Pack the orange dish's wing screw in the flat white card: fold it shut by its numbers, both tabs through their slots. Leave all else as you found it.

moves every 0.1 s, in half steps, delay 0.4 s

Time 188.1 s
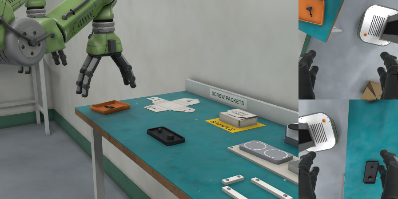C514 R468558510500600505584497554126t518426647i518574647m482574647r482426647e431519444 L413550558504600500441503419126t518574647i518426647m482426647r482574647e357518511

R499500499 L499500499
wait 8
R500496500 L500496500t500499500i500501500m500501500r500499500
R500484500t500505500i500495500m500495500r500505500 L500484500t500494500i500506500m500506500r500494500
R499474499e503494506 L499476499501500499500t500488500i500512500m500512500r500488500
R499480499 Lt500488500i500512500m500512500r500488500
Rt500503500i500496500m500496500r500504500 L499494499t500491500i500511500m500511500r500489500
Rt500503500i500496500m500496500r500504500 Lt500494500i500511500m500511500r500489500
Rt500503500i500496500m500496500r500504500 Lt500495500i500511500m500511500r500489500
Rt500503500i500496500m500496500r500504500 Lt500495500i500511500m500511500r500489500
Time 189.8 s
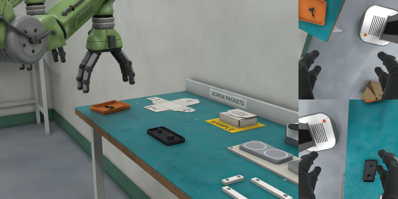C514 R468555510500600505584497554122t518431647i518569647m482569647r482431647e431518444 L413547558505600501441504419115t518565647i518435647m482435647r482565647e357516511

Rt500503500i500496500m500496500r500504500 Lt500494500i500511498m500511498r500489498
Rt500503500i500496500m500496500r500504500 Lt500493500i500511494m500511494r500489494
R500498497t500503500i500496500m500496500r500504500 Lt500492500i500512489m500512489r500488489
R503500497500500497500t500503500i500496500m500496500r500504500 Lt500491499i500513486m500513486r500487486
R510504496497498494500t500503500i500496500m500496500r500504500 Lt500491495i500511489m500511489r500489489
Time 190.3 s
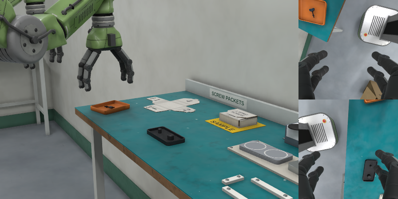C514 R468554510500600505584497554112t518435647i518563647m482563647r482437647e431518445 L413547558505600501441504419088t518555647i518451647m482451647r482549647e357515511

R517506495498496491500t500503500i500496500m500496500r500504500 Lt500491492i500511494m500511494r500489494
R524508494496494487500t500503500i500496500m500496500r500504500 Lt500491488i500510498m500510498r500490498
R532510490494492484500t500503500i500496500m500496500r500504500 Lt500488488i500511499m500511499r500489499
R539510489494490481500t500504500i500496500m500496500r500504500e499502499 Lt500490492i500506500m500506500r500494500
R546510491493488477500t500504500i500496500m500496500r500504500e499500499 Lt500491496i500505500m500505500r500495500
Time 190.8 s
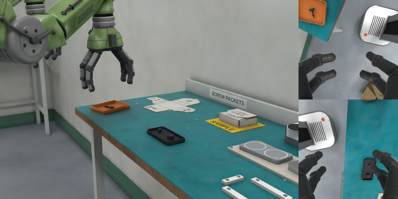C514 R470555509503600504584496555101t518440647i518557647m482557647r482443647e431518445 L413547558505600501441504419056t518542644i518470632m482470632r482530632e357515511

R551510491490486474500t500504500i500496500m500496500r500504500e499502499 Lt500492499i500504500m500504500r500496500
R559508490489484470500t500503500i500496500m500496500r500504500e499504499 Lt500493499
R564506490489482467500t500503500i500496500m500496500r500504500e499504499
R567502493488480465500t500503500i500496500m500496500r500504500e499506499 Lt500495500
R571498498486478464500t500504500i500496500m500496500r500504500e499506499 Lt500496500
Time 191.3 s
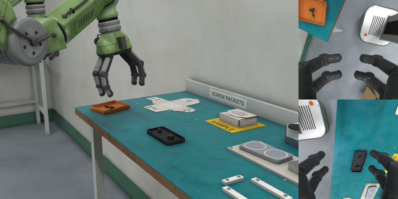C514 R482558507521598498576485564089t518446647i518551647m482551647r482449647e431519445 L413547558505600501441504419028t518525631i518481631m482481631r482519631e357515511

R572494502485474460500t500504500i500496500m500496500r500504500e499508499 Lt500496500
R575488508485470457500t500504500i500495500m500495500r500505500e497508497 Lt500499499i500504499m500504499r500496499
R573482515484468455500t500504500e497508497 Lt500496497i500509496m500509496r500491496
R568476522481466455500i500495500m500495500r500505500e497506497 Lt500499499i500502499m500502499r500498499
R561472531480462454500t500503500i500495500m500495500r500505500e497508497 Lt500499501i500497501m500497501r500503501
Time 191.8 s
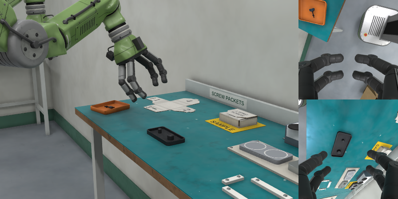C514 R500558505548588494558474577080t518451647i518546647m482546647r482454647e431520445 L413547558505600501441504419019t518518631i518484631m482484631r482516631e357515511

R555468542480458451500t500504500i500495500m500495500r500505500e497510494
R544468555480454451500t500504500i500495500m500495500r500505500e497510494
R532468565478450452500t500504500i500495500m500495500r500505500e497510494
R517470576477448451500t500505500i500495500m500495500r500505500e497510494
R502474582475444452500t500505500i500495500m500495500r500505500
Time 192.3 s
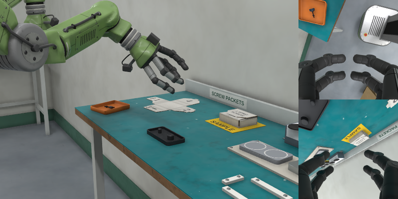C514 R519552512579561501519474595068t518456647i518540647m482540647r482460647e431522445 L413547558505600501441504419014t518516630i518486630m482486630r482514630e357515511

R486478588473442452500t500505500i500495500m500495500r500505500
R471484593467438449500t500505500i500495500m500495500r500505500
R458488594460436444500t500505500i500494500m500494500r500506500
R450490591452434438500t500505500i500494500m500494500r500506500
R443492586444434426500t500506500i500494500m500494500r500506500
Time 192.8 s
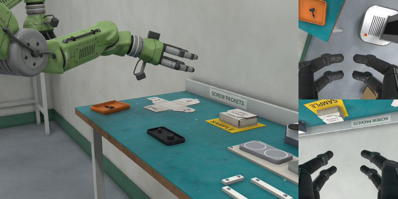C514 R525543532591527532467498594054t518463647i518533647m482533647r482467647e431525444 L413547558505600501441504419016t518516631i518484630m482484630r482516630e357515511

R441494581436436412500t500506500i500494500m500494500r500506500
R443496568433440396500t500506500i500494500m500494500r500506500
R448498555436446388500t500506500i500494500m500494500r500506500e512510516
R455502543443452387500t500506500i500494500m500494500r500506500e513506518
R462500532452456384500t500506500i500494500m500494500r500506500e516506518 Le500498500
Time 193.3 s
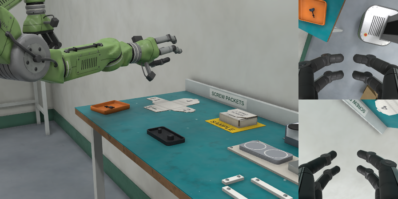C514 R513540557568505573440562551039t518470647i518525647m482525647r482475647e432527445 L413547558505600501441504419016t518516631i518484630m482484630r482516630e357515511

R463508522455458384500t500506500i500494500m500494500r500506500e516506518
R465512515462458383500t500506500i500494500m500494500r500506500e518502516
R466516510469458385500t500506500i500494500m500494500r500506500e519504518
R467520503473456387500t500506500e520502517
R470522497476452387500t500506500e522502518 Le500498500
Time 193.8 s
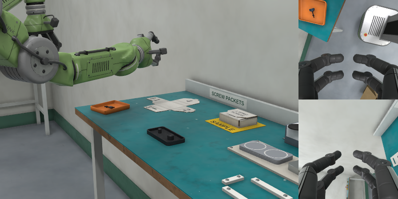C514 R500541571531501595523597491021t518480647i518517647m482517647r482483647e435529450 L413547558505600501441504419016t518516631i518484630m482484630r482516630e357515511

R474526489480448389500t500508497i500488495m500488495r500512495e526498520
R477528480484444390500t500502500i500499500m500499500r500501500e527498518
R480530472487442396500i500501500m500501500r500499500e529498520
R488528465489442405500
R498524459490442415500
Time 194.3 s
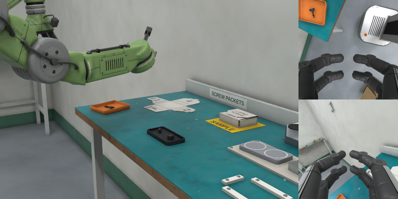C514 R491546573497514599597524499005t518489647i518510647m482510647r482490647e440530454 L413547558505600501441504419016t518516631i518484630m482484630r482516630e357515511

R505524455490444423500
R511522452491446430500
R518520449490448436500
R524518446489450443500
R527518446488454448500
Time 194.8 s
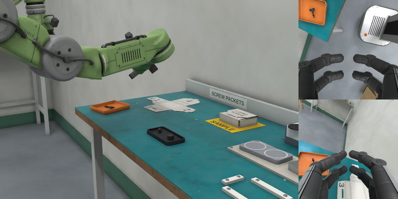C514 R487555564471540587569446548004t518490647i518510646m482510646r482490646e447530458 L413547558505600501441504419016t518516631i518484630m482484630r482516630e357515511

R530516446489456456500
R532512449489460461500
R531508453489464464500
R529506455490466468500e518498508 Le500498500
R526504457490470474500
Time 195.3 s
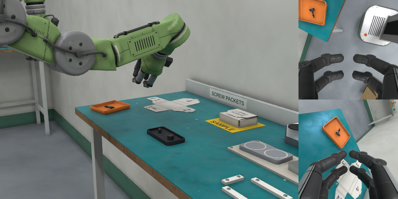C514 R493562548464567565500431572004t518490647i518510646m482510646r482490646e454527462 L413547558505600501441504419016t518516631i518484630m482484630r482516630e357515511

R523504463491476478500
R520502471492480483500
R517498477494484487500
R511498482495488491500
R506500489497494494500
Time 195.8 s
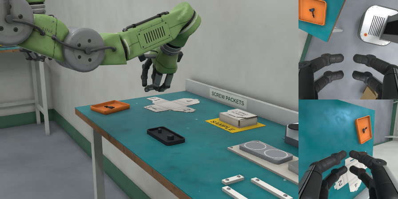C514 R500564537467581549463441572004t518490647i518510646m482510646r482490646e458526463 L413547558505600501441504419016t518516631i518484630m482484630r482516630e357515511

R502500493499498496500
R500500497499500499500
R497498500
hold
hold
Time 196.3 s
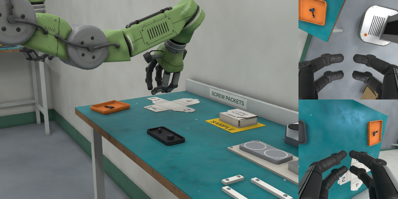C514 R504565532470586542450448569004t518490647i518510646m482510646r482490646e460525463 L413547558505600501441504419016t518516631i518484630m482484630r482516630e357515511

hold
hold
R497498497
hold
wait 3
L499500499500502500500
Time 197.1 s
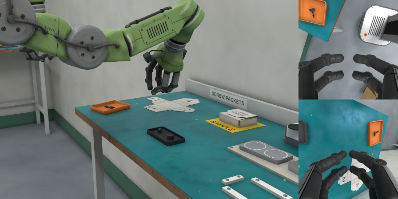C514 R504565532470586542450449570004t518490647i518510646m482510646r482490646e460524463 L413547558505600501441504419016t518516631i518484630m482484630r482516630e357515511

L499504499501508501500
L499506499504516504500
L500510497505524506500
L500514497507532507500
L501516499510538508500
L503518500512546511500e493500501
L507522499514554512500e493496501
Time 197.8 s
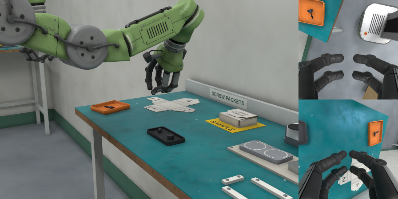C514 R504565532470586542450449570004t518490647i518510646m482510646r482490646e460524463 L413548558503600502434504425016t518516631i518484630m482484630r482516630e357515511

L511524501512562513500e491500502
L517526501515570513500e493504504
L524526500516576515500e490504504
L531530496518582516500e488504505
L539530492520590517500e488504505
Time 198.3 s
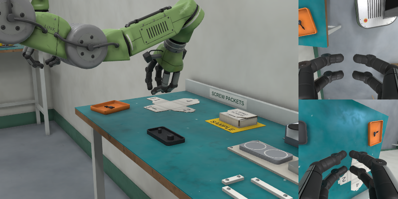C514 R504565532470586542450449570004t518490647i518510646m482510646r482490646e460524463 L414553559496599512409502458016t518516631i518484630m482484630r482516630e355516511

L549530488523596517500e487506506
L556530482525602515500e485506508
L564530475526606517500e484506509
L564530472530608516500e481506509
L559528479535608514500e476510506
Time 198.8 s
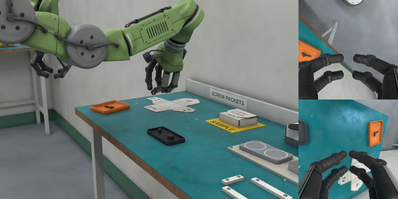C514 R504565532470586542450449570004t518490647i518510646m482510646r482490646e460524463 L421560559497596529403490523016t518516631i518484630m482484630r482516630e353516512

L547524492542604516500
L536518507549600518500
L524510521556596517500
L514502525563594519500
L509492519570592520500
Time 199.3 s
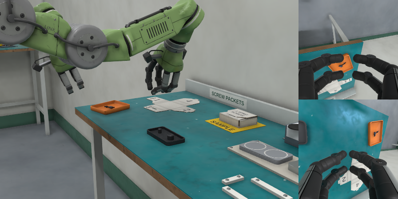C514 R504565532470586542450449570004t518490647i518510646m482510646r482490646e460525463 L440569554523585548475458587016t518516631i518484630m482484630r482516630e348519515

L507484507578588521500
L502478496584584521500
L499472484588582520500
L500460473594576517500
L507442466600570512500
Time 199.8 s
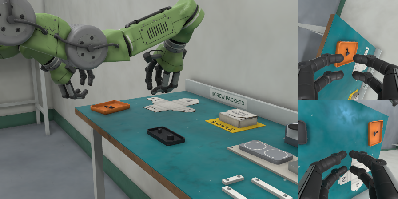C514 R504565532470586542450449570004t518490647i518510646m482510646r482490646e460524463 L446570558553565555544424548016t518516631i518484630m482484630r482516630e337523513

L520424466607562505500
L532410463612554498500
L538408455615550496500
L540418445618548496500e521522476
L533436435619546497500
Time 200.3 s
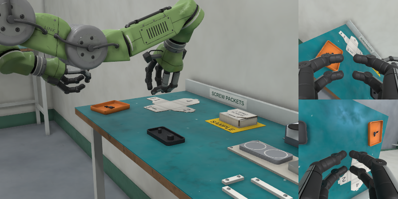C514 R504565532470586542450449570004t518490647i518510646m482510646r482490646e460524463 L449560553583533546555439444016t518516631i518484630m482484630r482516630e323525507

L525454429616544497500
L519484426615544501500
L516508431613544503500e542516489
Re501506501 L514528444612544507500e550512495
L510542464606544510500e554512503
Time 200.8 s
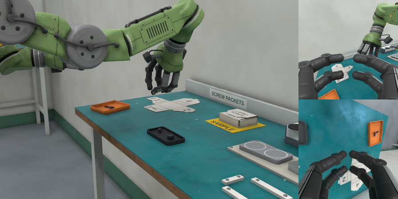C514 R504565532470586542450449570004t518490647i518510646m482510646r482490646e460524463 L458538539599495516517528406016t518516631i518484630m482484630r482516630e325529502

L505552482601542514500e556512508
L497552497596542513500e553508511
L486546505589544511500
L474538510582544510500
L465530512577546508500
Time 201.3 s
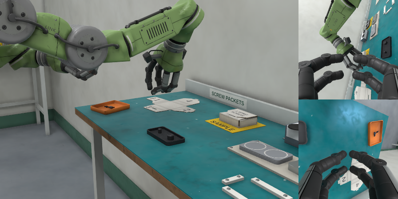C514 R504565532470586542450449570004t518490647i518510646m482510646r482490646e460525463 L463543520595509470486598485016t518516631i518484630m482484630r482516630e338533501

L459528518572546508500
L458526525566544508500
L456524532562542509500
L456522537558540510500
L454518542552538512500
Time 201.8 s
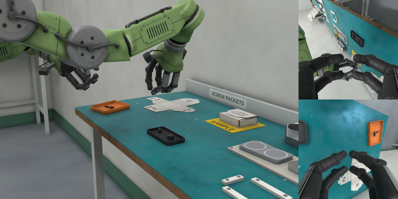C514 R504565532470586542450449570004t518490647i518510646m482510646r482490646e460524463 L458554522580542457488581558016t518516631i518484630m482484630r482516630e346535503

L455516543546536512500
L457512545542532513500
L458508543538528515500
L461504541533526513500
L464502535528524513500
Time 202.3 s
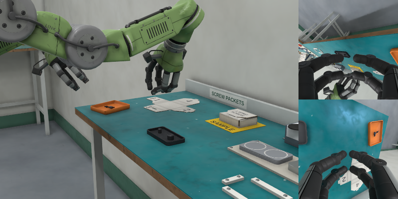C514 R504565532470586542450449570004t518490647i518510646m482510646r482490646e460524463 L446562531559571462514538591016t518516631i518484630m482484630r482516630e352535506

L467502532524520511500
L472500528519516509500
L478498523515512508500
L482498516511510506500
L488500511507506505500
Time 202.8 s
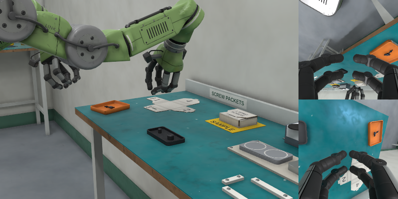C514 R504565532470586542450449570004t518490647i518510646m482510646r482490646e460524463 L434565544540588476538508592016t518516631i518484630m482484630r482516630e356534509

L494500505
L497498500503500500500
L499498499
hold
hold
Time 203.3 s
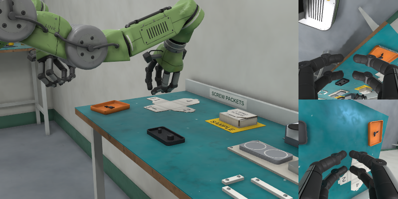C514 R504565532470586542450449570004t518490647i518510646m482510646r482490646e460524463 L429565549534592482546501589016t518516631i518484630m482484630r482516630e357534510

hold
hold
L497498497
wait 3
B502500500
B510499499
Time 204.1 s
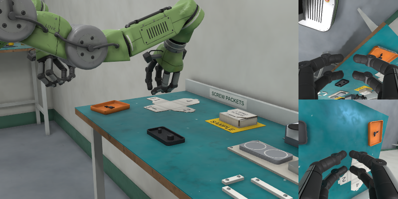C514 R504565532470586542450449570004t518490647i518510646m482510646r482490646e460524463 L429565549533593483546500589016t518516631i518484631m482484630r482516630e356534509

B522497497
B535495495
B544494494
B550493493
B550493493
B546493493
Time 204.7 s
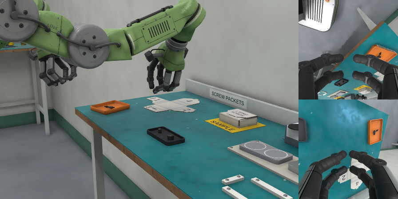C514 R508564534471586542450449570004t518490647i518510646m482510646r482490646e467524468 L433564552534593483546499589016t518516631i518484630m482484630r482516630e364534514

B539495495
B528496496
B515498498
hold
hold
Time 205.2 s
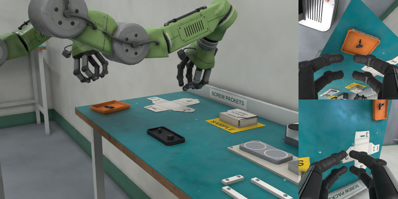C514 R533565547471586542452449571004t518490647i518510646m482510646r482490646e487524480 L458565566533593482549500587016t518516631i518484630m482484630r482516630e385534529

L496498499500500500500
hold
hold
hold
hold
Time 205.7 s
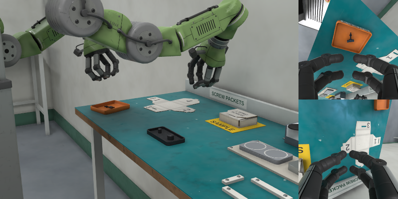C514 R537564548471586543452448571004t518490647i518510646m482510646r482490646e490524481 L462564568533593482549500587016t518516631i518484630m482484630r482516630e388534531

hold
L494498497
hold
L500504500
L506524500500498500500
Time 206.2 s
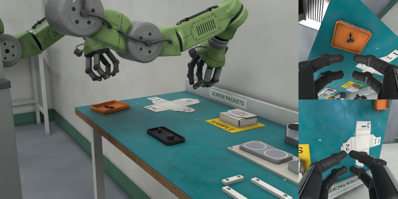C514 R537565549471586543453449571004t518490647i518510646m482510646r482490646e491524482 L463565569532593481549500587016t518516631i518484630m482484630r482516630e389534531

L510548499500496500500
L510566499500496500500
L510572499501494499500
L510568499501494499500
L509560497501496499500
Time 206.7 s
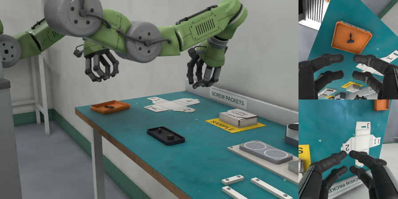C514 R537565548471586543452449571004t518490647i518510646m482510646r482490646e491524482 L463567569533593482549500587016t518516631i518484630m482484630r482516630e389535531

L504544499
L500530500
L500516500
L499510499500498500500
hold
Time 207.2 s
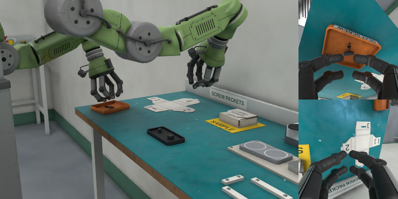C514 R537565548471586543452449571004t518490647i518510646m482510646r482490646e491524482 L466584568533593483545500589016t518516631i518484630m482484630r482516630e387540530

hold
Lt500497500i500503500m500503500r500497500
Lt500494500i500505500m500505500r500495500
hold
Li500505500m500505500r500495500
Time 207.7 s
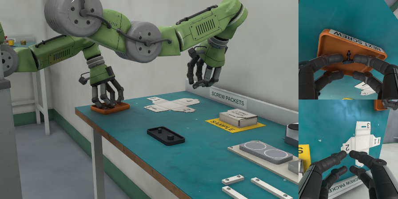C514 R537565548471586543453449571004t518490647i518510646m482510646r482490646e491524482 L467589569533593484544500590016t518516631i518484630m482484630r482516630e387541530

Lt500497500i500505500m500505500r500495500
Lt500497500i500505500m500505500r500495500
Lt500497500i500505500m500505500r500495500
Lt500496500i500501500m500505500r500495500
Lt500500499i500503498m500502498r500498498
Lt500498497i500505496m500505496r500495496
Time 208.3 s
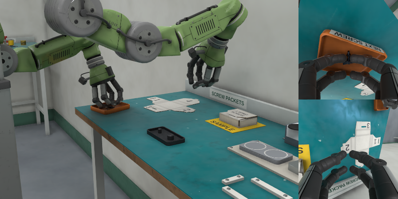C514 R537565548471586543452449571004t518490647i518510646m482510646r482490646e491524482 L466589569533593484544500590003t518509630i518490631m482491631r482509631e387541530

Li500507496
Lt500497498m500506497r500494497
Lt500498500i500504499m500504499r500496499
Li500502499m500502499r500498499
hold
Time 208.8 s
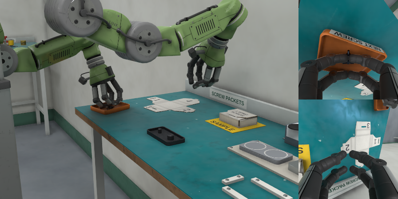C514 R537565548471586543453449571004t518490647i518510646m482510646r482490646e491524482 L466589568533593484544500590000t518508630i518493630m482494630r482506630e387541530

Li500503499
L499492499
L499484499
L499476499
L499470499
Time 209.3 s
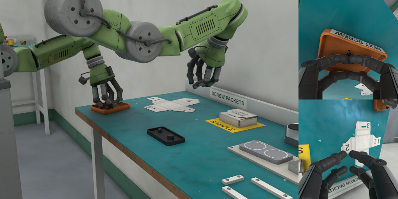C514 R537565548471586543452449571004t518490647i518510646m482510646r482490646e491524482 L466589569533593484544500590000t518508630i518493630m482494630r482506630e387541530

L500466500
L499468499
L499480499
hold
hold
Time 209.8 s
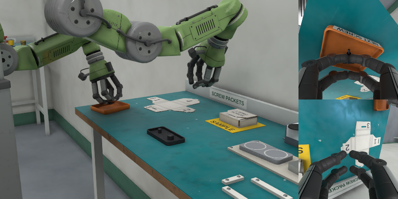C514 R537565548471586543453449571004t518490647i518510646m482510646r482490646e491524482 L466585568534593484544500590000t518508631i518493631m482494630r482506630e387540530

L513490504500492500500
L527484507500482500500
L541482510500474500500
L552482513500468500500
L558488516501464499500
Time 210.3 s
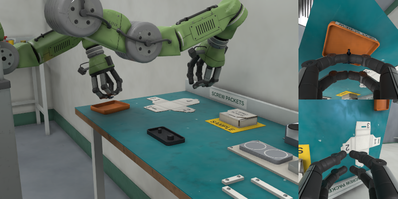C514 R537565548471586543453449571004t518490647i518510646m482510646r482490646e491524482 L466581568533593484544500590000t518508631i518493631m482494630r482506630e387539531

L559496515501464499500
L561500516500464497500
L561500516499464499500i500504498m500504499r500496499
L561502516500466500500t500497498m500505498r500495498
L561502516501466499500i500505497
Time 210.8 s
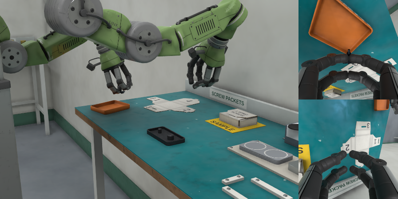C514 R537565548471586543452449571004t518490647i518510646m482510646r482490646e491524482 L478577572536593492521500598000t518508631i518493631m482494630r482506630e393539536

L561502516501464499500i500506497m500506497r500494497
L561500516501464499500t500496497i500506496
L561502516501464499500
L558504516500466500500i500507496
L555512516500466500500
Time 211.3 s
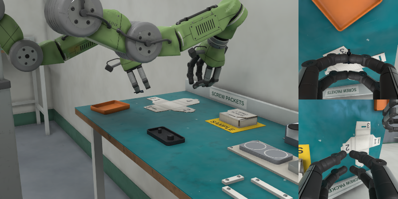C514 R537565548471586543452449571004t518490647i518510646m482510646r482490646e490524482 L495578577537593504488500599000t518508631i518493631m482494630r482506630e404539542

L552518513501466499500
L541520510501472499500
L527516507501480499500
L513508504
L503500500500496497500t500496498i500506497
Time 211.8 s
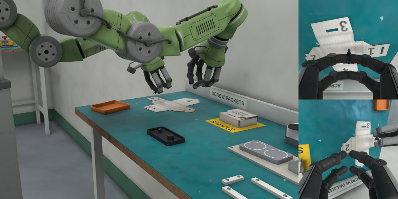C514 R537565548471586543452449571004t518490647i518510646m482510646r482490646e490524481 L511579582533593516457500590000t518508630i518493631m482494630r482506630e419536546

Lt500498499i500504498m500503498r500497498
L496500499500500500500
L497502500
L499512501
L499522501500502500500
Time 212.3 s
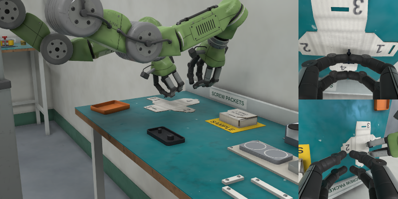C514 R537565548471586543453449571004t518490647i518510646m482510646r482490646e490524481 L518583584531593522443500582000t518508631i518493631m482494630r482506630e426535547

L497524500
L499520499
L499514499
L497508500
hold
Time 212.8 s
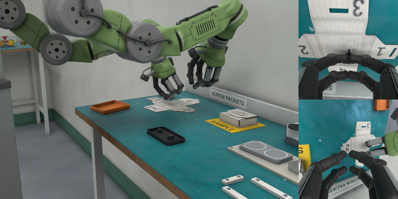C514 R537565548471586543453449571004t518490647i518510646m482510646r482490646e490524481 L518586584531593521443500582000t518508631i518493631m482494630r482506630e426535547

L499500499
hold
hold
L497496500i500503499m500503499r500497499
L497492500t500499500i500501500m500501500r500499500
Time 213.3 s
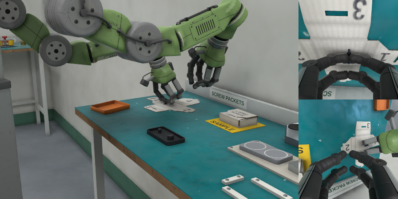C514 R537565548471586543453449571004t518490647i518510646m482510646r482490646e490524481 L518589584531593521444500583000t518508631i518493631m482494630r482506630e425536547

L499482499t500501500i500499500m500499500r500501500
L499470499t500502500i500498500m500499500r500501500
L497454500t500503500i500497500m500497500r500503500
L497446500t500508500i500492500m500492500r500508500
L497452500t500513502i500487500m500487500r500513500
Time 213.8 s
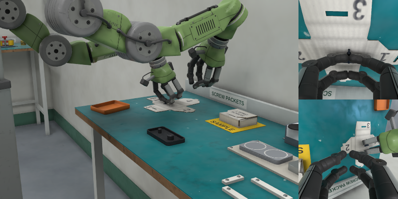C514 R537565548471586543453449571004t518490647i518510646m482510646r482490646e490524481 L518588584531593521444500583000t518508631i518493631m482493631r482507631e425536547

L500464500t500511500i500487500m500487500r500513500
L500480500
hold
hold
hold
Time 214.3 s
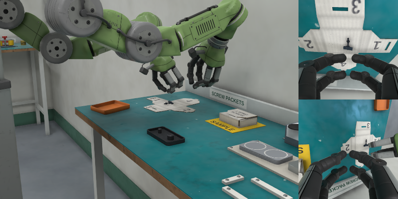C514 R537565548471586543453449571004t518490647i518510646m482510646r482490646e490524481 L518578584531593521444500583013t518516631i518486631m482487631r482513631e426534547

L497498500
Lt500506506i500494506m500494506r500506506
Lt500520514i500479514m500478514r500522514
Lt500540516i500460516m500460516r500540516
Lt500542511i500456510m500456510r500544510
Lt500529503
Lt500516498i500484498m500484498r500516498
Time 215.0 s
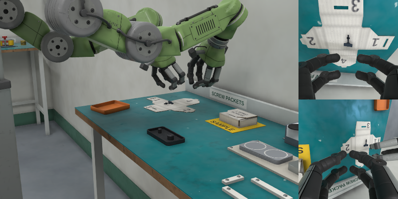C514 R537565548471586543453449571004t518490647i518510646m482510646r482490646e490524481 L518576584531593521444500583031t518523632i518476632m482477632r482523632e427533547

Lm500495499r500505499
hold
R494502500 Lt500495500i500502500m500503500r500497500
R484520501 L500500500497500500500t500492500i500505500m500505500r500495500
R473542504 L500500503494500500500t500494500i500505500m500505500r500495500
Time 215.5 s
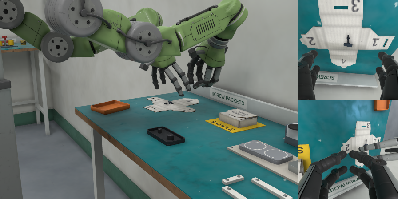C514 R537565548471586543453449571004t518490647i518510646m482510646r482490646e490524481 L518576584531593521444500583126t518570648i518428647m482428647r482572647e427533547

R459566506500498500500 L503500506492502500500t500497500i500504500m500504500r500496500
R453576509 L503502506489502500500t500498500i500504500m500504500r500496500
R456568506500498500500 L501504507487502498500i500505500m500504500r500496500
R469548505 L503502506487502498500t500498500m500504500r500496500
R483526503 L503502506489502500500t500498500i500504500m500504500r500496500
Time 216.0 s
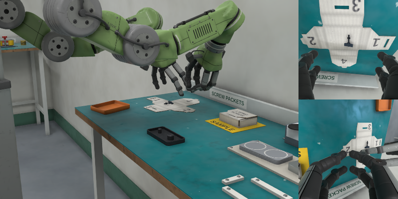C514 R534571549471586543452449571004t518490647i518510646m482510646r482490646e487528480 L519576584531593519444502583120t518567647i518431647m482432647r482568647e428532549

R494508500501500499500 L503502506489502500500t500497500i500504500m500504500r500496500
L503502506489502500500t500497500i500504500m500504500r500496500
L503504506489502500500t500497500i500504500m500504500r500496500
L503504506489502500500t500497500i500504500m500504500r500496500
L504502507489502500500t500497500i500504500m500504500r500496500
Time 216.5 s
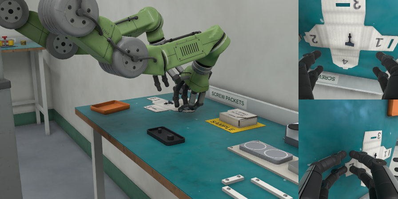C514 R526584551471586542452449571004t518490647i518510646m482510646r482490646e482533479 L520577585531595509445511583111t518564647i518437647m482437647r482563647e430531551

L503502506487502501500t500497500i500504500m500504500r500496500
L503500506489502500500t500497500i500504500m500504500r500496500
L503502506489502500500t500497500i500504500m500504500r500496500
L503502506489502500500t500497500i500504500m500504500r500496500
L503504506487500498500t500496500i500505500m500504500r500496500
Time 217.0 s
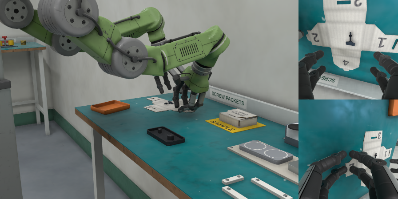C514 R526584551471586543451449571004t518490647i518510646m482510646r482490646e482533478 L521578587531595498447519583100t518559647i518443647m482443647r482557647e432529555

L503504506487500498500t500496500i500505500m500504500r500496500
L503502506489502500500t500496500i500505500m500504500r500496500
L503502506489502500500t500497500i500505500m500505500r500495500
L503504506489502500500t500497500i500505500m500505500r500495500
L503504506489502500500t500497500i500505500m500505500r500495500
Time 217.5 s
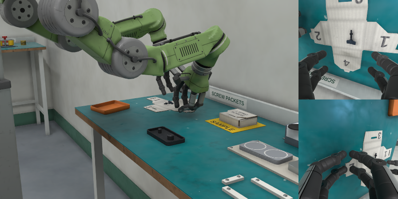C514 R526584551471586543451448571004t518490647i518510646m482510646r482490646e482533478 L523579588531594487448528581090t518554647i518448647m482448647r482552647e435527559

L504502507489502500500t500496500i500505500m500505500r500495500
L503502506489502500500t500496500i500505500m500505500r500495500
L503502506489502500500t500496500i500505500m500505500r500495500
L503504506489502500500t500496500i500505500m500505500r500495500
L504502504489502500500t500496500i500505500m500505500r500495500
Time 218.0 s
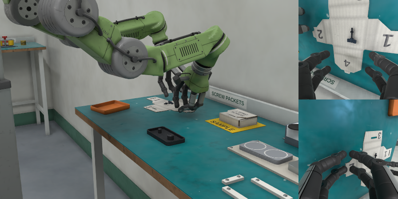C514 R526584551471586543451449571004t518490647i518510646m482510646r482490646e482533478 L524581590530592475449538578077t518549647i518456647m482455647r482545647e439523565

L503502503489502500500t500495500i500505500m500505500r500495500
L503502503489502500500t500495500i500505500m500505500r500495500
L503504503489502500500t500495500i500505500m500505500r500495500
L504510499492502500500t500495500i500505500m500505500r500495500
L507516493494500500500t500495500i500505500m500505500r500495500
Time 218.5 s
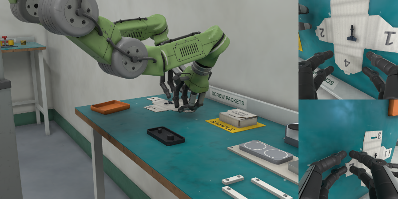C514 R526584551471586542451449571004t518490647i518510646m482510646r482490646e482533478 L525582591530589466451545574065t518543647i518462647m482462647r482538647e443521569

L509516489t500495500i500505500m500505500r500495500
L506516489t500495500i500505500m500505500r500495500
L502520490t500495500i500505500m500506500r500494500
L500524492t500496501i500505500m500506500r500495500
L502526490t500497501i500505500m500506500r500495500
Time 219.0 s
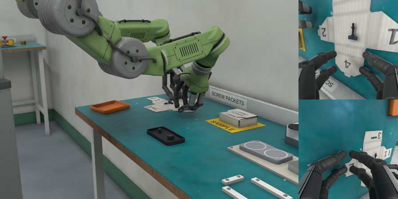C514 R526584551471586542451449571004t518490647i518510646m482510646r482490646e481533478 L527584591529586457452551571048t519534646i518470647m482469647r482531647e447517574

R501500499 L502528487t500498502i500505500m500506500r500496501
L499528487t500498502i500505500m500506500r500497501
L500528486i500505500m500506500r500497501
Lt500499502i500505500m500506500r500498501
R501500499 Lt500505503i500505500m500506500r500499502
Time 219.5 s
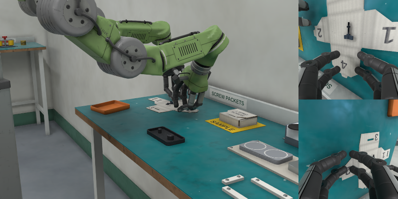C514 R525584551471586542451449571004t518490647i518510646m482510646r482490646e482533479 L528586591529586458451551571032t519524645i518476647m482476647r482521646e448516574

Li500505500m500506500r500499502
Lt500508503i500505500m500505500r500500502
Li500506500r500499502
Lt500502502i500505498m500505498r500498500
Lt500500501i500507496m500507496r500496497
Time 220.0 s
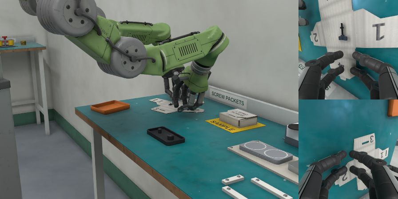C514 R525584551471586542451449571004t518490647i518510646m482510646r482490646e482533478 L528587591529586458452551571016t519515644i518483647m482485647r482511645e449516574

R504500499 L499518487i500505497r500497498
Lt500501502i500505498m500506498r500497499
hold
hold
hold
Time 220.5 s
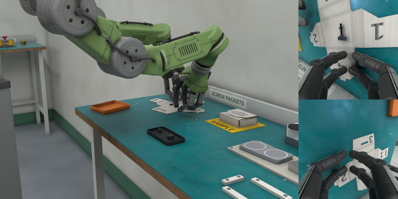C514 R525584551471586542451449571004t518490647i518510646m482510646r482490646e482533478 L528588591529586458452551571006t519513643i518491645m482492645r482507645e449516574

L497502491
L499494490500498500500
L506486486500488500500t500501502i500502500m500506498r500496499
L512478483499476499500t500499500i500503499m500507497r500494498
L516486482499474499500t500496499i500504499m500508497r500492497
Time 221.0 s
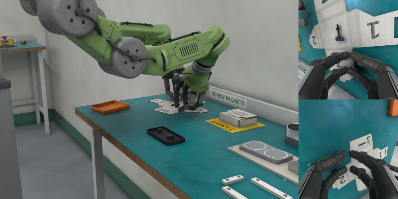C514 R526584551471586542451449571004t518490647i518510646m482510646r482490646e482533478 L528588591529586458452551571000t519511643i518495643m482493645r482506644e448516574

L514498486500480500500t500503502i500493504m500496502r500504502
L507502493t500500502i500493504r500504502
Lt500499502
Lt499500500i500499500m500500499r500499500
Lt500499500i500498500m500499500r500501500
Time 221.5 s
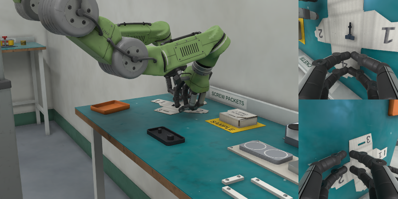C514 R526584551471586543451448571004t518490647i518510646m482510646r482490646e482533478 L531585587535586462442552563000t519511644i518497643m482494645r482506645e445520570

L499500499t500498500i500499500
L500506497500496500500
R496498499 L501514496
R497498494 L500514497501498499500
R497498491 L497510497
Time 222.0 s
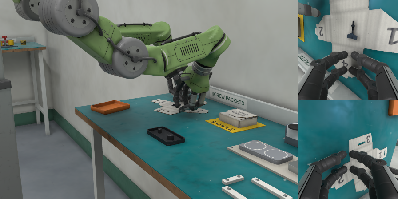C514 R526584551471586542451449571004t518490647i518510646m482510646r482490646e482533478 L532586587536586463440551561005t518512646i518491646m482491646r482509646e445520569

R500500489 L494508494500502500500t500503501
R500500486500498500500 L492508491499506501500t500504502
R500500486 L486506486499512501500t500505502r500503502
R497498486 L479506481500516500500t500506503r500504502
R497498486500498500500 L475506480500518500500
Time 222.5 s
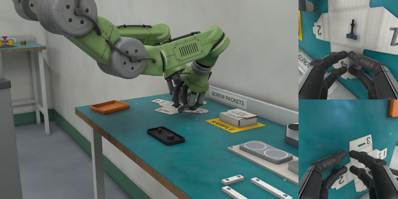C514 R525584550471586543451449571004t518490647i518510646m482510646r482490646e481533478 L533587587537586464439552560000t518507645i518490647m482490647r482508645e445521569

R499498484 L476506481499518501500t500507503r500505502
R499500484 L480508486499514501500t501508503r500505502
R499500487 L486510488t501508503
R499498490 L490514493500504503500t501509503r500505502
R497498491500498500500 L490516493r500506502
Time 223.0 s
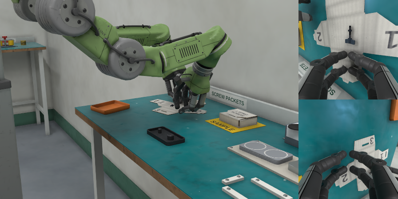C514 R526584546470586542450448570004t518490647i518510646m482510646r482490646e480533476 L529587584533586460447552567001t518507645i518490647m482490647r482508646e444521568

L490516493t501510504r500506503
Lt502511504r500507503
Lt502512504
Lr500508503
Lt502513505
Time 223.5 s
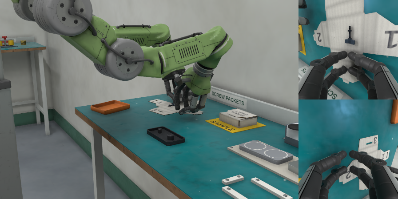C514 R526584543470586542450448569004t518490647i518510646m482510646r482490646e479533475 L528587583531586459450552570000t518507645i518490647m482490647r482508646e444521568

Lt502513505r500509504
R497498500 Lt502514505
Lt502514505
Lt502515505
Lr500509503
Lt502515505
Lt502516505r500510503
R517506503500496500500 Lt503516505
R542514509500488500500
R538518510500488500500 Lt503516505
R515516507 Lt503516505r500509503
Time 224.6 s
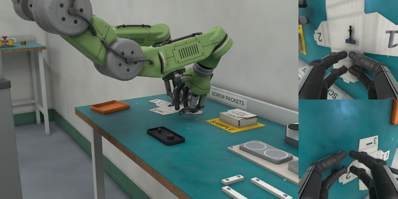C514 R525584543470586542450448569004t518490647i518510646m482510646r482490646e479533475 L529587583531586459450552570002t518508646i518490647m482490647r482509646e444521568

R497510506
R487502510 Lt502517505
R487498510 Lt501516505
R493492507 Lr500509503
R494488506t500498500
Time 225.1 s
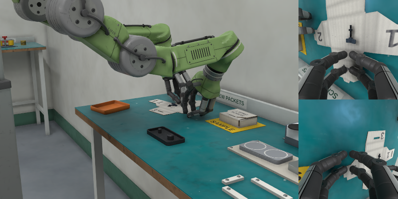C514 R532588545467586540445448566002t519492646i518510646m482510646r482491646e487532479 L529587583531586459450552570003t519509646i518490647m482490647r482510647e445521568

R494482506500500500500t500499500
R494482506r500504499 Lt500516505
R493484507t500501500
R493486507r500506499 Lt500515505
R493488507r500507498
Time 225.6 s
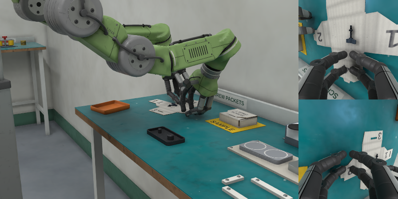C514 R530585546467586540445449566004t518489647i518510646m482510646r482487647e486532479 L529587583531586459450552570003t519509646i518490647m482490647r482510647e445521568

R491490508r500508497
R491492508r500509497
R496494504500510503500r500510496 Lt500515504
R500496497500522506500r500510497
R504498490500532506500r500508497
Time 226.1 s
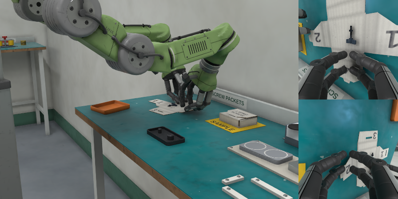C514 R530582547467586539445449566003t518490647i518510646m482510646r482485648e486531480 L529587583531586459450552570003t519509646i518490647m482490647r482510647e445521568

R510498487500536506500r500500501 Lr500509503
R511498489498538507500r500496502
R513498493498538507500r500495502 Lt499514505
R511500500498538507500
R511502506498538507500
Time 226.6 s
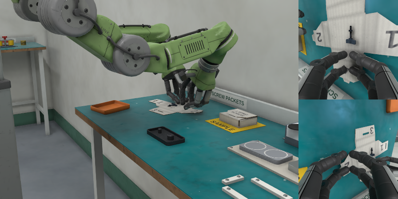C514 R530581546472585544459448575003t518490647i518510646m482510647r482495645e483531478 L528587583531586459450552570003t519509645i518490647m482490647r482510646e444521568

R513504510497538506500
R514504512499536504500 Lt500514505
R514504512500536506500
R513504513498538507500 Lr500510504
R513504513498538507500
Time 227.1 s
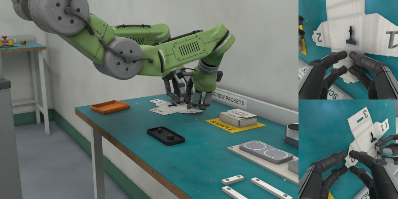C514 R534581545483584551492447585003t518490647i518510646m482510647r482490647e479533474 L528587583531586459450552570003t518509646i518490647m482490647r482510646e445521568

R511504511500536506500
R508510509501526513500
R504516507504512521500
R503518506504502518500
R499516504501500507500
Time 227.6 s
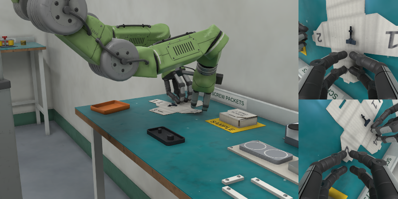C514 R539583549496584553524449583003t518490647i518510646m482510647r482490647e477533473 L528587583531586459450552570003t518509646i518490647m482490647r482509647e445521568

R494512506 Lt500513505
R489504511499500496500 Lr500511503
R487502510497500489500 Lt501513505
R490502507496500482500r500498501
R491502506493500476500r500498501
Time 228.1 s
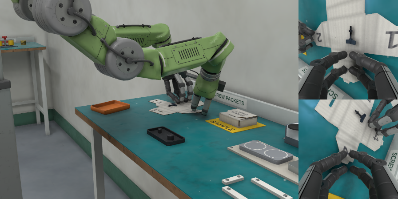C514 R539586550491583556536451579003t518490647i518510646m482510647r482491646e480533475 L528587583531586459450552570003t518509646i518490647m482490647r482509647e444521568

R490502504492498472500r500498501
R490500504493498473500
R491500506495500477500t500499500
R491498506496500484500 Lr500511504
R493498507499500490500
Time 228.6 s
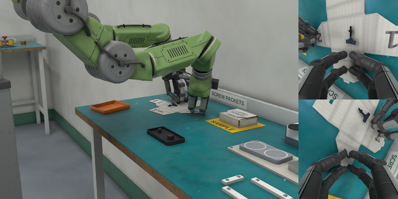C514 R538587552504585552529449581003t518491647i518510646m482510647r482490647e475535473 L528587583530586458450552570003t518509646i518490647m482490647r482510646e445521568

R493498507500500494500r500502499
R491498508499500496500r500504498
R490498510r500505498 Lr500511503
R489500511r500507498
R488500514501498499500r500509497 Lr500512503
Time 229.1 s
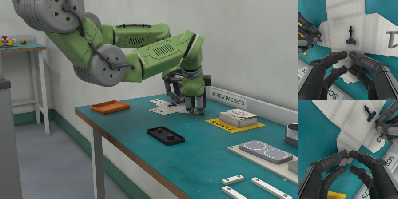C514 R537587552517586548521449583003t518490646i518510646m482510647r482486648e469536471 L528587583530586458450552570003t518509646i518490647m482490647r482510647e445521568

R487500515r500511497
R486500517503500506500r500513496 Lt501512504r500511503
R487502518506500511500r500515495
R494502517507500516500r500516495 Lt500511504
R498502513507498521500r500515495
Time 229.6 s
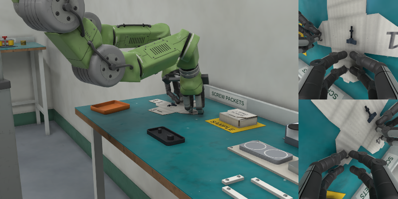C514 R536586553520586547519450584004t518490646i518510646m482510647r482482649e468536470 L528587583530586459450551570003t519510646i518490647m482490647r482510647e445521568

R498500510508498520500r500515495 Lr500509503
R500500506505500514500r500513495 Lt500511504
R500494503500500497500r500512495
R500486497496498479500t500498501
R503484494496488479500r500508496
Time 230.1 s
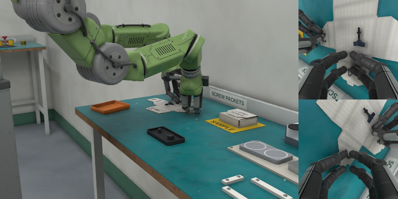C514 R534587556508586551526449582003t518491646i518510646m482510647r482489647e472535473 L528587583530586459450551570003t519509646i518490647m482490647r482511647e445521568

R506488494497472489500r500503499 Lt499511504
R507492496500474497500r500495502
Rr500493503
Rr500493503
hold
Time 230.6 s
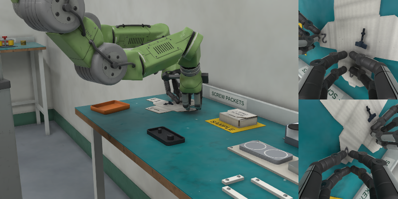C514 R535584555511586550514449585004t518490647i518510646m482511647r482498643e471535472 L528587583531586459450552570002t519509646i518490647m482490647r482510646e445521568

hold
R503498497500488500500 Lr500510504
R506494494499472501500r500499500
R509492494499464501500
R509492494499462501500
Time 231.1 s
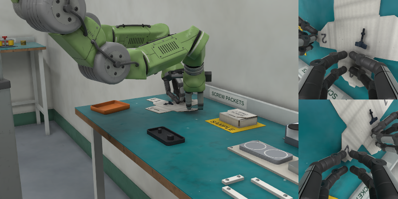C514 R535584555509586551509448585004t518490647i518510646m482510647r482491647e472535473 L528587583531586459450551570002t518509646i518490647m482490647r482510646e445521568

R507494493499462501500
R509496494500462503500 Lt499512504r500510504
R510498493500462503500
R510498493500460500500
R510500493500460500500
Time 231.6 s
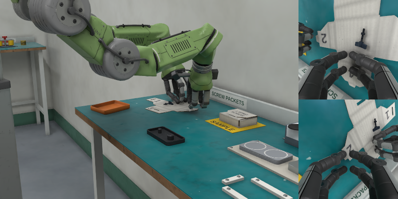C514 R536583553494586551487449585004t518490647i518510646m482510647r482490647e477533475 L528587583531586459450551570002t518509646i518490647m482490647r482510646e444521568

R510502493499462501500
R509500494499466501500
R506500494499470501500
R504500496500480500500
hold
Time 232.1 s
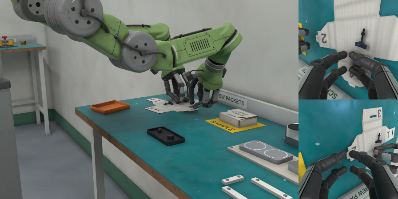C514 R538582551476586545458449575004t518490647i518510646m482510647r482490647e488530481 L528587583531586459450551570002t518509646i518490647m482490647r482510647e444521568

hold
hold
hold
hold
R501502501 Lt500513504
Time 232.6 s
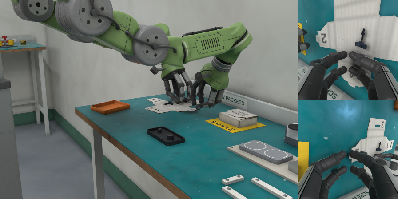C514 R539582550467586540445448566004t518490647i518510646m482510647r482490647e495527484 L528587583531586459450551570002t518509646i518490647m482490647r482510647e444521568

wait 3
R472500494500502500500 Lr500511504
R445502489499504501500 L493520493499502501500
R442512489499504501500
R456520495500502500500
R475524500
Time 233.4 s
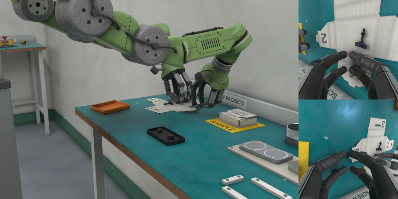C514 R538583550468586540446449566004t518490647i518510646m482510647r482490647e493527483 L528587583531586459450551570002t519509646i518490647m482490647r482510646e444521568

R490520504
R494510508
R491496514
R490484513
R491476508
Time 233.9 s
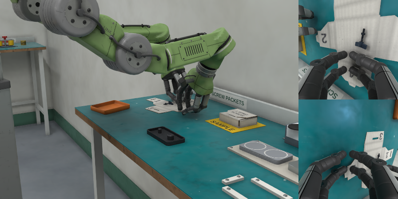C514 R528586549468586540447449568004t518490647i518510646m482510647r482490647e485531480 L528587583531586459451552570003t518509646i518490647m482490647r482510647e444521568

R493478507r500503499
R494484508r500504499
R494490508
R496494507501502501500r500505499
R500496500500514503500e493508493 Lt499512505
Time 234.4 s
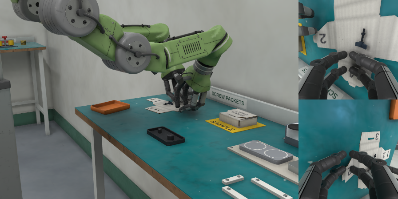C514 R526584551469586540447449568004t518490647i518510646m482510647r482487647e484531480 L528587583531586459450551570003t518509646i518490647m482490647r482510647e444521568

R506498492500526506500
R509498486498534507500r500504499
R512496486498538507500r500502499
R513498490498538507500r500499500
R514500495498538507500r500498500
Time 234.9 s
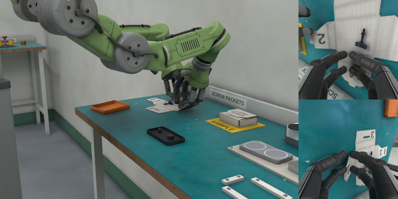C514 R526582552470586542452449571004t518490647i518510646m482510647r482490647e483530480 L528587583531586459450552570002t518509646i518490647m482490647r482510647e444521568

R514502500498538507500r500497501
R514504506500536506500 Lt499513504
R514504509500536506500
R514506512498538507500
R514506512498538507500
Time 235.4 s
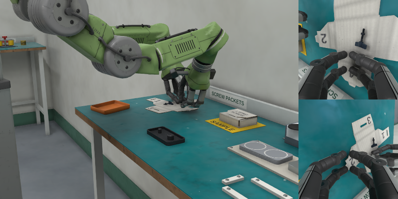C514 R529581549481585550483447583004t518490647i518510646m482510647r482491646e478532475 L528587583531586459451552570002t518509646i518490647m482490647r482510647e444522568

R514504512499538504500 Lt500513504
R514504512499538504500
R513506510500534508500
R508512509503522517500
R506516506505508523500
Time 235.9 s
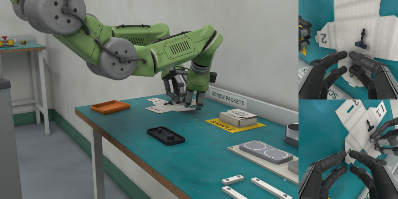C514 R534582552493584553515448584004t518490647i518510646m482510647r482490647e476533474 L528587583531586459451552570002t518509646i518490647m482490647r482510647e444522568

R503512503504500516500
hold
hold
hold
R497498497501490496500
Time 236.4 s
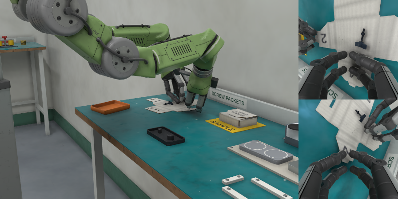C514 R536585554493583555539451578004t518490647i518510646m482510647r482490647e477533475 L528587583531586459451552570002t518509646i518490647m482490647r482510647e444522568

R496498496503478494500
R492498494503470492500
R492496494502466490500
R493496493502464490500
R493496493502464490500
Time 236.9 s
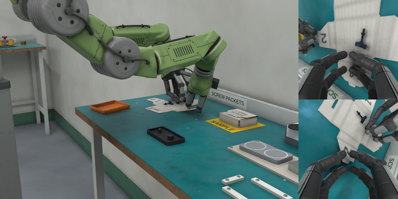C514 R536585554491582556534450580004t518490647i518510646m482510647r482490647e478533475 L528587583531586459450552570002t518509646i518490647m482490647r482510647e444522568

R490496493503464489500
R490496493503464489500
R490496493502464490500
R490496493502464490500
R492496494500464489500
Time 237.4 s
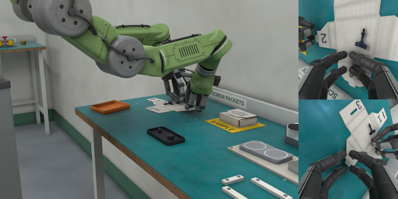C514 R533584552480583553499446584004t518490647i518510646m482510647r482490647e481532476 L528587583531586459450552570002t518509646i518490647m482490647r482510647e444522568

R492496494503464489500 Lr500512503
R492496494503464489500
R492500494502464490500
R493508496500472492500
R493518496500482494500 Lt499513504r500511504
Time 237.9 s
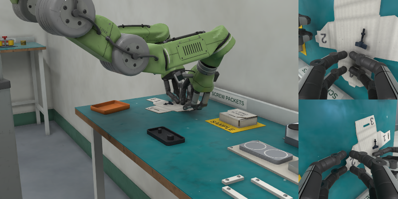C514 R530583550473584547469446579004t518490647i518510646m482510647r482490647e483531478 L528587583531586459450552570002t518509646i518490647m482490647r482510647e444522568

R494520500
R496516504500498500500
R493508510
R490498513
R490486513
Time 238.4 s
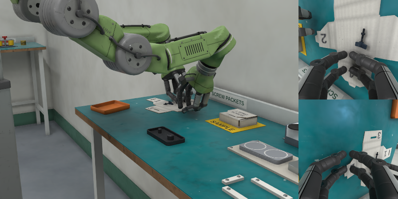C514 R528585549469586541447448568004t518490647i518510646m482510647r482490647e484531479 L528587583531586459451552570003t518509646i518490647m482490647r482510646e444522568

R493478510 Lt500513505
R494480508r500503499
R493486507r500504499
R493492507r500505498
R494494508
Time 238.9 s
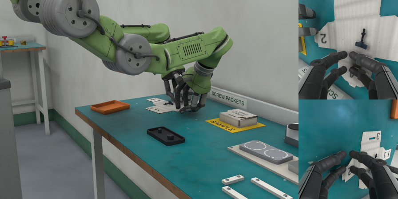C514 R526585551469586541447449568004t518490647i518510646m482510647r482487648e484531480 L528587583531586459451552570003t518509646i518490647m482490647r482510646e444522568

R494494508r500505498
R491492508
R491492508 Lr500510504
R493494507
R500500500r500501501
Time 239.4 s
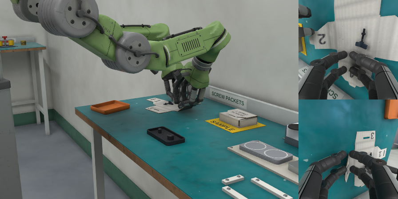C514 R525581553469586541447449568004t518490647i518510646m482510647r482490646e484530481 L528587583531586459451552570003t518509646i518490647m482490647r482510646e444522568

R507504490r500500501
R513506485
R514506483
R516502482r500499500
R514498480
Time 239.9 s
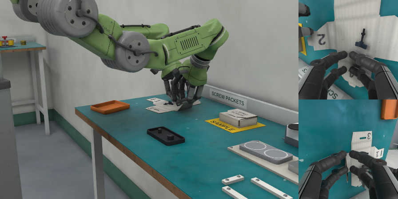C514 R524580554468586541447448568004t518490647i518510646m482510647r482492646e483530481 L528587583531586459451552570003t518509646i518490647m482490647r482510647e444522568

R510498487
Rr500499500
Lt499512505
hold
R500500500500502500500
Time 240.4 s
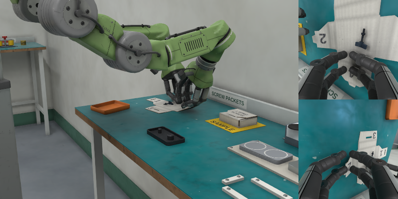C514 R528581549468586541447448567004t518490647i518510646m482510647r482491647e485530479 L528587583531586459451552570003t518509646i518490647m482490647r482510647e444522568

R501500501499510501500
R506500503500520503500 Lr500511504
R508500506500528506500 Lt500513504
R508502506500532506500
R508504506500534506500
R508502506500534506500
R508502506498534507500
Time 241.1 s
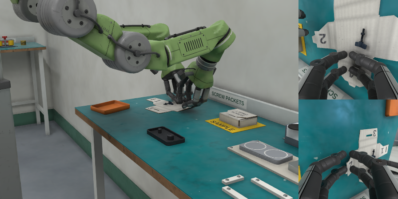C514 R529581549470585543453448571004t518490647i518510646m482510647r482490647e484530479 L528587583531586458451552570002t518508646i518490647m482490647r482510647e444521568

R508502506498534507500
R508502506500534506500e486512491 Le499502499
R508504506500536506500
R508504506498534507500
R507502507498534507500
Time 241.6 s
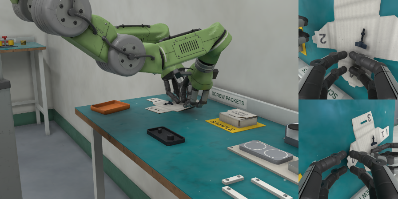C514 R532581551481584550483447583004t518490647i518510646m482510647r482490647e480532476 L528587583531586459451552570002t518509646i518490647m482490647r482510647e444522568

R507502507499534504500
R507502507499534504500 Lt500513504
R507504507500532508500
R506506506501528513500
R504514504503516517500
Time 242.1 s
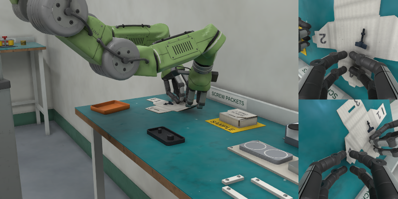C514 R534582552491584554510447584004t518490647i518510646m482510647r482490647e477533474 L528587583531586459451552570002t518509646i518490647m482490647r482510647e444521568

R504518504505506523500
R503518503507500521500
R501514501505500514500
R496510507 Lr500511503
R491504511500500497500
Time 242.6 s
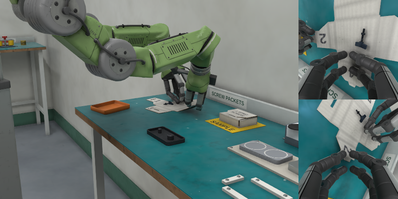C514 R536584554495583555537450578004t518490647i518510646m482510647r482490647e477533475 L528587583531586459451552570003t518509646i518490647m482490647r482510647e444521568

R490504510496500490500
R491504506495500483500r500498501
R493502504493500479500
R493504501493500476500r500497501
R493504501492500474500 Lr500511504
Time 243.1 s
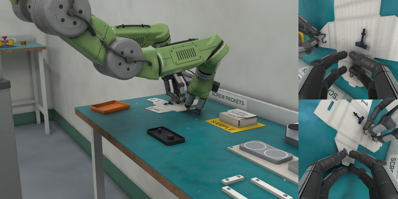C514 R535586556489581558541451577004t518490647i518510646m482510647r482492646e479533476 L528587583531586459450552570003t518509646i518490647m482490647r482510647e444521568

R491504503492498472500r500498501
R493502504493500476500r500499501
R494500503493500482500
R496498504496500487500r500501500
R494498506499500490500t500497502r500502499
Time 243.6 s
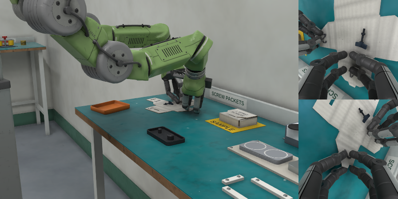C514 R534587556505585553532449580002t519492646i518510646m482510646r482489647e473535473 L528587583531586459451552570003t518509646i518490647m482490647r482510646e444521568

R494500506499500493500t500497502r500503499
R494500506
R494500508499500499500t500496501r500503499
R494500508r500504498 Lt499513505
R493500510500500497500
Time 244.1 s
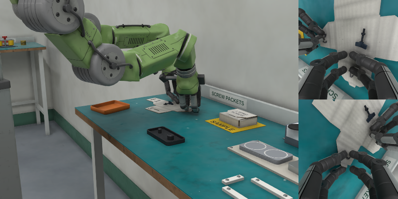C514 R533586557519585549523448582002t518491646i518510646m482510646r482488648e468536471 L528587583531586459451552570003t518509646i518490647m482490647r482510646e444521568

R491502511
R491504511503500506500r500506498
R490504513505500514500r500507498 Lr500510504
R490504513505498520500t501499501r500509497 Lt500512504
R491504514508498523500r500511496 Lt500511504r500509503
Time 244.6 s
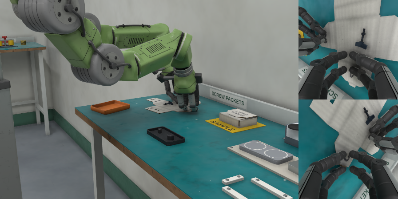C514 R532586558521585548522448583004t518489647i518510646m482510646r482486648e468536471 L528587583531586459451551570003t518509646i518490647m482490647r482511647e445521568

R491504514508498520500t500501500r500512496
Rt500502499r500513496
R493498510500500494500r500514496 Lt500510504
R493490507496498479500r500515496 L493522493t500509504r500508503
R499486504497484483500r500515496
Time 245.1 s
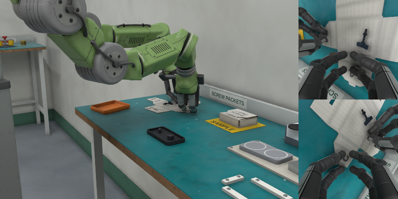C514 R532586559512586550528449581006t519488648i518510646m482510646r482484648e470535473 L528587583530586459451551570004t518511646i518490647m482490647r482511647e445521568

R503486503501468496500r500515495 Lt500510504r500508503
R506490500501460501500r500513496
R507492499501460501500 Lt500510503
R509494494501460501500r500504499 Lr500509502
R510492493501460501500r500495502
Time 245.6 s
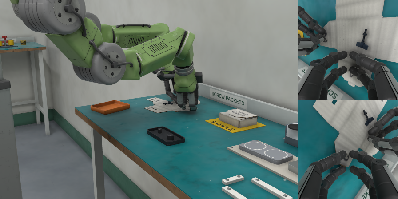C514 R532585559514586549518449584004t519490647i518510646m482510646r482491646e470535473 L528587583531586459451551570003t518509646i518490647m482490647r482510647e445521569

R509492492500462503500r500492502
R507494493499462501500
R509496492499460501500
R510498493499460501500
R510500493500462500500 Lt500511504
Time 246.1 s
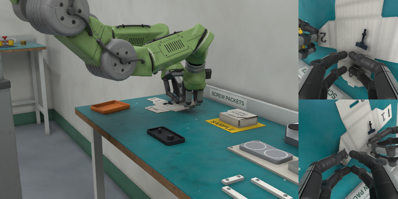C514 R533583558497586552490448585003t519490647i518510646m482512647r482498645e476533476 L528587583531586459451552570002t518508645i518490647m482490647r482509646e444521568

R510500493500464500500 Lr500510504
R509500492499466501500
R506500494499472501500 Lt500511505
R503500497500484500500
R501500499
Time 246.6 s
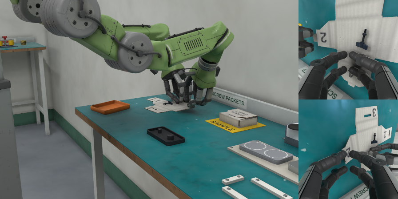C514 R535582556478586547461449577004t519490647i518510646m482510647r482491646e486530481 L528587583530586458451551570002t518509645i518490647m482490647r482510646e444521568

hold
hold
R500500500500510503500 L494520491
R497500500500522503500 Lt500511504
R497500500500530503500
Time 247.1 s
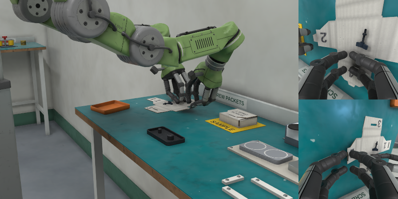C514 R536582554469586541447448567004t519490647i518510646m482510647r482491646e492527485 L528587583530586458451551570003t518509646i518490647m482490647r482510647e444521568

R494500500500534503500
R496498501499536504500
R496498501499536504500
R497498500500536503500
R494500500500536503500
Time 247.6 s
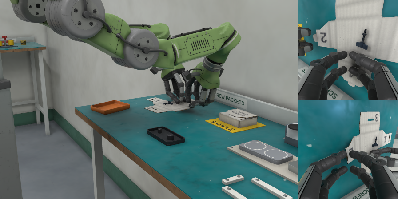C514 R535582555476585546463448577004t519490647i518510646m482510647r482491646e487529481 L528587583530586458451551570003t518509646i518490647m482490647r482510647e445521568

R494500500500536503500
R496500501500536503500
R496500501500536503500
R496500501500536503500 Lr500510503
R497500500499536504500
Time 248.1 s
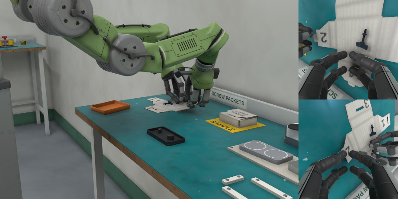C514 R535582555490585552492448585004t519490647i518510646m482510647r482491646e479532477 L528587583530586458451551570003t518509646i518490647m482490647r482510647e445521568

R497502500499536504500
R497502500501532507500
R496508501503526511500 Lt500511503
R500514503505516517500
R501522501505506520500
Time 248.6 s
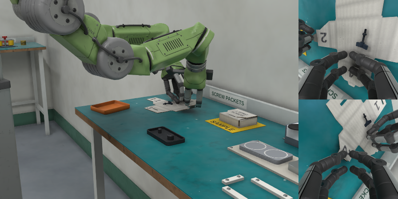C514 R534582555503585552519448584004t519490647i518510646m482510647r482491646e474533474 L528587583530586458451552570003t518509646i518490647m482490647r482510647e445521568

R499522501501500504500 Lt500511504
R493518504495500486500
R489510505490500473500
R490502507491500467500
R493500507492500474500
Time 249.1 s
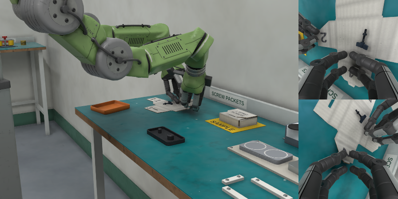C514 R534585556501584554538450577004t519490647i518510646m482510647r482491646e473533473 L528587583531586459451551570003t518509645i518490647m482490647r482510646e444521568

R494500506495500486500
R496500504t499499500
R494500506500500497500
R496500507500500497500
R494500508t500499501
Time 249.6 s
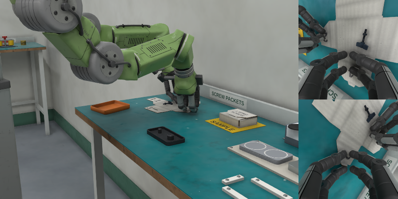C514 R532587557519586548527449581003t519491646i518510646m482510647r482490646e468535471 L528587583531586459451552570003t518509646i518490647m482490647r482510646e444521568

R493500510 Lt500510505
R491500511r500501500
R494502508501500504500
R497502506503500511500
R499504504505500517500
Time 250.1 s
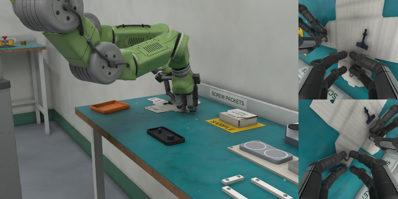C514 R531587559522586547526449582004t518490646i518510646m482510647r482489647e467535471 L528587583531586459451551570003t518509646i518490647m482490647r482510646e444521568

R501504504508500520500r500499501
R501502501505500517500
R501502501503500511500
Rr500497501
R500502500501500501500r500496502
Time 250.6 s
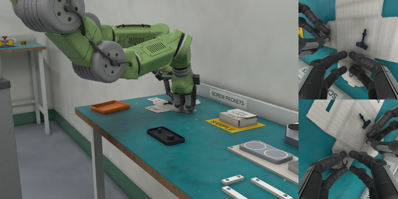C514 R529587561514586549530449580004t518490647i518510646m482510647r482491646e469534472 L528587583530586458451551570002t518509646i518490647m482490647r482510647e445521569

Lt501511504
Rr500495502 Lr500509504
R500502500499500499500
R501496496496500487500r500494502
R503488492493496476500 Lt500511503r500509503
R504486490495484480500r500495502
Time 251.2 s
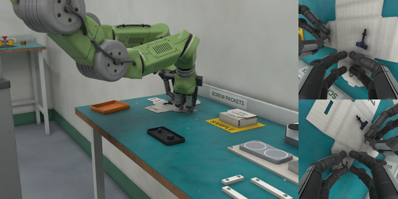C514 R530587561509585551534449579004t518490647i518510646m482510647r482493646e471534473 L528587583530586458451551570002t518509646i518490647m482490647r482510647e445521569

R507488493499470493500
R510490493500462500500r500501499
R509490494499460501500r500502499 Lt500511504
R507492493499462501500r500503499
R507492493501462501500
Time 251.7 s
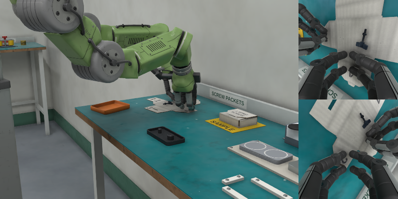C514 R530585560516586549524449582004t518490647i518510646m482510647r482488648e469534472 L528587583531586459451552570003t518509646i518490647m482490647r482510647e444521568

R507494493500462503500
R510494493499462501500
R510494493499460501500
R509498492500460503500
R509500492501462501500
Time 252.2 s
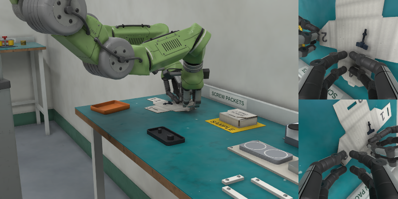C514 R532583558498586551494449586004t518490647i518510646m482510647r482489647e475533475 L528587583531586459450551570003t518509646i518490647m482490647r482510647e444521568

R509500492500464500500
R509500494499466501500
R509500494499472501500
R504500496500484500500
hold
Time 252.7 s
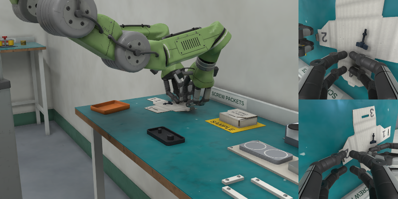C514 R533582556479585547465448578004t518490647i518510646m482510647r482490647e485529480 L528587583531586459450551570003t518509646i518490647m482490647r482510647e444521568

hold
Lt500512505
R500502500
R500514500
R501528499
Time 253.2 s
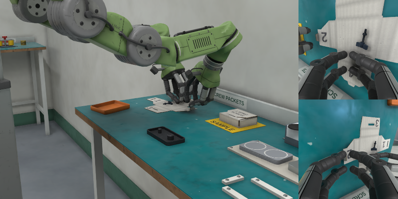C514 R534582554470585542450448570004t518490647i518510646m482510647r482490647e490527484 L528587583531586459450551570003t518509646i518490647m482490647r482510647e444521568

R499530501
R496520504 Lt500512504
R494506508
R491496511
R493484513
R493478510t500501499r500501499
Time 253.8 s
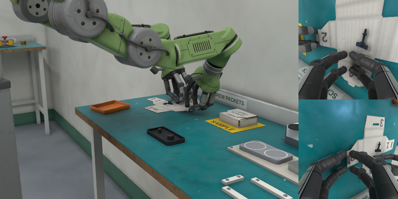C514 R534586555470585542451448570004t518490647i518510646m482510647r482490647e491528484 L528587583530586459451551570003t518509646i518490647m482490647r482510647e444521568

R493480510
R493486507r500502499
R493486510t501502499
R491486511t501501500
R490488513
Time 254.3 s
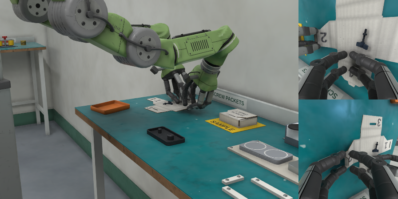C514 R533584557470586542450448570005t518489647i518510646m482510647r482489647e490528485 L528587583530586459451551570003t518509646i518490647m482490647r482510647e444521568

R488490514r500501500e498504507 Le499504499
R487492518e500506508 Le499502499
R488494517
R497496503t499500500
R512498483
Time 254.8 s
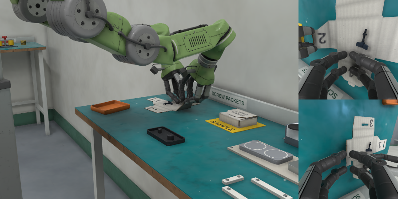C514 R531580560470586542450448570003t519490646i518510646m482510647r482490646e489527486 L528587583531586459451551570003t518509646i518490647m482490647r482510647e444521568

R530508459506500506500 Lt500511504
R543520441511500509500r500499500
R538536447
R525546468500500500500 Lr500508503
R510534487
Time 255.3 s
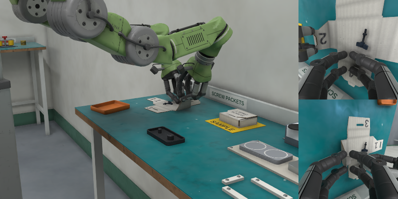C514 R530579561470586542450448570003t518491646i518510646m482510647r482491646e489527486 L528587583531586459451552570003t518509646i518490647m482490647r482510647e444521568

hold
hold
hold
L490510496
L489502500
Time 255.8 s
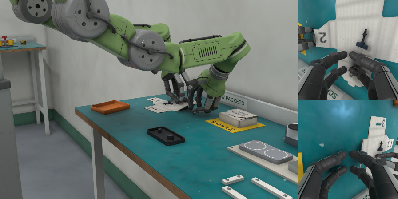C514 R537587551467583546452444567003t518491646i518510646m482510647r482490646e492529482 L528587583531586459451551570003t519509646i518490647m482490647r482510647e444521568

L494496508r500508502
L498492516t500510503
L504496518t500508502r500505501
L505502517t500505501r500499500
R499500499 L504508513t500503501r500495499
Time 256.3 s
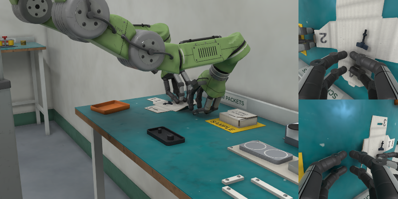C514 R538587551467583545452444568003t518491646i518510646m482510647r482490646e492529482 L528587583530586458450552570004t518510647i518490647m482490647r482511647e444521568

L501514504t499502500r500494498
L497516500t499502501r500495498
L497518497t499503501
L499518499r500498499
L497518497
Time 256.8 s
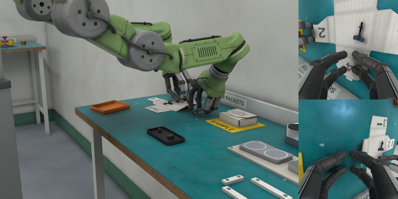C514 R537587551467583545452444568003t518491646i518510646m482510647r482490646e492529482 L529586587530586458450552570008t519514648i518490647m482490647r482515648e447518571

L499516496t499507504r500502501
Lt499509505
Lr500505502
Lt499511505r500506503
R499500501 Lt499512505
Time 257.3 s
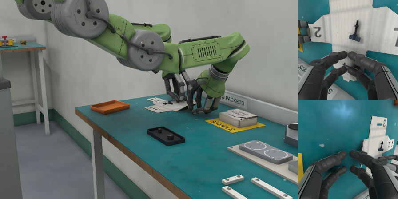C514 R537587551467583545452444568003t518491646i518510646m482510647r482490646e492529482 L528588588530586458450551570000t519507644i518490647m482490647r482507645e447518572

R490500513496500496500 Lt499513505r500507503
R481500527493500493500 Lr500508503
R475502535 Lt499514506r500508504
R471502539500500500500 Lr500508504
R470508541504500504500m500504502 Lt499514506r500508504
R478504535507500504500i500503501m500503501 Lr500508503
R486502522m500502501 Lr500509503
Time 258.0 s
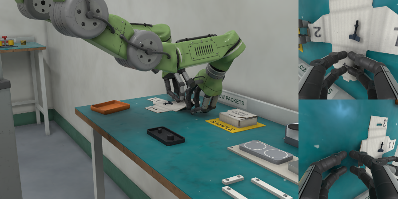C514 R535587553469585543451447569003t518491646i518510646m482510646r482490646e491530483 L529588588530586458450551570000t518506645i518490647m482490647r482507645e447517572

R488502514t500499500i500503501m500503501 Lt499515505r500510503
R490502513i500504502
R493502510i500504502m500504502 Lr500510503
R496500507i500504502m500503502 Lr500510503
R499496504t501499501m500501501 Lt499515504r500511503
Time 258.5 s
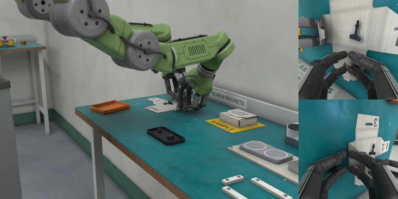C514 R529587562468583545451445568001t518491646i518508645m482508645r482490646e489530486 L529587588530586458450551570001t518507646i518490647m482490647r482508646e448517572

R499494504i500502501r500502500
R499492504
R499492504t500501500m500499499r500504499 Lr500511504
R497490506i500499500r500505499 Lt499515505
R497490506r500506498 Lr500511504
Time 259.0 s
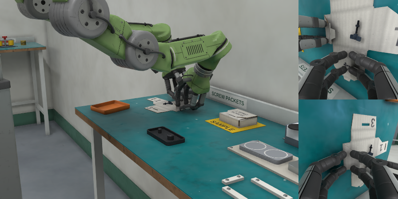C514 R528587563468583545452445568006t518490646i518512647m482512648r482488647e489530486 L529587588530586458450551570002t518508646i518490647m482490647r482509646e448517572

R496490507m500499500r500507498
R494492508i500499499r500508497 Lt499515506r500512505
R496492507t499501499i500499499r500509497
R500498503i500499499r500509497
R504502496 Lr500512504
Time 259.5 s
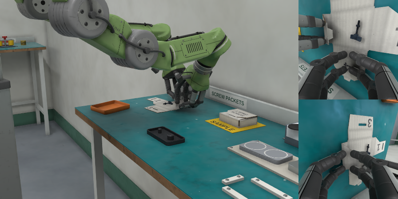C514 R527585564468583545452445568006t519489647i518512648m482510647r482486648e489529486 L529587588530586458450551570002t518509645i518490647m482490647r482509646e448517572

R509502492503500503500
R514502489507500504500r500501499 Lr500513504
R535496491503500503500r500497501
R554488501r500496501 L497516497
R552484533494500497500 L497508497r500513504
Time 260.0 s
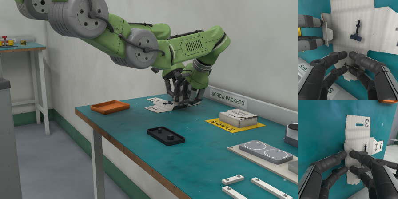C514 R527584564468583545452444568004t518490646i518510647m482510647r482493646e489529487 L529587588530586458450552570002t518509646i518490647m482490647r482509647e448517572

R534490561492500494500r500498501 L494498500r500513504
R502496576493500493500 L481484512
R469506575493500493500t501500500 L460472528t500511503
R460516559 L432474541t500506501r500504500
R467524538 L409480550t501495498r500493497
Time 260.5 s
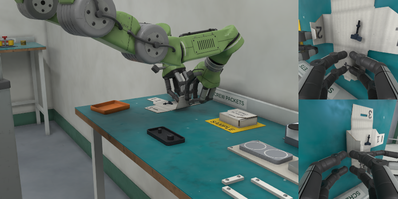C514 R538582567467583546452444567004t518490646i518510646m482510647r482491646e498524493 L529587588530586458450551570004t518511647i518490647m482490647r482511648e447517572

R483524517 L397490552t501489497r500490497
R494518503e503498506 L400496549t501489497r500490497e449520511
R499514499e501502504 L419510537t500493498e474510508
R500514497 L443520522
R499514499t499498501 L469514508
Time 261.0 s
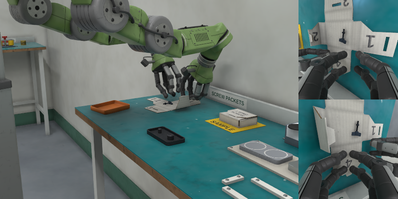C514 R532586583470586542450448570003t519490646i518510646m482510647r482490647e498522501 L514582598530586458450551570013t518519650i518490647m482490647r482518649e435521573

R499514499t499496502r500497501 L489506503
Rt499494503r500495502
Rt499493504r500494503
Rt499492504r500492503
Rt499491504
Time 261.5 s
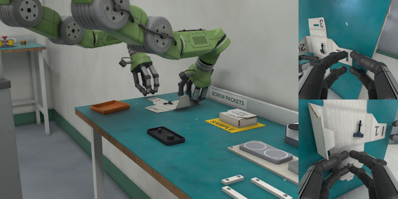C514 R533588583470586542450448569000t519494644i518510646m482510647r482494645e498522501 L498584605530586458450552570004t518510647i518490647m482490647r482510647e428524574

Rt499489505r500491504
R496512499r500490504e500500500 Le500508500
Rt499488505r500489504e499502501 Le500506500
Rt499487505
Rr500489504 L501504499
Rt499486505r500488504 L504514499
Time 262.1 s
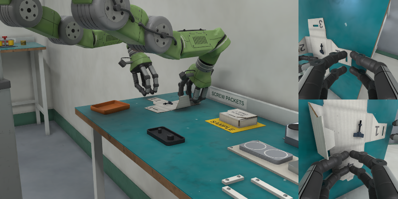C514 R533588583470586542450448569000t518495644i518510646m482510647r482494645e498522502 L498584605530586458450551570004t518510647i518490647m482490647r482510647e428524574

Rt499485505 L506520500
Rr500488504 L504518499
Rt499485505r500487504 L506510494
Rt499485506 L507506487
Rt499484506 L507500487t500501500
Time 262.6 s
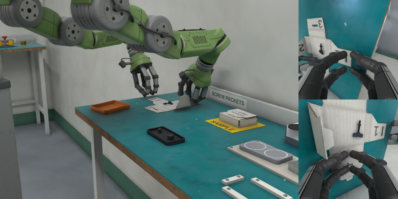C514 R532588583470585542450448569001t518493645i518510646m482510647r482492646e498522502 L499586605530586458450552570004t518510647i518490647m482490647r482510647e429525574

L506490492
Rr500488504 L504482496t500501500
Rt499484505 L504474496
Rt499483505 L506470492r500496499
Rr500488504 L507472490
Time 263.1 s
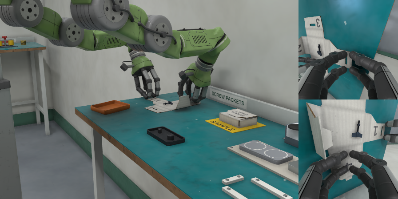C514 R532587583470585542450448569002t519492646i518510646m482510647r482491646e498522502 L500587603530586458450551570003t518510647i518490647m482490647r482512647e429525573

L509476489r500494498
Rr500488504 L510478487
Rt499484505 L513476485r500493498
L516476479r500493498
L520476475r500493498
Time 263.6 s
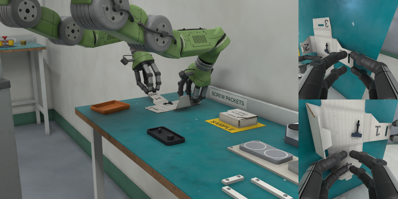C514 R532587583470585543450448569003t519491646i518510646m482510647r482490647e498522502 L501581602530586459450551570004t518510646i518490647m482490647r482514648e429524572

Rt499485505 L522480471
L525482468r500498500
L526486464r500501501
L517492478r500502501
L496500507r500503501
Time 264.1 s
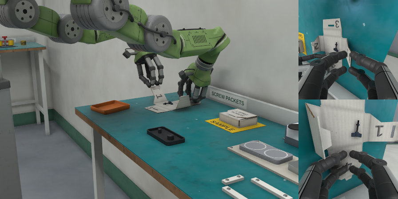C514 R532587583470585543450448569003t519491646i518510646m482510647r482490647e498522502 L504574598530586459450551570004t518510646i518490647m482490647r482507646e430522571

L475508535497500500500r500504501
L465518550496500499500r500504501
Rt499485504 L461528557492500494500
L458538557486500488500
L467544546483500486500
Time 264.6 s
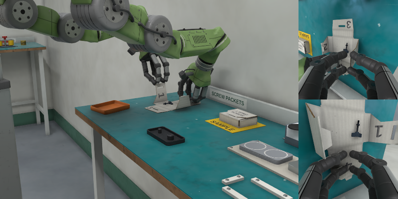C514 R532587583470585543450448569003t519491646i518510646m482510647r482490647e498522502 L507571593530586458450551570004t518510647i518490647m482490647r482506645e431521568

L481548527482500487500
Rt499486505 L493538510489500491500
L500518503
hold
L503500497
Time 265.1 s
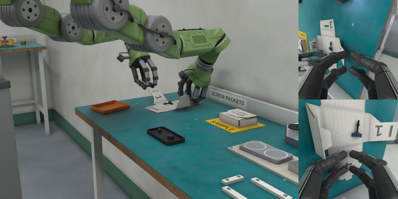C514 R532587583470585543450448569003t518491646i518510646m482510647r482490647e498522502 L498579606536579450455562564004t518510647i518490647m482490647r482510646e428522578

hold
hold
Rt499487505
L503502500
L504502501
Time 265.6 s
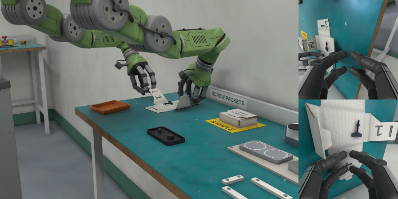C514 R532587583470585543450448569003t518491646i518510646m482510647r482490647e498522502 L497584607539575446457567561004t518510647i518490647m482490647r482510646e428522581

hold
Rr500487504 L501500499
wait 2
L503506494497500500500
L506512486
L522512465
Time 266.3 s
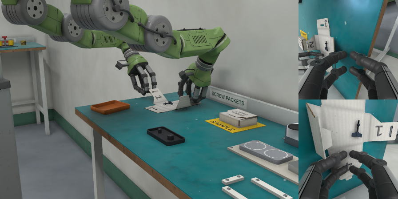C514 R532587583470585543450448569003t518491646i518510646m482510647r482490647e498522502 L497584608539575446457567561004t518510647i518490647m482490647r482510646e428522581

L539506448
L542504443501500501500
L538510447504500504500
L532504461514500509500
L526506466520500514500
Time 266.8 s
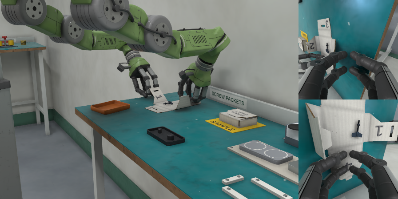C514 R533587583470585543450448569003t518491646i518510646m482510647r482490647e498522502 L500585604539574445457567560003t518510647i518491646m482492646r482510646e429523579

L519504473514500512500
Rt499488504 L512502483
L509502486501500501500m500497501
L507502490i500498501m500496501
L504500493i500498501
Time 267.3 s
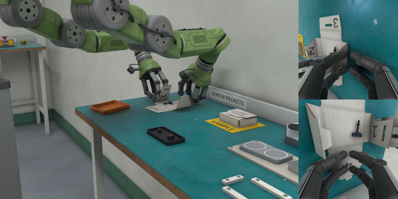C514 R533587583470585543450448569003t518491646i518510646m482510647r482490647e498522502 L508587592533582453453558567003t518510646i518491646m482492646r482510646e431526571

L504498496i500498501m500496501
L503496497i500498501
L503494497m500498501
L503494497m500500501r500496499
Rr500487504 L504494496i500498500m500501500r500495499
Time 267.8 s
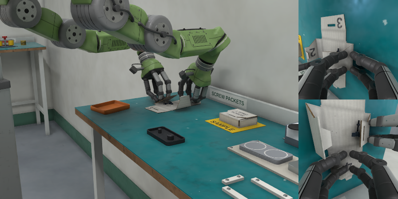C514 R533587583470585543450448569003t518491646i518510646m482510647r482490647e498522502 L510587589532583454452556567003t518510646i518491647m482490646r482512647e432526568

L504492496i500500499
L506492494m500501500r500492498
L506492494i500501500r500491497
L506492494r500490496
L503496497r500489496
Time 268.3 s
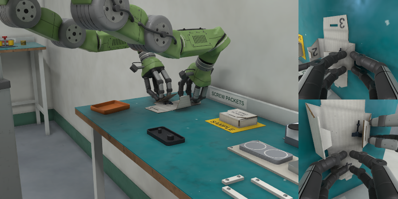C514 R533587583470585543450448569003t518491646i518510646m482510647r482490647e498522502 L510585589532583454452556567005t518510646i518489647m482489647r482515648e432526568

Rr500487503 L497502503r500489496
L491506514494500494500
L486506522490500493500
Rt499488504r500486504 L483506522489500491500r500502501
L486506520489500491500r500505502
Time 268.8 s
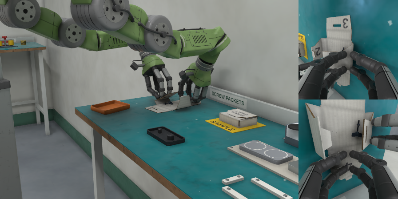C514 R533587583470585543450448569003t518491646i518510646m482510647r482490647e498522502 L511584588532583454452556567004t518510646i518490647m482490647r482510646e432525568

L491504511
Lr500504501
L500500500500500500500
hold
hold
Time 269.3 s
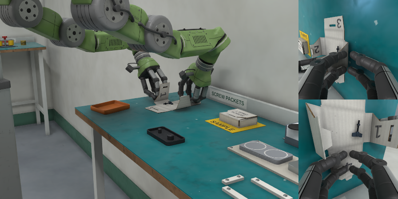C514 R533587583470585543450448569003t518491646i518510646m482510647r482490646e498522502 L507585593537576447456565562004t518510646i518490647m482490647r482508646e430525572

Lt500503500i500497500m500497500r500503500
Rr500486505 Lt500505500i500495500m500495500r500506500
Lt500505500
Rt499488505
Li500498500
hold
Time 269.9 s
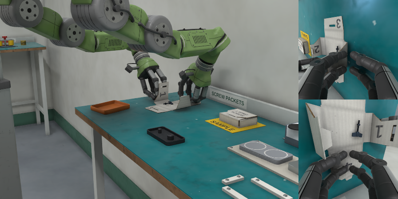C514 R533587583470585543450448569003t518491646i518510646m482510647r482490646e498522502 L507585593537576447456565562009t518512646i518488647m482488647r482512646e430525572

L503500497
L510502490
L516504482
L516504482499500499500
L512504486494500497500m500499500
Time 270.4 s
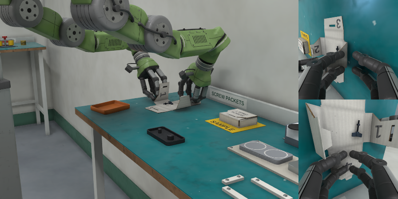C514 R533587583470585543450448569003t518491646i518510646m482510647r482490647e498522502 L507585593537576447456565562015t518516646i518485647m482485647r482516646e430525572

L509502489497500497500m500498500
L507498490501500501500
L506496489504500504500
L509496489508500506500
Rr500486504 L510498487514500509500r500499500
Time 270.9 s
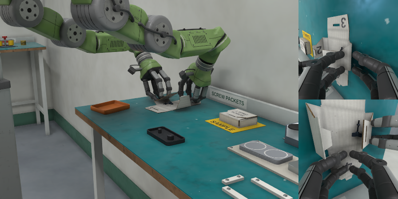C514 R533587583470585543450448569003t518491646i518510646m482510647r482490647e498522502 L510586589538575446457567561015t518516646i518484647m482486647r482516646e431526571

Rt500488504 L510498487517500512500
L510500487520500514500m500501500
L509504489521500516500t500499500
L506504492514500512500r500498500
hold
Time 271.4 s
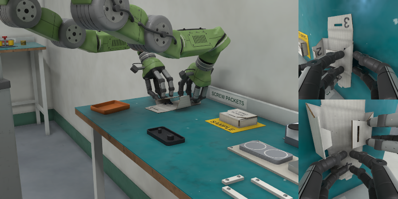C514 R533587583470585543450448569003t518491646i518510646m482510647r482490647e498522502 L512585587534581452453559566016t518516647i518484647m482484647r482517647e432526568

L501500499
L501500499500500500500
hold
hold
hold
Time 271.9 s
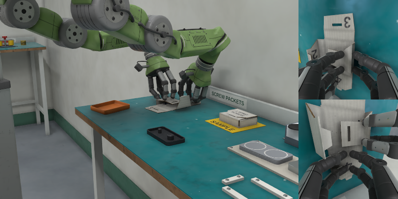C514 R533587583470585543450448569003t518491646i518510646m482510647r482490647e498522502 L513586585527589462449546572015t518516647i518484647m482484647r482516647e434525565

R497514497t499483503i500504500m500504500r500482503
R497506497t499481503i500505500m500506500r500479503 Lr500498499
R497492497t499480502i500505500r500478502 Lt500499500
R500478492
R512462472504500504500
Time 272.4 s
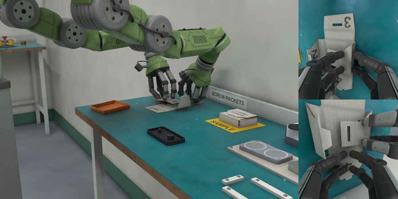C514 R533587583470585543450448569003t518491646i518510646m482510647r482490647e498522502 L513586585527589462449546572016t518516647i518484647m482484647r482516647e434525564

R525450451511500509500t501506499i500496499m500496498r500508498 Lt500501500
R534462426515498510500t501517496i500489496m500489495r500523494e509496477 L497498497t500501500r500501500e501508501
R532484410517498512500t501505499i500501500m500501500r500506498
R503512408517500512500t500504500r500504500
R473530420513500510500t500500501i500503501m500504501r500500501
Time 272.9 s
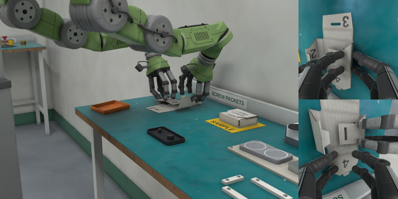C514 R534581580469584544451446569028t518471648i518515646m482515647r482469649e498521500 L513586586527589462449546572015t518515647i518484647m482484647r482515646e434525564

R460536453511500509500t500507498i500494498m500494498r500510498
R468530484510500507500t500502500i500501501m500501501r500503500
R482518498506498506500i500503501m500503501
hold
R497502500
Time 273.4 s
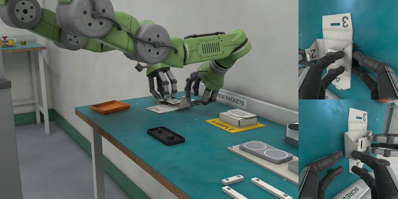C514 R535581560461574555457433560015t518483647i518514646m482514646r482483647e495526485 L513586585527589462449546572016t518516647i518484647m482485647r482516646e433526564

hold
hold
Lm500499500
hold
hold
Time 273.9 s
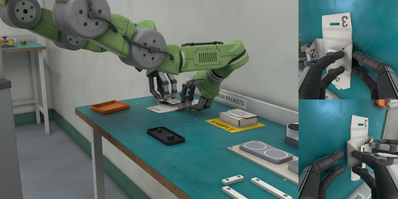C514 R532585559458571557459429557015t518484647i518515646m482515646r482485646e493529483 L513586586527589462448546572016t518516647i518484647m482485647r482516646e433526564

R490500510501500501500 L497498497
R483504520
R481504521503500500500 L496498499m500501500
R486500517
R487498513
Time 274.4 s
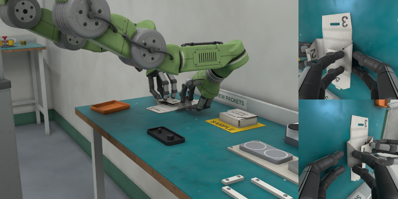C514 R532585559458571557459429557015t518484647i518515646m482515646r482485646e493529483 L513586585527589462449546572016t518516647i518484647m482484647r482516646e433526564

R490496510
R491496508
R491496508 Lt500499500r500499501
R491498508
R491498508
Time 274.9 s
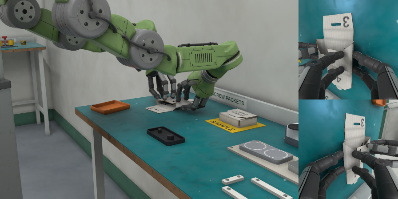C514 R528585564458570558459428556015t518484647i518515646m482516646r482485647e491529484 L513585585527589462449546572016t518516647i518484647m482484647r482516646e433527564

R493498507t500501500 Lr500498500
R494498506
Lr500498499
hold
hold
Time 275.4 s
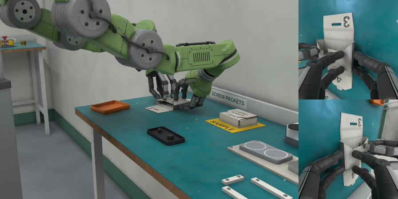C514 R527584566458570558459428556015t518484647i518515646m482516646r482484647e491529485 L513586585527589462449546572015t518516647i518484647m482484647r482516647e433527564

Lr500498499
hold
L497498497r500498499
L494498497t500500499
hold
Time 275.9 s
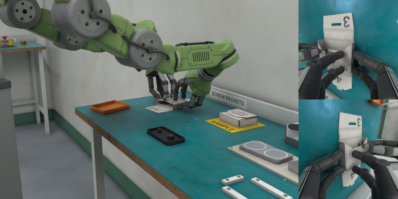C514 R526584567458570558459428556014t518485647i518515646m482516646r482484647e491529485 L513586585527589462448546572015t518515647i518484647m482484647r482516647e433527564

Lr500498499
hold
Lt500500501
Rt500500499 L501498499
R497500500 L504498499501502499500
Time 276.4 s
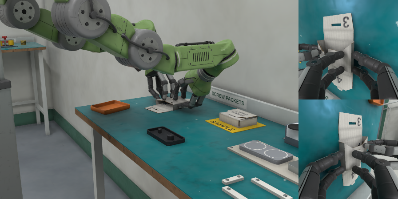C514 R526584567458570558459428556014t518485647i518515646m482516646r482484647e491529485 L512585585527589462449546572015t518515646i518484647m482484647r482516647e433527564

R496500501
hold
hold
R497498500
Rt500500501
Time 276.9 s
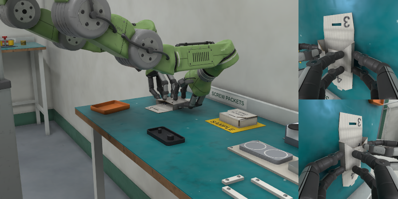C514 R526585567458570558459428556015t518484646i518515646m482516646r482484647e491529485 L513586585527589462449546573016t518516647i518484647m482484647r482516646e433527564

hold
hold
hold
R497498500496500499500 L497498500500498500500t500500499
R496498501492500494500
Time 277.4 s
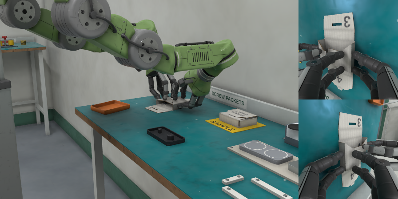C514 R526584567458570558459428556015t518484646i518515646m482516646r482484647e491529485 L513585585527589462449546573016t518516647i518484647m482485647r482516646e433527564

R494500503489500491500 Lr500498500
R494500503487500490500
R496502501489500491500 L499498499
R496502501489500491500
R497502500489500491500 Lt500500501
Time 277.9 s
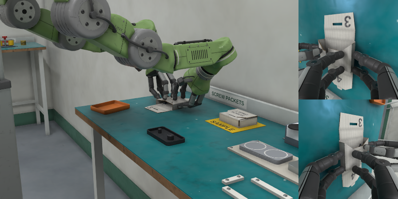C514 R526584567460573555457432559015t518484647i518515646m482516646r482484647e490529486 L513585585527589463449546572016t518516646i518484647m482485647r482516646e433527564

R497500500490500493500
hold
Lt500499500
hold
hold
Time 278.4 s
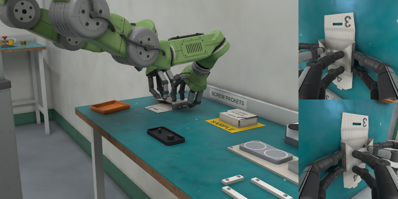C514 R525585568466581547452442566015t518484647i518516646m482516646r482484647e489528487 L513585585527589463449546572016t518516647i518484647m482485647r482516647e433527564

R506484486497500497500t500495500i500506500m500505500r500495500 L496482501t500505499i500495500m500495500r500503499
R516466471494502494500i500507500m500506500 L494468503t500512499i500490500m500489500r500510499
R530452454494502494500t500495500i500506500r500495500 L493474501t500516500i500485500m500484500r500517500
R539452440493500496500i500502500 L497486497501502501500t500517500i500482500m500481500r500520500
R548460431493500496500m500501500 L503484492511502509500t500517501i500481500m500481500r500520501
R553470429494500497500 L509474486522500517500t500518500i500480500m500481500r500520500
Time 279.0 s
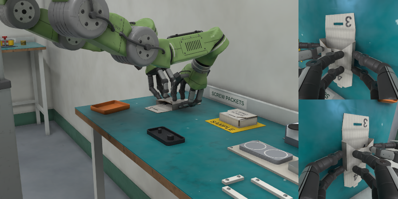C514 R527583566468583545451445568019t518482647i518518646m482517646r482483647e488527487 L513583586527589463449546572020t518518647i518482647m482483647r482516646e433526564

R553478426494500497500 L512476478529500522500t500518500i500480500m500481500r500519500
R551480426494500497500 L515486469531500523500t500518500i500480500m500481500r500519500
R540484438 L515496463531500523500t500516500i500483500m500483500r500517500
R530488457497498497500 L515502463529500522500i500489499m500488499
R514492478 L512504469524500516500m500494499
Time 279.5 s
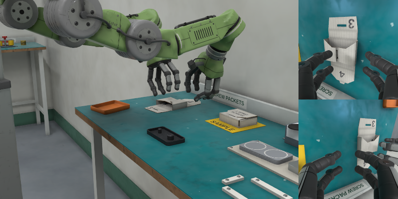C514 R538573549472587541450450571027t518479647i518522646m482521646r482479647e490523483 L513578584519594472446534577072t518545647i518457647m482457647r482544647e434524562

L507502479517500512500
L502500487510500507500
L499500496
hold
hold
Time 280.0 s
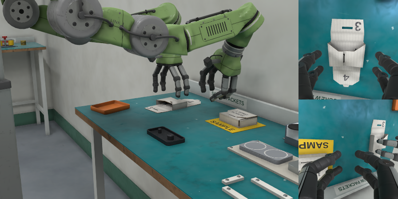C514 R547570537473588539448453571027t518479647i518522646m482521646r482479647e494521479 L517578576502600497442503582110t518563647i518437647m482437647r482563647e442521554

hold
hold
R497498500
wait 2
L499510499
L497524497500502497500
R497498500 L497532497
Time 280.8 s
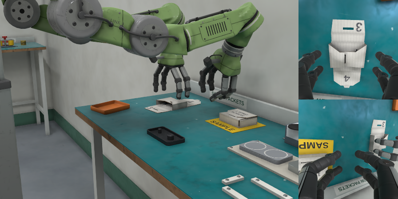C514 R547570537473588538448453572027t518479647i518522646m482521646r482479647e494521479 L517578576499600500442500582111t518563647i518437647m482437646r482563647e444520553

L497532500
L497526500
L497520500
L497510500
L497504500
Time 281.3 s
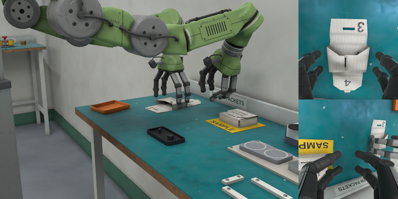C514 R547570537473588538448453572027t518479647i518522646m482521646r482479647e494521479 L517583575500600500443500582111t518563647i518437647m482437646r482563647e443522552

L497502500
hold
hold
hold
Lt500493500i500506500m500506500r500495500
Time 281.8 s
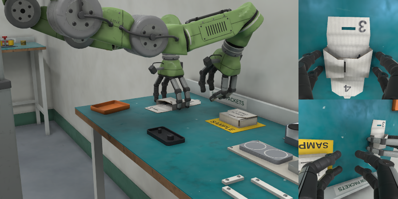C514 R547570537473588538448453572027t518479647i518522646m482521646r482479647e494521479 L517587575500600500443500582111t518563647i518437647m482437646r482563647e443524552

Lt500488500i500511500m500512500r500490500
Li500511500r500489500
Lt500499500i500504501m500504501r500497501
Lt500507500i500502500m500502500r500500499
Lt500505500i500503500m500504500r500498500
Lt500501500i500506500m500506500r500494500
Lt500497500i500507500m500507500r500493500
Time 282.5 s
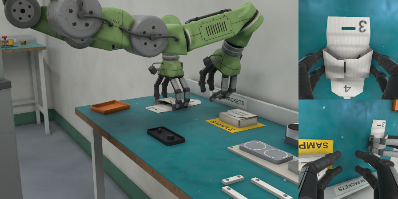C514 R547570537473588538448453572027t518479647i518522646m482521646r482479647e494521479 L517587575501600500443500582092t518554647i518445646m482446646r482555647e443524552

Lt500497500
Lr500493500
hold
Lt500499500
hold
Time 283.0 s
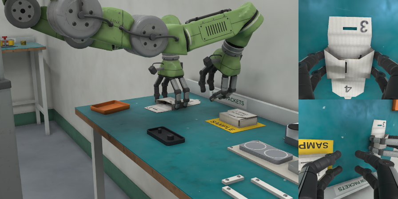C514 R547570537473588538448453572027t518479647i518522646m482521646r482479647e494521479 L517587575501600500443500582092t518557647i518449647m482449647r482555647e443524552

hold
L497498500500504500500
L497498500500512500500
L497498500500522500500
L496498499500530500500
L496498499500530500500
L494498500500524500500
L496498501500520500500
L497498500500518500500
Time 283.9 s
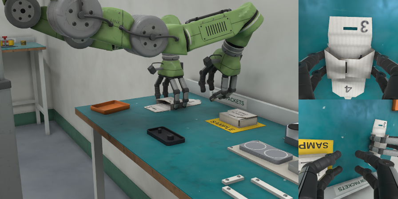C514 R547570537473588538448453572027t518479647i518522646m482521646r482479647e494521479 L517587575500600500450500587091t518556647i518449647m482449646r482555646e443524552

L497498500500518500500
L497500500500520500500
L496500501500520500500
L496498501500520500500
L496498499500520500500
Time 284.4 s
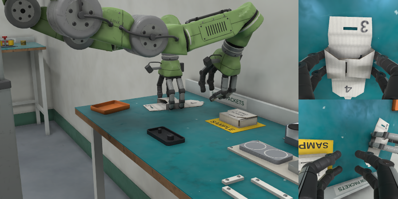C514 R547570537473588538448453572027t518479647i518522646m482521646r482479647e494521479 L517587575500600500471500596091t518556647i518449647m482449646r482555646e443524552

L496498499500518500500
L496498499501518499500
L496498501500520497500
L497498500500520500500
L497500500500518500500
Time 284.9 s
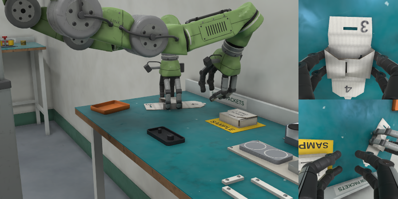C514 R547570537473588538448453572027t518479647i518522646m482521646r482479647e494521479 L516587575500600500489500599091t518556647i518449647m482449646r482555646e442525552

R497498500 L497500500500520500500
L494500500500520500500
L497498500500520500500
L497498500500518500500
L497498500500518500500
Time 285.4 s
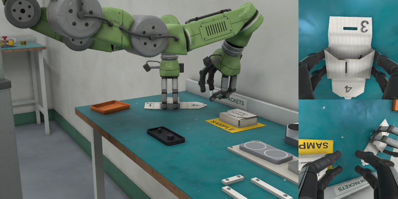C514 R547570537473588538448453572027t518479647i518522646m482521646r482479647e494521479 L516587575500600500507500600091t518556647i518449647m482449646r482555646e442526552

L494498500500520500500
L496498499500520500500
L497498500500518500500
L497498500500518500500
L496498501500520500500
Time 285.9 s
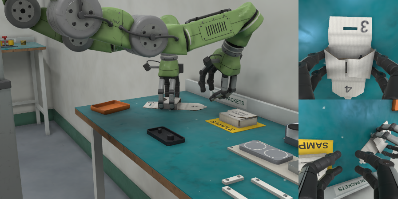C514 R547570537473588538448453572027t518479647i518522646m482521646r482479647e494521479 L516587576500600500524500597091t518556647i518449647m482449646r482555646e442526552

L494498500500520500500
L496498499499520499500
L497498500499520499500
L496500501501518499500
L496498501501518499500
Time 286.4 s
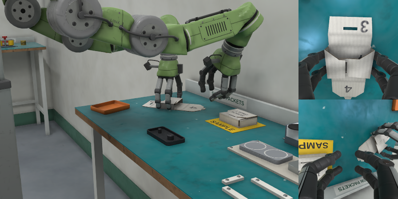C514 R547570537473588538448453572027t518479647i518522646m482521646r482479647e494521479 L515587576500600500542500591091t518556647i518449647m482449646r482555646e441526552

L496500499500520500500
L497498500500520500500
L497498500500520500500
L497498500500526500500
L494498500500532500500
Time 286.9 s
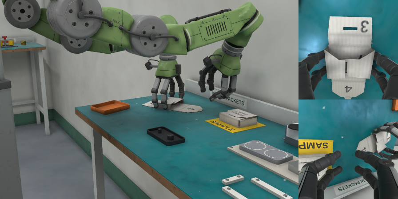C514 R547570537473588538448453572027t518479647i518522646m482521646r482479647e494521479 L515587576501600500557500582091t518556647i518449647m482449646r482555646e441527552

L494498500500526500500
L497500500500516500500
hold
L497498500500502500500
hold
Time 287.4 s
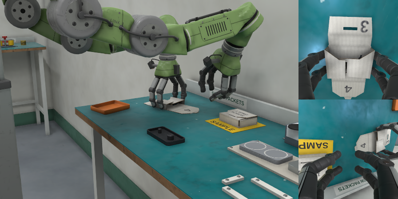C514 R547570537473588538448453572027t518479647i518522646m482521646r482479647e494521479 L514587576500600500574500567091t518556647i518449647m482449646r482555646e441528552

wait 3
Li500502500m500503500r500496500
Lt500501500i500500501m500500501r500500501
Li500499500m500499500r500501500
Lt500502500i500498500m500498500r500502500
Lt500503500i500498500m500498500r500502500
Lt500504500i500497500m500497500r500503500
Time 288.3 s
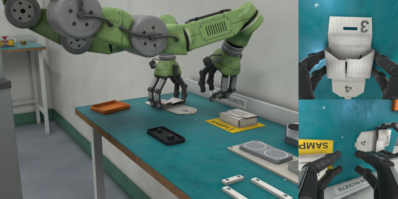C514 R547570537473588538448453572027t518479647i518522646m482521646r482479647e494521479 L514587576500600500579500561091t518556647i518449647m482449646r482555646e440528552

Li500493500m500493500r500503500
Lt500501500
Lr500501500
Lt500499500
L497494500
L497484500
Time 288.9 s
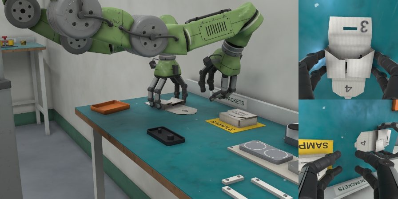C514 R547570537473588538448453572027t518479647i518522646m482521646r482479647e494521479 L514587576500600500579500561099t518560647i518445647m482445647r482559647e440528552

L497470500
L499458499
L499462499
L497478500
L497494500
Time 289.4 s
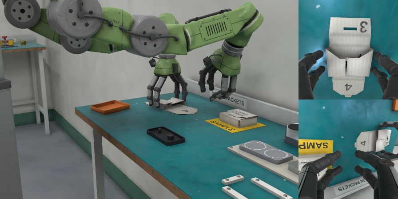C514 R547570537473588538448453572027t518479647i518522646m482521646r482479647e494521479 L514584576500600500579500561103t518560647i518441647m482441647r482560646e440527552

hold
hold
L496498504497494500500t500495500i500504500m500505500r500495500
L491496508494486500500
L487492513492480500500i500504500r500495500
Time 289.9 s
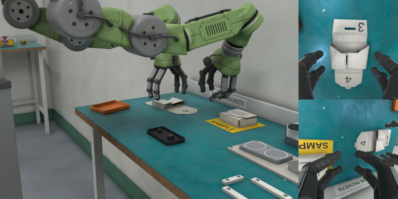C514 R547570537473588538448453572027t518479647i518522646m482521646r482479647e494521479 L514579576500600500579500561103t518560647i518441647m482441647r482560647e441526552

L486492517490476501500t500498500i500505500m500505500r500495500
L484494518490472501500t500498500m500505500r500495500
L484492518490472501500i500505500m500505500r500495500
L484492515490472501500t500497500i500505500m500505500r500494500
R496498501 L486492517490474501500t500497500i500505500m500505500r500494500
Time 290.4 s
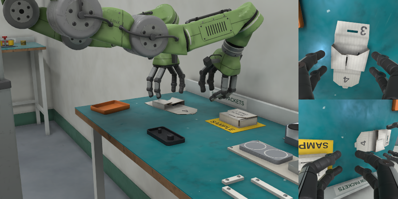C514 R547570537473588538448453572027t518479647i518522646m482521646r482479647e494521479 L513579578500600495572503569094t518555647i518445647m482446647r482555646e440525554

R489500508 L486494517490474501500t500496500i500505500m500505500r500495500
R481504518501500501500 L486492517489472500500t500496500i500505500m500505500r500495500
R473508526 L484494515487472501500t500496500i500505500m500505500r500495500
R467510532503498503500 L484492515489474503500t500496500i500505500m500505500r500495500
R466510536 L483492517490474501500t500496500i500505500m500505500r500495500
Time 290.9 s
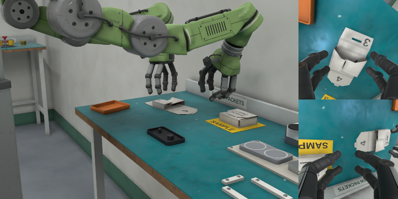C514 R546570538473588538448453572027t518479647i518522646m482521646r482479647e494521479 L509577583501599485550512586083t518551647i518452647m482453647r482546646e439522558

R466508536503498503500 L486492517490474501500t500496500i500505500m500505500r500495500
R466508536504498501500 L486494517490472501500t500496500i500505500m500505500r500495500
R466510536504498501500 L486492517490472501500t500496500i500505500m500505500r500495500
R467510535 L484496515489474500500t500496500i500505500m500505500r500495500
R466510536503498503500 L486498514489474500500t500495500i500505500m500505500r500495500
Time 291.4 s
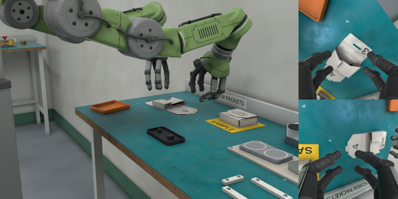C514 R539573546471587539449451570027t518479647i518522646m482521646r482479647e491522481 L506575586505597477529521593071t518545647i518458647m482460647r482540646e437521561

R466510536 L487500513489472503500t500495500i500505500m500505500r500495500
R467510535504500501500 L489502511489472503500t500495500i500505500m500505500r500495500
R467510535504498501500 L490504510490474501500t500495500i500505500m500505500r500495500
R466512533504498501500 L490506510490474501500t500495500i500505500m500505500r500495500
R468516533 L491510508490472501500t500494500i500505500m500505500r500495500
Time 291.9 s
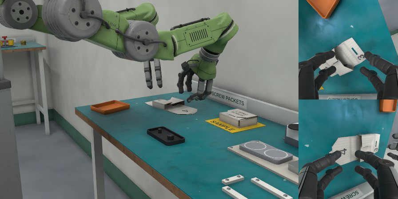C514 R530576557468586541448448568027t518479647i518522646m482521646r482479647e488524484 L503574591511594468502532595056t518538647i518466647m482467647r482533646e433519565

R471524531501500501500 L491512506490472501500t500494500i500505500m500505500r500495500
R478520524 L493514504489474500500t500494500i500505500m500505500r500495500
R484518515 L494516506489474500500t500494500i500505500m500505500r500495500
R491514508 L496518504490472501500t500494500i500505500m500505500r500495500
R496516501 L494518503490472501500t500494500i500505500m500505500r500495500
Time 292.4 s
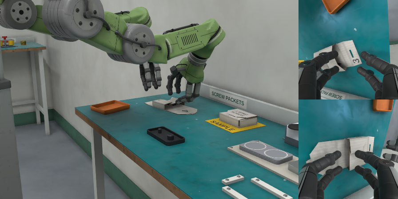C514 R522580566467584543448446566027t518479647i518522646m482521646r482479647e486526486 L501576593518591463480540590043t518531647i518472647m482473647r482527646e431520567

R499514499 L494520503490472501500t500494500i500505500m500505500r500495500
R499512499 L494518503490474501500t500494500i500505500m500505500r500495500
R499510499 L497514503492480500500t500494500i500505500m500505500r500495500
R499512499 L496512501494484500500t500494500i500505500m500505500r500495500
Rt500497501 Lt500494500i500505500m500505500r500495500
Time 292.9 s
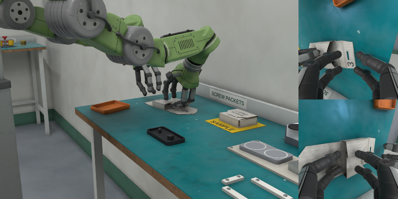C514 R519585569467584543448446566027t518479647i518522646m482521646r482479647e485527488 L500581595526588460459548577027t518522647i518479647m482480647r482520646e427522567

Rt500496501r500497501 Lt500494500i500505500m500505500r500495500
Rt500495502 L501500501500500500500t500497499i500504499m500504499r500497499
Rt500494502i500499500r500496501 Lt500493497i500509496m500509496r500491496
Rt500493502 Lt500499500i500502500m500501500r500499500
Rt499492502r500495501
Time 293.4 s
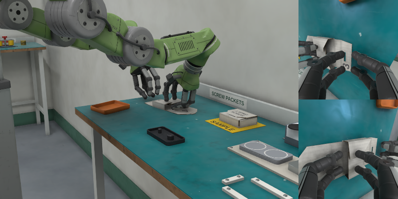C514 R520586569467584543448446566023t519482645i518522646m482521646r482481646e486528488 L499584595532586459448552568011t518513647i518486647m482487647r482513647e425524567

Rt499492503r500495502 L500506497
Rt499491503i500499500r500494502 L503514497
L504516496
Rt499490503r500494502 L503514494
L506508492
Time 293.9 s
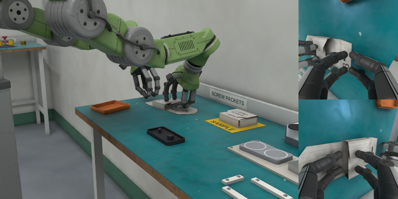C514 R520586569467584543448446566024t519482645i518522646m482521646r482481646e486528488 L500584595532586459448552568003t518509647i518490646m482491646r482509646e425524567

Rt499489503r500493502 L509500489
L507496490t500502500
L504492493t500502500
Rt499489503 L503488494t500501500
Rr500493502 L503486494r500496499
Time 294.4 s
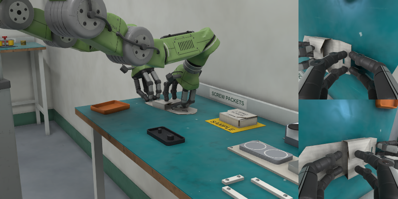C514 R520586569467584543448446566024t518481646i518521646m482521646r482480646e486528488 L501587594532586459448552568003t518509646i518490647m482491647r482510646e426525566

Rt499488503 L503486494
Rt499488504 L504488493t500499500r500494498
L504490493r500493498
Rt499488504 L504490493r500491497
L507490490r500490497
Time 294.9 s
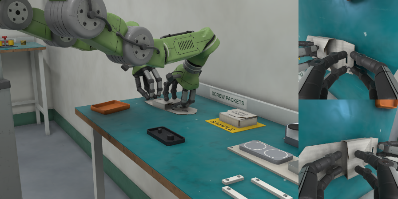C514 R520586569467584543448446567024t518480646i518521646m482521646r482479646e486528488 L501585593532586460448551568005t518511647i518490647m482491647r482514648e426524566

Rt499487503 L509490489r500489496
L510490485r500488496
L513492482r500487496
L516494476r500486495
L516498476r500488496
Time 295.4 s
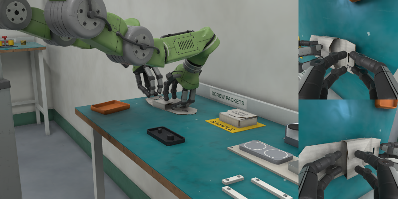C514 R520585569467584543448446567025t518480647i518521646m482521646r482479647e486527488 L502582592532586460448551568004t518510647i518490647m482491647r482515648e426523565

Rr500495501 L506494492r500501501
L490496513r500506502
Rt500487502 L470504538493500496500
L458516555489500491500
L463530548
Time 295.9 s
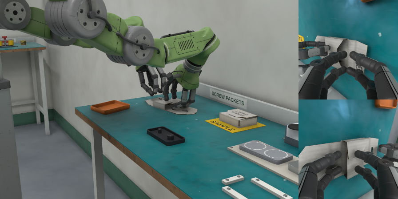C514 R520585569467584543449446566025t518480647i518521646m482521646r482479647e486527488 L505580588532586459448551568004t518510647i518490647m482489647r482503644e427523564

L477538531500500500500
Rt499488503 L488528514
hold
hold
hold
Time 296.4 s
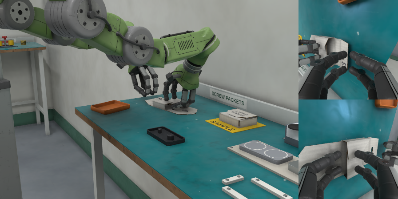C514 R520586569467584543449446567025t519479646i518521646m482521646r482478647e486528488 L498584598535582455450557565004t518510647i518490647m482490647r482509646e425523569

Rt499489503
hold
L503500500
hold
L501500499
hold
Rt499489503
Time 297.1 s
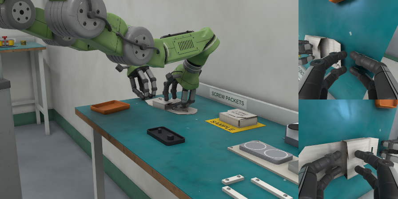C514 R520586569467584543449446567025t518479646i518521646m482521646r482479646e486528488 L497587599534583456450556566004t518510647i518490647m482490647r482510646e425524570

Rr500495501 L503500497
L514500480504500504500
Rt499490503 L526498466508502506500
Rr500495502 L525498468507502504500
L516494479
Rr500495502 L510488487
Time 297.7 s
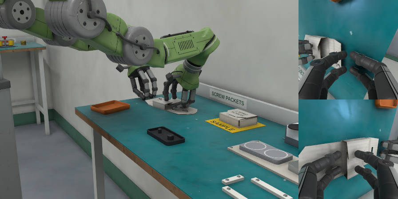C514 R520586569467584543448446566025t518480646i518521646m482521646r482479646e486528488 L497587599534583456449556566004t518510647i518490647m482490647r482510646e425524570

L507484490r500499500
L507486490
Rt499490503 L506490492
L507490490t500498499
L509490489r500497500
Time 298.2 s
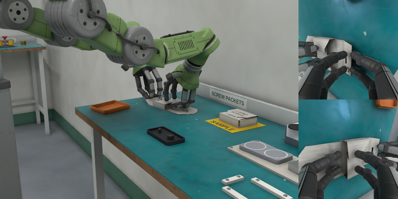C514 R520586569467584543448446567025t518480646i518521646m482521646r482479647e486528488 L502584593531586459448551569005t518511647i518490647m482490647r482511647e426524566

L510490487
L512492486t500498499
L513494482
L513496482
L504496493t500499500r500499500
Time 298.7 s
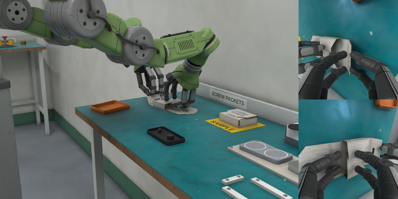C514 R520586569467584543448446567025t518480646i518521646m482521646r482479647e486528488 L503581591531586459448551569004t518510647i518490647m482490647r482510647e427523565

L491496511497500500500
L471504536493500496500t500501501
L460514553490500493500r500500499
Rt499489503 L463530548r500501500
L474540531
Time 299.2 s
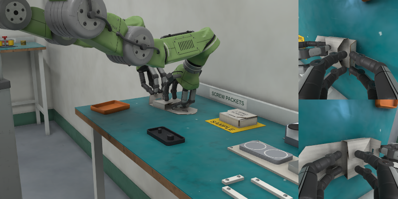C514 R520586569467584543448446566024t518480646i518521646m482521646r482479647e486528488 L505580589531586459448552568003t518509646i518490647m482490647r482509647e427523564

L488530514
hold
Rt499488503r500494501
hold
L499500499501498501500
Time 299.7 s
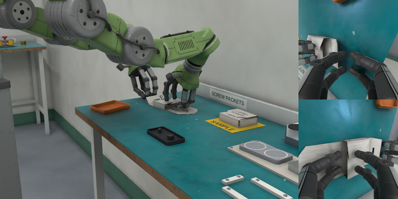C514 R520586569467584543448446567024t518480646i518521646m482521646r482479647e486528488 L497586599534582454450557566004t518510647i518490647m482490647r482509647e425523570

Rr500494502 L500500497504492501500
L501500496504484501500
Rt500488503 L503500494506482503500
L503498494506480503500
L509498494504474501500
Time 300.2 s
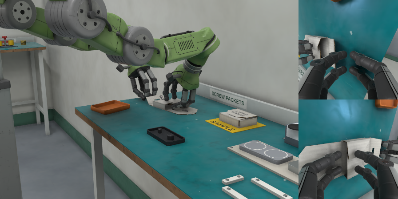C514 R520586569467584543448446566025t518480646i518521646m482521646r482479646e486528488 L497587599535583457448555565004t518510647i518490647m482490647r482509647e425524569

L516500493501466499500
L521500493503462497500
L521500493503462497500
L521500493503462497500
L521500493501462499500i500496501
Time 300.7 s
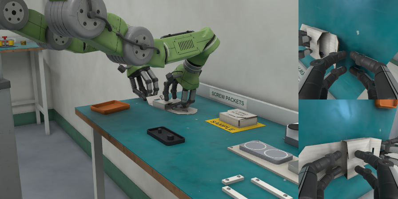C514 R520586569467584543448446566025t518480646i518521646m482521646r482479647e486528488 L499587598542585469434552554004t518510647i518490647m482490647r482509647e420527562

L518502493501462499500
L517502495503464497500i500496502
L511502495502464493500i500496502
L506502492502464490500
Rr500494501 L503504489503464494500
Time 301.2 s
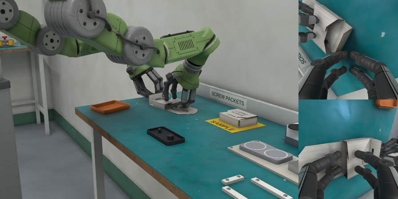C514 R520585569467584543448446566025t518480646i518521646m482521646r482479647e486528488 L505587597551585487420553529002t518510647i518492646m482490647r482509647e415530555

Rt499489503 L502504487503462500500
L503504486504462501500i500496501
Rr500495501 L504504485504466501500
L506504486501480501500i500495502
L509502486i500493502
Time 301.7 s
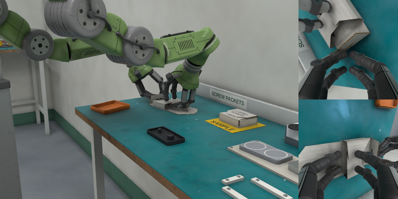C514 R520585569467584543448446566025t518480646i518521646m482521646r482478647e486528488 L506587596556583504417556505002t518509647i518491646m482490647r482509647e410532548

L509498489t500502500i500493503
L506492492i500492503
L506490494499506501500
L506492494499514501500
L507492496499524501500
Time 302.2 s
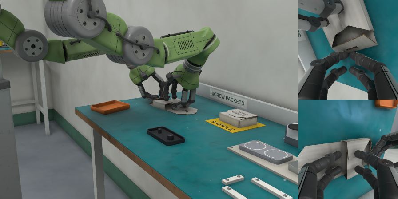C514 R520585569467584543448446566025t518480646i518521646m482521646r482478647e486527488 L507587594554583517418556489003t518510647i518491646m482490647r482509647e407532544

L510492496497532500500t502498500i500499501
Rr500496502 L511492495497536500500t502497499
Rt500490503 L511494495496538499500i500501500
L511494492496540499500t502495498i500502499
L511494492494538497500t502494498i500503499
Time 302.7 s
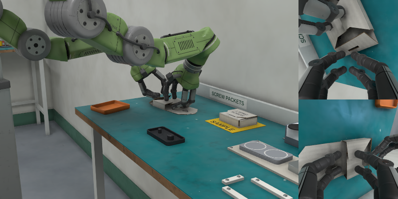C514 R520585569467584543448446567025t518480646i518521646m482521646r482478646e486527488 L508584593555583510417555499010t517513647i518486648m482490647r482509647e409531546

Rr500496501 L510496496496538496500t502493498i500503499
L504498501494538494500i500503499
L497498503493540493500t502493498
L489500503493540493500i500503499
Ri500501500 L480502500494538494500i500502499
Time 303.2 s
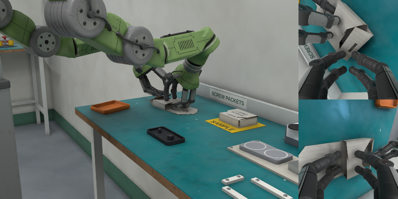C514 R520585569467584543448446567025t519480646i518521646m482521646r482479647e486527488 L511582592556582489421557525009t518513647i518487648m482490647r482509647e414530551

L476506498493536496500t499500500
L476508495493536496500t498503501
L479510495493534496500t498504501
L486508497496522499500
Rr500495501 L496502499497508500500i500499500
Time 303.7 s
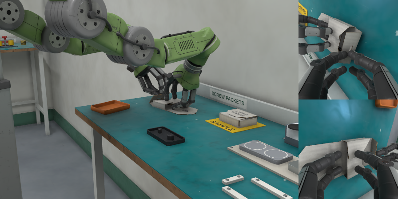C514 R520586569467584543448446566025t519480646i518521646m482521646r482479647e486528488 L508583592552578465438563547000t520506645i518491646m482490647r482509647e420528560

hold
Li500499501
hold
L500502497500504500500t500497500i500501501m500504500r500497500
L502512493499514499500t500495500i500504500m500505500r500495500
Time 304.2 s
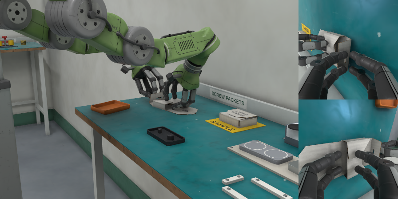C514 R520586569467584543448446566025t519480646i518522646m482521646r482479647e486528488 L504584591546575452449566555003t518510647i518491646m482490647r482509647e423526566

Rt499489502 L503518489496520499500i500505500m500505500r500495500
L507514487496514499500t500498499i500503499m500503499r500497499
L509506486496504499500t500496498i500506498m500507497r500493497
L509498486497500497500t500495498
L507494487
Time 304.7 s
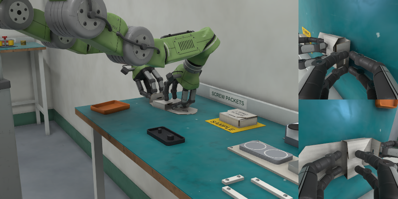C514 R520586569467584543448446566025t519480646i518522646m482521646r482479647e486528488 L504586590543574448453567557000t518507647i518493646m482493647r482507647e424526567

L507492487499500499500
Rt500499501i500495499m500495499r500504499 L509494486496500499500t500491496i500511495m500511495r500487494
Rt500506499i500489497m500489497r500511497 L510498485494500497500t500487494i500517492m500517492r500481491
Rt500510497i500484494m500484494r500517494 L510502485493500496500
Rt500506499i500489497m500491497r500510497 L509506486493500496500
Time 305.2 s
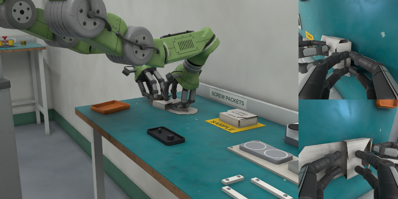C514 R520586569467584543448446567026t518479646i518522646m482521646r482478646e486528488 L506585588543572445457570557000t518507647i518495646m482495646r482507647e426525568

Rt500499500i500497500m500500501r500501500 L506504489
Rt500491503i500507503m500512504r500491503 L504506487
Rt500491503i500508503m500514504r500490503 Lt500489495
Rt500494502i500509503 Lt500491495i500516492m500515492r500484492
Rt500494502i500504501m500503501r500492502 Lt500495498i500510496m500509496r500491496
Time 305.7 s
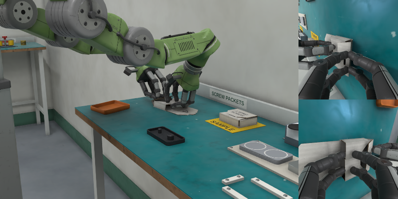C514 R520586569467584543449446566012t518487644i518515644m482511643r482486644e486528488 L508584586544568441459573554000t518505646i518494646m482495646r482506646e427525569

Rt500493502i500500499m500499500r500492502 Li500509496
Rt500492502i500498499 Lt500495498
Rr500491502 L502508493500500500500m500509496
Rt500491503r500491502
R500504494t500500502i500496500m500495499r500501501 L502506493
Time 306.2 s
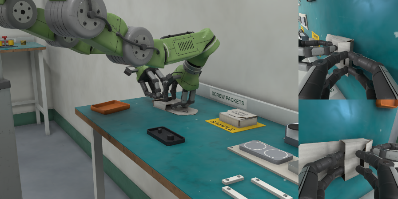C514 R520586569467584543448446566024t518483645i518523647m482523647r482482646e486528488 L508584585545568441459574554000t518505646i518494647m482495646r482506647e427525569

R500496494t500501502m500494500r500503501
R502486493500502500500t500503501i500496500
R506476492t500505500i500495500m500495500r500505500
R509476486t500506500m500494500r500501500
R517484478t500505500i500495500m500494500
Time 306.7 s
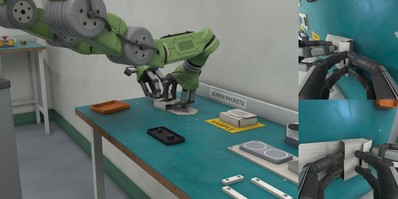C514 R520586569467584543448446566021t518483646i518520646m482520647r482481646e486528488 L508584585545567441460574554000t518503645i518494647m482494646r482506647e427525569

R522490468i500495500r500498500
R523494458497500500500t500501500i500498500m500499500r500501500
R520498452t500505498i500494498m500493497r500509497
R513504451499500499500t500501500i500499500m500499500r500502500
R505508448499500499500i500498500r500505500
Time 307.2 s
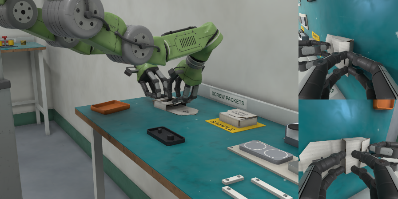C514 R522581566468584543449446567008t518489647i518514646m482512647r482484647e486527486 L509584585545567441460574554000t518503645i518494647m482494646r482506647e427525569

R501510449t500498501i500500501
R501510452499498499500
R501510458r500501500
R500508466497500500500
R499504482
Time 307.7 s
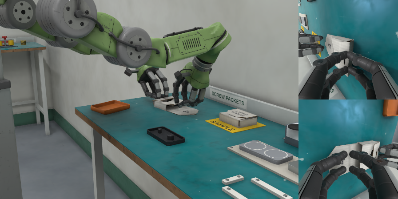C514 R526582553468585542449447568003t518491646i518510646m482509647r482488646e484527481 L509584585545567441460574554000t518503645i518494647m482494646r482506647e427525569

hold
hold
hold
hold
R501500499
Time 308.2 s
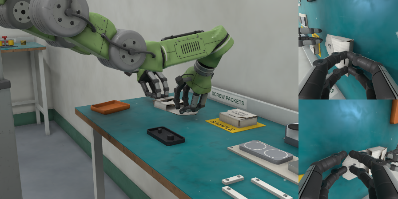C514 R526584545469586541448448568003t518490647i518510647m482510647r482490647e481529476 L509584585545567441460574554000t518502645i518494647m482494646r482506647e427525569

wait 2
R504502521501502499500
R508506545
R509508558500504500500
R508508554500504500500
R505510531
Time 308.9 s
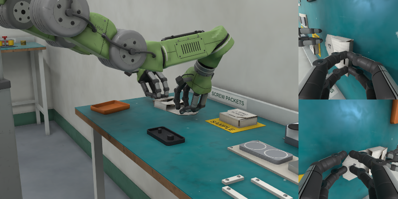C514 R526584545469586541448448568003t518490647i518510647m482510647r482490647e481528477 L509584585545567441460574554000t518502645i518494647m482494647r482506647e427525569

R501514510
R499514499
R500514497 Lt500497499
R499514499t500497501
R499514499t500495502 L499506496500502500500
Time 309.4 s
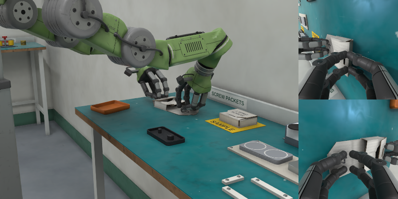C514 R528587557470586542450448569002t518492646i518510647m482510647r482490646e487528483 L508584585545567441460574554000t518503645i518492647m482494646r482506647e427525569

R496514499t500493503r500495502 L500506500500514500500
Rt500492503r500494503 L501506501499528501500
Rt500491504r500493504 L503506503500536503500
Rt500490504r500492504 L500504503500536503500
Rt500489505r500491504 L499504499501528501500
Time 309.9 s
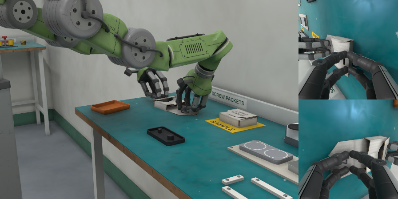C514 R529588557470586542449448569000t519495644i518510647m482510647r482494644e487528483 L508584585544567441461574555000t518503645i518492647m482494646r482506647e427525569

Rt499488505
Rt499487505r500490504 L499506493499494501500
Rt499486505r500489504 L499506490499478501500
R496514499t499486506r500488504 L500506486501468501500
Rt499485506r500488504 L503506486501468501500t500499499i500507497m500506498r500495498
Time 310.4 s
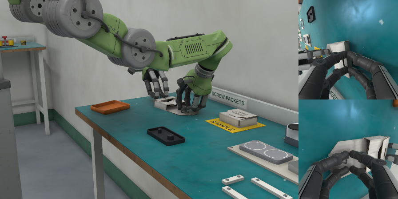C514 R529588557470586542449449569000t519495644i518510647m482510647r482494645e487528483 L508584586526568431477574563000t518504646i518492647m482494646r482505646e439517579

L504506487499476501500r500496498
Rt499485505r500489504 L506506489499486501500m500505498
Rt499485505r500489504 L507506490499494501500m500504498r500497498
Li500506497
Rt499484506r500488504 L504508496m500504498r500498499
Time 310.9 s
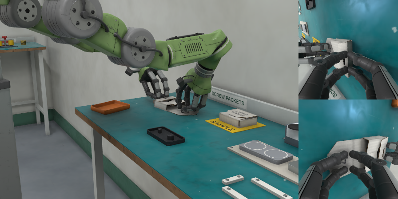C514 R529587557470586542449448569001t519492646i518510647m482510647r482491646e487528484 L509584585541568438464574557000t518505646i518492647m482494646r482505646e431523572

Lt500499499r500498499
Rt498483506
Rr500488504
R499518496t498483505
R500510494t498482505
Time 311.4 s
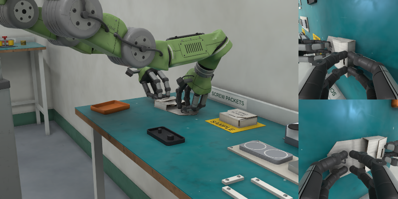C514 R529587557470586542449448569002t519492646i518510647m482510647r482491646e487528484 L510584583543567439462574555000t518505645i518492647m482493646r482505646e429524570

R500500489r500488504
R496490465
R492486440t500487504 L500506497501498501500
R490492429t500492502r500496500 Lt500498500
R491496433t501497501r500506498
R495498460t501508498r500509497
R497500486t501512497r500509497 Lt500497499i500510496m500508497r500494497
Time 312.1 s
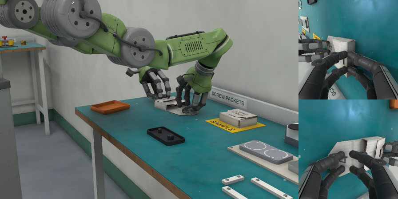C514 R528586555470586542450448569010t517484649i518510647m482510647r482483649e486528482 L510585583543567439462575555000t518505645i518492647m482492646r482506646e429524570

Rt501512496r500506498 Lt500497499i500511496m500509497r500493497
Lt500497499m500510496r500492497
hold
R499504501
R497510503
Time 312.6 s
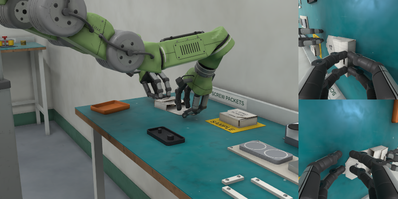C514 R527584543470586542450448569008t518485649i518510647m482510647r482488647e480529475 L510584583543567440461574555000t518503645i518492647m482492646r482506646e429524569

Lm500510496r500492497
Lm500511496r500491497
hold
hold
R500504500
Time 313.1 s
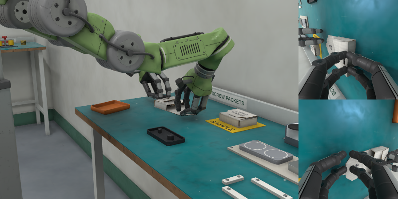C514 R526586543470586542450448569004t518490647i518510647m482510647r482490647e480529475 L510584583543567440461574555000t518502645i518492647m482493646r482505646e429524569

R499510501
R499510501
R496508501
R494506506
R490502510
R491494508
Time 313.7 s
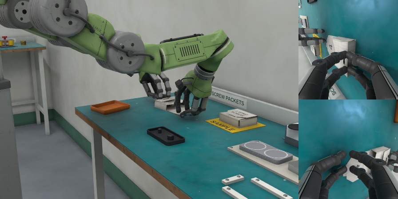C514 R526587543470586542450448569004t518490647i518510647m482510647r482490647e480530476 L510584583543567440461574555000t518501644i518493647m482493647r482505646e429524569

R494486506
R494480506499500501500
R494474506r500504499
R494474506500500500500r500505498
R493478507r500507497
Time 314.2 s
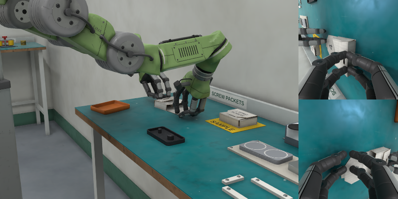C514 R525587545470586542450449569003t518490646i518510647m482510647r482488647e480530476 L510584583543567440461574555000t518501644i518493647m482493647r482505646e429524569

R493480510r500508497
R491482511r500509497
R490486513r500510497
R490490513r500511497
R488490514r500512496
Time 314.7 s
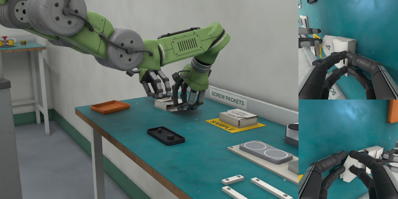C514 R524581546470586541450449570003t518490646i518510647m482510647r482485648e480528476 L510584583543567440461574555000t518501644i518493647m482493647r482505646e429524569

R490492513r500510497
R497500503
R506508489r500502500
R512514480r500500501
R513516479r500499501
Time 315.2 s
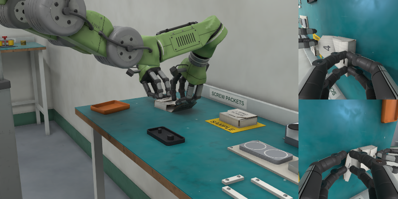C514 R523577548471586541450449570003t518490646i518510647m482510647r482492646e479527477 L510584583543567440461574555000t518501644i518493647m482493647r482505646e429524569

R514508480r500496501
R514500480r500495501
hold
R503500494r500497501
hold
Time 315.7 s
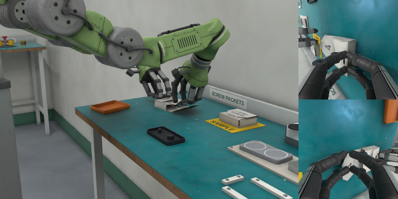C514 R524579546470586541450449570004t518490646i518510647m482510647r482495645e480527476 L510584583543567440461574555000t518501644i518493647m482493647r482505646e429524569

hold
R501498501500510503500
R503498503500522503500
R506500503499530504500
R507502504500532506500
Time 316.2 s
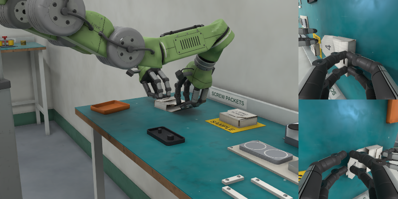C514 R527580543470586541450449570004t518490646i518510647m482510647r482490646e480527476 L510584583543567440461574555000t518501644i518493647m482493647r482505646e429524569

R508500506500534506500
R507500507500536506500
R506500506500536506500
R506500506500536506500
R508500506500536506500
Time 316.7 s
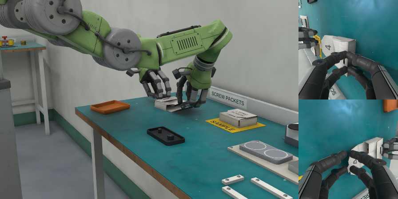C514 R528580544477585547469448579004t518490646i518510647m482510647r482490646e477528473 L510584583543567440461574555000t518501644i518493647m482493647r482505646e429524569

R508500506500534506500
R506500506500534506500
R506502506498534507500
R506500506500536506500
R506502506500536506500
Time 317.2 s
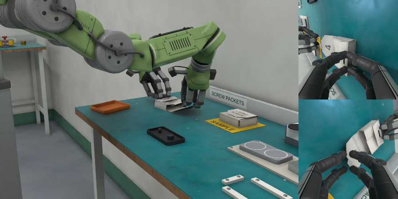C514 R531580546487584552496447585004t518490646i518510647m482510647r482490646e474528471 L510584583543567440461574555000t518501644i518493647m482493647r482505646e429524569

R506506506501532510500
R507510504503524514500
R506520503504514518500
R504526501508506523500
R504522501510502524500
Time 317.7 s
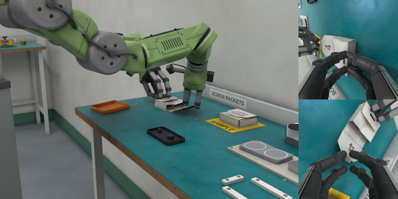C514 R533580548500584554527448581004t518490646i518510647m482510647r482490646e470529470 L510584583543567440461574555000t518501644i518493647m482493647r482505646e429524569

R503516500508500523500
R500508503
R494504506500498500500
R490504507496500484500
R489504505489500472500r500498501
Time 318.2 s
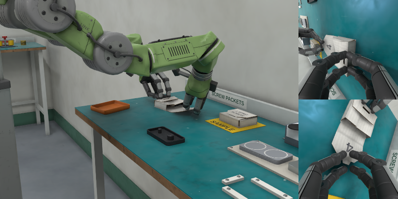C514 R534585549490580559547452574003t518490646i518510647m482510647r482490646e476529472 L510584583543567440461574555000t518501644i518493647m482493647r482505646e429524569

R489504503488500464500
R490504504488500464500r500497502
R490504504486500463500t500498501
R490504504488498464500
R493504501493498479500t500497502r500499500
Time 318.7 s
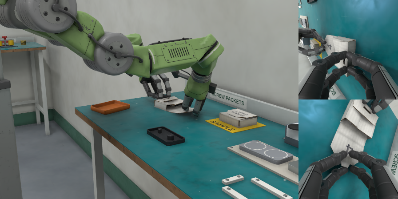C514 R533587550495582556543451576003t518491646i518510647m482510647r482492646e473530471 L510584583543567440461574555000t518501644i518493647m482493647r482505646e429524569

R496502499497500491500t500496502
Rr500500499
Rt500495502
Rr500502499
Rt500494502
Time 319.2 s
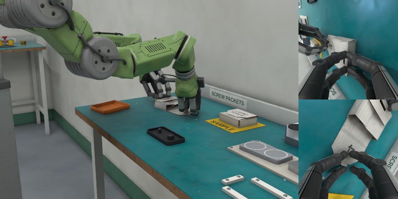C514 R532587551519586548528449581002t518492646i518510647m482510647r482489648e465531467 L510584583543567440461574555000t518501644i518493647m482493647r482504646e429524569

hold
R497502500500500497500r500503499
R496502501497500491500t500494502
R493500501496500487500t500494503
R493500504495500489500t500493503r500503499
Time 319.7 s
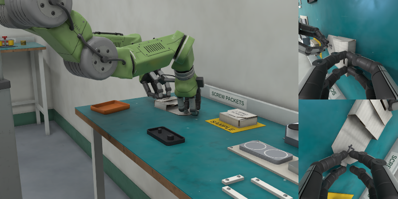C514 R532587551520586548528449581002t519492646i518510647m482510647r482488647e465531467 L510584583543567440461574555000t518501644i518493647m482493647r482504646e429524569

R493500504496500490500
R493502504r500503499
R493504507499500496500r500504499
R491504508
R490504510r500504499
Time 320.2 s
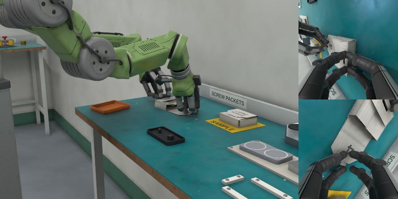C514 R532586551527585545525449582003t518490647i518510647m482510647r482489647e463532466 L510584583543567440461574555000t518501644i518493647m482493647r482504646e429524569

R490504510500498500500
R493504510500498503500r500503499
R494504508504500510500
R496504507507500516500
R496506504508500523500r500499500
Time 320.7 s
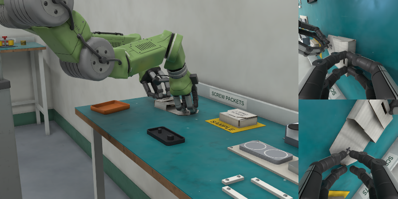C514 R530586553528585544524449583004t518490647i518510647m482510647r482490647e463532466 L510584583543567440461574555000t518501644i518493647m482493647r482504646e429524569

R497506503508500526500r500498501
R499504501507498521500r500496502
R499502499t501497501
R500494494496500490500t501498500r500495502
R502488490492496477500t501499500r500494502
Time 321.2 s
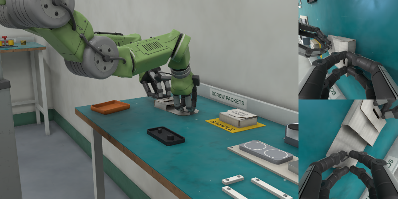C514 R529587555515586550532449580006t518488648i518510647m482510647r482495645e466531469 L510584583543567440461574555000t518501644i518493647m482493647r482504646e429524569

R504484490496482482500t500501500
R506486492499470493500t499503499r500496501
R507488493500464500500t499504499r500499500
R507490493499460501500r500501500
R507490493499460501500
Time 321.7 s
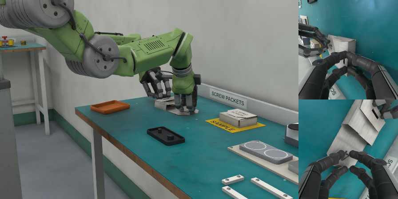C514 R530585554517586548527449582008t519486648i518510647m482510647r482490647e466531468 L510584583544567440461574555000t518501644i518493647m482493647r482504646e429524569

R507488493500462500500
R507490493501462501500
R507492493500462503500
R509494492499462501500
R509496492499460501500
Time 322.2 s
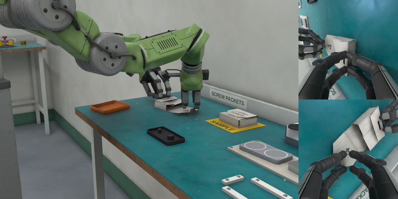C514 R531582552501586551497449586004t518490647i518510647m482510647r482489647e470530471 L510584583543567440461574555000t518501644i518493647m482493647r482504646e429524569

R509498492499460501500
R509500492500462500500
R509500492500468500500
R506500492499474501500
R503498494499486501500
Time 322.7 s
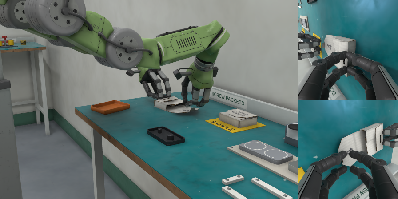C514 R533581550481586548468449579004t518490647i518510647m482510647r482490647e479527476 L510584583543567440461574555000t518501644i518493647m482493647r482504646e429524569

hold
R500500500500500500500
hold
hold
R497514497
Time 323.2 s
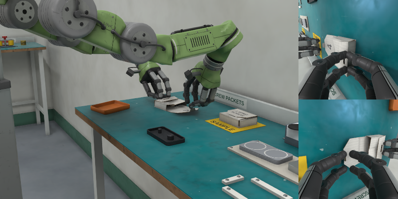C514 R534581548470586542451448570004t518490647i518510647m482510647r482490647e487525480 L510584583543567440461574555000t518501644i518493647m482493647r482504646e429524569

R497528497
R497528500
R496520504
R493506510
R490494513
R490476513
R490464513r500501499
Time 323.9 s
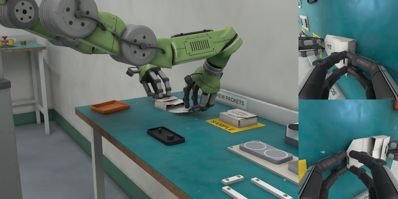C514 R534585548470586542451448570004t518490647i518510647m482510647r482490647e487526480 L510584583543567440461574555000t518501644i518493647m482493647r482504646e429524569

R488466514r500502499
R490476513t500502499r500503499
R488480514
R486478517
R483478522
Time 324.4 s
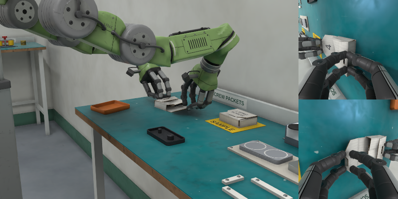C514 R532582551471586542451449571005t518489647i518510647m482510647r482488647e487525481 L510584583543567440461574555000t518501644i518493647m482493647r482504646e429524569

R480482525
R477486531
R478490529
R493492507
R513498479t501500500
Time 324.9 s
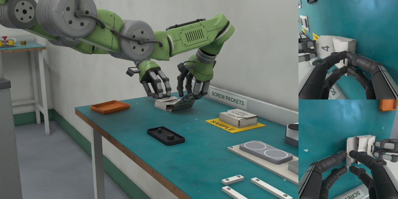C514 R529575556471586542451449571003t518491646i518510647m482510647r482490647e486523483 L510584583543567440461574555000t518501644i518493647m482493647r482504646e429524569

R529508458504500501500t500499500
R538518447507500504500
R539530443511500509500
R535538447517500512500r500499500
R523544464518500513500
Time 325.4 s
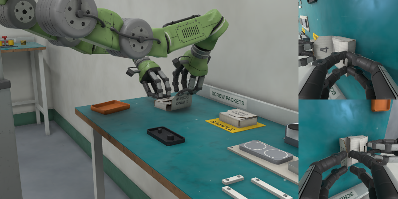C514 R527574558471586542451449571003t518491646i518510647m482510647r482490647e485523483 L510584584543567440462574555000t518501644i518493647m482493647r482504646e429524569

R513544482515500510500
R503528494508502506500
R499510499
hold
hold
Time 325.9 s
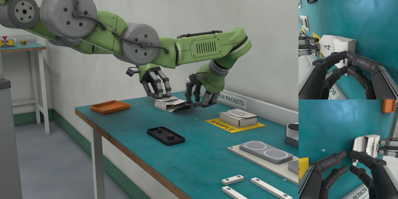C514 R535582546464577552456437563004t518490646i518510647m482510647r482490647e490526478 L510584583543567440461574555000t518501644i518493647m482493647r482504646e429524569

R500502503
R497506506
R493506510497506497500
R487502515496514496500
R483498520496518496500
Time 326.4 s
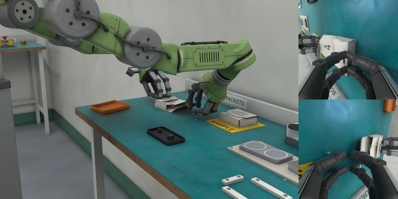C514 R536585545462574555458433561004t518490646i518510647m482510647r482490647e491527477 L510584583543567440461574555000t518501644i518493647m482493647r482504646e429524569

R483498520496520496500
R484500518496528496500i500502501
R484506518497536497500i500505502
R484510521497538497500i500508503
R484512524496538496500i500507503
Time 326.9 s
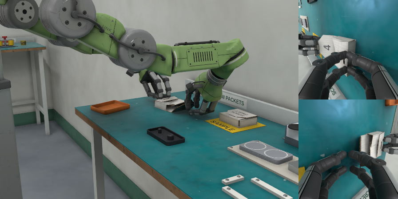C514 R534586549470577556463436567001t518490646i518507645m482510647r482490647e485529476 L510584583543567440461574555000t518501644i518493647m482493647r482504646e429524569

R490500518497540494500i500505502
R490500513496540496500i500503501
R490500510494538497500 Lt500499500
R491500511494538497500
R490502510496538496500i500501500
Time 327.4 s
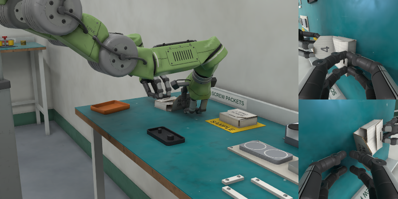C514 R531586553488579560481438577005t518490646i518510647m482510647r482490647e475531473 L510584583543567440461574555000t518501644i518493647m482493647r482504646e429524569

R489502508497536497500
R487502507496536499500e483504488
R489502505496536499500i500501500e487504493
R489502505496536499500e490500493
R487502507499534499500e493498496
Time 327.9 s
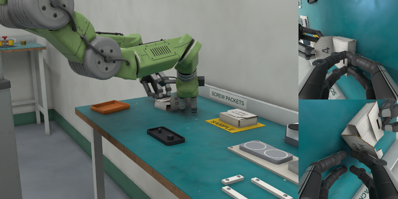C514 R530587556512582557508442581006t518490646i518512647m482510647r482490647e466531468 L510584583543567440461574555000t518501645i518493647m482493647r482505646e429524569

R487502510499522499500i500505502e497500500
R489502511i500506503
R493496510i500507503
R494490506499498501500i500507503
R497488506500494503500t501501500
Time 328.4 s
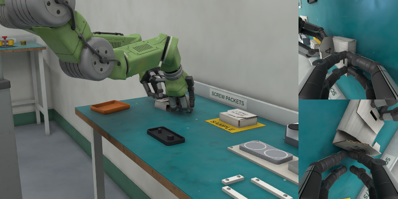C514 R528587557530583547533444576001t518490646i518507645m482510647r482490647e463532466 L510584583543567440461574555000t518501645i518493647m482493647r482505646e429524569

R497490506500486503500i500504502
R498490507501476501500t502503500
R498490510501468501500i500501501
R500490511501464504500t502504499
R498492513501462504500t502505498i500499500
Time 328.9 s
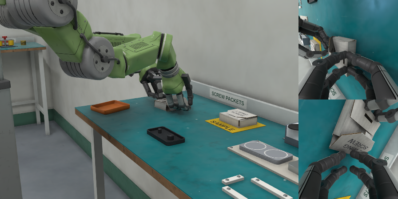C514 R527585558531583546535445576008t517488647i518512647m482510647r482490647e463531466 L510584583543567440461574555000t518501645i518493647m482493647r482505646e429525569

R497492514503462503500i500498499
R498494513506462503500t501505498i500497499
R503496506506462503500
R506496500508462503500i500497498
R507496493508462503500
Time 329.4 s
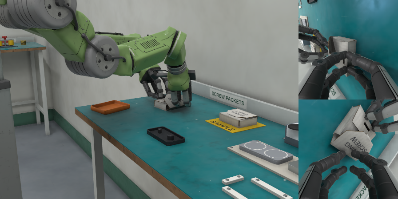C514 R526583561516583553514445582009t518488648i518514648m482510647r482490647e466531469 L510584583543567440461574555000t518501645i518493647m482493647r482505646e429524569

R507498490507462504500i500498499
R504504487507462504500t499499500
R504506487507462504500t499498501
R503512486506464506500t499497501
R503512489506466506500
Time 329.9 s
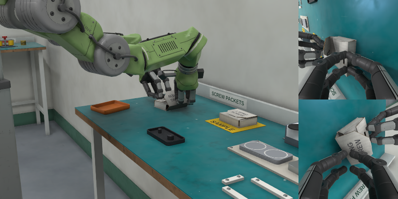C514 R527582562495580560487440579001t519492646i518510646m482510647r482490647e472531473 L510584583543567440461574555000t518501645i518493647m482493647r482505646e429525569

R500508492504478504500i500501500
hold
hold
hold
Rt500495500i500506501m500505500r500495500
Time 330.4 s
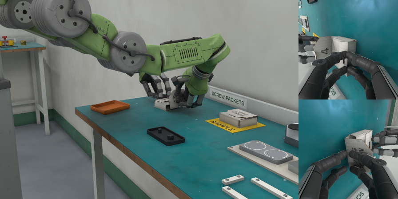C514 R527584559471575559465434567003t518490647i518509646m482510647r482490647e482529478 L510584583543567440461574555000t518501645i518493647m482493647r482505646e429525569

hold
Rt500495500i500505500m500505500r500495500
Ri500503500
Ri500503500
Ri500502500
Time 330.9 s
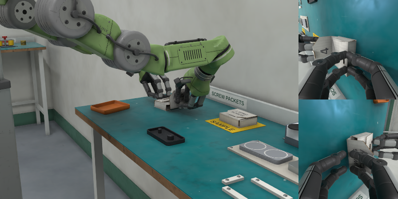C514 R527584558468575559463433565008t518488647i518512647m482512647r482488647e483529479 L510584583543567440462574555000t518501645i518493647m482493647r482505646e429525569

R496502504503494503500
R490506513508484506500
R486506517508482506500
R486504517506490506500
R487500515m500501500
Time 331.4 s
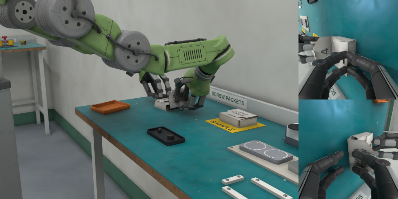C514 R527584559468574559463433565015t518484647i518515646m482515647r482484647e483529479 L510584583543567440461574555000t518501645i518493647m482493647r482505646e429525569

R488494514500500500500
R490490513496500496500i500499500m500502500
R490490513494500494500
R491494511494500494500
R491496511494500497500r500501500
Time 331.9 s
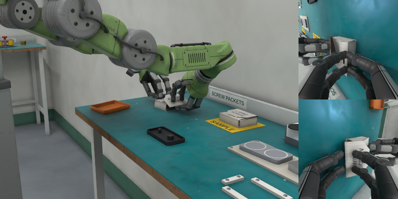C514 R524585563459570559461429558016t518484647i518516646m482514646r482484647e487529482 L510584583543567440461574555000t518501645i518493647m482493647r482505646e429525569

R493498507t500501500
hold
Rt500501499
Rt500501499m500499500r500502499
hold
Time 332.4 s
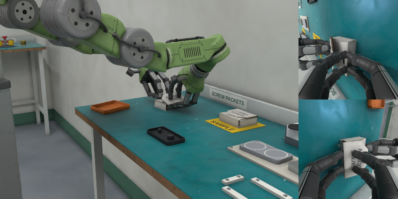C514 R522583566462574555458433561016t518484647i518515646m482516646r482483647e486528483 L510584583543567440461574555000t518501645i518493647m482493647r482505646e429525569

R499500501t500502500i500500501r500502500
R497504503
hold
R499504501
Ri500499499
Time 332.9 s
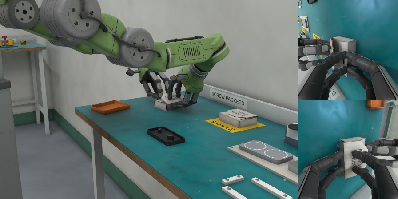C514 R522583566462574555458433561015t518484646i518515646m482516646r482484646e486528483 L510584583543567440461574555000t518501645i518493647m482493647r482505646e429525569

hold
Rt500499500
hold
hold
R499502499
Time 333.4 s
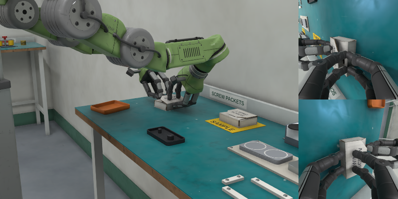C514 R522584566462574555458433561014t518485646i518515646m482515646r482485647e486528483 L510584583543567440461574555000t518501645i518493647m482493647r482505646e429525569

Rm500501500
Rr500500499
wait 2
Rr500499500
hold
Rm500499500
Ri500501501
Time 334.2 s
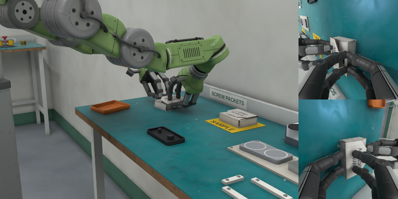C514 R521584566462574555458433561015t518485646i518515646m482516646r482485646e486528483 L510584583543567440461574555000t518501645i518493647m482493647r482505646e429525569

R499502499
hold
R500504500
R500504500
R499504501
R499504501i500499499
hold
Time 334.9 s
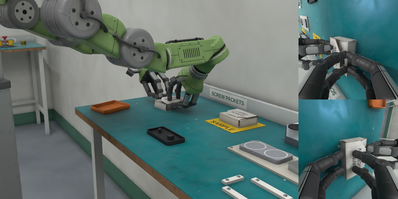C514 R521584566462574555458433561016t518484647i518516647m482515646r482484646e486528483 L510584583543567440461574555000t518501645i518493647m482493647r482505646e429525569

R499504501
hold
R497504500i500498500
Rm500499501
hold
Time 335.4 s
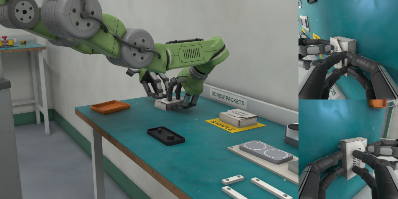C514 R521585566462574555458433561016t518484647i518517647m482516646r482484646e486528483 L510584583543567440461574555000t518501645i518493647m482493647r482505646e429525569

hold
Rm500499500
Ri500498499 L500500500500500500500
Ri500497499
hold
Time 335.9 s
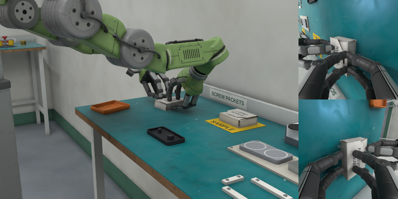C514 R521585566462574556458433561016t518484646i518516647m482516647r482484646e486529483 L510584583543567440461574555000t518501645i518493647m482493647r482505646e429525569

Ri500497499 L499500499
hold
L499498499500500500500
Rm500498499
Lt500496498
L500500500t500496498i500509496m500510496r500493497
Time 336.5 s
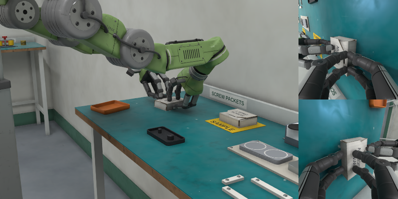C514 R521585566462574556458433561016t518484646i518516647m482516647r482484646e486529483 L510584583543567439462575554000t518503646i518493647m482493647r482505646e429524569

R499502499499500499500t500497500i500500499m500502500r500497501 Lt500497498i500508496m500509496
R501492496497500497500t500490500i500507499m500508500r500491501 Lt500506500i500499499m500499499r500503499
R503480492494500497500t500485500i500514499m500516500r500486501 Lt500523501i500481500m500481500r500521501
R506468483493500496500t500483500i500519500m500519500r500483500 Lt500527501i500469500m500469500r500533500
R509464475492498494500t500483500i500520501m500519500r500482500 L497496500501500501500t500528500i500470500m500470500r500531500
R510464470492498494500 L489482505508502506500t500516499r500519499
R510466468492500494500 L476470515515504510500t500512500m500492500r500513500
R510466468492500494500 L461450529520502514500t500508500i500498500m500498500
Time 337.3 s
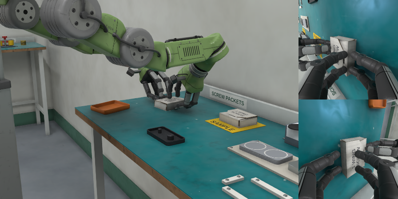C514 R522583565463576553457435563035t518473647i518524646m482525647r482475647e485528483 L510584584543567439461575554015t518517647i518486647m482486647r482514647e429524569

R510466468492500494500 L449430539525502517500t500501500r500502500
R509466466492500494500 L443422542527502519500r500499500
R509466466492500494500 L444424540524500519500t500497500i500501500m500501500r500498500
R510468468492500494500 L454438533520500514500
R510468468492498494500 L466454525514502512500
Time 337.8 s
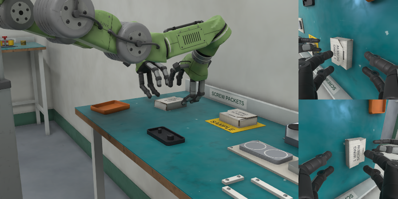C514 R525574557467582547453442567065t518459647i518541647m482541647r482460647e484525481 L505576589537577447457564563063t518540646i518461647m482461647r482540647e427522568

R510468468492498494500 L481476512507502507500
R509470469493500496500 L493492504503500503500
R507474473493500496500
R506480480494500497500
R502490490
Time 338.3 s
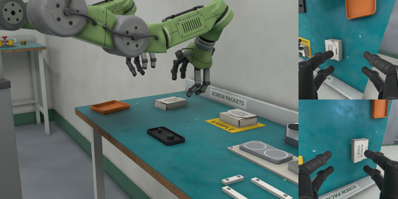C514 R528564547472587540450451571065t518459647i518541647m482541647r482460647e483520478 L492560598526589463450545574060t518538646i518462647m482462647r482538647e423514566

hold
R499498499 L499498499
hold
hold
hold
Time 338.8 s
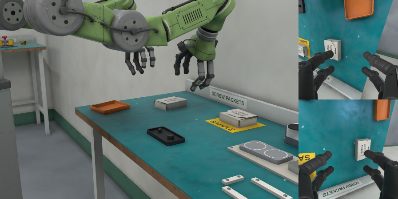C514 R530561543474589537449455573065t518459647i518541647m482541647r482460647e483518477 L492561598525589463450545574060t518538646i518462647m482462647r482538647e423514566

L497498497
R497498500
hold
hold
hold
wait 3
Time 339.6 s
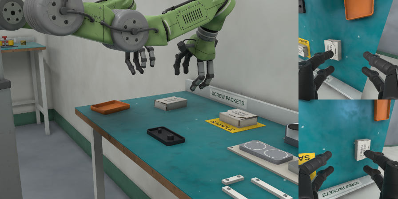C514 R530560543474589537449455573065t518459647i518541647m482541647r482460647e483517478 L492560598525589463450545574060t518538646i518462647m482462647r482538647e423514566

hold
hold
hold
hold
hold
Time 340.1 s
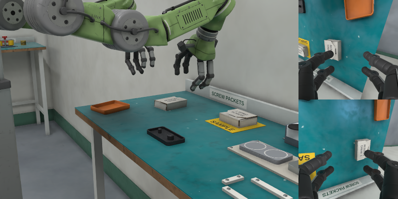C514 R530560543474589537449455573065t518459647i518541647m482541647r482460647e483517478 L492560598525589463450545574060t518538646i518462647m482462647r482538647e423514566

done
